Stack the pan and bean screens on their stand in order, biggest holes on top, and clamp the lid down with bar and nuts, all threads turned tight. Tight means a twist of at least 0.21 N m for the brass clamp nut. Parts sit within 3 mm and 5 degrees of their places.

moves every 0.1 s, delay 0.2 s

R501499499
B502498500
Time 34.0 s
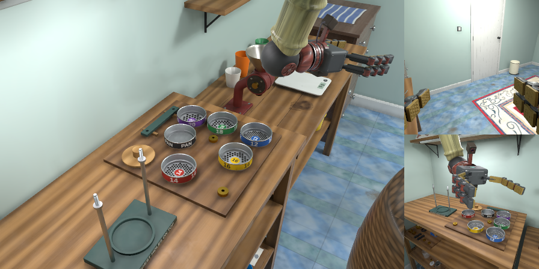C538 R606602457588517544545497411132e570494394

B507493500
B514486501
R502500503 B522479501
B528473501
B533468501
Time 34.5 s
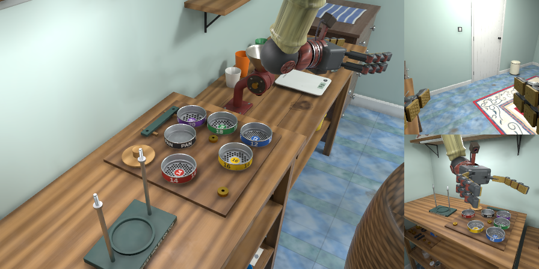C538 R606602464588517544545497411132e571495401

B536465501
B538463501
B538463501
B536464501
B533467501
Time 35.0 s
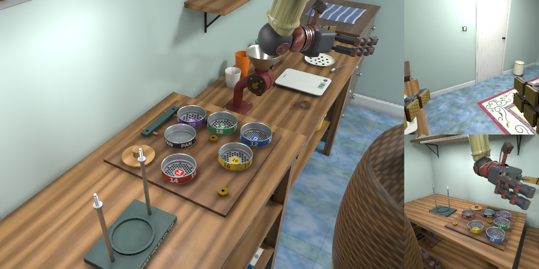C538 R608602489588517544546497411132e573494426

B529472501
B523478501
B516484500
B509491500
hold
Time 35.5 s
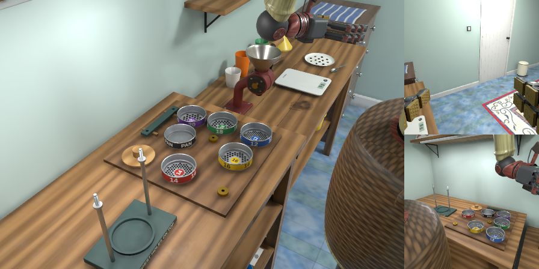C538 R610602509588517544546497411132e574494444

hold
hold
hold
hold
hold
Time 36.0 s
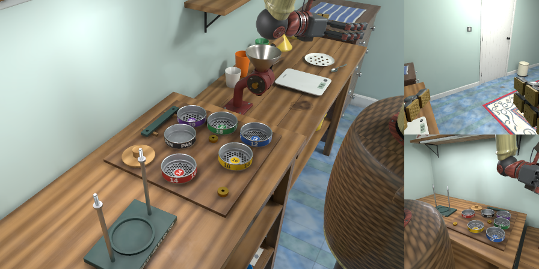C538 R609602508588517545546497411132e574494445

hold
hold
R500499498500501501460
R491503495502506506460
R479508490504512512460
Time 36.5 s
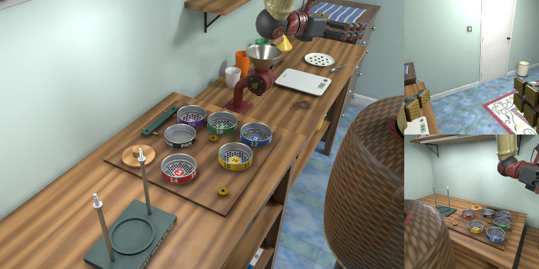C538 R609602509588517545546497411132e574494446

R466514485506521519500
R456518480508528524460
R449522477510533526460
R446523475511535526460
R445524475512537525460
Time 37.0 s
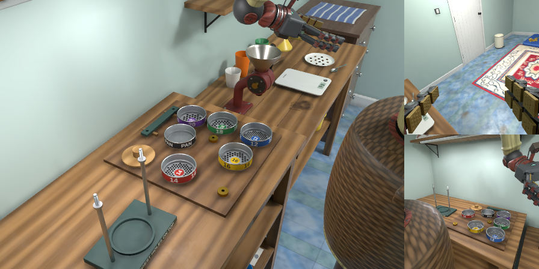C538 R591610501589542514507518402101e569495446

R445523475512539523460
R444523475512540522460
R444523475512541520460
R444523476511543519461
R444522476510544517500
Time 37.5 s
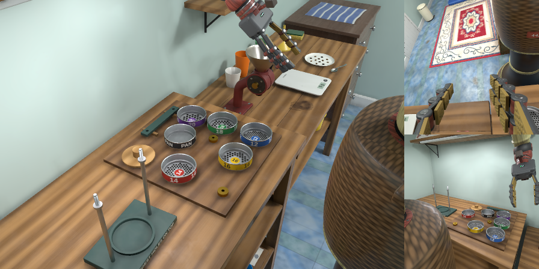C538 R562622489563574475438528427055e567498449

R443522476509545516500
R443522476508546514500
R443522476507547513500
R443522477505548512500
R443521477503549511500
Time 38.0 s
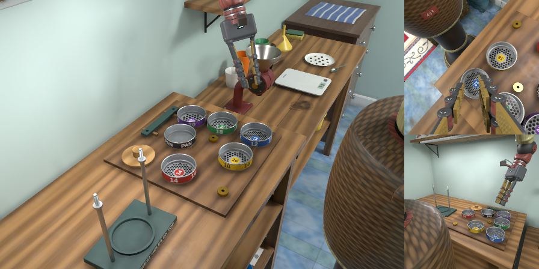C538 R532635477515590458401515496026e569498449

R443521477501550511500
R443521477500550510500
R446522478498548509500
R453524481497540507500
R463527485497531505500
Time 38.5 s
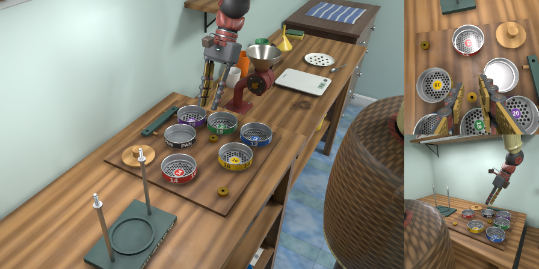C538 R502646466468589468430500572026e566499444

R476527491498518503500
R490523495
R499513499
hold
R502498499501500501500
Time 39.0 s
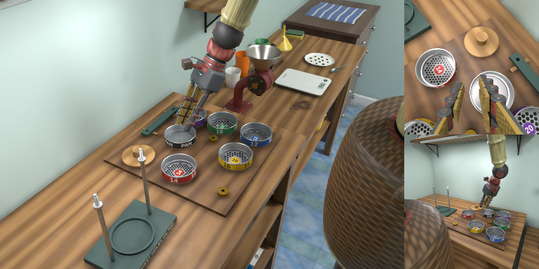C538 R490659462457587476453501588026e560508442

hold
R501499499
hold
hold
hold
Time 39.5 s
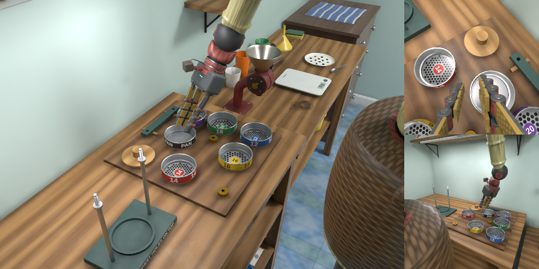C538 R490659462456587477453500588026e560508442

R503496500
hold
hold
hold
hold
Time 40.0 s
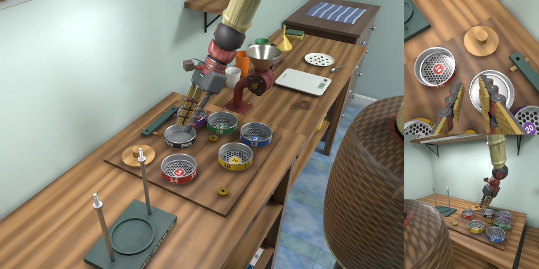C538 R491658462456587477453500588026e561508442

R501511499
R501523499
R502531498
R501528499
R502523499
R502518499
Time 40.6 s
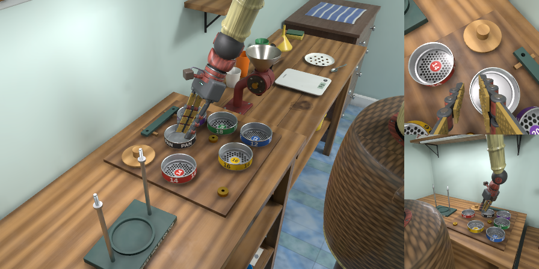C538 R490668462456587477453500588026e557517445

R502510499
hold
hold
R502498500500500500474
hold
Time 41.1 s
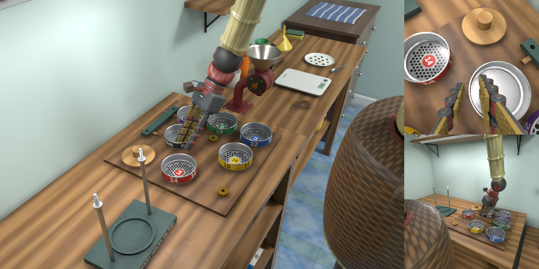C538 R490674462456587477453500588026e556521446

hold
hold
hold
hold
hold
hold
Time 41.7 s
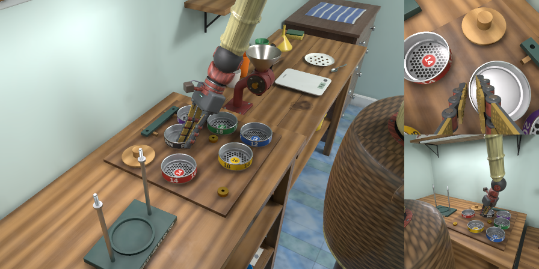C538 R490674462456587477453500588010e556521446

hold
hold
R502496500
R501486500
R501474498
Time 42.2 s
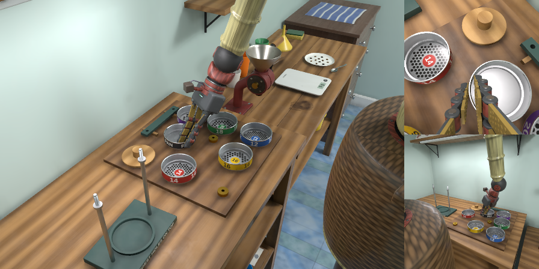C538 R490674462456587477453500588009e556521446

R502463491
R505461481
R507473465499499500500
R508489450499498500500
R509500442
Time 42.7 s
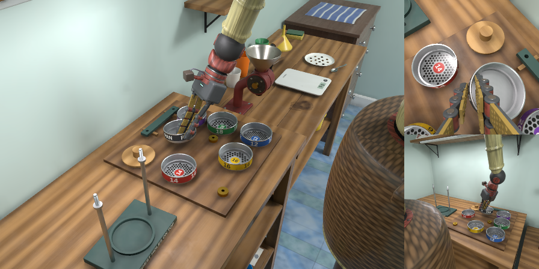C538 R491661457456587477453499588012e560508438

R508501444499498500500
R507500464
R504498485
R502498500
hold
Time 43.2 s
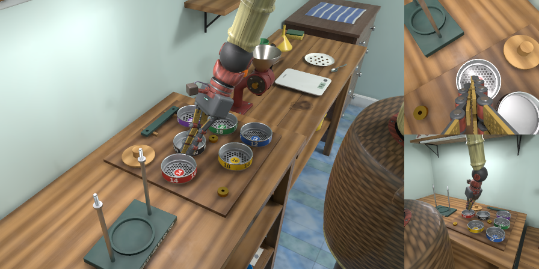C538 R494660433457587476451500587000e560505427

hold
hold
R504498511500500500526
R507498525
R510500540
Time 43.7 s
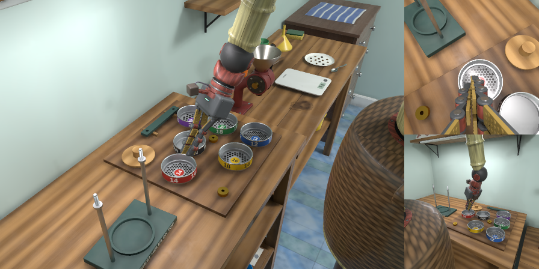C538 R494660434457586475451501587000e560505428

R511504544501500501500
R510511534
R506515519
R503510505
R501503501
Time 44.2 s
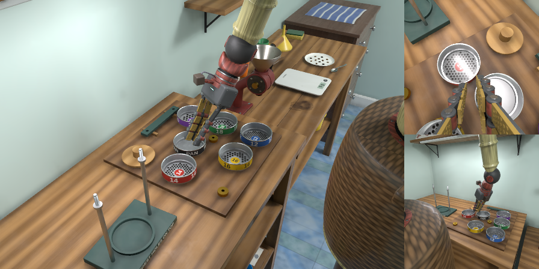C538 R498664452456586475451500587025e562510439

R502498499
hold
hold
hold
R501504501
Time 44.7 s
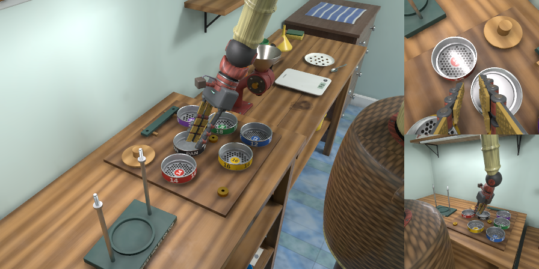C538 R499666452456586476451500587026e562511439

R501510500
R501514500
R500514501
R501513501
R502511500
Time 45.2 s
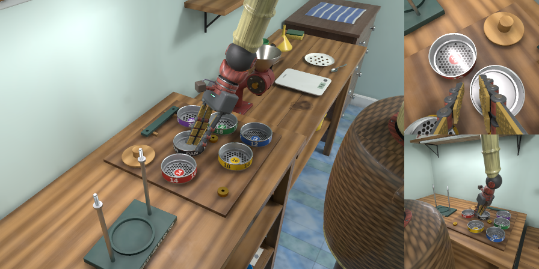C538 R498670453456586475451500587026e561514441

R502506499
hold
hold
R502498500500500500474
hold
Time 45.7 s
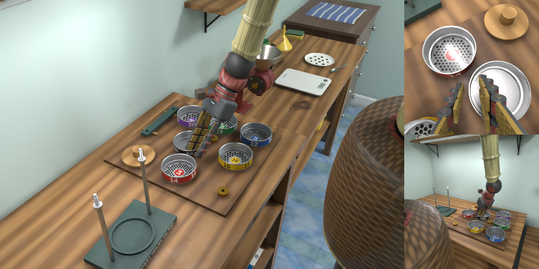C538 R498675453456586476451500587026e560519442

hold
hold
hold
hold
hold
hold
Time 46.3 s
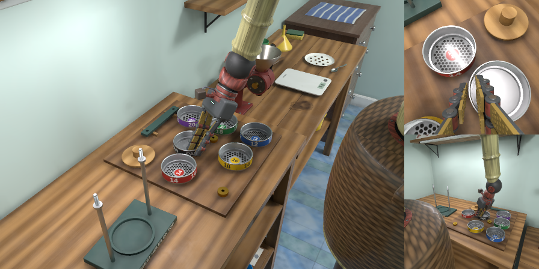C538 R498675453456586475451500587010e560519442

hold
hold
R501496500
R501485500
R501473498
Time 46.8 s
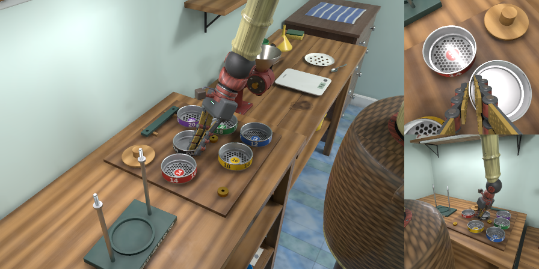C538 R498675453456587475451500587009e560519442

R501463490
R501463478
R500475462500499500500
R499490448499498500500
R499500441
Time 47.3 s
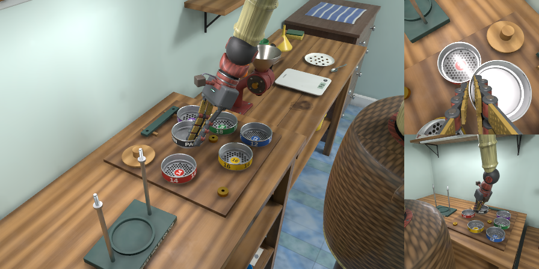C538 R498660445456587476451499587009e563506433

R499500442499498500500
R500499442499498500500
R500499442499498500500
R499499441499498500500
R498500441499498500500
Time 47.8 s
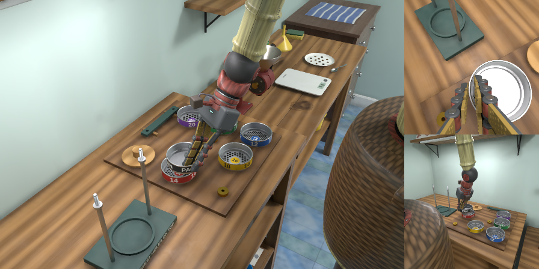C538 R497661415458587474448501586009e561504416

R496501442499498500500
R494502442
R490502443499498501500
R488504445499498501500
R482505449499498501500
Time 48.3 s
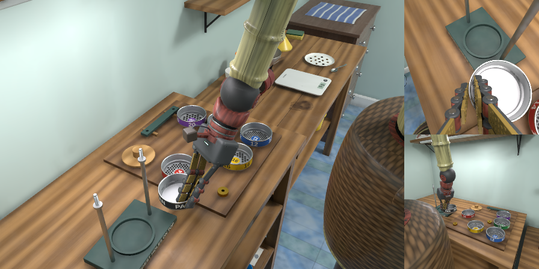C538 R493663385459587472446502584009e560506398

R479507454499498500500
R478506465
R482504477499499500500
R491501490
R497498497
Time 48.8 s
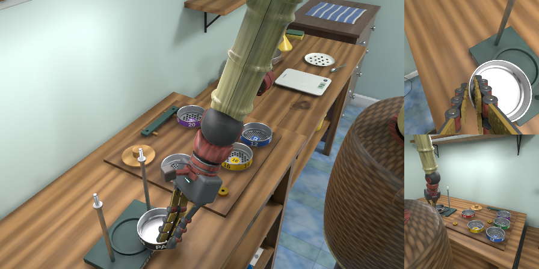C538 R483667365461587470444503583009e553511386

hold
hold
R490500505
R478502511
R468503515500500501500
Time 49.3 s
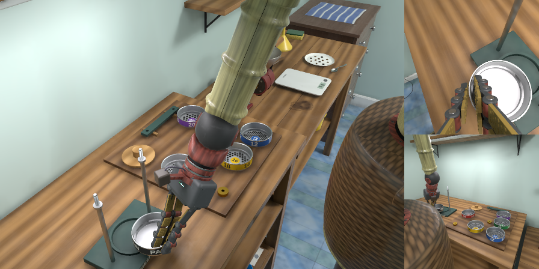C538 R482667364460587469444503582009e552511385

R467504516
R477505512
R489507506
R498508502
R501508500
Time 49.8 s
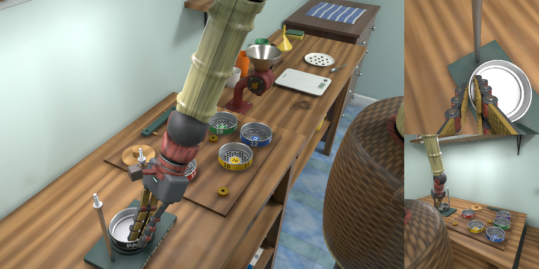C538 R467671371460586469443503582009e541517390

R502505500
hold
hold
R501501500500500500515
hold
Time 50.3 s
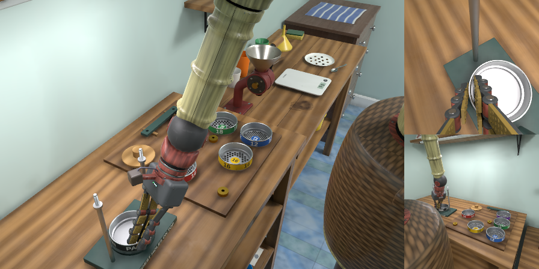C538 R467673371460586469444503582009e541519390

hold
hold
R502499500
hold
R503497500
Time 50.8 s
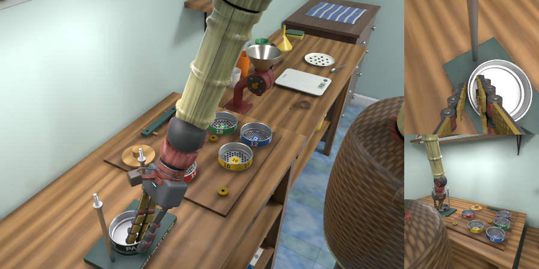C538 R467674371460586469444503583024e541520390

R502487500
R503476502
R510469510500501500500
R521473521500503500500
R530482532500504500500
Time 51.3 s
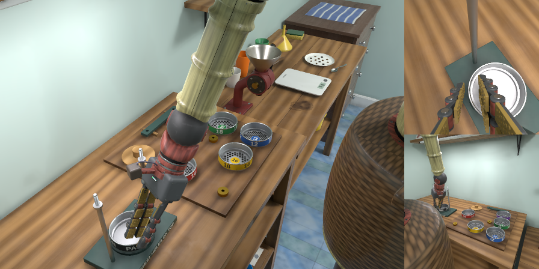C538 R467668371459586470444503583024e542516390

R536492539500505500500
R539498542501505500500
R538499542501506500500
R538498541501506499500
R538498541501506499500
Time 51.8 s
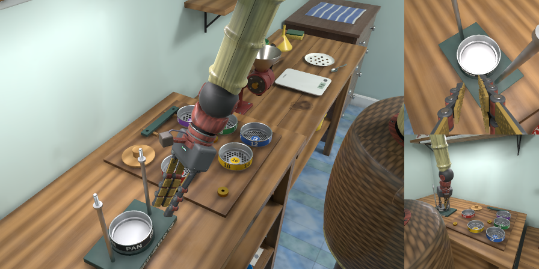C538 R483662389457586473450502587024e554507398

R538498542501505500500
R539498542500505500500
R539497542500506500500
R538498542501506500500
R538498542501506500500
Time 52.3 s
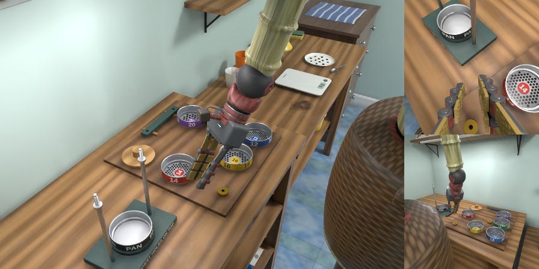C538 R504662412454586478460502592024e569504412

R538498542501506499500
R538498542501506499500
R538498543501506499500
R538498543501505500500
R538498543501505500500
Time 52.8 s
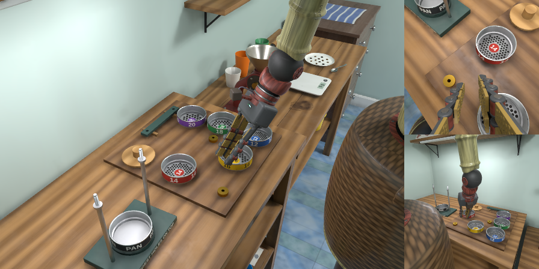C538 R523661434452586484470501595024e580502424

R538498543501506499500
R537498542501506499500
R536501540501506499500
R533504537501505500500
R524511527501504500500
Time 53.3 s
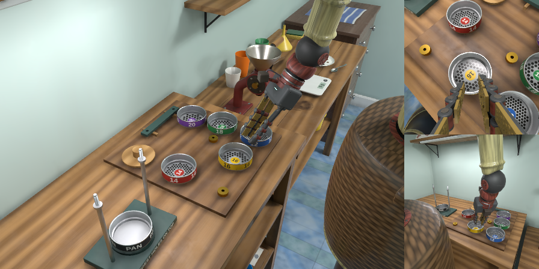C538 R542661455450586489479501598024e592502436

R514515515
R505511505
R501503501
R500499499
hold
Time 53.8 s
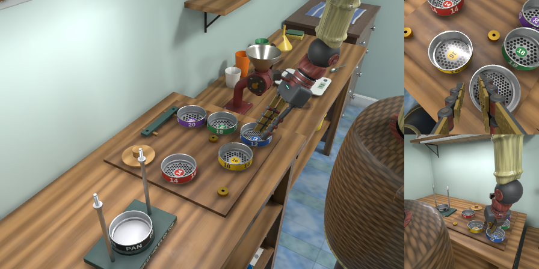C538 R549666463450586491482500598024e596506442

hold
hold
hold
R500499500
R500499499
hold
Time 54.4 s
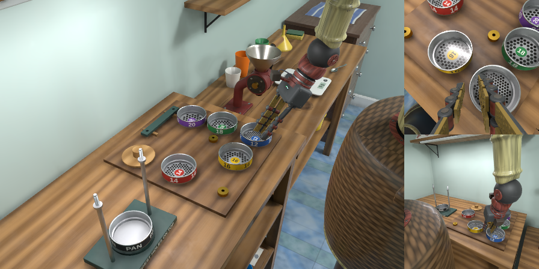C538 R549666463450586491483500598024e595506442

hold
hold
R499507499
R497516499
R498521498500500499500
R500517499
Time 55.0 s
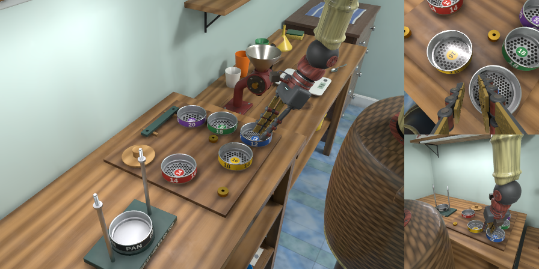C538 R548669462450586491482500598024e594510443

R501510498
R501502499
hold
R501498499500500500476
hold
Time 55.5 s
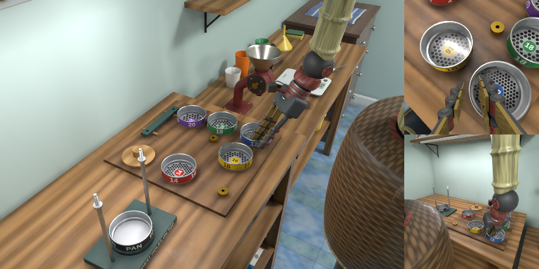C538 R547675462451587491483500598024e593514444

hold
hold
hold
hold
hold
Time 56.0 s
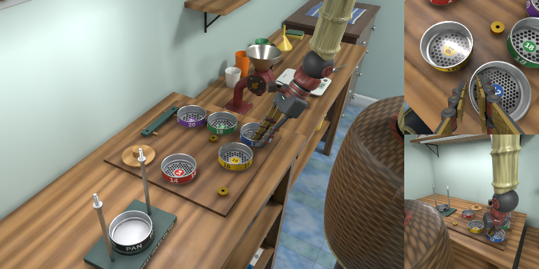C538 R547675462451587491482500598010e593514444

hold
hold
hold
R501496500
R501487500
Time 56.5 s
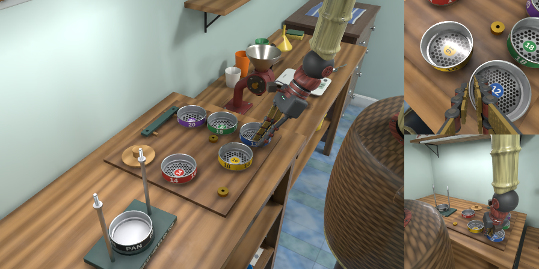C538 R547675462451587491482500598009e593514444

R500475499
R497464494
R492462485500498500500
R483473472500496501500
R475489460499495501500
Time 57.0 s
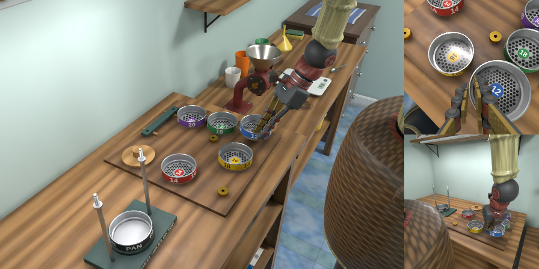C538 R546663460451587491482500598009e594503438

R470499452499494500500
R469500452499494500500
R470499453499494501500
R472499453499494501500
R472498453499494501500
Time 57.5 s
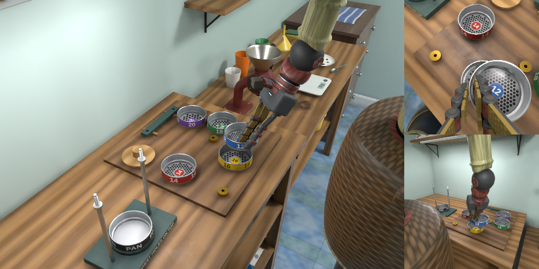C538 R531661438453587486473501596009e585501425

R471498453499494501500
R470499453499494501500
R470499453499494501500
R471499453500494501500
R471498454500494501500
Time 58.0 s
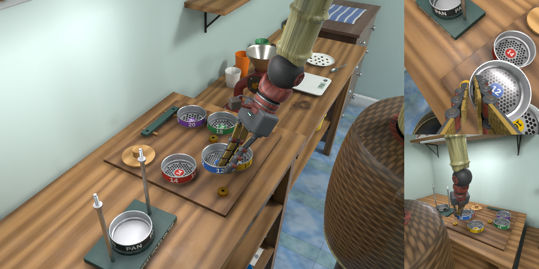C538 R515661414455587480463502593009e576502411

R471498453499494501500
R470498454499494501500
R470499454499494500500
R469498454499494500500
R468499455499494501500
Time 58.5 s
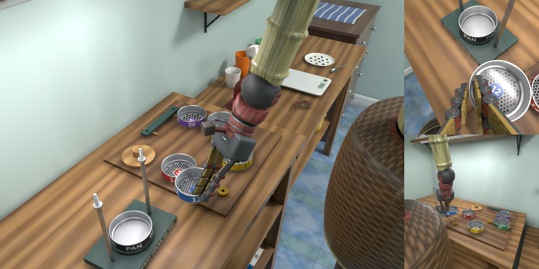C538 R500661390457587476454502589009e567504399

R467498457499494501500
R466498460499494501500
R466498465499495501500
R471499476499496501500
R477498487
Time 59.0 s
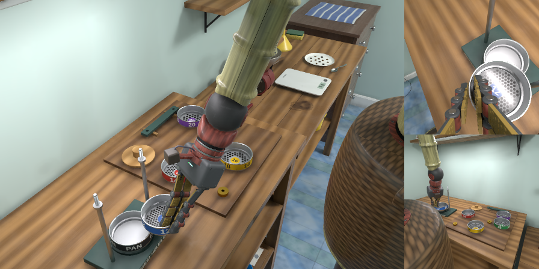C538 R482661369460587471445503584009e554506388

R488498495
hold
hold
hold
hold
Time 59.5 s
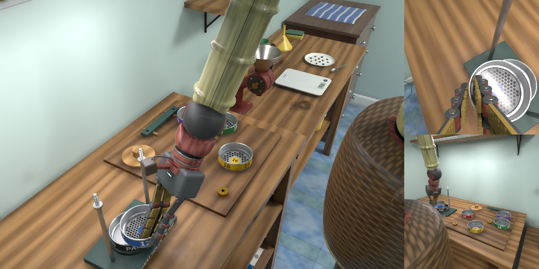C538 R476661366460586469444503583009e550508387

R492499505
R484500509501499500500
R479501512
R482504511
R488505507
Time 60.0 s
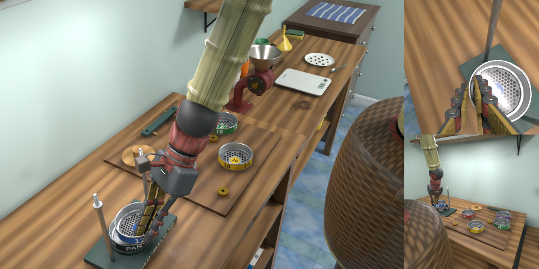C538 R470662369461587469443503582009e545509389

R496506503
R501507501
R502507500
R502505500
hold
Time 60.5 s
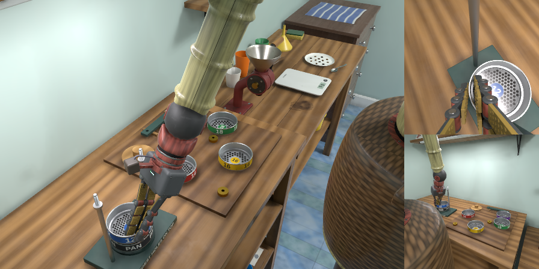C538 R467666371460587470443503582009e542513390

hold
R501500500500500500515
hold
hold
hold
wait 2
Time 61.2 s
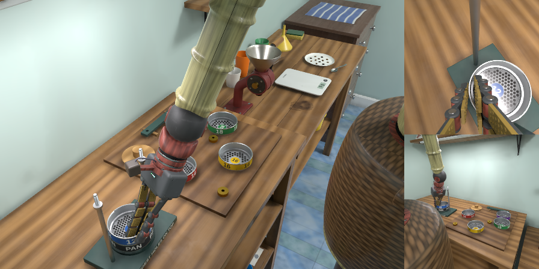C538 R467667371460587470443503582013e542514390

hold
hold
R502492500
R501481500
R505473505
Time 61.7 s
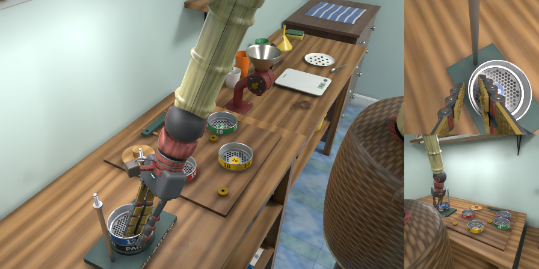C538 R467667371460587470443503582024e542514390

R515472514
R525480525
R530491535
R531500542500499500500
R527503547e506501529
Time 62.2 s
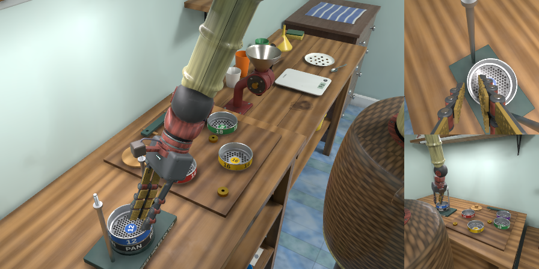C538 R473657378460587470443502582024e550503395

R523503548501499501500
R520503550
R518503550501499500500
R517502551
R515504549501500500500
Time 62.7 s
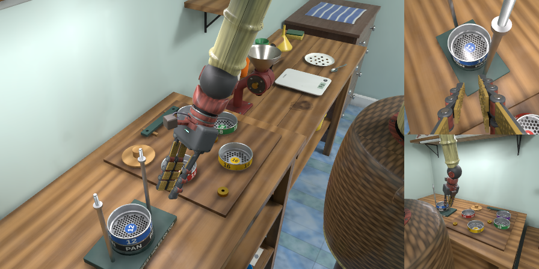C538 R484658399459586470442501581024e554504407

R515507547
R512511537501499500503
R508514523
R505513509501500500500
R502507501
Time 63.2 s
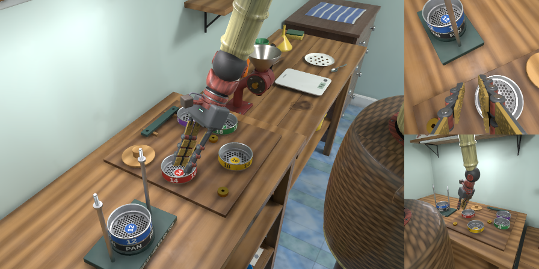C538 R492663425460586470441501581024e556508425

hold
hold
hold
hold
R501498501
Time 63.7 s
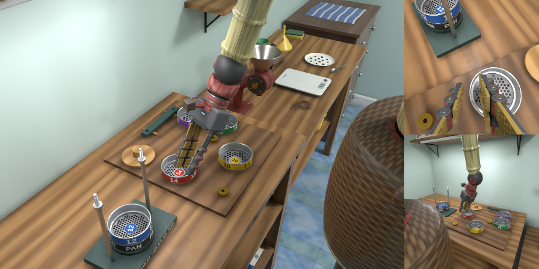C538 R492666425460587470441500581027e556510425

hold
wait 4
R502498499
hold
hold
R502498500
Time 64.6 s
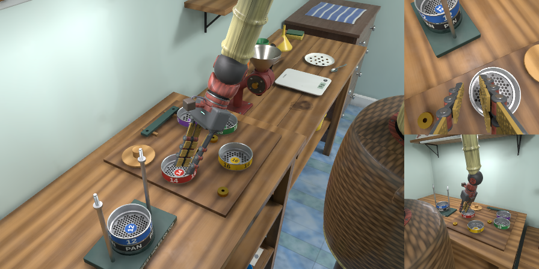C538 R492666426460587470441500581027e556510425

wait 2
R502504500
R502510500
R502514499
R501514500
R503513499
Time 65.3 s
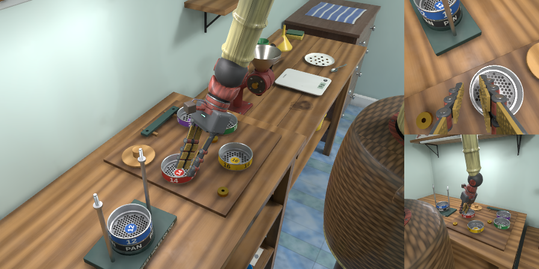C538 R492669426460587470441500581027e555513426

R502511500
R502506500
hold
hold
R501498499500500500473
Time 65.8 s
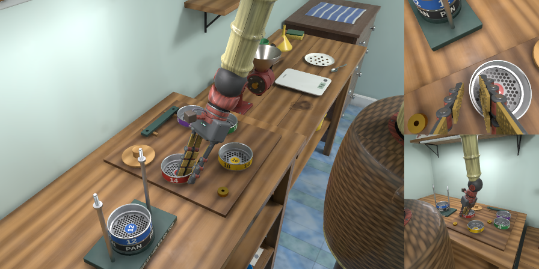C538 R493675426460587470441500581027e553517427

hold
hold
R502498500
hold
hold
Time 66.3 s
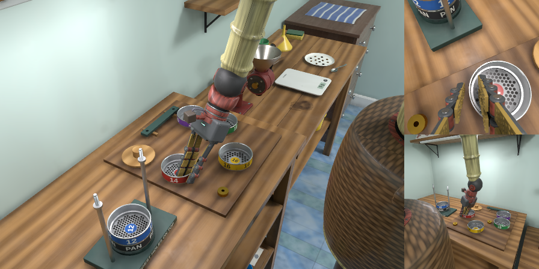C538 R492675426460587470441500581016e553517427

hold
hold
hold
hold
R501496500
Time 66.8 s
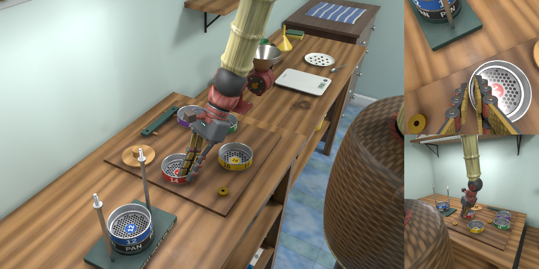C538 R493675426460587470441501581009e553517427

R501486500
R501473499
R502462491
R503459480
R505468463
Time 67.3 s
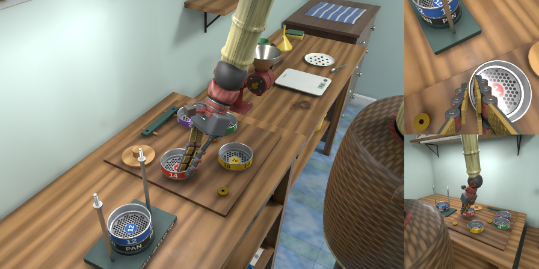C538 R493668425460587471441500581009e555513426

R506481450
R506490442499500500500
R505491442499501500500
R502491442
R499491443499500500500
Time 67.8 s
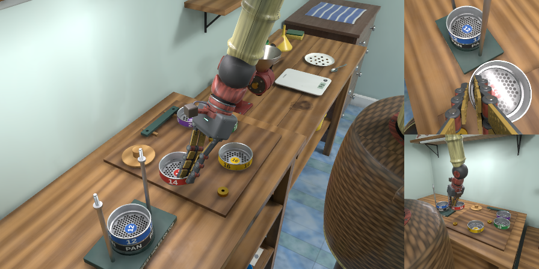C538 R494656400460587471442500581009e561500407

R491493444498500500500
R482495447
R472498454499501500500
R466499463499501500500
R468500474
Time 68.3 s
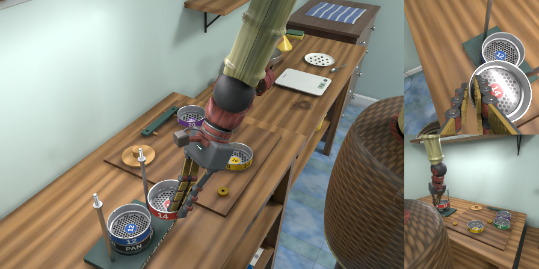C538 R487654373460587471443502582009e559500391

R475500485
R488499494
R497497499
hold
hold
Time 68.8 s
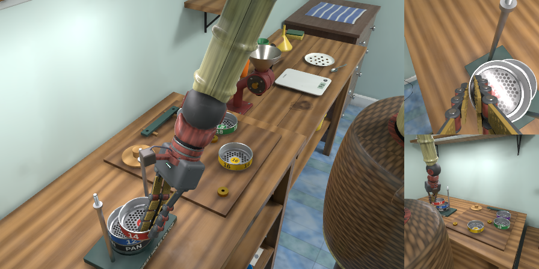C538 R476655366460587470443503582009e552502387

hold
hold
hold
R501498500
hold
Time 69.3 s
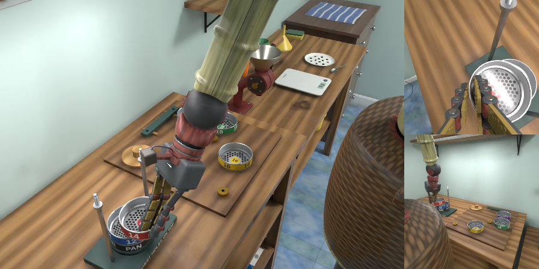C538 R476655366460587470443503582009e552502387

hold
R493499505
R484500509
R479502512
R480503511
R488505507
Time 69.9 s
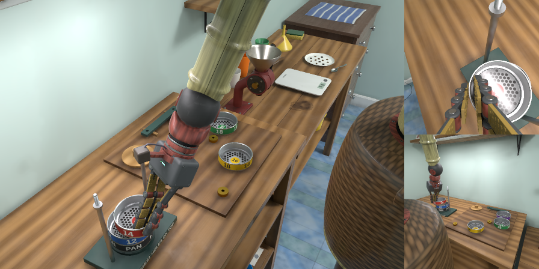C538 R471656369460587469443503582009e547504388

R496506503
R502508501
R502507500
R502505500
hold
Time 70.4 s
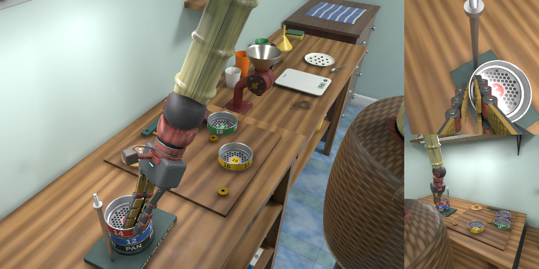C538 R467660371460587470443503582009e544508390

hold
R501499500500501500500
R501497500500503500500
R499497498500507500500
R498498498500510500500
R499499498500509501500
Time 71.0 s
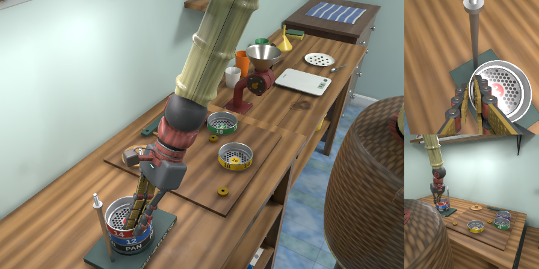C538 R467660370459586470445503584009e544508389

R500501499500505501500
R501501499500502500500
hold
hold
R502501500500500500515
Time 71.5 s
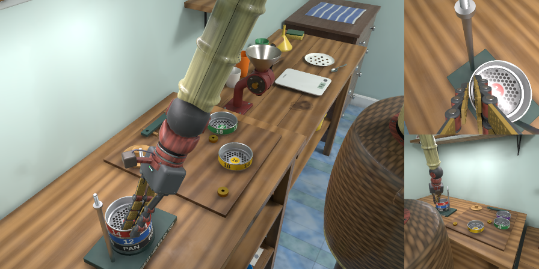C538 R466660370456586475454503589009e546509387

hold
hold
hold
hold
hold
R502497500
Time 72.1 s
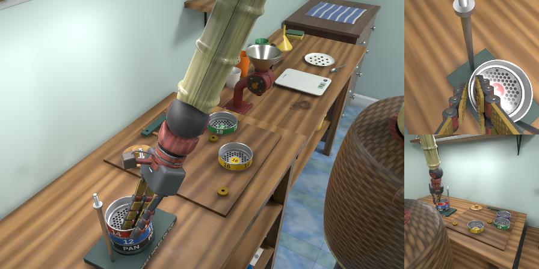C538 R465661370457587475455503589021e546509387

R502486500
R503474502
R513471512
R526479524500500500503
R537491535e516489520
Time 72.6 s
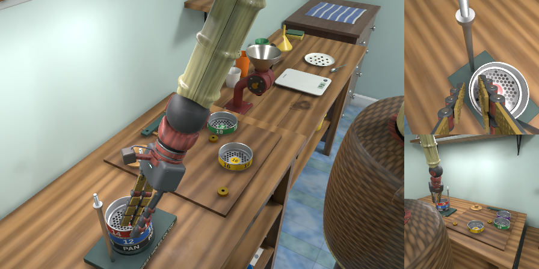C538 R466655370456586475454503589024e549502388

R540499541e514494523
R543506543501500500500
R542506542
R543506542
R543505542
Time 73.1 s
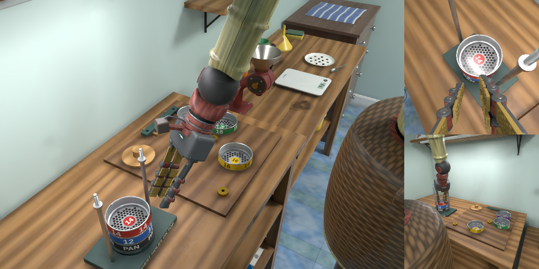C538 R484653389456586476455502589027e560499399

R543506542
R542506543501500500500
R542506543
R542505543
R543505542
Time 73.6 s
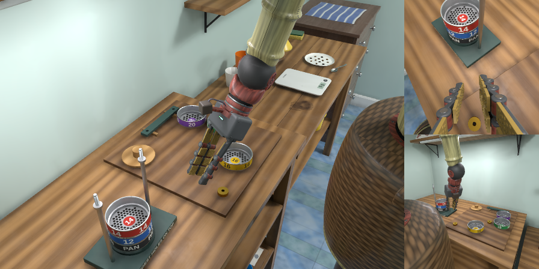C538 R506656411455586476455501589027e570499413

R542506542501501500500
R540508541
R538511537
R527515527501500499500
R516518515
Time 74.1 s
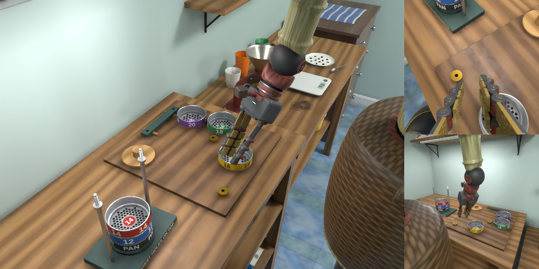C538 R524659430454586477455501589027e578500425

R506513505
hold
R501499500
R502499500501500500500
hold
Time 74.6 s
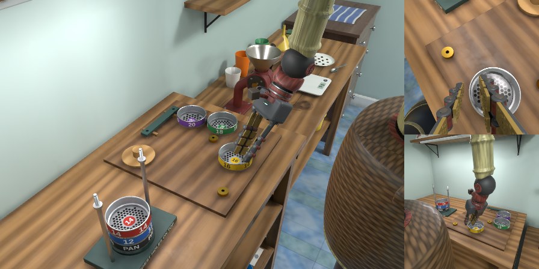C538 R532666437455586477455500589027e581505433

hold
R501504500
R501510499
R502514499
R501513500
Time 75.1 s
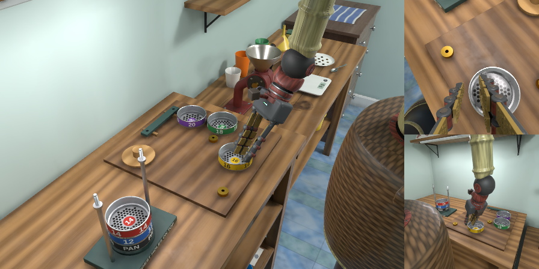C538 R532667438455587478455500589027e580507433

R502512500
R502510500
R502506500
hold
hold
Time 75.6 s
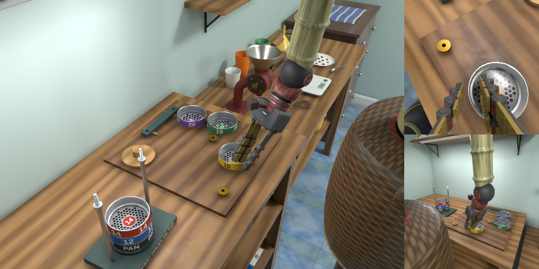C538 R532674438455587477455500589027e579513435

R502498499500500500473
hold
R501499500
hold
hold
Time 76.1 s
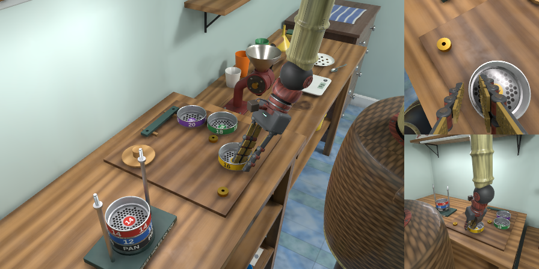C538 R532675438455587478455500589027e579513435

hold
hold
hold
hold
hold
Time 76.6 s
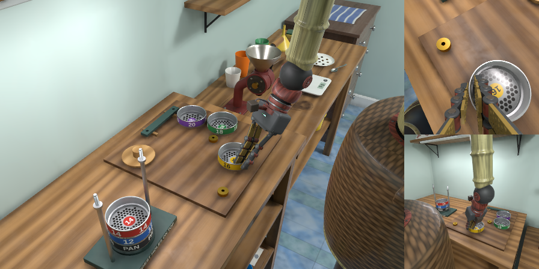C538 R532675438455587477455500589009e579513435

R501496500
R501485500
R501472499
R496462492
R491460483500499500500
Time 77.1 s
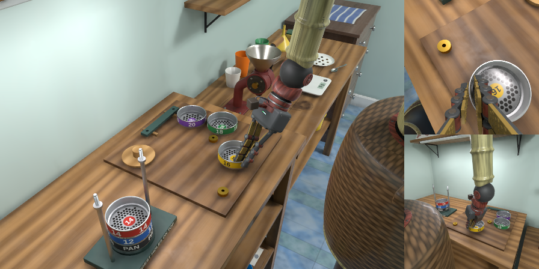C538 R532670438455587478455500589009e580509433

R481468469500498500500
R473480458499497500500
R469489451499497500500
R468489451499497501500
R469488451499497501500
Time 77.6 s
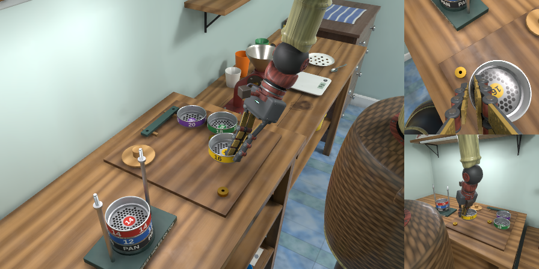C538 R521657422457587477453500588009e577497419

R470488452498497501500
R470488452
R469489452499497501500
R468489452499497500500
R467489452499497500500
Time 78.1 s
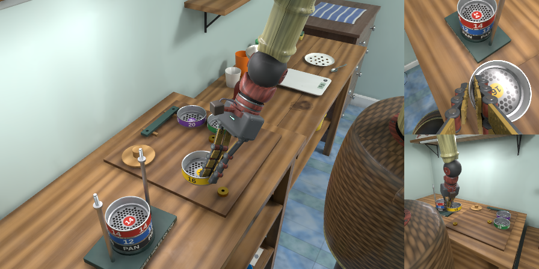C538 R505652397458587474449501586009e570495403

R466489453499497501500
R466491454499497501500
R465493457
R464495462499498501500
R468499474499498501500
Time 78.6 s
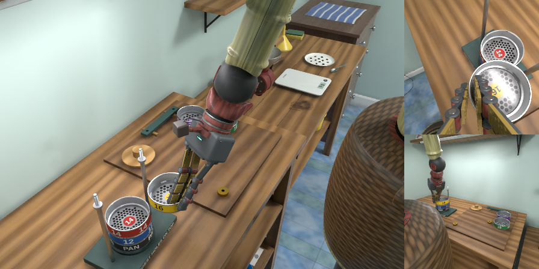C538 R487648373460587471445502583009e561494390

R475501486
R487501495
hold
hold
hold
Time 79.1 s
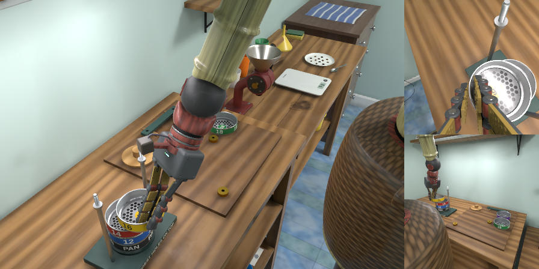C538 R476649366460587470443503582009e553497387

hold
hold
R492500505
R484501509
R479502511
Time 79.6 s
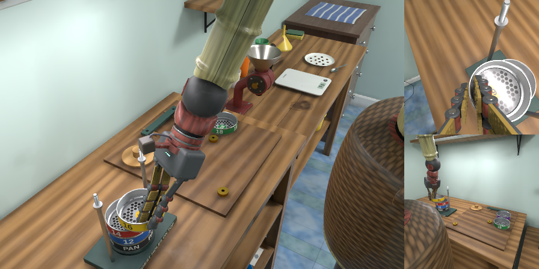C538 R475649366460586470443503582009e553497387

R481504510
R488506507
R496507503
R501507501
R502507500
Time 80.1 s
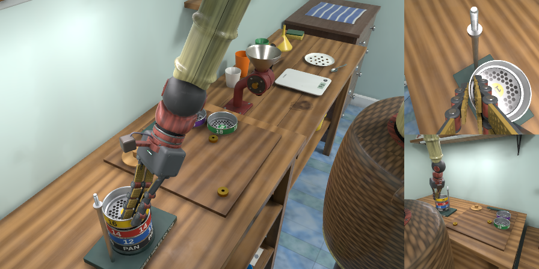C538 R467652371460587469443503582009e546501390

hold
hold
hold
R502502500500500500515
hold
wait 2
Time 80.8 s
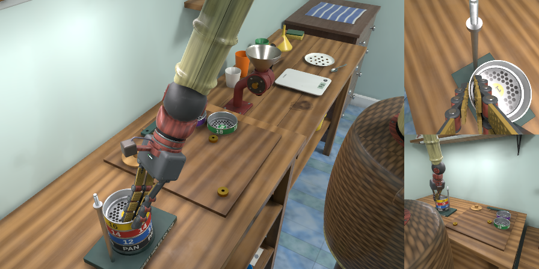C538 R467654371460587470444502583009e545503389

hold
hold
hold
hold
R502492500
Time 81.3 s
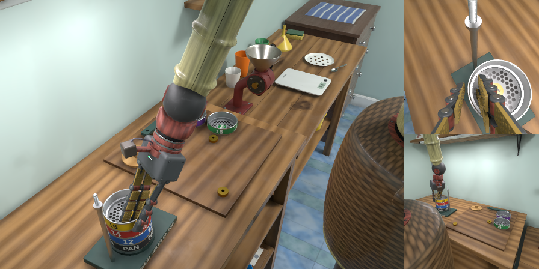C538 R467655371460587470444502582024e545503389

R501481500
R505473506
R514473517500501500503
R525483530500503500500
R531495539500504500500
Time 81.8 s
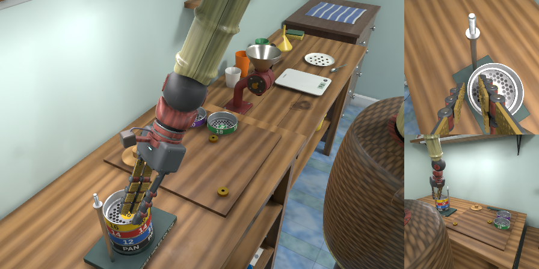C538 R469647373460587470444502583024e549496391

R534505544500505500500
R533507546500505500500
R531507547501505500500
R529506548501504500500
R528507548501504500500e507504528
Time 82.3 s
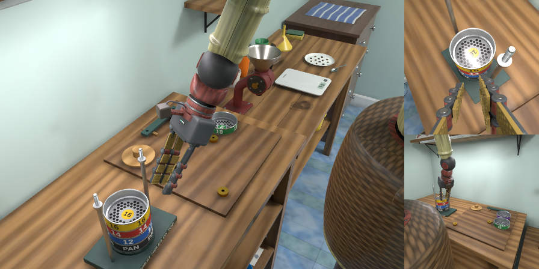C538 R484648396457586474451502587027e559494402

R527506549501505500500e506504529
R526507550501505500500
R526507550501505500500
R525507550501505499500
R524506551501505499500
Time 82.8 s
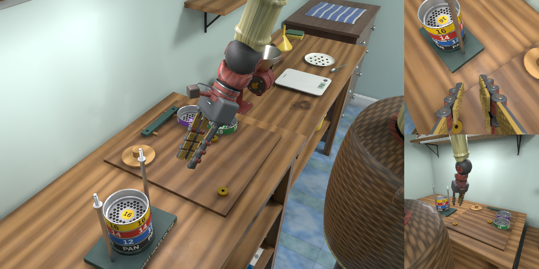C538 R496651418455586477457502590027e564495414

R522506551501505500500
R522506551501505500500
R523507551501505500500
R522506552501505500500
R522506552501505500500
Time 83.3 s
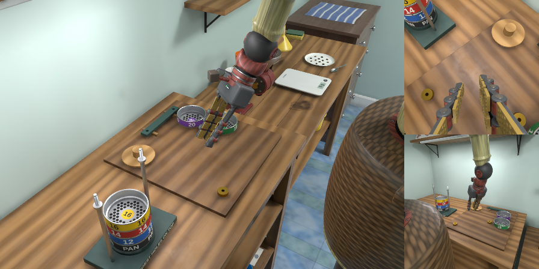C538 R509656447453586482466501594027e570499433

R522506552501505500500
R522508550501505500500
R521510547501505500500
R517513537501504500500
R511516523
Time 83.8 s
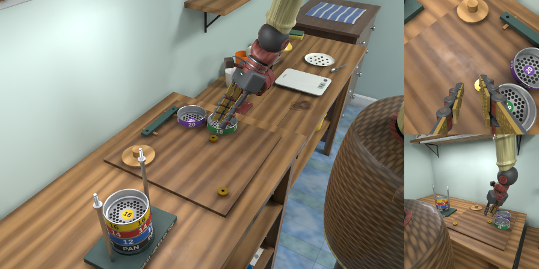C538 R519660470452586485473501596027e576503445

R505514509
R502507501
hold
R501498499501501500500
hold
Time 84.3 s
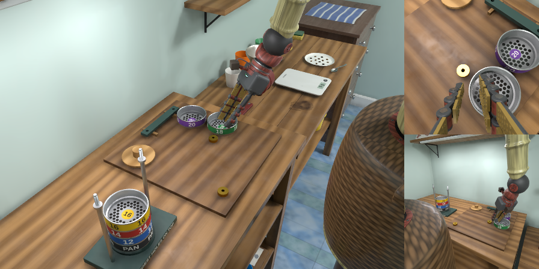C538 R522666479451586487475501597027e578510453

hold
R500507500
R500516499
R500521498
R501518498
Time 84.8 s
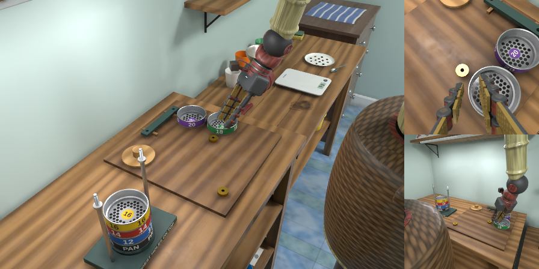C538 R522669479451586488476500597027e577513454

R501509499
hold
R501498499
R501498499500500500473
hold
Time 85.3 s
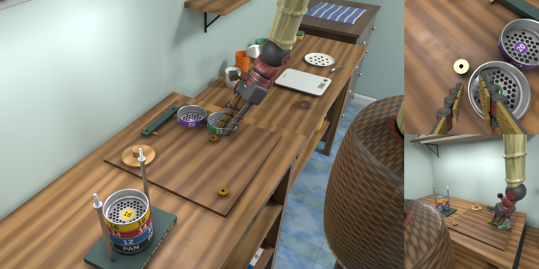C538 R522674479451586488476500597027e576517455

hold
hold
hold
hold
hold
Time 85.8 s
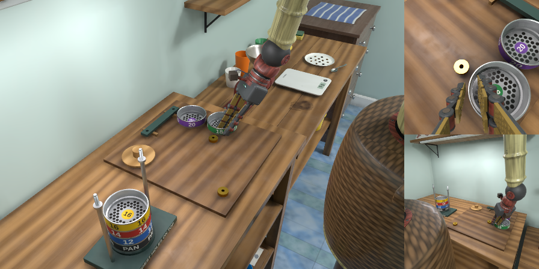C538 R522675479451586488476500597018e576517455

hold
hold
hold
R501496500
R501486500
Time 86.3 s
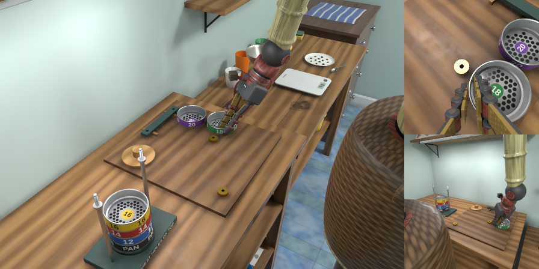C538 R522675478451586488476500597009e576517455

R501473498
R499462491501499500500
R496459481500498500500
R490468466500497500500
R486480452499496500500
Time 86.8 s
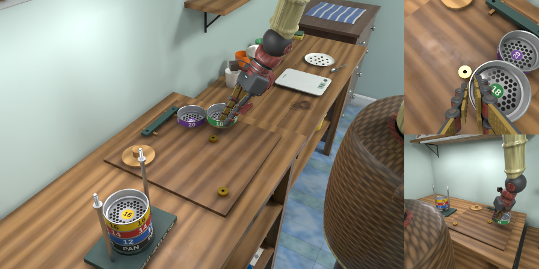C538 R521662475451587488475499597009e578506449

R484489444499495500500
R484489445499495500500
R485489445499495500500
R486488445499495500500
R486488445499495501500
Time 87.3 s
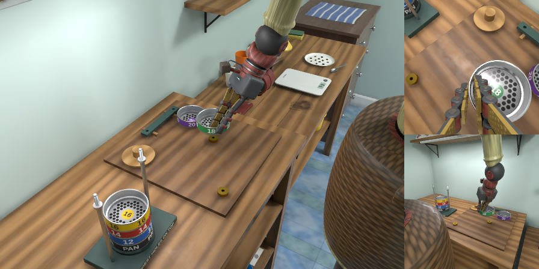C538 R513655449453587484468500595009e573498433

R486488445499495501500
R485488445499494500500
R486488445499494500500
R485488446499495501500
R486488445499495501500
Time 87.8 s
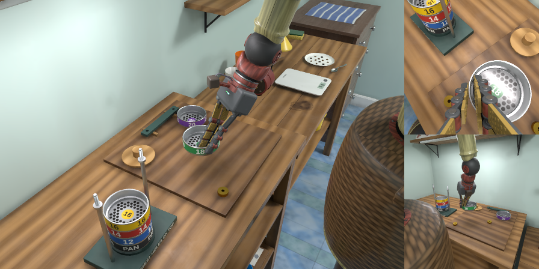C538 R504650421456587479459501591009e570493416

R485487445499495501500
R484488445499495500500
R483489446499495500500
R482489446499495500500
R480490447499495501500
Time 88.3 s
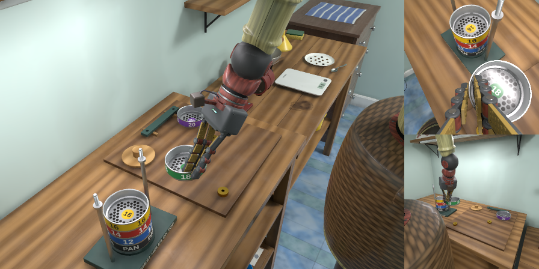C538 R496645393458587475452502588009e567490400

R477490448499495501500
R473493454499495501500
R469495461499495500500
R471499475499496500500
R475501488
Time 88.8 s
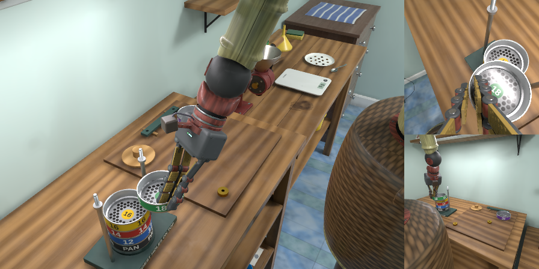C538 R483642369460587471445502583009e559489388

R487501498
hold
hold
hold
hold
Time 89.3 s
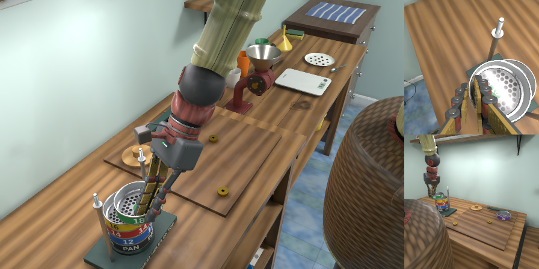C538 R476643366461587470443503582009e554491387

R492500504500499500500
R484501509
R479502512500499501500
R482503511500499501500
R489504507
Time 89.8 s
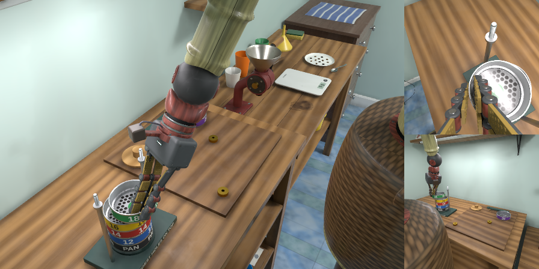C538 R470644368461587469442503582009e550493388

R497506503
R501508500
R502507500
R502504500
hold
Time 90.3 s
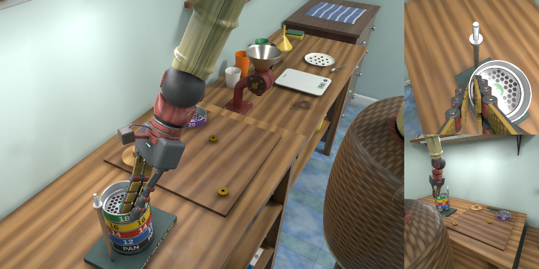C538 R467647370461587469442503581009e547496390

hold
hold
R501501500499500500515
hold
hold
hold
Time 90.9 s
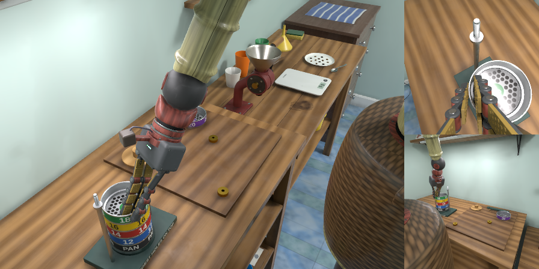C538 R467648370460587469442502581009e546497389

R501500500
hold
hold
hold
R502492500
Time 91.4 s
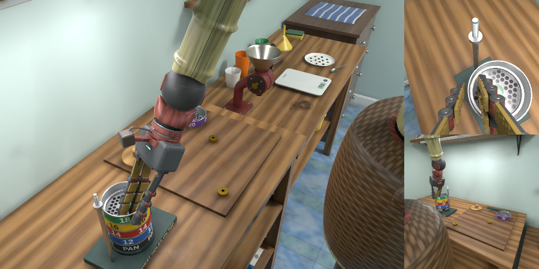C538 R467648370461586469442503581024e546497390

R502480500
R507471506
R518473518500502500503
R529483531500503500500
R536494539500504500500
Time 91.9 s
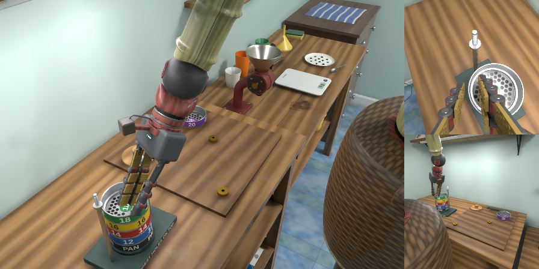C538 R469640373460586469443503582024e551490391

R537502544501504500500
R534506547501504500503
R528508550501504500500
R523509552501504499500
R518509555501504499500
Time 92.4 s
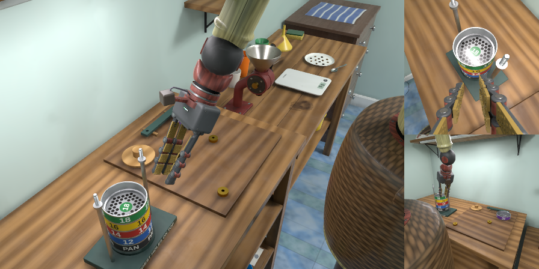C538 R486640396457586472449502586027e562488402

R515510556501504500500
R512511557501504500500
R510511556501505500500
R507511556501505500500
R505510556501504500500
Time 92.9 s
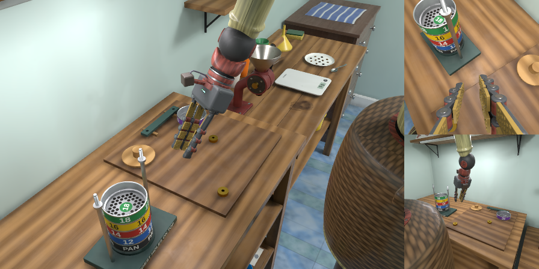C538 R493646424456586476455502589027e563492419

R505511557501504500500
R504511558501504500500
R504511557501504500500
R504510557501505500500
R505510556501505501500
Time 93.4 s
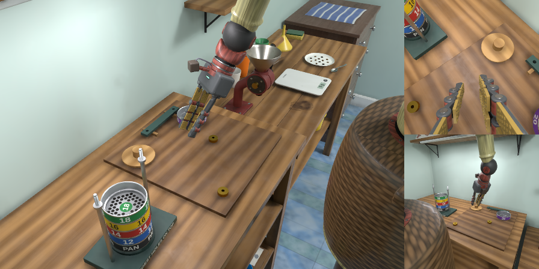C538 R495653453454586479461502592027e563500436

R505510557502504501500
R505512555502504500500
R504514553501504500500
R503517541501503500500
R502519526501502500500
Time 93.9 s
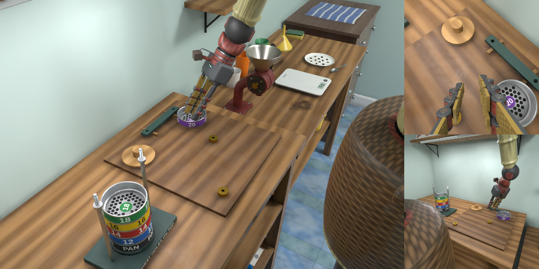C538 R497659482453586483467501594027e564510453

R502515511
R502507502
hold
hold
R501498500
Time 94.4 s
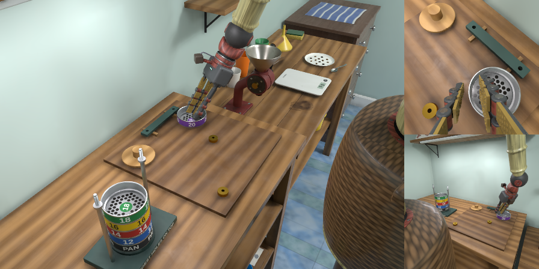C538 R497666489453587484469500595027e564516457

R501500500
R501504500
R502509499
R502512499500501501500
R502513499
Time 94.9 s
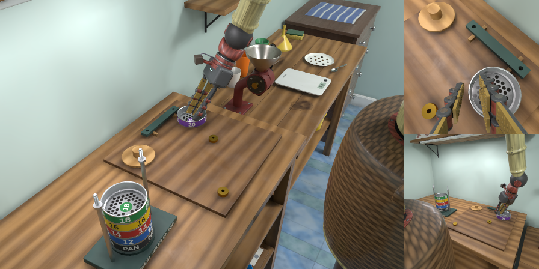C538 R497667489453587484469500595027e564517458

R503513499
R502511499
R502506499
hold
hold
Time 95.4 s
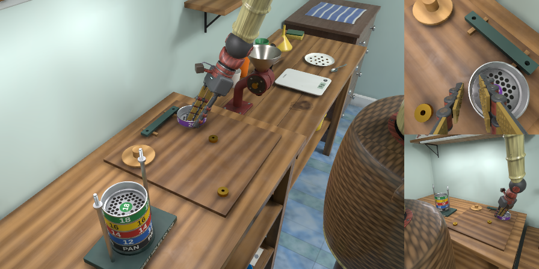C538 R497674489452586485470500595027e563522459

R501498500500500500473
hold
hold
hold
R502498499
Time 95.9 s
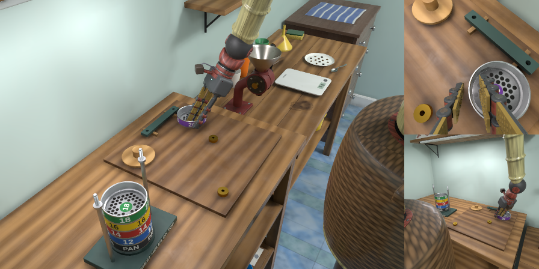C538 R497674489452586485470500595026e562523459

hold
hold
hold
hold
hold
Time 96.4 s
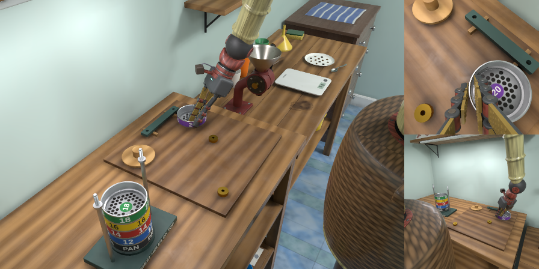C538 R497674489452586485470500595009e563523459

R501496500
R501486500
R501473499
R502461492
R502457482500498500500
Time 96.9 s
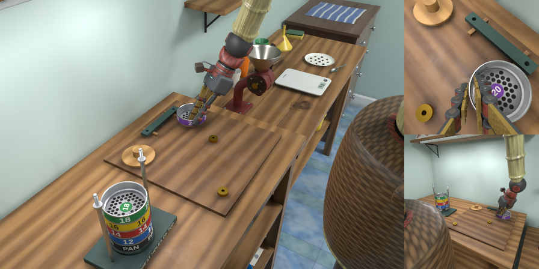C538 R497670489452586485470500595009e564519458

R503465465500497500500
R503476451499497500500
R504485443499496500500
R503485443499496500500
R503484443499496500500
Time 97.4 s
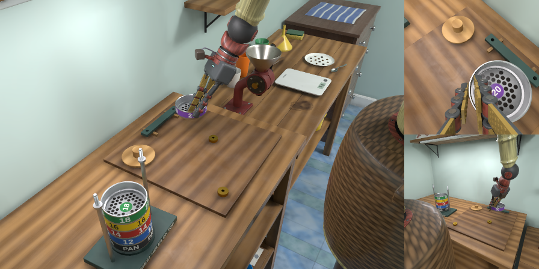C538 R498655471453586483466500594009e566504445

R504484444499496500500
R504484444499496500500
R504485444499496500500
R504484444499496500500
R504484444499496500500
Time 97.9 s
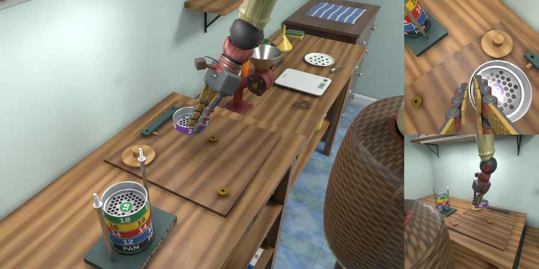C538 R499648442454587480460500592009e567494428

R504484444499496500500
R503484443499496500500
R504485443499497500500
R503485444499497500500
R501485444499496500500
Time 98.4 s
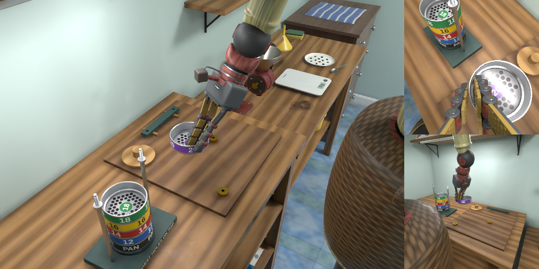C538 R500641413456587477455501589009e570487410

R498485444499495500500
R494487445499496500500
R489488445499496501500
R481491448499496501500
R473494452499495501500
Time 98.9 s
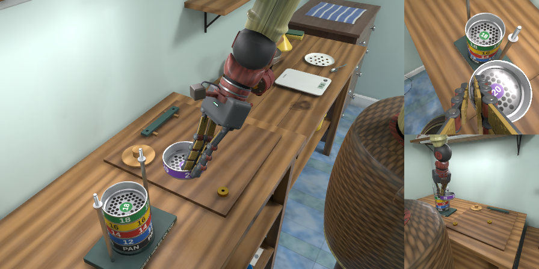C538 R497635385458587474449502586009e572482395

R464499461499496500500
R459502470499497500500
R464503482499498500500
R474502491499498501500
R487499497
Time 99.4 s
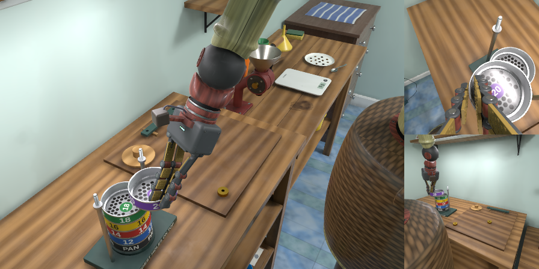C538 R480636366461587471444503583009e559485387

R497498500
hold
hold
hold
R493500505500497500500
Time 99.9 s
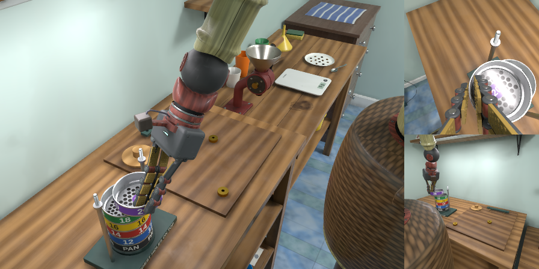C538 R476636366460586469443503582009e557486387

R486501510500494500500
R482502514500492500500
R484504513500492501500
R490506509501495501500
R497507504501498501500
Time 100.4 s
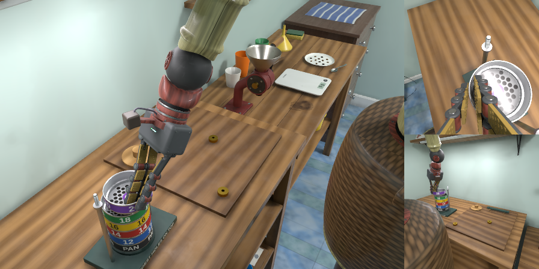C538 R469638370464587465435503576009e550489391

R502508501
R502507500500500501500
R501504500
hold
hold
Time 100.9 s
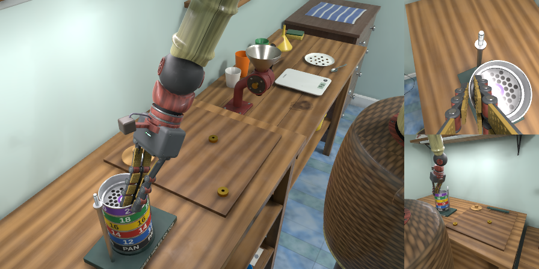C538 R468642371464586465434502575009e547492391

R502501500500500500515
Re491503501
hold
hold
hold
hold
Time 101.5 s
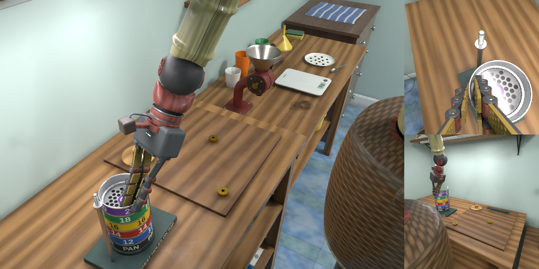C538 R468642371464586465434502575012e546492392

hold
hold
R501492500
R501479500
R506466504
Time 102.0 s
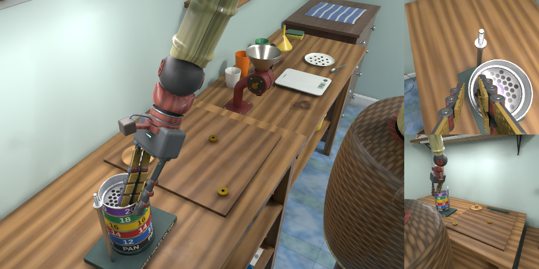C538 R468642371464586465434502575023e546492392

R517458511500502500500
R528458520500504501500
R534462528499506501500
R529476538499507501530
R515494549500507501500
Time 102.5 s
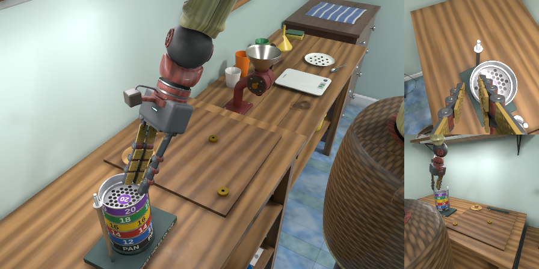C538 R475625377461586467437502577024e562477394

R500512554500507500500
R489522554500506500500
R484526552500506500500
R484527549501506501500
R484527547501505502500
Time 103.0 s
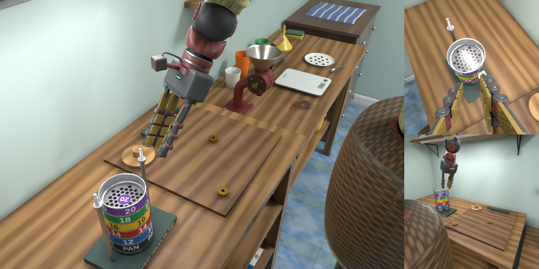C538 R477627401457585470446502584037e560482406

R483528546501505502500
R481529547501505501500
R480530547501505501500
R479529547501505501500
R480529547501506502500
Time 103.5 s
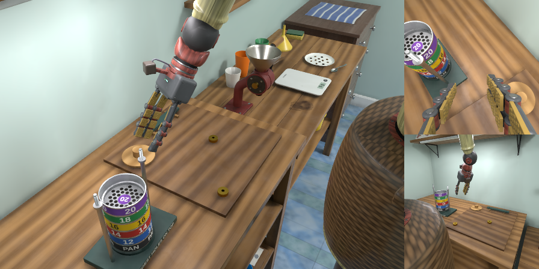C538 R468642426453585474453501588054e550497421

R480529545501506502500
R483530542501505502500
R486529533501504501500
R492527520
R497519509
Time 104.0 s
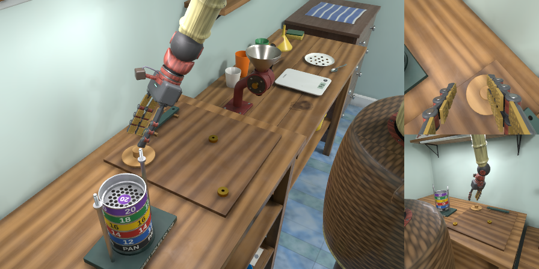C538 R458658449450584478461500592054e542514434

hold
hold
hold
hold
hold
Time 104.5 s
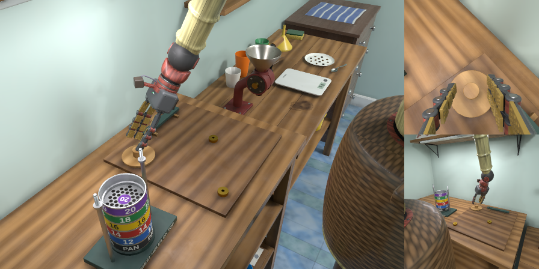C538 R456665452450584479462500592054e540519436

hold
R502499499
hold
hold
hold
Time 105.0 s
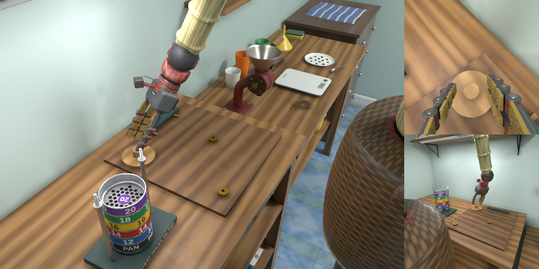C538 R456665452450584480462500592054e540519436

hold
R502506500
R502513499
R502518499
R501515500
R502509500500501501500
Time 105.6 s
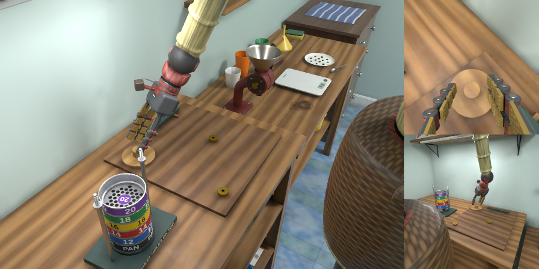C538 R456669452450584479462500592054e539523437

hold
R502499498499500500466
hold
R501499500500500500500
hold
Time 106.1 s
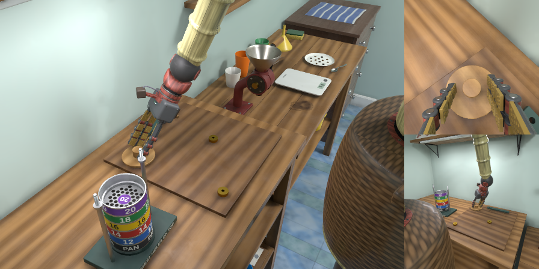C538 R456673452449584479462500593054e538526437

hold
hold
R502499498
hold
hold
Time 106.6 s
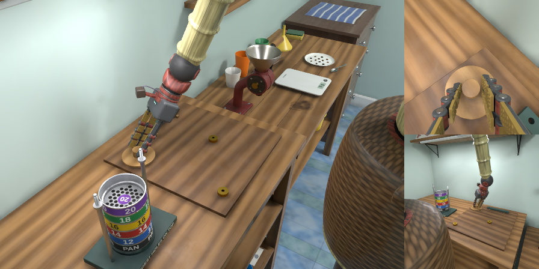C538 R456673452449584480462499593031e538526437

hold
R502497499
R502487499
R503474498
R508462491
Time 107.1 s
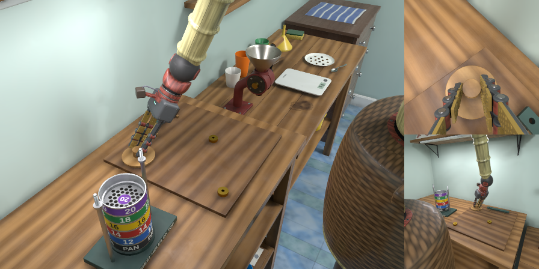C538 R456673452449584480462500593030e539525437

R517460479
R525467466
R531476458
R533483454
R533483455
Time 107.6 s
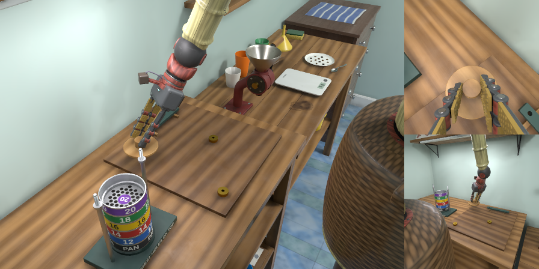C538 R463657442449584480463499593030e547508427

R533484455
R534484455
R534483454
R534482454
R534483454
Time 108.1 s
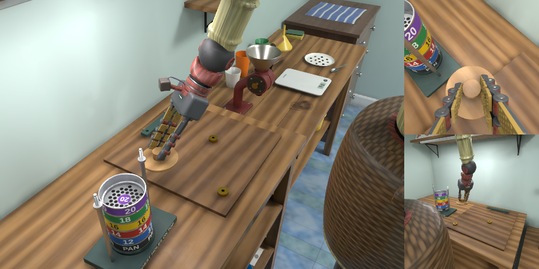C538 R477650422449584480463499593030e556499416

R533483455
R532483454
R529482453499499500500
R526481451
R520480451
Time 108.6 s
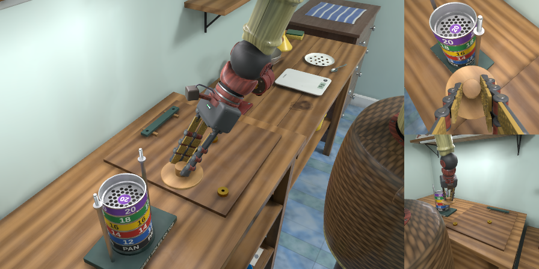C538 R495641396449584480463499593030e575488397

R506479452
R490479456
R468481468
R452486483
R446490498
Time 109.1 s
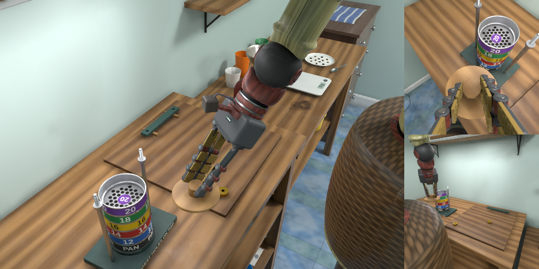C538 R498632373449584480463499593030e582482386

R450493508
R462494512500500501500
R476494510
R489495506
hold
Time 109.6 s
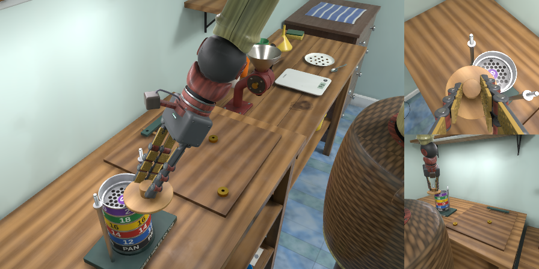C538 R475629373450584479462501592030e565482387

hold
hold
hold
hold
R493499505
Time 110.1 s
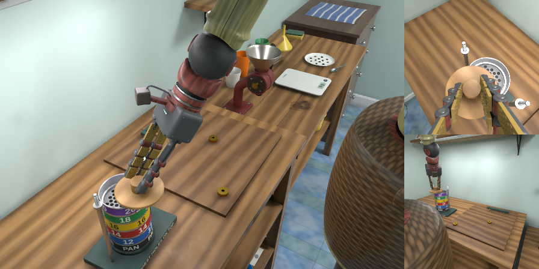C538 R472628374449584479462500593030e563482388

R485499510
R479501513
R479503512
R485504508
R494506504
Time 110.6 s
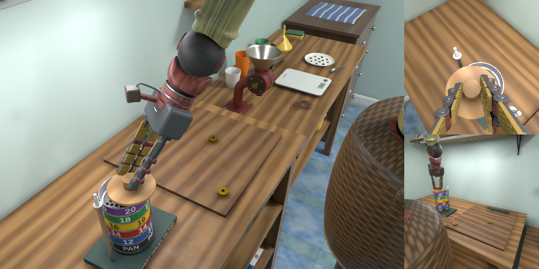C538 R465629378450584479462500592030e556484390

R500507501
R502507500
R502504500
hold
hold
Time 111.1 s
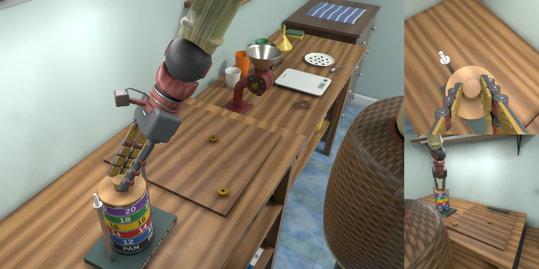C538 R462633380449584480462500593030e554487391

R503501500
hold
R504500500
hold
hold
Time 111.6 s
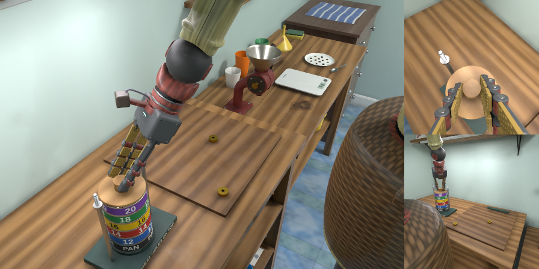C538 R462633380449584480462499592030e554487391

hold
R504500501499500500520
hold
hold
R503501500500500499500
hold
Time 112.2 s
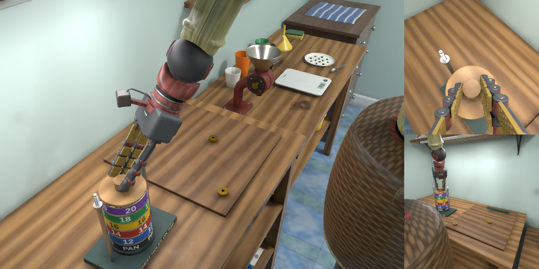C538 R462633380449583479462500592032e554487391

hold
R503497500
R503487500
R502474503
R502464516500498501500
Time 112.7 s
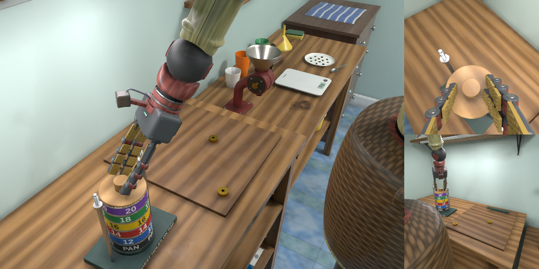C538 R462633380450584479461500592050e554486391

R504465532500495501500
R504477547499493500500
R504491555499492500496
R504506558500492500500
R504512557500491500500
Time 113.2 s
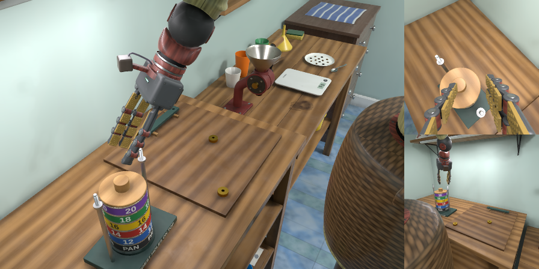C538 R464619394451583475455500589050e558477401

R506518554500492500500
R505519554500492501500
R505521553500492501500
R505522553500492501500
R504523553500493501500
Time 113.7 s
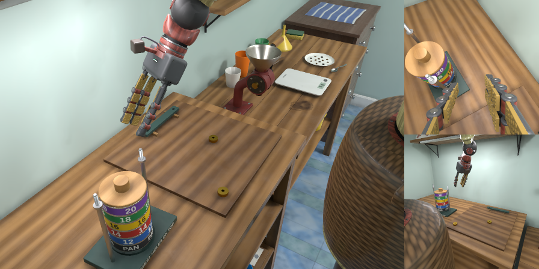C538 R465626420454583468443501582046e554484417

R504524552501493501500
R504524552501493500500
R505524552500493500500
R505523553500493501500
R505524553500492501500
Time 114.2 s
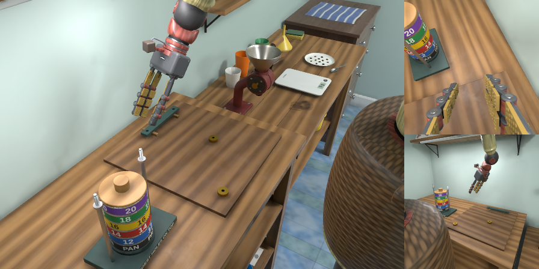C538 R467640450459583461431501573046e548503440

R504523552501492501500
R504523552501493501500
R504523552501493501500
R504524552500493501500
R504525549500493501500
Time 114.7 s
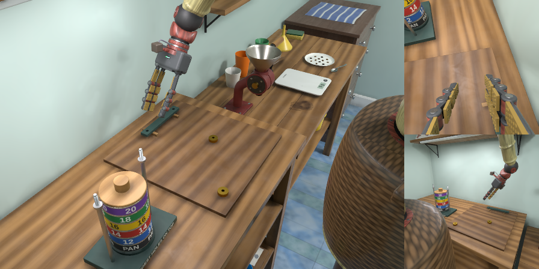C538 R468653477464582455422500563046e547524458

R504526543500494501500
R503525529501496501500
R503522515501498500500
R502512504
hold
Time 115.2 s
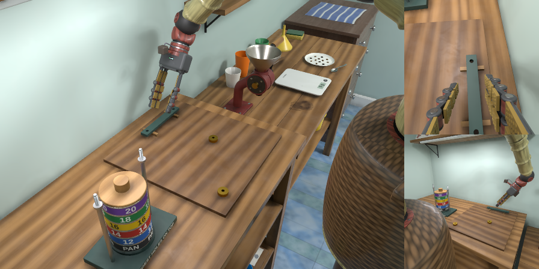C538 R470667498469581451416500554046e548548469

hold
hold
R501499500
R501502500
R501508499
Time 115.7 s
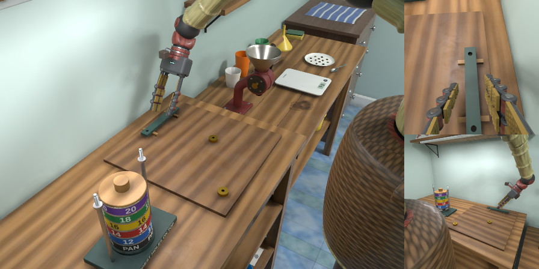C538 R470669499469582451416500553046e547549469

R502513499500499501500
R502515499
R502511500
hold
hold
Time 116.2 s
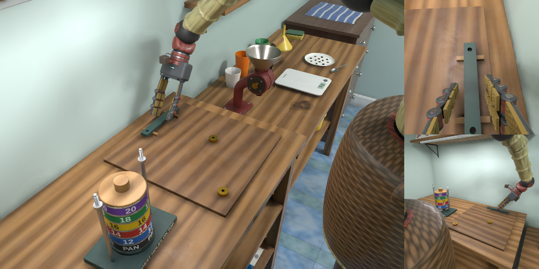C538 R470675499469581451415500553046e547555470

hold
R502499499500500500468
hold
hold
hold
hold
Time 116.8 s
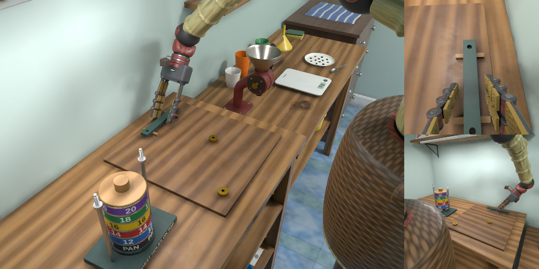C538 R470675499469582451415499553046e547555470

hold
hold
hold
hold
hold
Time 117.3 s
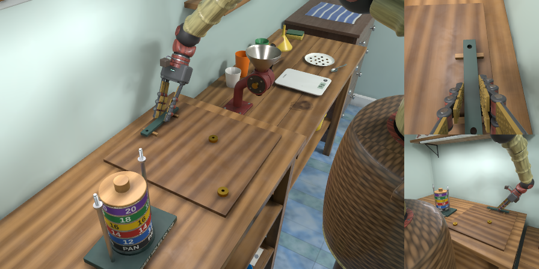C538 R470676499469582451415499553026e547555470

R502491498
R502479497
R503466490
R508460476
R513464460500499500500
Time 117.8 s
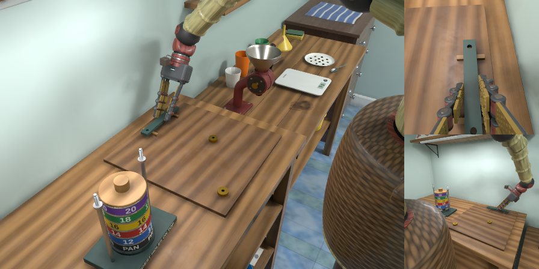C538 R470671498469582451415499553025e547548469

R515471450
R516478446499498499500
R516481445
R516481446499498500500
R516480445
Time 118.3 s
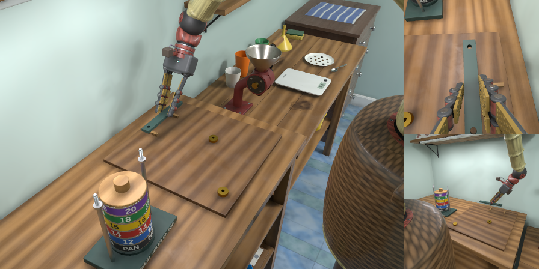C538 R475658479469582452415499552025e548526460

R517479444
R516479444499499500500
R516480445499498499500
R516481445
R515480445
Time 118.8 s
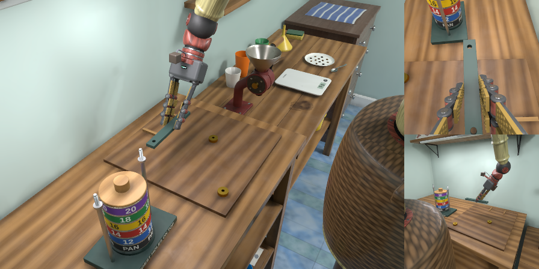C538 R483648448470582451414499551025e551504442

R515480444499499500500
R513479444
R510478444499498500500
R505477445
R501477445499498500500
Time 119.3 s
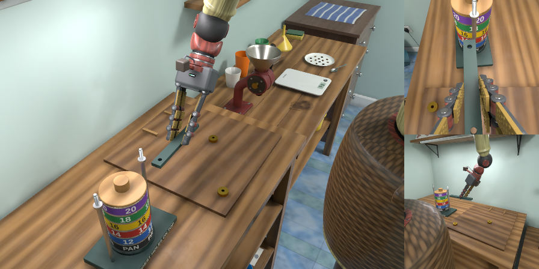C538 R489640422471582451413500550025e554493429

R494477446
R486476448
R477475452499499501500
R471475456499498501500
R468479465
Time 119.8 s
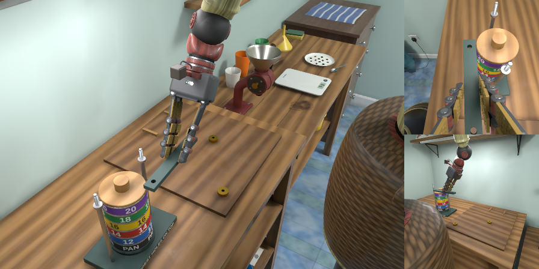C538 R486628392473582450412500548025e556482407

R469484478
R473490492
R476494503
R484498506500500501500
R493498503
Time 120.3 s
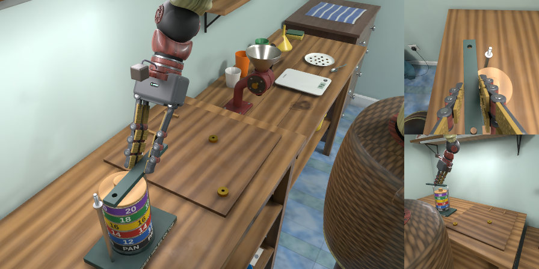C538 R471621380474582449411500546025e552482402

R500498500
hold
hold
hold
hold
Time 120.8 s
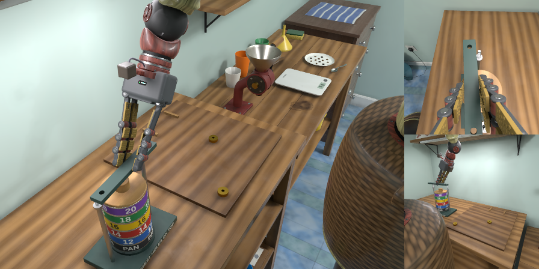C538 R467621381473582449411499546025e551483402

R501498501
hold
hold
R502497500
hold
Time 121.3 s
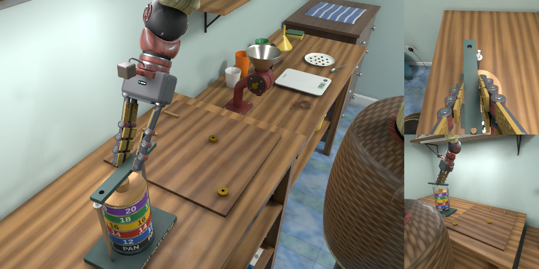C538 R467621381473582449411499546025e551483402

hold
R497499503
R493500505
R491500506500501500500
R492501505
R496501503
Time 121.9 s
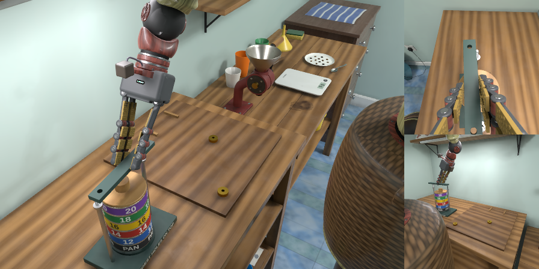C538 R465621382473582449411500546025e549485403

R500502501
R501503501
R502504500
hold
hold
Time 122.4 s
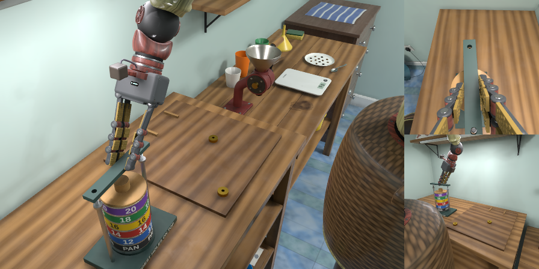C538 R463624384473582450412499547025e547486403

hold
hold
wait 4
R502504499
R503510499
R503514499
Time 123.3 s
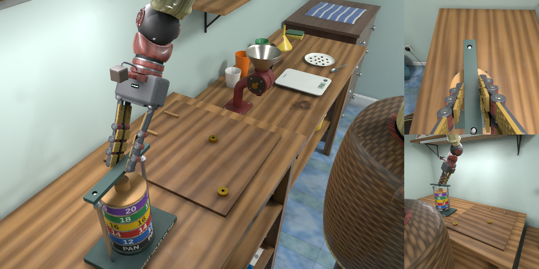C538 R463624384473582450412500547025e547487403

R502512500
R502507500
hold
hold
R503500500500500500519
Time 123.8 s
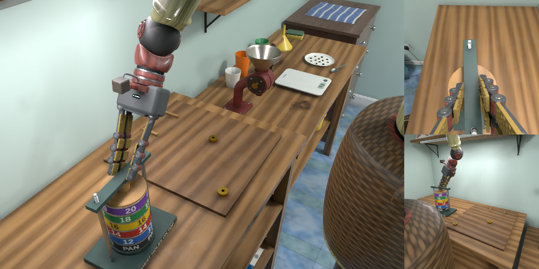C538 R463630383472582449412499547025e544490404

hold
hold
hold
hold
hold
hold
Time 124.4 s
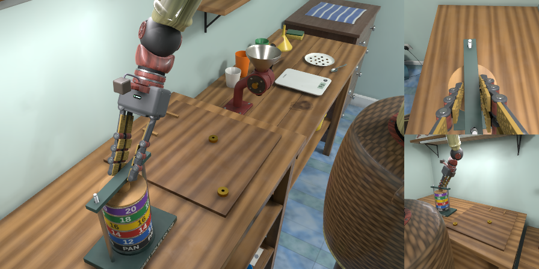C538 R463631383472582449412499547034e544490404

hold
R501496500
R501486500
R504475500
R519474503500502500500
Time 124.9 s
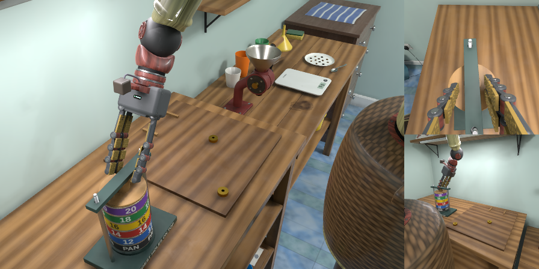C538 R463630383473582449412499547044e545489404

R536481506500504500500
R550496510500505499500
R554508513501505499504
R552521517501505499500
R547528521501506499500
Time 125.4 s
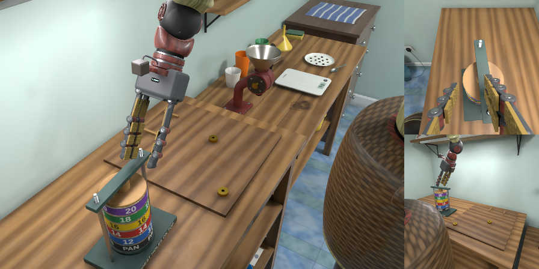C538 R475622386470582451414499551044e555481404

R542534524500506499500
R539536526501506499500
R535538528501506499500
R534539528501506499500
R533540529501506499500
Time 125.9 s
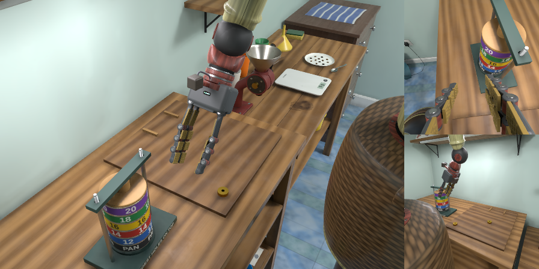C538 R499639398465583455420500561048e560487414

R531540529501506499500
R529541526501506499500
R525540523501506499500
R517534515
R510526508502502500500
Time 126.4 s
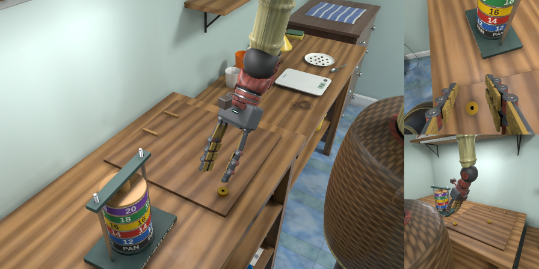C538 R514660412462583459427501569048e559503429

R505514502
hold
hold
hold
hold
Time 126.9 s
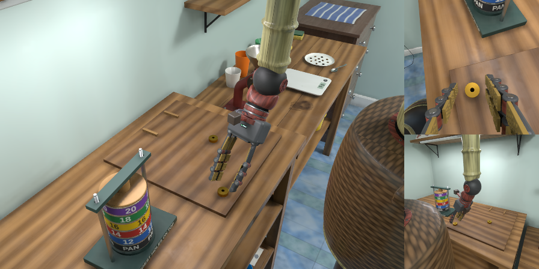C538 R517670415461584461429500570048e558509432

hold
hold
R500499500
hold
hold
hold
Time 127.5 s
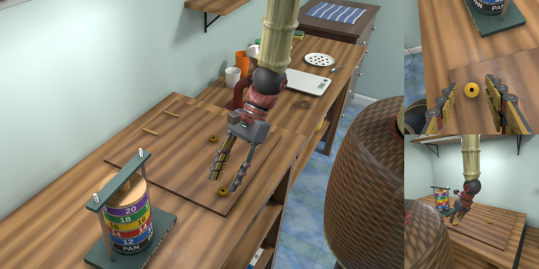C538 R517670415461584462429500571048e558509432

R501504499
R502511499
R502515499
R502513499
R502507500
hold
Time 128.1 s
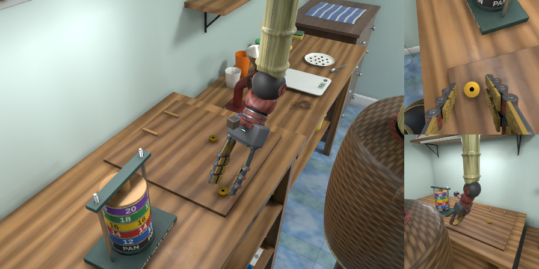C538 R517675415461584461429500570048e556514433

R502499499500500500467
hold
hold
hold
hold
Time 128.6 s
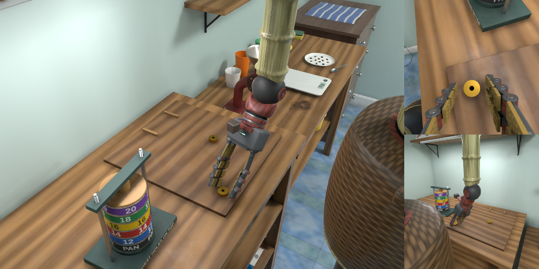C538 R517676415461584462429499571047e556515433

hold
hold
hold
hold
hold
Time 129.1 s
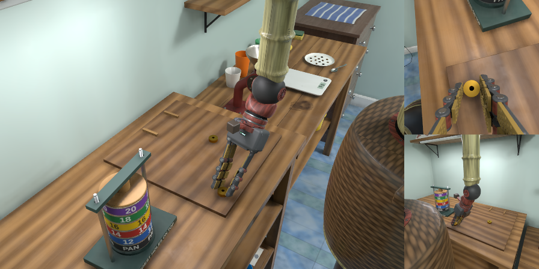C538 R517676415461584462429499571029e556515433

R501497500
R501488500
R498476500500499500500
R491464498500496500500
R483457495499493500500
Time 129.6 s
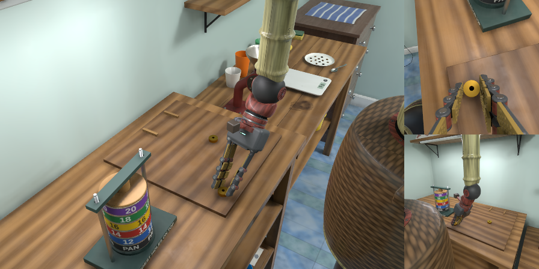C538 R517673415461584462429500571028e557511432

R474455493499489500500
R469456493499487500500
R466457492500486500500
R466456492500486501500
R467456492499486501500
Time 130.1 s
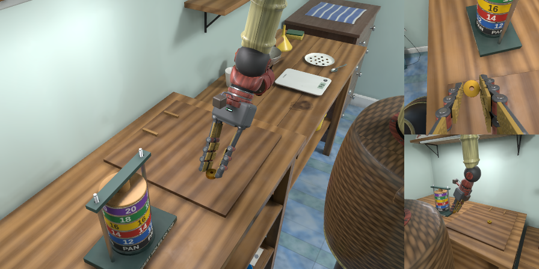C538 R506653412468584456419500558028e556495425

R469456492499487501500
R468456492499487500500
R468457492500487500500
R469461492500487500500
R472467492499489501500
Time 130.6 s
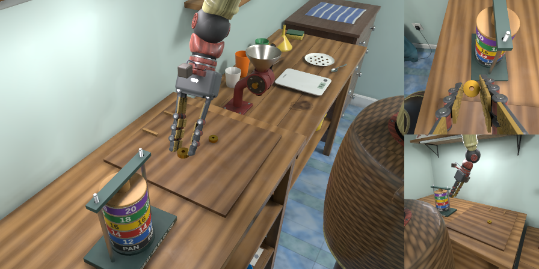C538 R489631408480584450407500537028e555486417

R475476493499493501500
R479484495499496501500
R482491495
R484495496
R490497497500500500500
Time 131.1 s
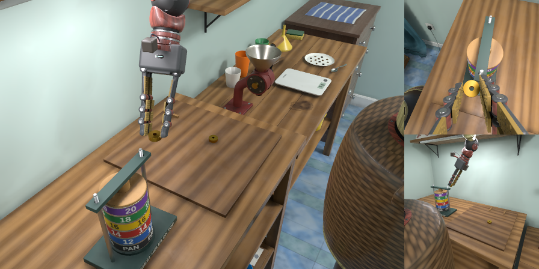C538 R475619405487584447403500524028e551486414

R497498498
R501498499500500501500
R503498500
hold
R501498498
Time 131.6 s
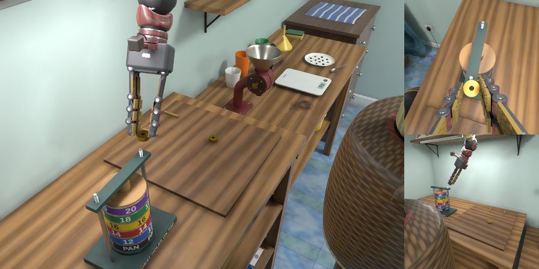C538 R471619404487584447403500523028e550487414

R500499493
R499499489
R499498488
R500499490
R501501491
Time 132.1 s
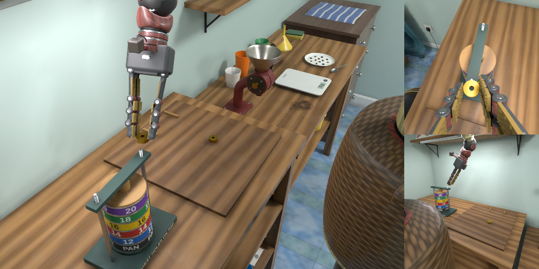C538 R470619401487584447403500523028e549487412

R501503494
R501504497
R501503500
hold
hold
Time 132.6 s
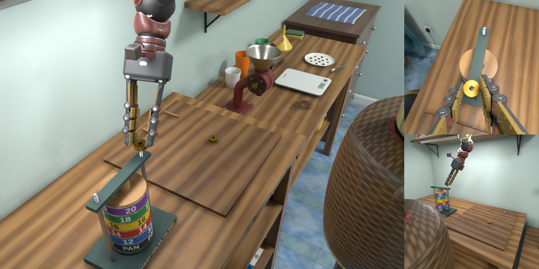C538 R470621398487584447403500523028e548488411

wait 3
R503497500
hold
hold
R503498500
hold
hold
R503501500
R503504500
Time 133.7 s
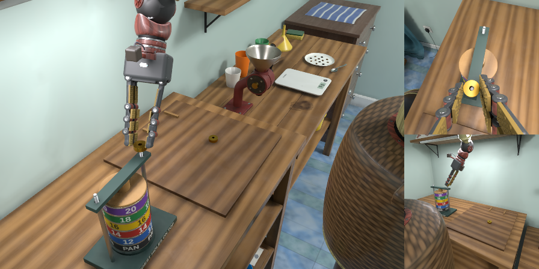C538 R470621398487584447403499524028e548487411

R503507500
R503507500
hold
hold
hold
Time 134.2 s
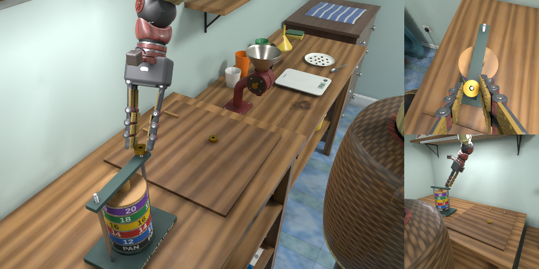C538 R470624398486583447403499524028e547489412

R504499500500505499500
R504499500500512499500
R505499500500518499500
R505499500501521499500
R505499500501523499500
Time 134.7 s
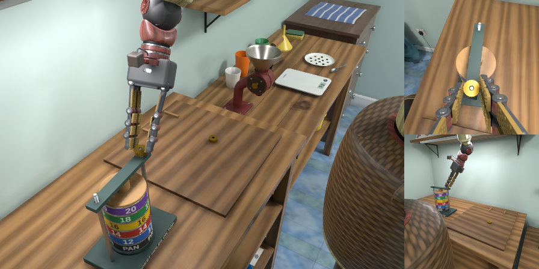C538 R470624398480583448406499534028e548488411

R505499500500523499500
R505499499500523499500
R505499499500522498500
R505499499500519498500
R505499500500516498512
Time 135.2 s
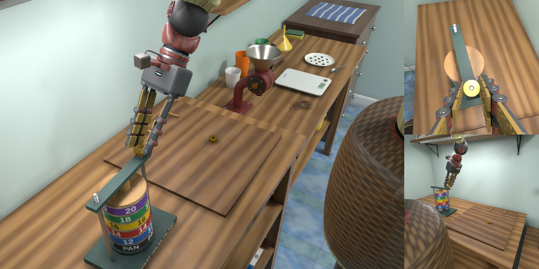C538 R470624397460583461429499571028e557482406

R505499500499510499500
hold
hold
hold
hold
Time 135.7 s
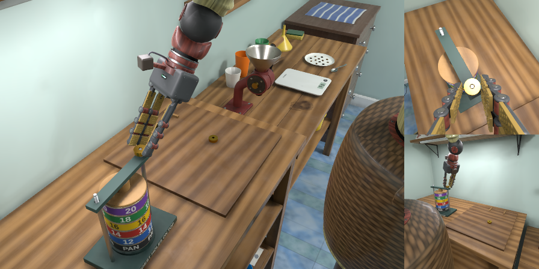C538 R471624398455583467441500581039e559480404

R501499498502498500512
R501500499508489501500
R501500499516477502500
R500497499523463502500
R499494498527454502500
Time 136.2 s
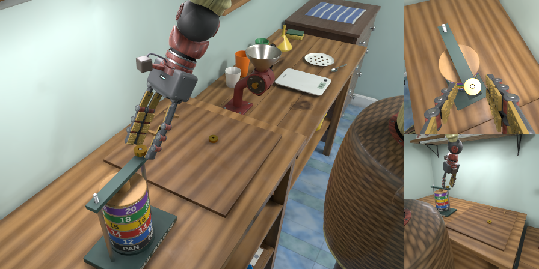C538 R471625397460586470429491570052e558480403

R499495498527449501500
R500497498525448499500
R500500499523446496500
R500501499521445495500
R501503499518445493500
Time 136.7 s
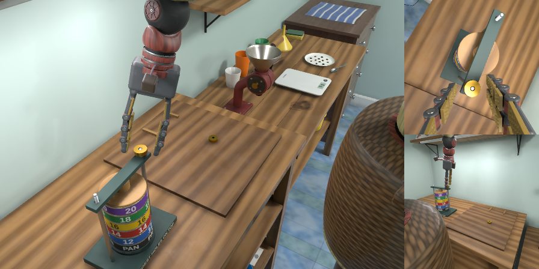C538 R470624396480597485404478483052e553479396

R500503499515445492500
R501502499511445493500
R501500499507444496500
R502498500503444498500
R502498500501444500500
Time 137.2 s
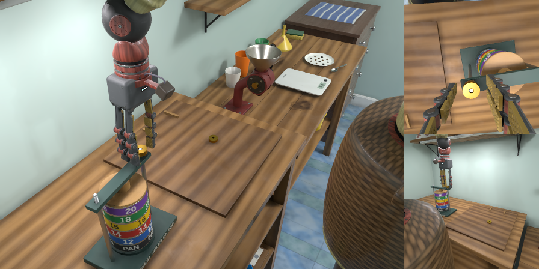C538 R470626396499600499452498412052e547484392

R502498500500444500500
R502498500500444501500
R501498500500444500500
R501499500500444500500
R501499500500444500500
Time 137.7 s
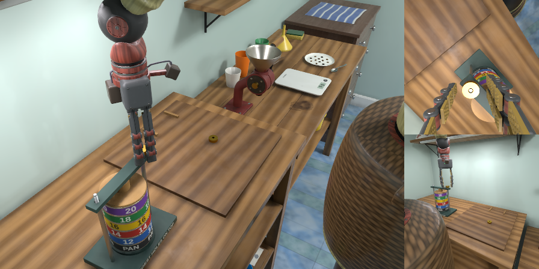C538 R470626396500600500556500417052e546484391

R502498500500444501500
R502498500500444501500
R502498499500444501490
R502498499501444500500
R502498500501445500500
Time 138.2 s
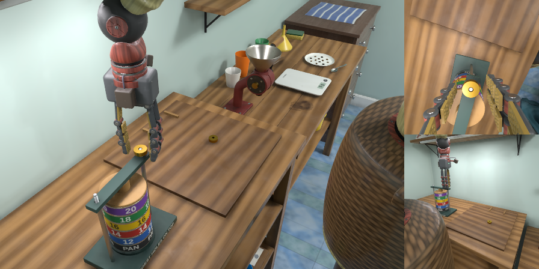C538 R470626396500600499600500500052e546485391

R502498500500452500500
R501498500500463500500
R501498500500479501500
R502498500500492501500
hold
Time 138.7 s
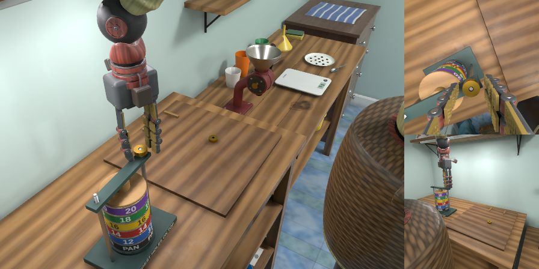C538 R469626396500600500574500567042e546485391

R502498500500500500500
hold
hold
hold
R501498500500500500494
R500498500500500500473
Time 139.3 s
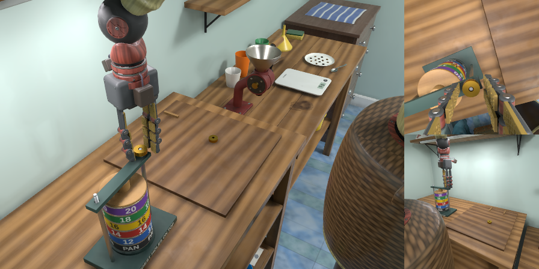C538 R470626396500600500573500568042e546485391

hold
hold
hold
hold
hold
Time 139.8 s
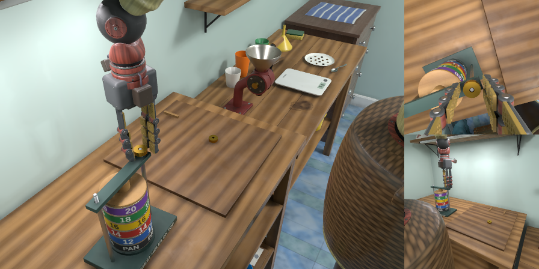C538 R469626396500600500573500568033e546485391

hold
hold
hold
hold
R501498499500503500500
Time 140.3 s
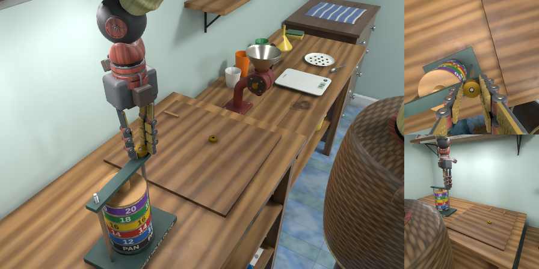C538 R469626396500600500573500568028e546485391

R501498499500514500500
R501498499500528500500
R501498499500542500500
R501498499500550500500
R501498499500554500500
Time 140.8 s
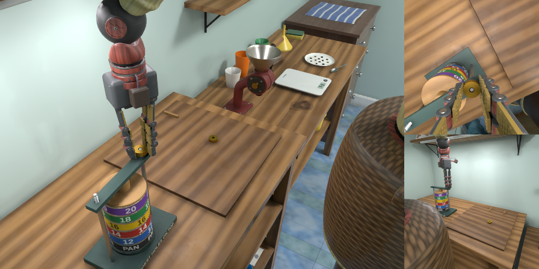C538 R469626396500600500592500539027e546485391

R502498499500556500500
R502498500500556500500
R502498500499556500500
R502498499499555500500
R502498499500555500500
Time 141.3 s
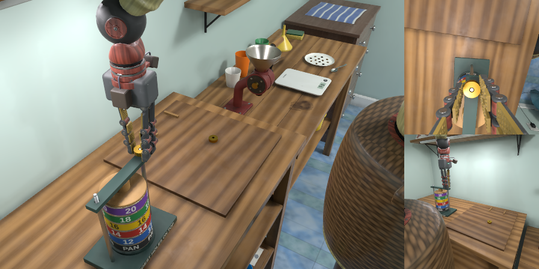C538 R469626396500600500589500455027e546485391

R502498499500555500500
R502498499499556500500
R502498499499555500500
R502498499500555500500
R502498499500555500500
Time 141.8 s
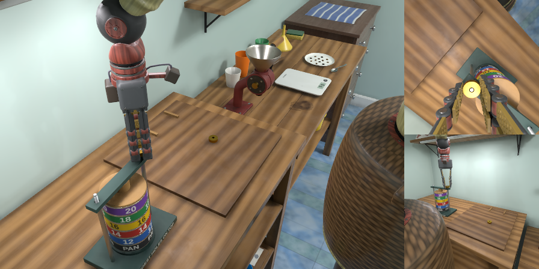C538 R469626396500600500504500400027e546485391

R502498499499556501500
R502498499499556501500
R502498499499555500500
R502498499499555500500
R502498499499555500500
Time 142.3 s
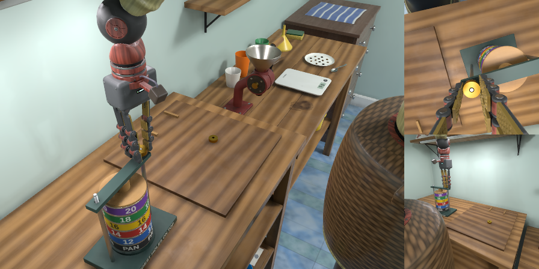C538 R469626396500600500420500440027e546485391

R502498499500555500500
R502498499500555500500
R502498499499556501500
R502498499499555501500
R501498499500548500500
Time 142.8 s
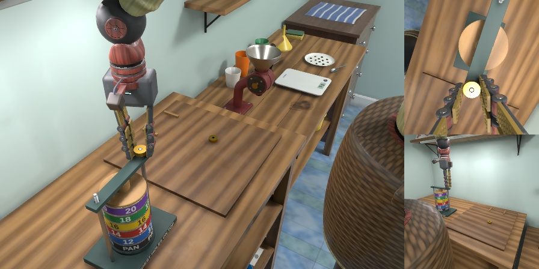C538 R469626396500600500405500531027e546485391

R501498499500538500512
R501498499500523500500
Re492498500
Re492498500
hold
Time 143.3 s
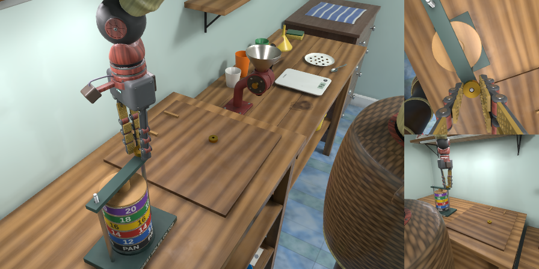C538 R469626396500600500436500577032e546485391

Re493499501
R503498501500498501507
R503498500500487501500
R502498500500473500500
R501499499500459500500
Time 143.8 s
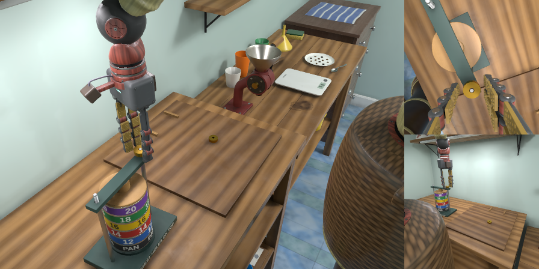C538 R469626396500600500431500572047e546485391

R501499500500450500500
R502499500500446500500
R502497500500445500500
R502498500500445500500
R502498500500444500500
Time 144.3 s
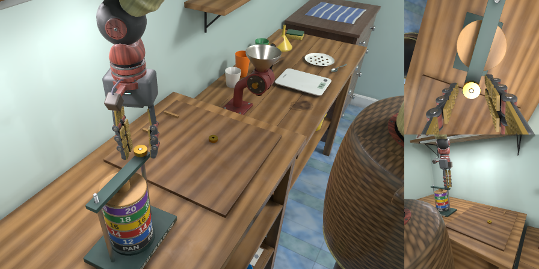C538 R469627396500600500400500497047e546485391

R502498500500444500500
R501498500500444501500
R501498500500445501500
R502498500500445500500
R502498500501445500500
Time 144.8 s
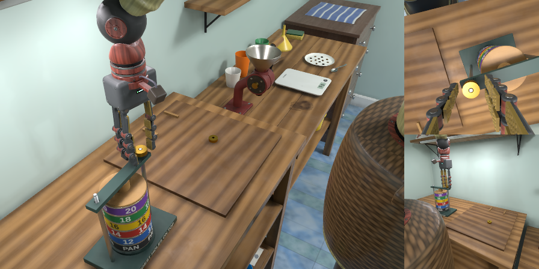C538 R469626396500600499447499415047e546485391

R502498500501444500500
R502498500500444500500
R501498500500444500500
R501498500500445501500
R502498500500445501500
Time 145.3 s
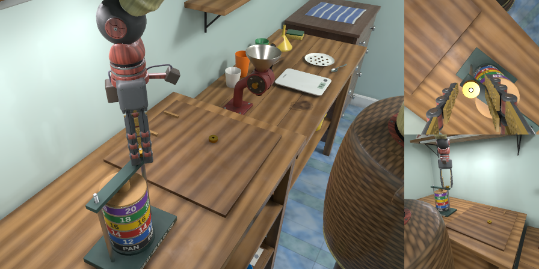C538 R469626396500600500540500408047e546486391

R502498500500445500500
R502498500500444500500
R501498499500444500500
R502498499500444501495
R502498500501445501500
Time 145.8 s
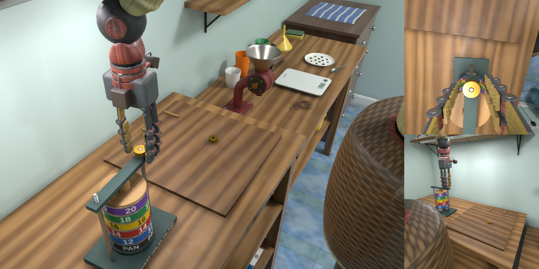C538 R469626396500600499598500482047e546486391

R502498500501446501500
R501498500500453500500
R501498500500463500500
R501498500500479500500
hold
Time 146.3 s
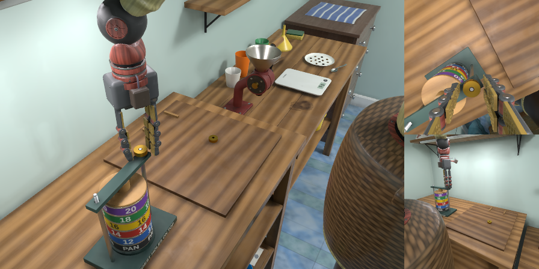C538 R469626396500600500578500562042e546486391

R502498499500499500500
hold
R502498500
R502498501500500500494
hold
R502498500500500501473
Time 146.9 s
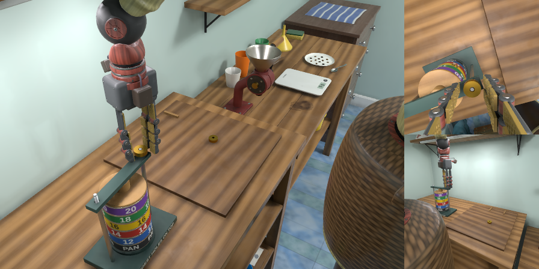C538 R469626396500600500574500568042e546486391

R502498500
hold
hold
hold
hold
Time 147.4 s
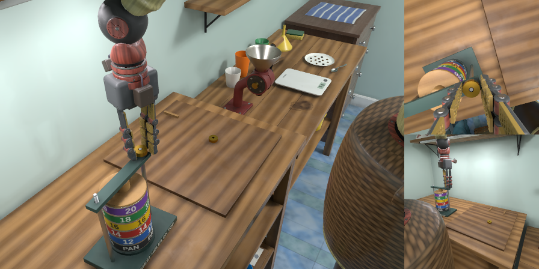C538 R469626396499600500574501568029e547485391

hold
hold
R502499500500508500500
R502499500500521500500
R502499500500535500500
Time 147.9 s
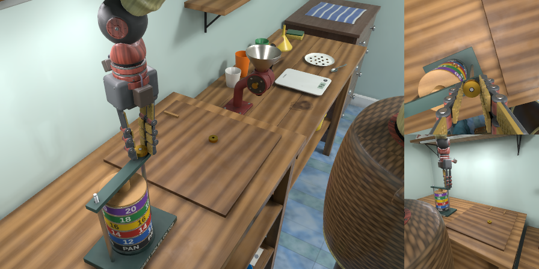C538 R469626396499600500574501567028e547485391

R502499500500546500500
R502499500500553500500
R502499500499555500500
R502499500499555500500
R502499500499555500500
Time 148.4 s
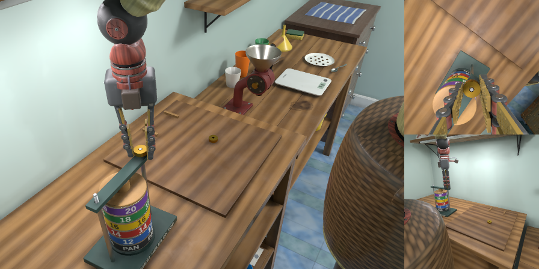C538 R469626396499600500600501492028e547486391

R502499500500556500500
R502499500500556500500
R503499500499555500500
R503499500499555500500
R503499500499555500500
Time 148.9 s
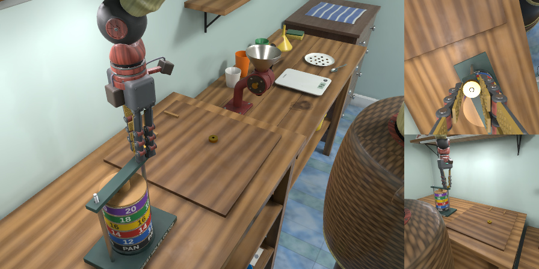C538 R469626396499600500550500414028e547486391

R503499500499555500500
R503499500499555500500
R502499499499556500500
R502499499499556500500
R502499499499555500500
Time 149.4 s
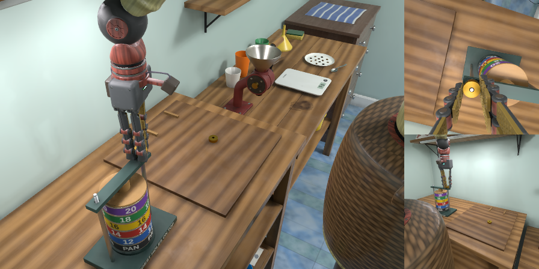C538 R469626396499600500457500410028e547486391

R502499499499555500500
R502499499499555500500
R502499499499555500500
R502499499499555500500
R502499499499556500500
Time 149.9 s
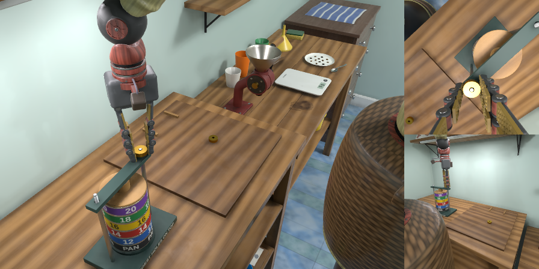C538 R469627396500600500403500474028e547486391

R502499499499556500500
R502499499499551500500
R502499499500544500500
R502499499500531500512
R501499500500515500500
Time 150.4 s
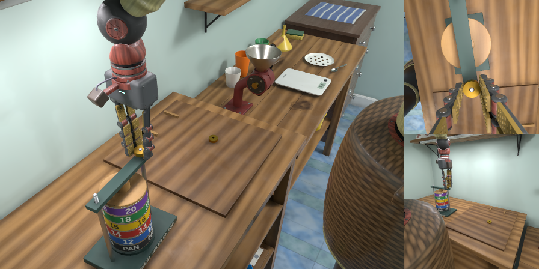C538 R469627396500600500426500567028e547486391

hold
hold
hold
hold
R502497500
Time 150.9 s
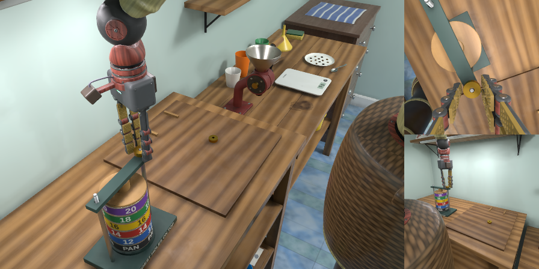C538 R469627396500600500436500577040e547486391

hold
R502498499500493501506
R502498499500481501500
R502498500500467500500
R501498500500454500500
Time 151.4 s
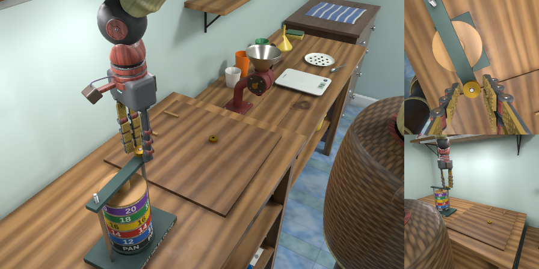C538 R469627396500600500427500569040e547486391

R501498500500447500500
R502498500500445500500
R502498500500445500500
R502498500500444500500
R502498500500444500500
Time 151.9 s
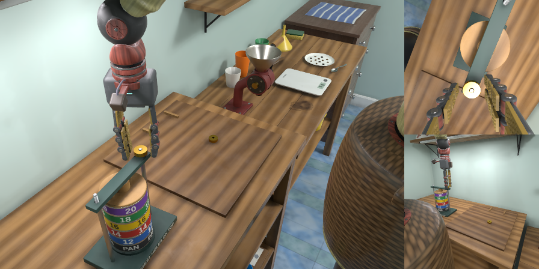C538 R469627396500600500401500487046e547486391

R502498500500444500500
R502499500500445501500
R501498500500445501500
R502498500501444500500
R501497500501444500500
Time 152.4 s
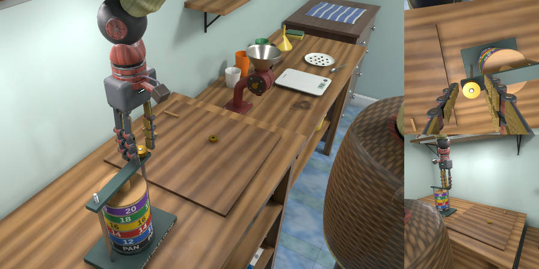C538 R469627396500600499455499411046e547486391

R502498500500444500500
R502499500500445500500
R502498500500445500500
R501498500500444501500
R501498500500444501500
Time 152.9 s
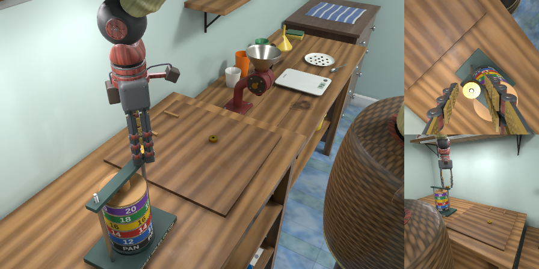C538 R469627396500600500548500413046e547487391

R502498500500445500500
R502498499501445500500
R501498499501444500500
R502498500500444501496
R502498500500444500500
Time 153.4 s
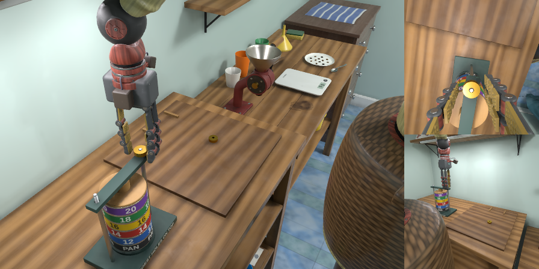C538 R469627396500600500598500481046e547487391

R502498500500449500500
R502498500500458500500
R501498500500471501500
R502498500500486501500
R502498500500496500500
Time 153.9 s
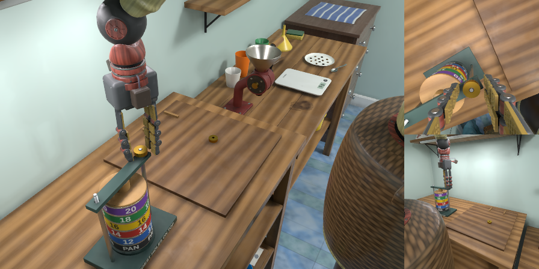C538 R469627396500600500578500562042e547487391

hold
hold
hold
hold
R502498499500500500473
hold
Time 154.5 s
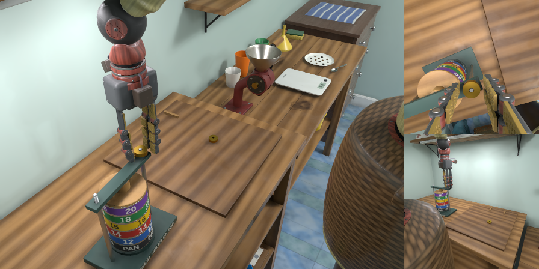C538 R469627396500600500574500568042e547487391

hold
hold
hold
hold
hold
hold
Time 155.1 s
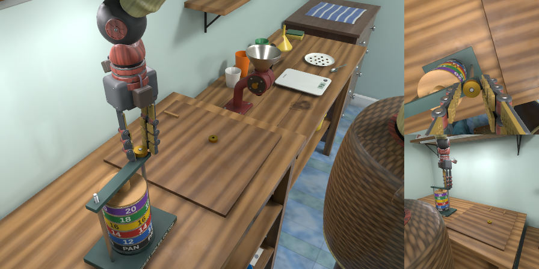C538 R469627396500600500574500568029e547487391

hold
hold
R502498500500508500500
R502498500500521500500
R502498500500536500500
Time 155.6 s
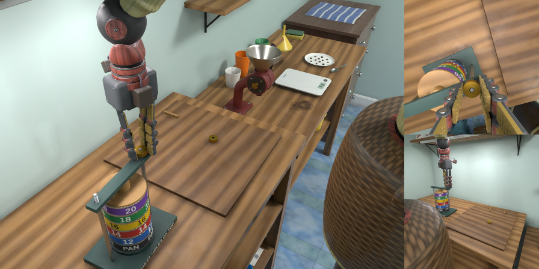C538 R469627396500600500574500568028e547487391

R502498500500547500500
R502498500500552500500
R502499500500554500500
R502499500500555500500
R502499500500556500500
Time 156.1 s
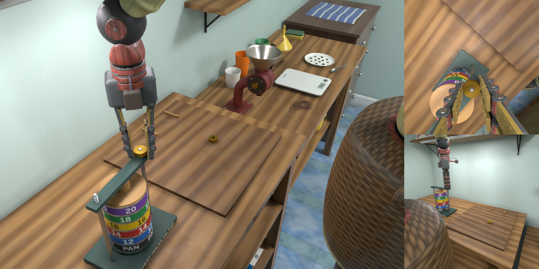C538 R469627396500600500599500511027e547487391

R502499500500556500500
R502499500500555500500
R502499500500555500500
R502499499500555500500
R502499499500555500500
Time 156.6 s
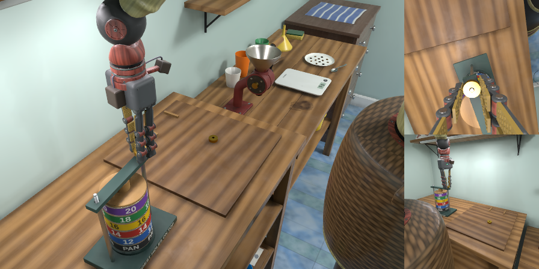C538 R469627396500600500558500419027e547487391

R502499499500555501500
R502499499500555501500
R502499499499556500500
R502499499499556500500
R502499499499555500500
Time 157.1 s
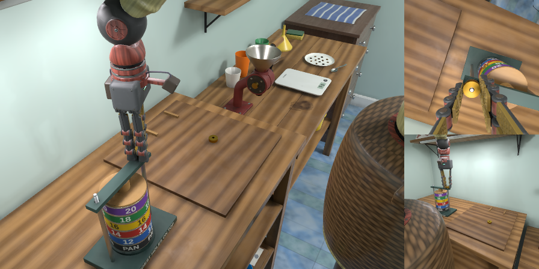C538 R469627396500600500466500406027e547487391

R502499499499555500500
R501499499499555501500
R501499499500555501500
R501499499500555501500
R501499499499556501500
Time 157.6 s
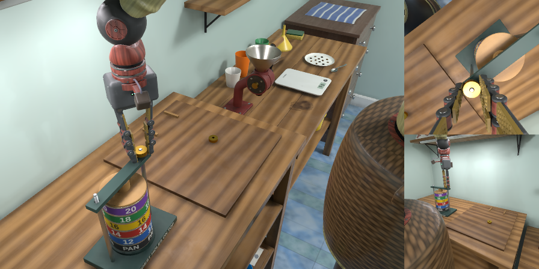C538 R469627396500600500403500474027e547487391

R501499499499556501500
R501499500499551501500
R501499500500544500500
R501499500500531500512
R501499500500515500500
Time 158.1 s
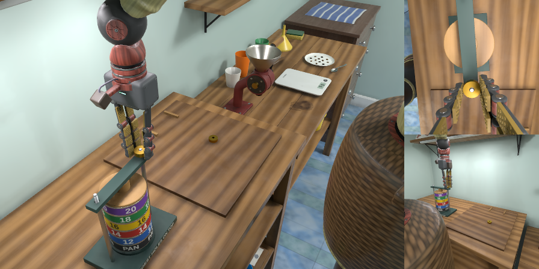C538 R469627396500600500417500556027e547487391

hold
hold
hold
R501497500500500501500
hold
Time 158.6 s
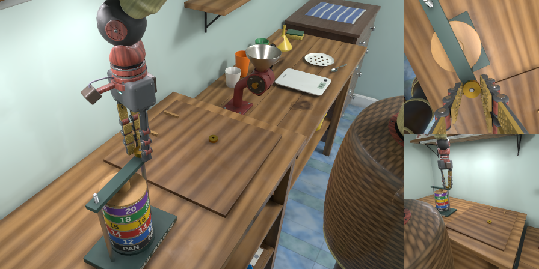C538 R469627396500600500436500577037e547487391

hold
R502498499500493500506
R501498500500481500500
R501498500500466500500
R502498500500454500500
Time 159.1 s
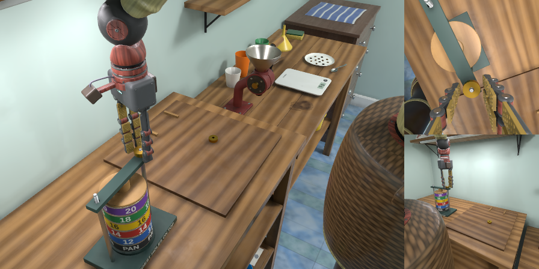C538 R469627396500600500431500573040e547487391

R502498500500447500500
R502498500500445500500
R502498500500444500500
R502499499500444500500
R502499500500444500500
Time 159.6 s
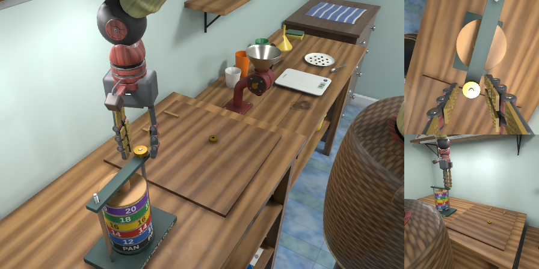C538 R469627396500600500400500497046e547487391

R501498500500445501500
R502498500500445501500
R502498500501444500500
R502498500501444500500
R501498500500444500500
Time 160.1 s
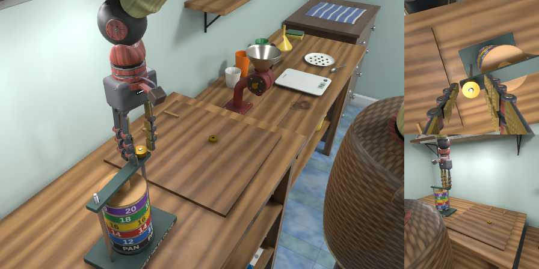C538 R469627396499600499438499421046e548487391

R502498500500445500500
R502499500500445500500
R502498500500445500500
R502498500500444500500
R501498500501444501500
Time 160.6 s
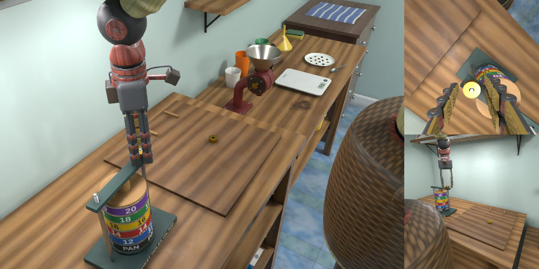C538 R469627396500600500531500405046e547487391

R501498499501444501500
R502498499500445500500
R502498500500445500500
R502499500500444500496
R502498500500444501500
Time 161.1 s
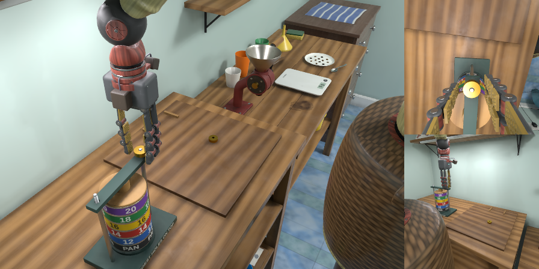C538 R469627396500600500598500481046e547487391

R502498500500449500500
R502498500500458500500
R501498500500471500500
R501498500500486501500
hold
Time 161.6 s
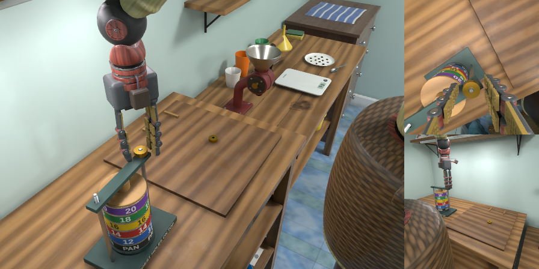C538 R469627396500600500578500562042e547488391

hold
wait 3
R502498499500500500473
hold
hold
hold
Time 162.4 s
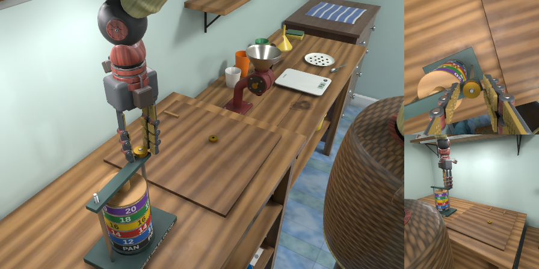C538 R469627396500600500574501567042e548487391

hold
hold
hold
hold
hold
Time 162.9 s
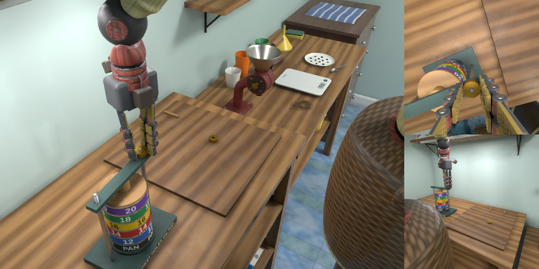C538 R469627396500600500574501567028e548487391

hold
R501498500500507500500
R501498500500520500500
R501498500500535500500
R501498500500547500500
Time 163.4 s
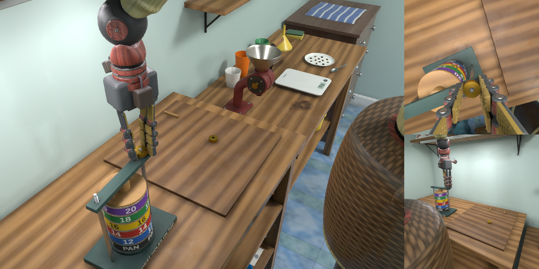C538 R469627396500600500578501562027e548487391

R502498500500553500500
R502498500500555500500
R502498500500555500500
R502498500500555500500
R502498500500555500500
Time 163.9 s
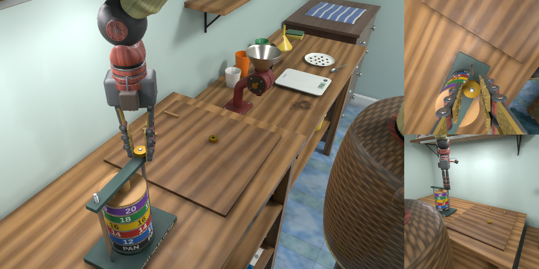C538 R469627396500600500598500483027e548487391

R502498500499556500500
R502498500499556500500
R502498500499555500500
R502498500500555500500
R502498500500555500500
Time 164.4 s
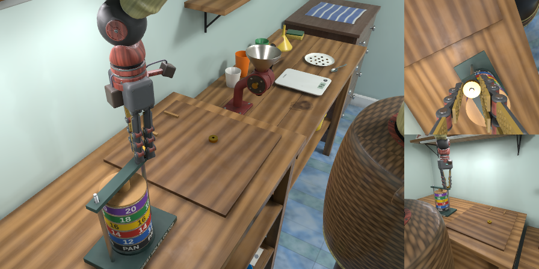C538 R469627396500600500541500409027e548488391

R502498499499555500500
R502498499499555500500
R502498499499556500500
R502498499499556500500
R502498499499555501500
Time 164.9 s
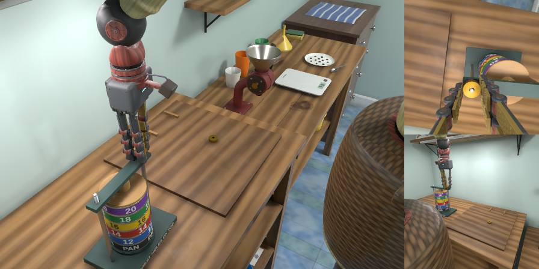C538 R469627396500600500449500414027e548488391

R502498499499555501500
R501498499500555501500
R501498499500556500500
R501498499499556501500
R501498499499556501500
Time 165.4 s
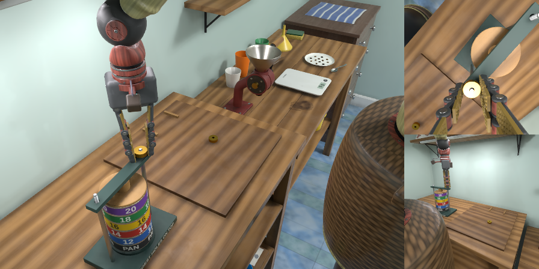C538 R469627396500600501400500493027e547488391

R501499500500552500500
R502499501500545500500
R502498500500532501500
R501498500500516500500
hold
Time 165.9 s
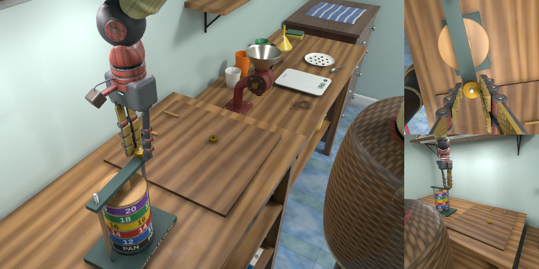C538 R469627396500600500430500571028e548488391

Re490497500
hold
hold
R502498500500501500512
hold
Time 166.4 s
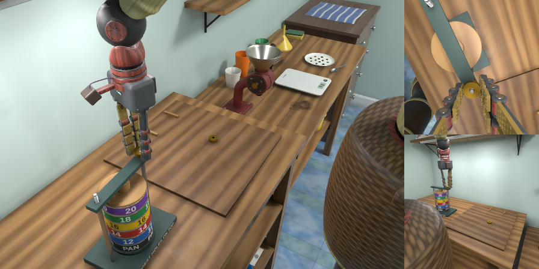C538 R469627396500600500435500576027e547487391

hold
hold
hold
hold
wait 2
R502497500500500501509
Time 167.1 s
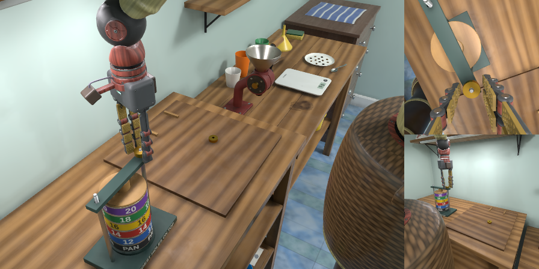C538 R469627396500600500436500577040e547487391

R503487500
R507477500500500503500
R519476499500500509500
R534485498501500515500
R543493500501500519500
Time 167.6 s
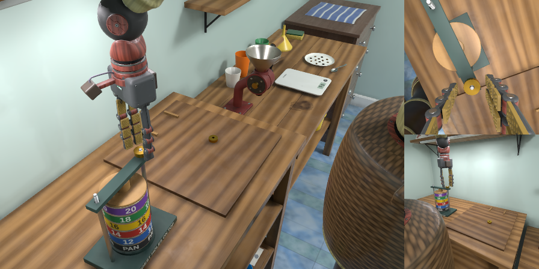C538 R470622396497600500436498577049e554482391

R543497504500501519500
R535504514498502515500
R526511524497503510500
R520517532497503507500
R518521538496503505500
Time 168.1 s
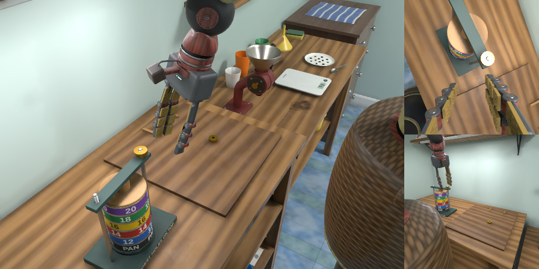C538 R489621399468595500441480578049e575473392

R518523543495504503500
R519525546494504503500
R518527546494504502500
R517528547494505502500
R516527547494505502500
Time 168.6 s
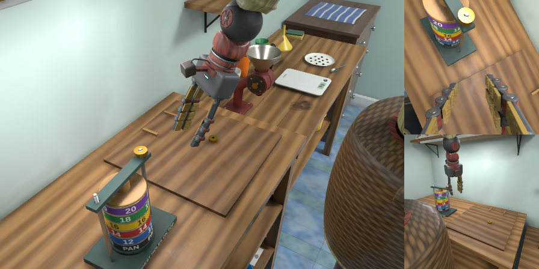C538 R496632417461592495447482583049e583485399

R516528547494505503500
R516527546495505503500
R517527546495505503500
R517526546495504503500
R516526547494505503500
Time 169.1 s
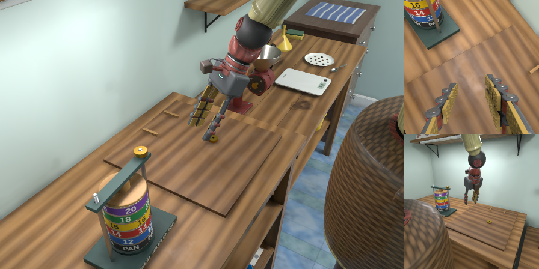C538 R504646441456589487454490588049e585501413

R515527546494505503500
R515528543495505502500
R513529537496504502500
R509526524
R505522511499501501500
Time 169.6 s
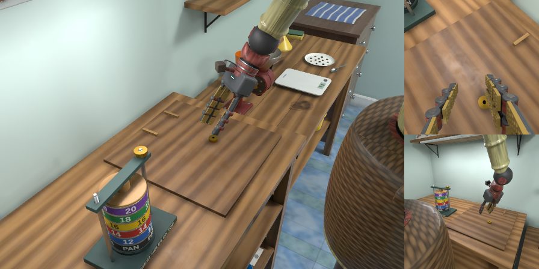C538 R512662467450585480462499592049e584520434

R503511502
hold
hold
hold
hold
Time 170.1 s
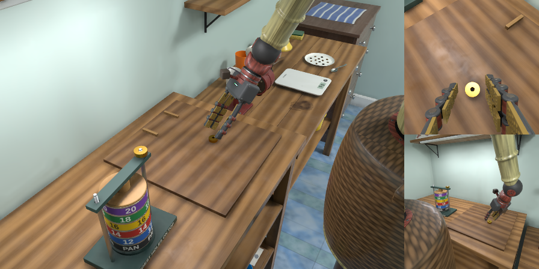C538 R513670472449584479463500593049e583525438

R499499500
R499499500
hold
hold
R502499499
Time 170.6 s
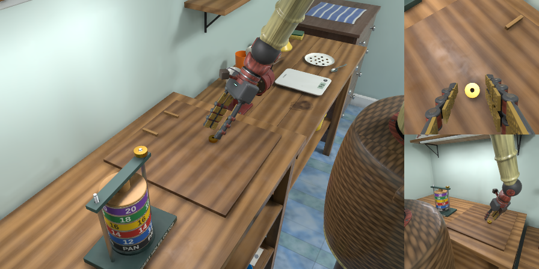C538 R513670472449584480463500593049e583525438

R502504500
R502510500
R502514500
R502512500e494511507
R502507499e495507506
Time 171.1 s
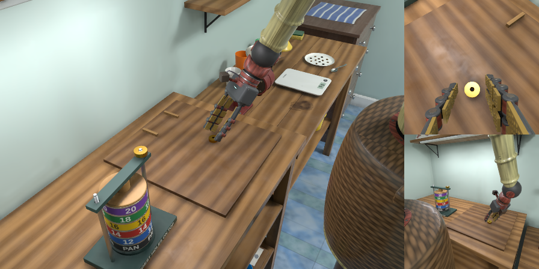C538 R513674472449584480463500593049e582528439

Re496503503
hold
R501499499500501500467
hold
hold
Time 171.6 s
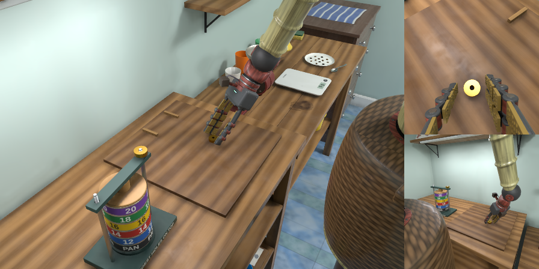C538 R513676472449584480463500593049e581529440

hold
hold
hold
hold
hold
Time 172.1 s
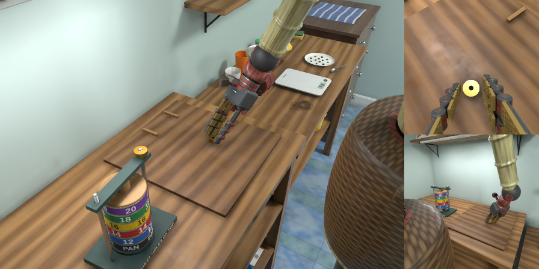C538 R513676472449584480464500593030e581529440

hold
hold
R501497499
R501488499
R499475497500499500500
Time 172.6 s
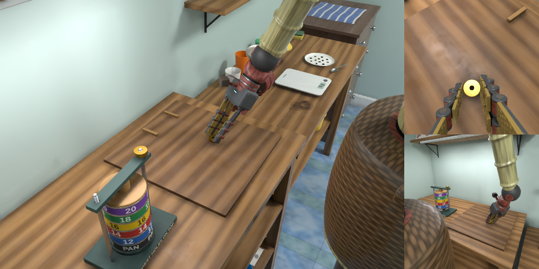C538 R513676471449584480464500593028e581529440

R495464486500497500500
R491461472500495500500
R487463462500493500500
R485465458499492500500
R484468456499491500500
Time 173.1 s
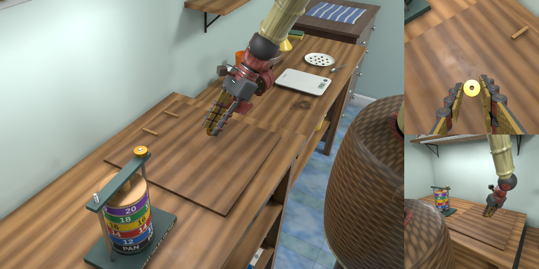C538 R510661462451584478459499591028e582516432

R484468456499491501500
R484468456499491501500
R484467455499492501500
R484467455499492500500
R484467455499491500500
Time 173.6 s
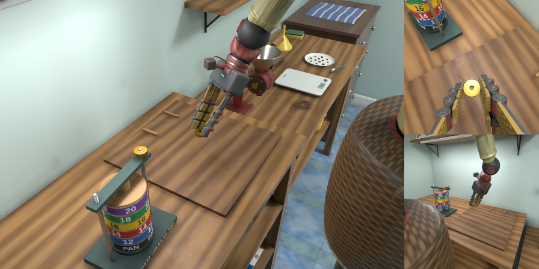C538 R502647442454584472447499585028e581506422

R484468455499491500500e499485479
R483469455499491501500
R481469455499492501500
R480470455499491501500
R478473455499491500500
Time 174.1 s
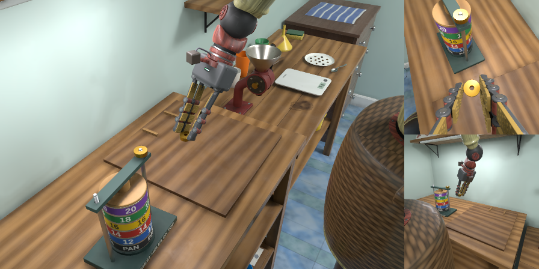C538 R492631417459584465435499576028e582495407

R476475456499491500500
R472479456499491500500
R470482457499491501500
R466489458499491501500
R464493460499491501500
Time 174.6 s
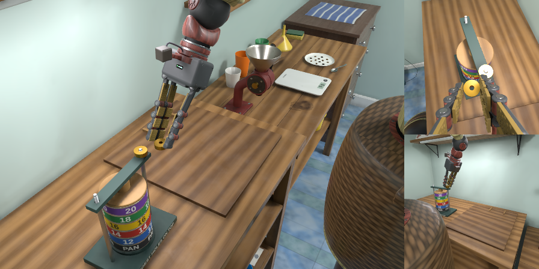C538 R478620395465584459424500565028e576491400

R464497463500492501500e468516491
R467498467500493501500e471516492
R475499472499495501500
R482497477
R488497482
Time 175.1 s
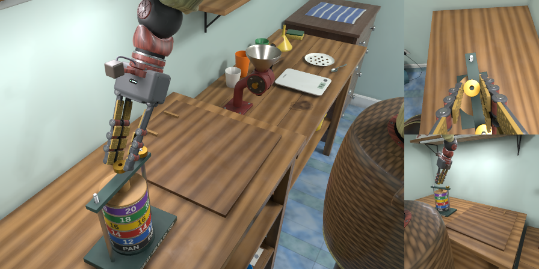C538 R461619377472584454416500554028e563496395

R492497484500500501500
R495498490
hold
hold
hold
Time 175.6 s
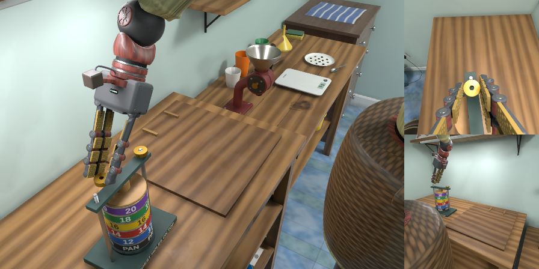C538 R456619370471584454415500553028e560497393

hold
hold
hold
R503498500
hold
R503497500
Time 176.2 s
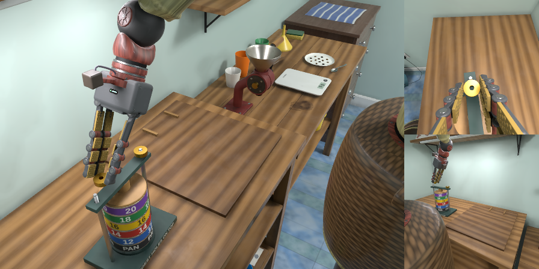C538 R456619370471584454415500553028e560497393

hold
hold
hold
R499499496
R497499492
R496499490
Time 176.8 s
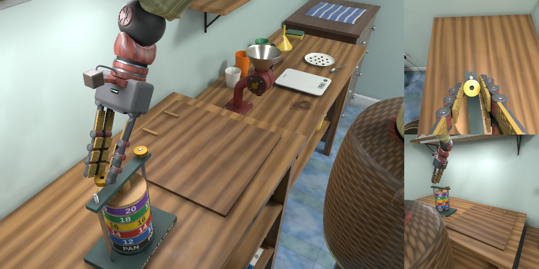C538 R456619370471584454415500553028e560497393

R497500490
R498501491
R498502493
R499502496
R501503499
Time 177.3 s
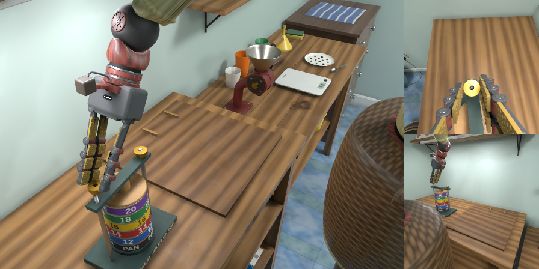C538 R454620365471584454415500553028e557498391

R502502500
hold
hold
hold
R502501500
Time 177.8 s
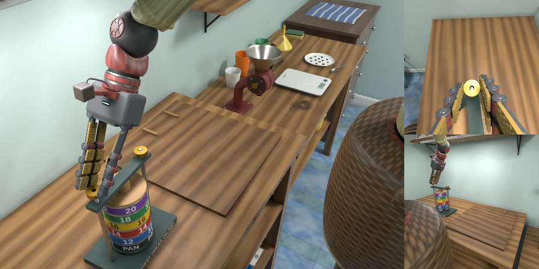C538 R453622365471584454415500553028e557499391

R502504500
R502506500
R501505500
R502503500
hold
hold
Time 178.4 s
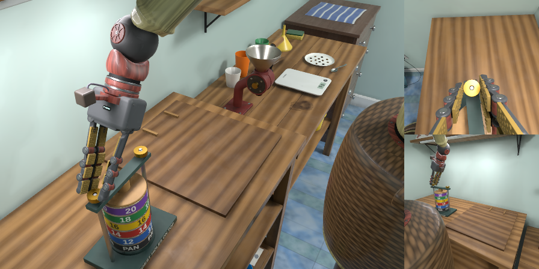C538 R453624365471584454415500553028e556501391

R502500500500506500500
R503500499500512500500
R503500499500518500500
R503500498500521500500
R503500498500523500500
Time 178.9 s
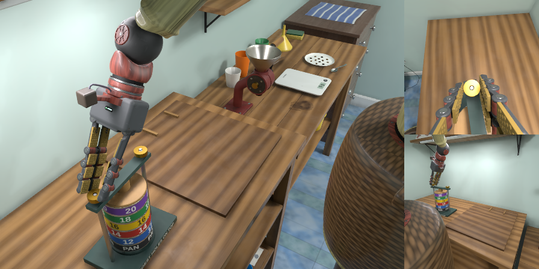C538 R454624365466583457421500562028e559499389

R503500498500523499500
R503500498500522499500
R503500498500522499500
R503500498500520500500
R503500498500516500512
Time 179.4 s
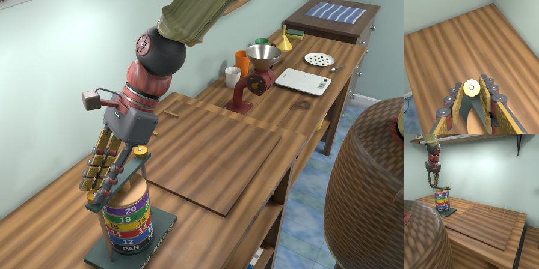C538 R454624364453584472448500585028e563495385

R502500499499509500500
hold
hold
hold
hold
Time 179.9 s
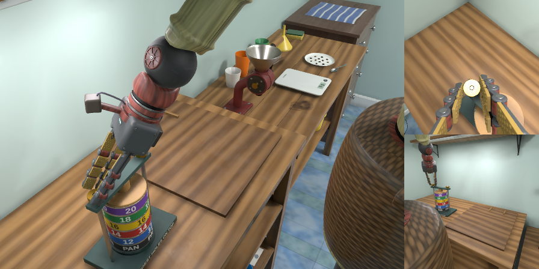C538 R454625364448584483469500595030e563491381

hold
hold
R502498500501498500512
R502499500508488499500
R501500499516476498500
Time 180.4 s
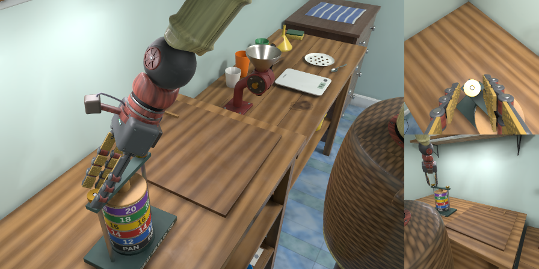C538 R454625363448584483469500595040e563491381

R499498498522464496500
R498496498525456494500
R499495499526450493500
R501497500525447493500
R501498500522445492500
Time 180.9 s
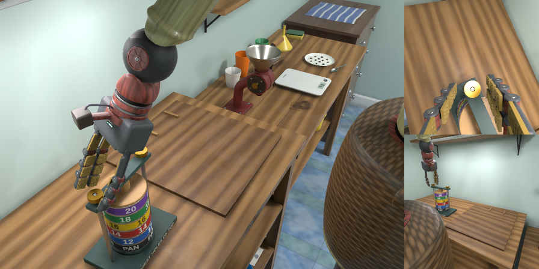C538 R453625363463592487424478561052e551485379

R500499500519445491500
R499502500516444490500
R499503499513444489500
R499503499510443489500
R500502499507443491500
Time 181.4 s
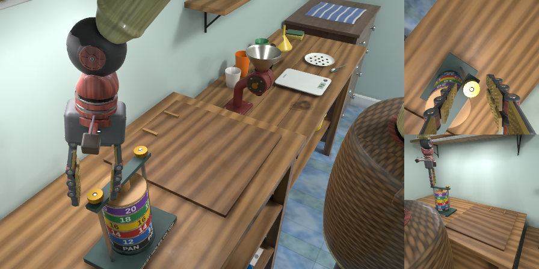C538 R453625363487599495408486463052e542492376

R501500499504443495500
R503498500502442498500
R503497500501442500500
R502498500500443501500
R501499500500443500500
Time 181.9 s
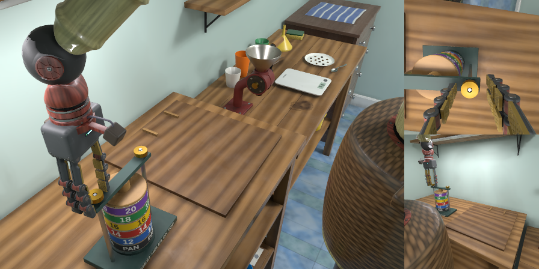C538 R452626363500600500482500402052e538496375

R501499500500442500500
R501498500500442500500
R502498500500443500500
R502498500500443500500
R502498500500442501500
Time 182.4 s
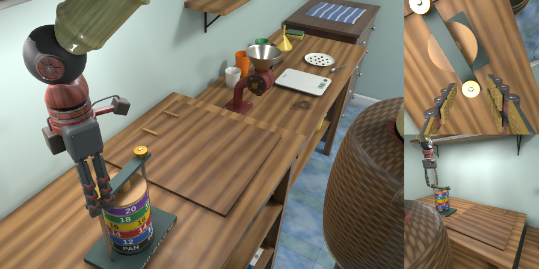C538 R452626363500600500574500432052e538496375

R502498500500442501500
R502498500500442500490
R502498500501443500500
R501498500500444500500
R502498499500450501500
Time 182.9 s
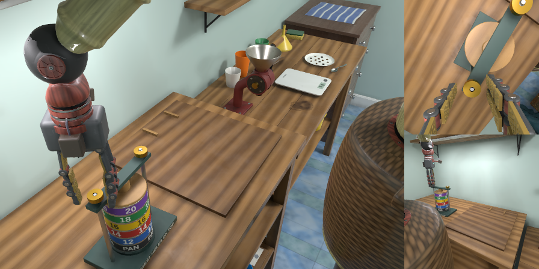C538 R452626363500600500596500527052e538497375

R502498500500460500500
R502498500500476500500
hold
hold
hold
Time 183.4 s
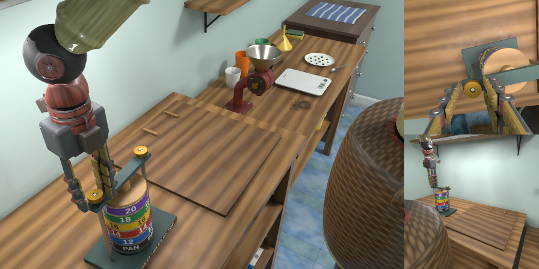C538 R452626363500600500558500581042e538497375

hold
hold
R502497500500500501494
R503497501500500501473
hold
hold
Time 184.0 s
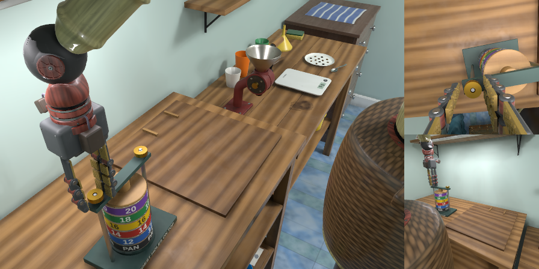C538 R452626363499600500559501581042e538496375

hold
hold
hold
hold
hold
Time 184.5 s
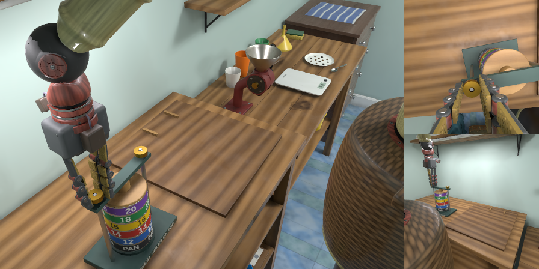C538 R452626363499600500559501581028e538496375

R501498500500502500500
R501498500500514500500
R501498500500528500500
R502498500500542500500
R502498500500550500500
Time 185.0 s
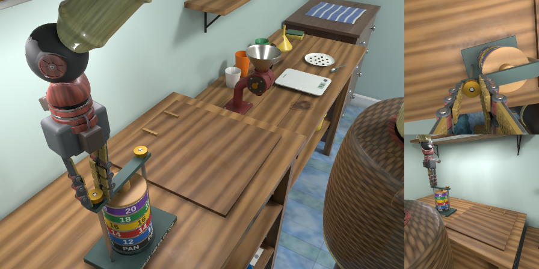C538 R452626363500600500573500569027e538496375

R502498500500554500500
R502498500500555500500
R502498500499555500500
R502498500499555500500
R502498500499555500500
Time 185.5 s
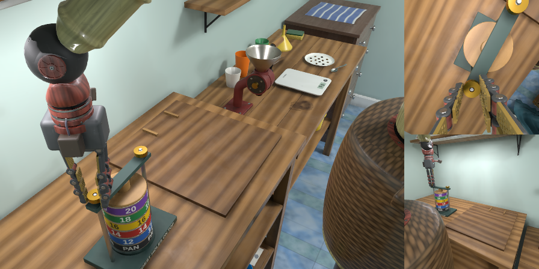C538 R452626363500600500599500484027e538496375

R502498499500555500500
R503498499500556500500
R503498499499556500500
R503498499499555500500
R503498499499555500500
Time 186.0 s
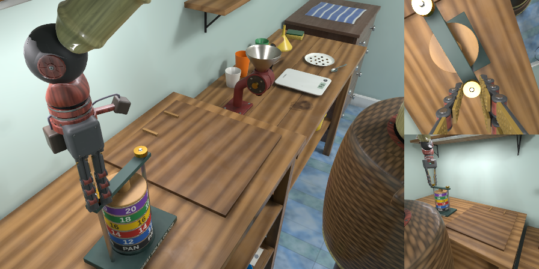C538 R452626363500600500542500409027e538496375

R503498499499555500500
R502498499499555500500
R502498499499555500500
R502498498499556501500
R502498498499556501500
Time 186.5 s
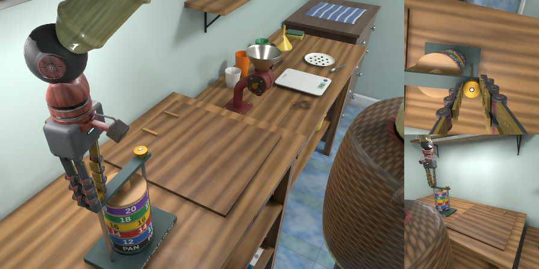C538 R452626363500600500450500413027e538496375

R502498498499555501500
R502498498499555500500
R502498498499555501500
R502498498499555501500
R501498498499554501500
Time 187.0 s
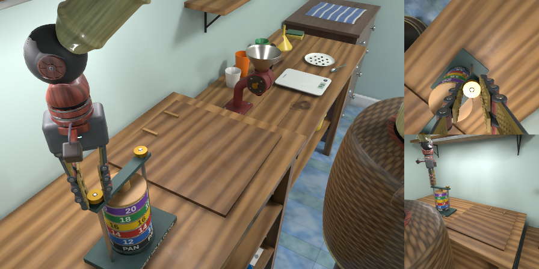C538 R452626363500600501401500483027e538497375

R501498498499548501500
R501498499499539501512
R501498499499523501500
hold
hold
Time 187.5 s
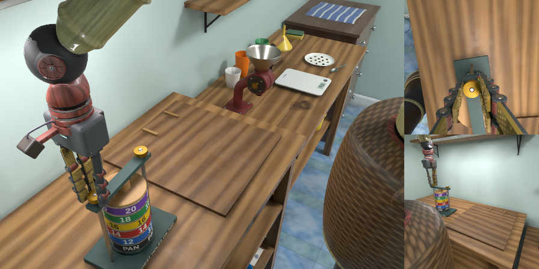C538 R452626363500600500420500560027e538497375

hold
hold
R502498500
hold
R502498500500498500507
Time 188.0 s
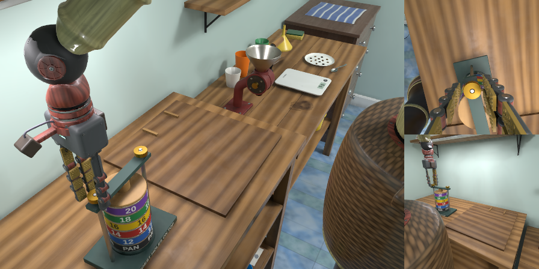C538 R452626363500600500421500562040e538497375

R502498500500487500500
R501498500500474500500
R502498500500460500500
R502498500500450500500
R502498500501445500500
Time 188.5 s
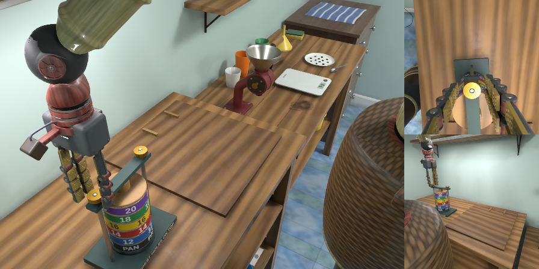C538 R452626363500600500406500534047e538497375

R502498500501444500500
R502498500500444500500
R502498500500445500500
R501498500500445500500
R502498500500445500500
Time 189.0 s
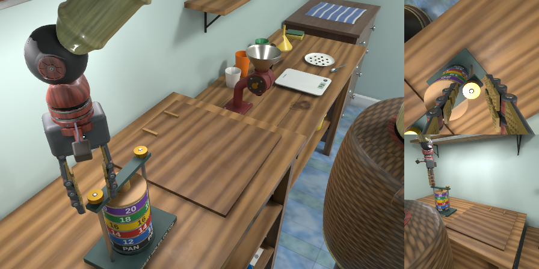C538 R452626363500600500419500441047e538497375

R502498500500444500500
R502498500500444500500
R502498500500444500500
R502498500500445500500
R502498500501445501500
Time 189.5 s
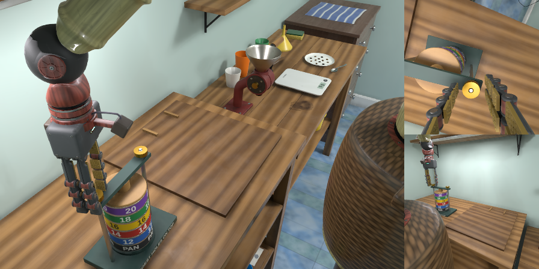C538 R452626363500600500503500400047e538497375

R501498500501444501500
R502498499500444500500
R501498500500445500500
R501498500500445500500
R502498500501444500500
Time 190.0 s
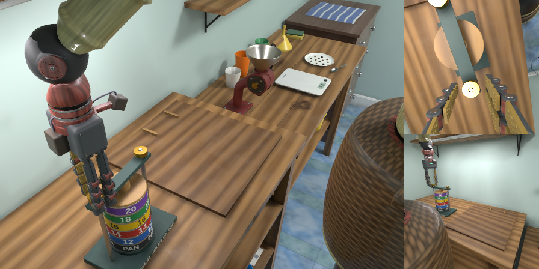C538 R452626363500600500584500446047e538497375

R502498500501444500500
R502498500500444500495
R502498500500445500500
R502498500500446500500
R502498500500453501500
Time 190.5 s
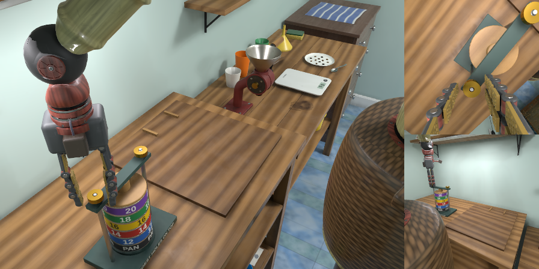C538 R452626363500600500592500540047e538497375

R502498500500463501500
R502498500500479500500
R502498499500492500500
hold
R502498500
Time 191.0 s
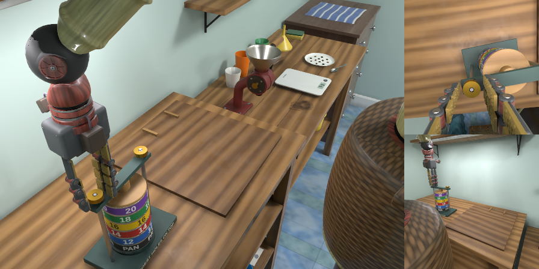C538 R452626363500600500558500581042e538497375

hold
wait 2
R501498500500500500494
R501498500500500500473
hold
hold
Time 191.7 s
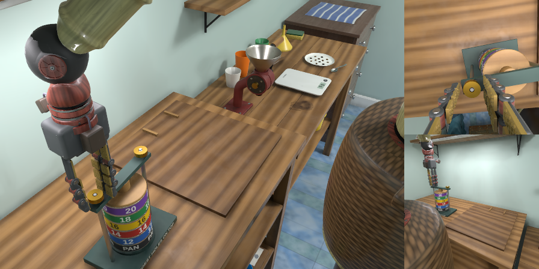C538 R452626363500600500559500581042e538497375

hold
hold
hold
R502498500
hold
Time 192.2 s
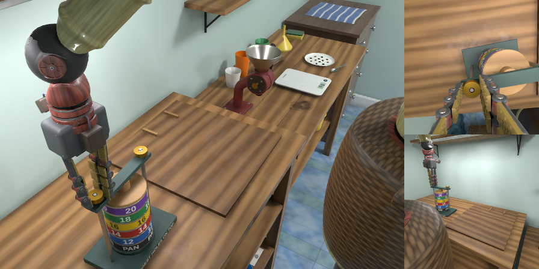C538 R452626363500600500559500581028e538497375

R502498500500502500500
R502498500500514500500
R502498500500528500500
R502498500500542500500
R502498500500550500500
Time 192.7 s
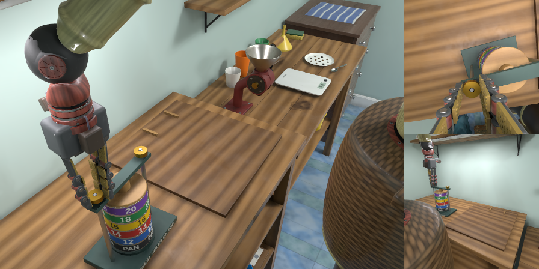C538 R452626363500600500573500569027e539497375

R502498500500554500500
R502498500500555500500
R502498500500555500500
R502498500499555500500
R502498500499555500500
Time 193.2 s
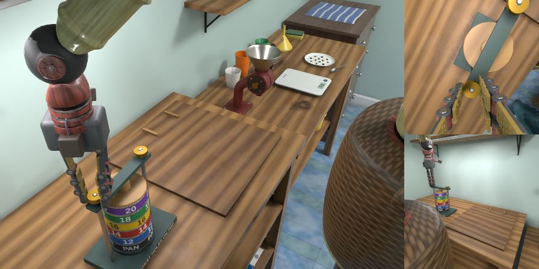C538 R452626363500600500599500484027e538497375

R502498500500556500500
R502499499500556500500
R502499499500555501500
R502499499500555501500
R502499499499555500500
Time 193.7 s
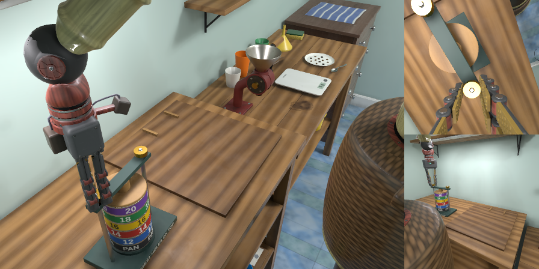C538 R452627363500600500551500414027e538497375

R502499499499555500500
R502499499500555501500
R502499499500556501500
R502499499499556501500
R502499499499555500500
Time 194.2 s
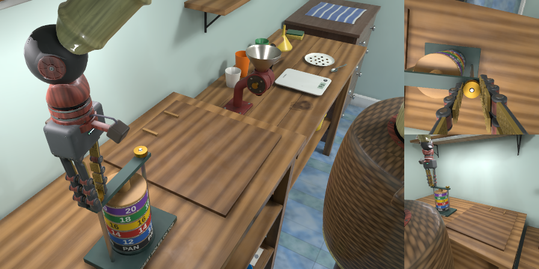C538 R452627363500600501450500414027e538497375

R502499499499555500500
R502499499499555501500
R501499499499555501500
R501499499499555501500
R501499499499554501500
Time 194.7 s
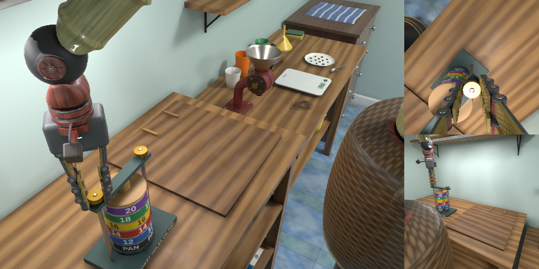C538 R452627363500600500402500483027e538497375

R501499499499548501500
R501499499500539501512
R501499499500523501500
R501499499500509501500
hold
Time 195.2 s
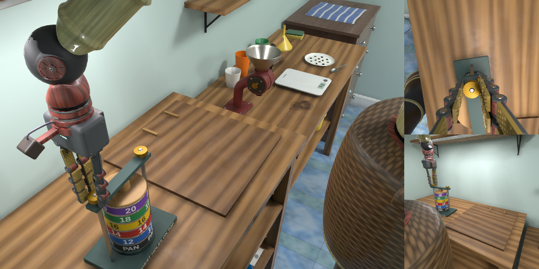C538 R452627363500600500421500561027e538497375

hold
R502497501
R502497501500498500506
R502497501500487500500
R502498500500474500500
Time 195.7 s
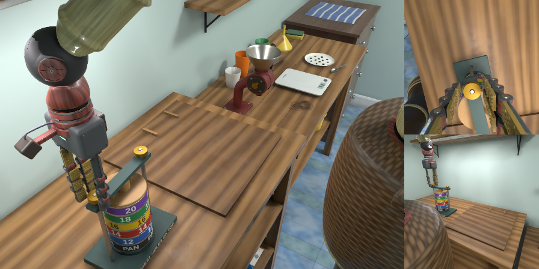C538 R452627363500600500421499561043e538497375

R502498500500459500500
R502498500500450500500
R502498500500446500500
R502498500500445500500
R502498500500444500500
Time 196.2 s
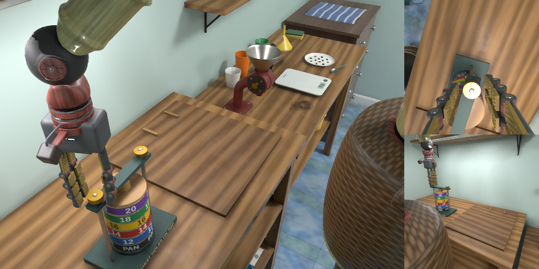C538 R452627363500600500400500506046e538497375

R501498500500444500500
R501498500500444500500
R502498500501445500500
R502498500501445500500
R502498499500444500500
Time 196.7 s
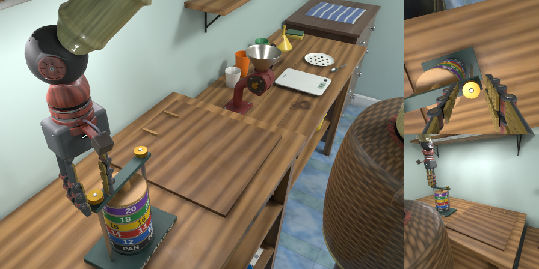C538 R452627363500600500447500415046e538497375

R502498500500444500500
R501498500500444500500
R501498500500445500500
R502498500500445500500
R502498500500445501500
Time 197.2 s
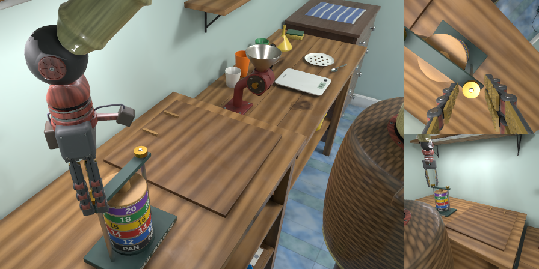C538 R452627363500600500541500409046e538497375

R502498500500444501500
R502498500501444500500
R502498500501444500500
R502498499500445500500
R501498500500445500496
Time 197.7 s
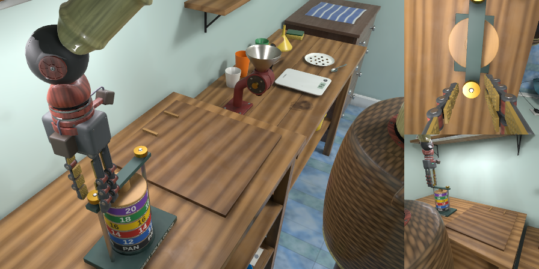C538 R452627363500600500598500483046e538497375

R502498500500444500500
R502498500500445500500
R502498500500453501500
R501498500500464501500
R502498500500479500500
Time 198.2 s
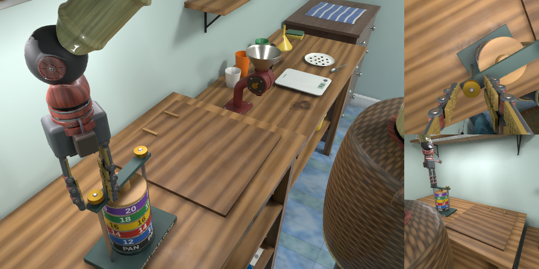C538 R452627363500600500573500569042e539497375

hold
hold
hold
R502498500500500501473
hold
hold
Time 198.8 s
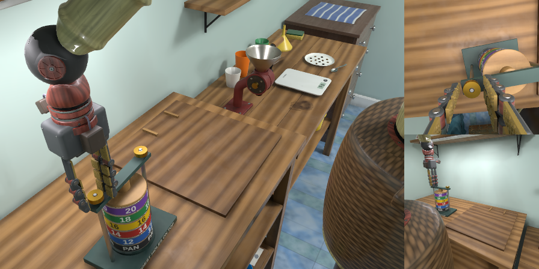C538 R452627363500600500559500581042e539497375

hold
hold
hold
hold
hold
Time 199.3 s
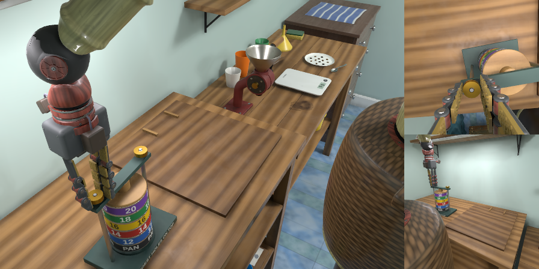C538 R452627363499600500559501581028e539497375

hold
hold
R501498500500502500500
R501498500500514500500
R501498500500528500500
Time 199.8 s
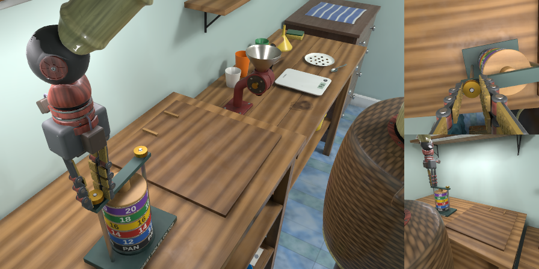C538 R452627363499600500559501581027e539497375

R501498500500542500500
R501498500500550500500
R501498500500554500500
R502498500500555500500
R502498500499555500500
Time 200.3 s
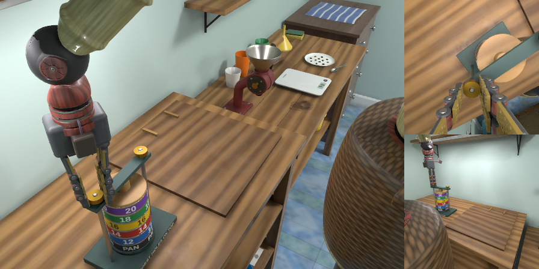C538 R452627363499600500595501531027e539497375

R502498500499555500500
R502498500499556500500
R502498500500556500500
R502498500499555500500
R502498500499555500500
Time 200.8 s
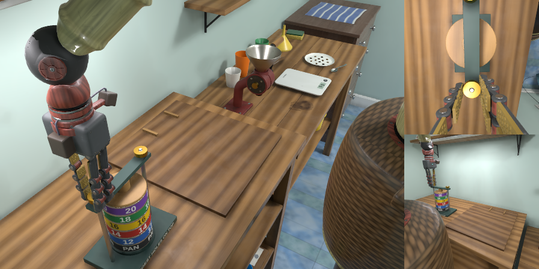C538 R452627363500600500580501439027e539497375

R502498500499555500500
R502498500499555500500
R502498500499555500500
R502498499499556500500
R502498499499556501500
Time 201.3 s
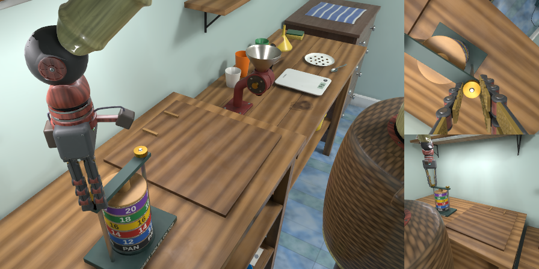C538 R452627363500600500506500400027e538497375

R502498499499555501500
R502498499499555501500
R502498499499555501500
R502498499499555501500
R502498499499555501500
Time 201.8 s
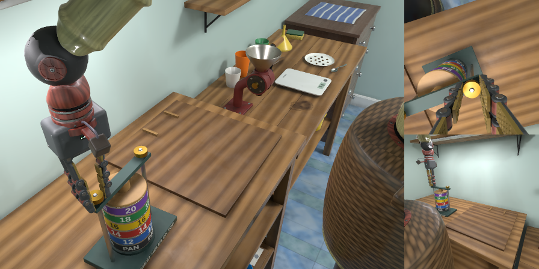C538 R452627363500600501415500447027e538497375

R502498499499556501500
R502498499499554501500
R502498499499548501500
R501498499500539501512
R501498499500523501500
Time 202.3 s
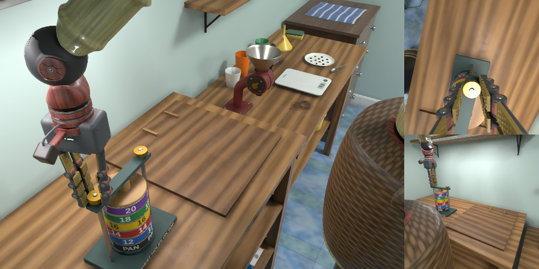C538 R452627363500600500408500538027e538498375

hold
hold
R502498500500500501500
hold
R502498501500498500506
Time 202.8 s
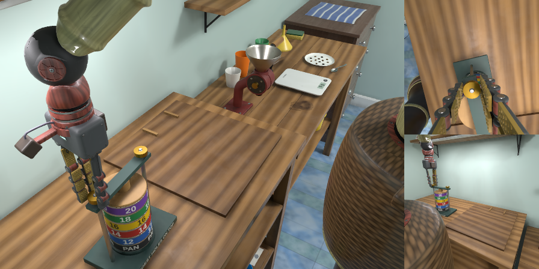C538 R452627363500600500422500562037e539498375

R501498500500487500500
R501498500500473500500
R502498500500459500500
R502498500500450500500
R502498500500446500500
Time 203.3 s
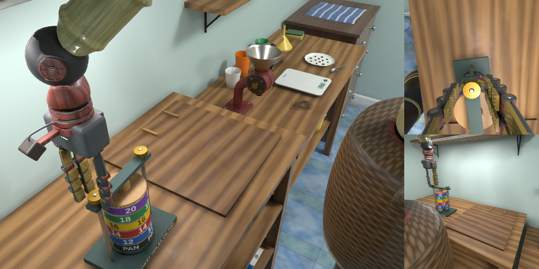C538 R452627363500600500409500541046e539497375

R502498500500445500500
R502498500500444500500
R502498500500444500500
R501498500501444500500
R501498500501445500500
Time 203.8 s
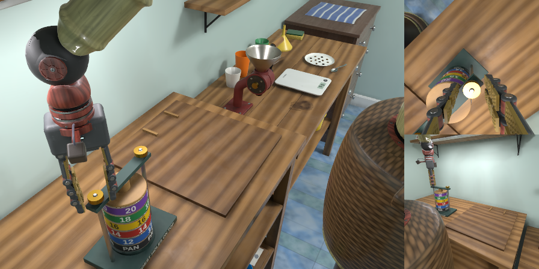C538 R452627363500600500414500450046e539497375

R502498499500445500500
R502498500500444500500
R502498500500444500500
R502498500500445500500
R502498500500445500500
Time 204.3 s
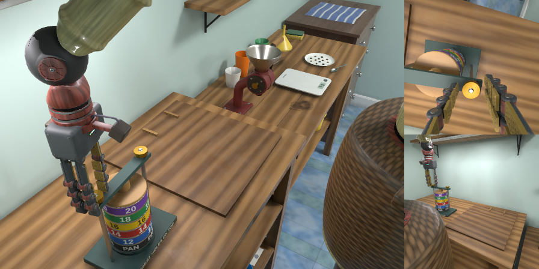C538 R452627363500600500484500401046e539498375

R501498500500444500500
R501498500501444500500
R502498500501444501500
R502498500500445501500
R502498500500445500500
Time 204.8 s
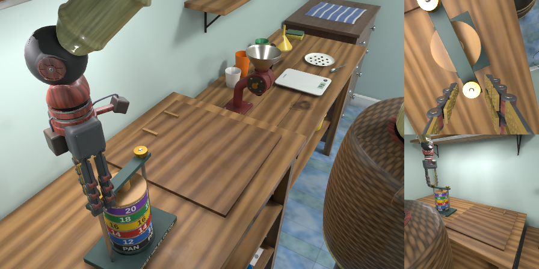C538 R452627363500600500579500438046e539498375

R502498500500445500500
R502498499501444500496
R502498500501444500500
R502498500500446500500
R502498500500453500500
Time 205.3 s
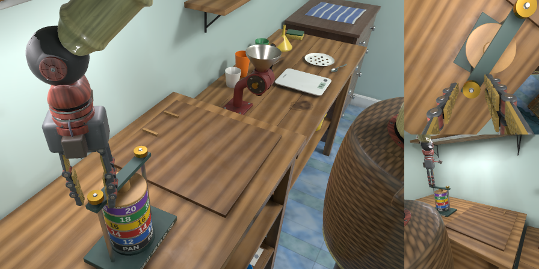C538 R452627363500600500595500531046e539497375

R501498500500463500500
R501498500500479500500
R502498500500492500500
hold
hold
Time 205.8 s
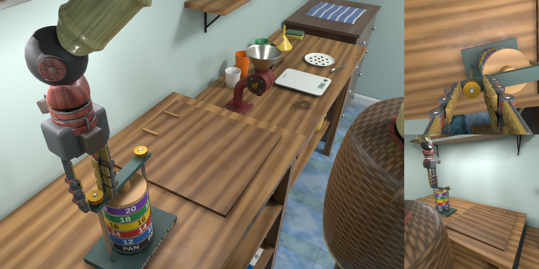C538 R452627363500600500559500581042e538498375

hold
R501498500500500500473
hold
hold
hold
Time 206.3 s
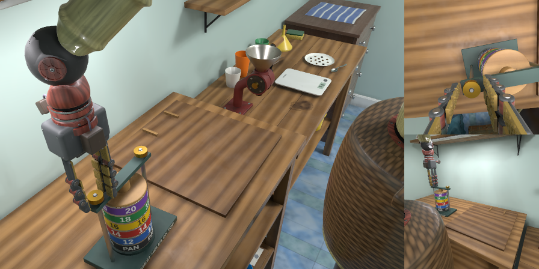C538 R452627363500600500558500581042e538498375

hold
hold
hold
hold
hold
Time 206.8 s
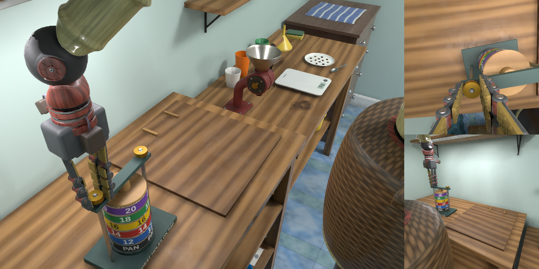C538 R452627363500600500558500581028e538498375

hold
R502498500500508501500
R502498500500521501500
R502498500500535500500
R502498500499546500500
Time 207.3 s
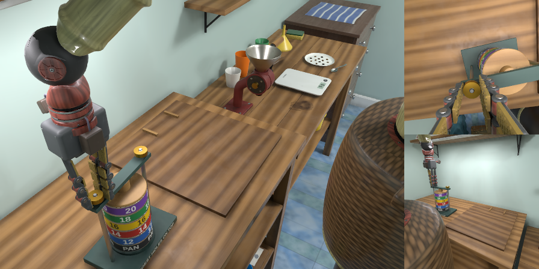C538 R452627363500600500564500577027e538498375

R502498500499553500500
R502498499499555500500
R502498499500555501500
R502498499500555501500
R502498499499556501500
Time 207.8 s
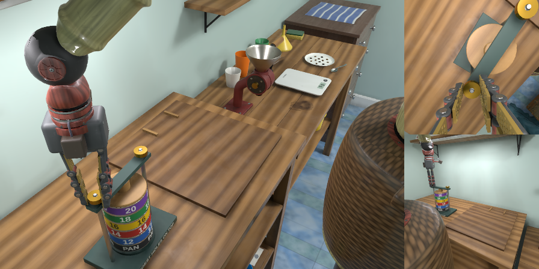C538 R452627363500600500600500503027e538498375

R502498499499556501500
R502498499499555501500
R502498499500555500500
R502498499500555500500
R502498499499555501500
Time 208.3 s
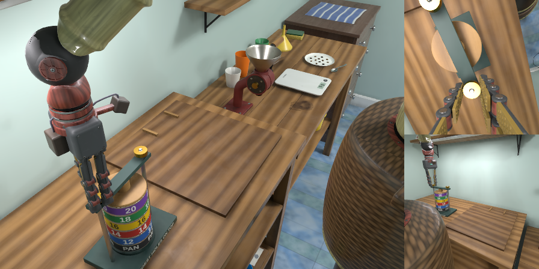C538 R452627363500600500559500419027e539498375

R502498499499555501500
R501498499499556501500
R501498499499556500500
R501498499499555500500
R501498499499555500500
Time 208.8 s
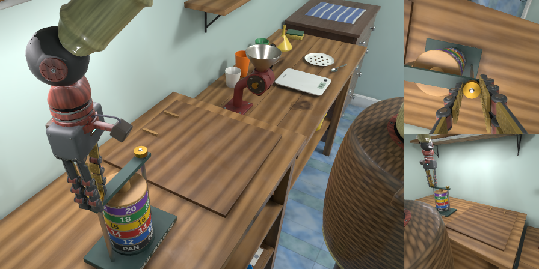C538 R452627363500600500458500409027e539498375

R501498500499555501500
R501498500499555501500
R501498500500555501500
R501499500500556501500
R501499500500556501500
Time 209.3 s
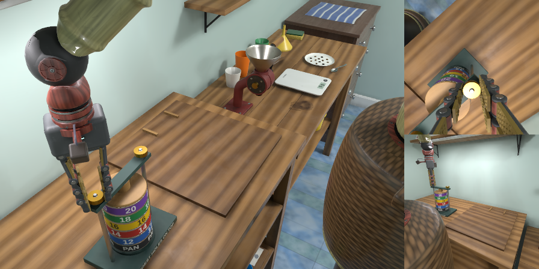C538 R452627363500600500404500473027e538498375

R501498500499552501500
R501498500499545501500
R502498500500532500500
R502498499500517500500
hold
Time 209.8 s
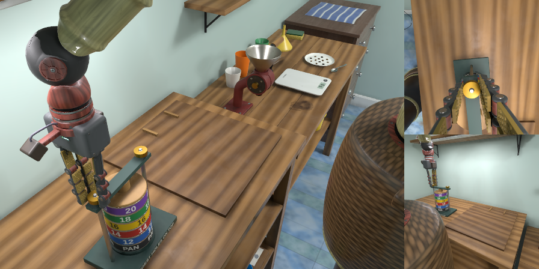C538 R452627363500600500419500558028e539498375

hold
R501498500500500501512
hold
hold
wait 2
R502499500500500500500
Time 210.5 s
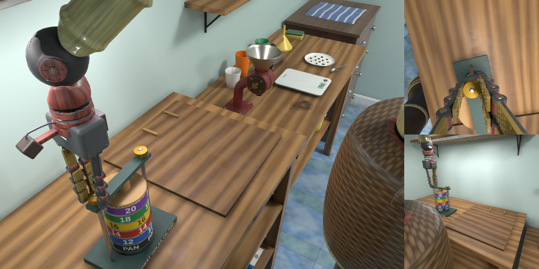C538 R452627363500600500422499562029e539498375

R503496500500500500509
R505486500500500501500
R509476501499500503500
R521477503498500510500
R535485505498500516500
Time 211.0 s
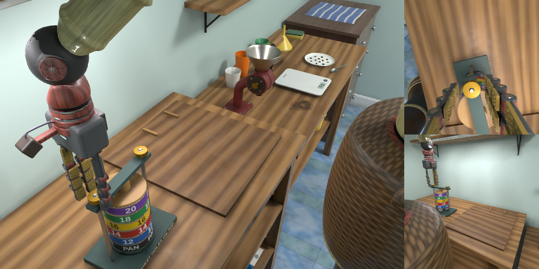C538 R452626363499600500422499562048e540497375

R546491506498500519500
R549492506497500519522
R551495507497500517500
R550497507498500514500
R542498505499500510500
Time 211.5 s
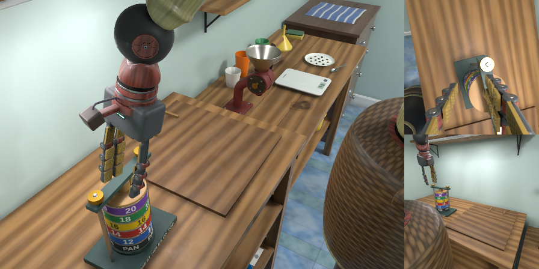C538 R472619366470595496425479563048e568477379

R531498503499500506540
R516499502499500502540
R506499501500500500540
R501499500500500500540
R501498500500500500540
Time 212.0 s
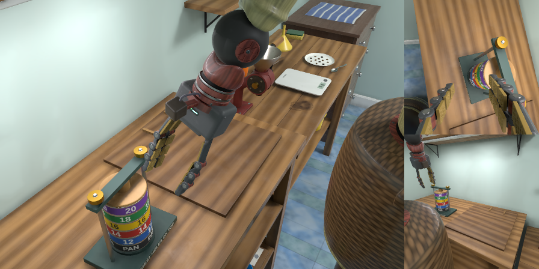C538 R488619368457590494428470563069e580473381

R503498500500500500540
R503497500500500500540
R502498500500500500532
hold
hold
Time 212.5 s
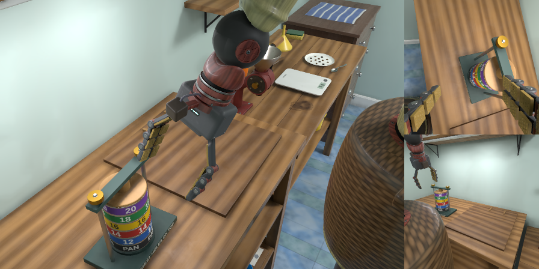C538 R488619368458590494428470563113e580473381

hold
R502498500
hold
hold
hold
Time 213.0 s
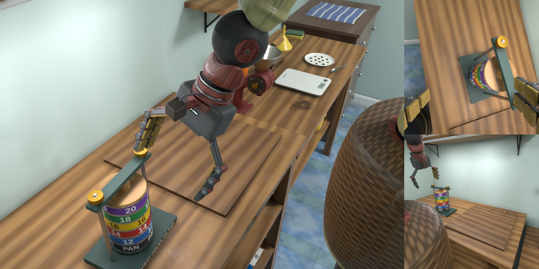C538 R487619368458590494428470563132e580473381

hold
hold
hold
hold
hold
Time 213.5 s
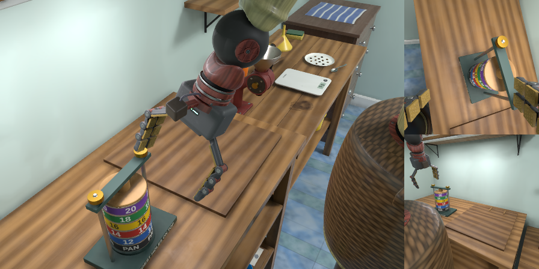C538 R487619368458590494428470563132e580473381

done
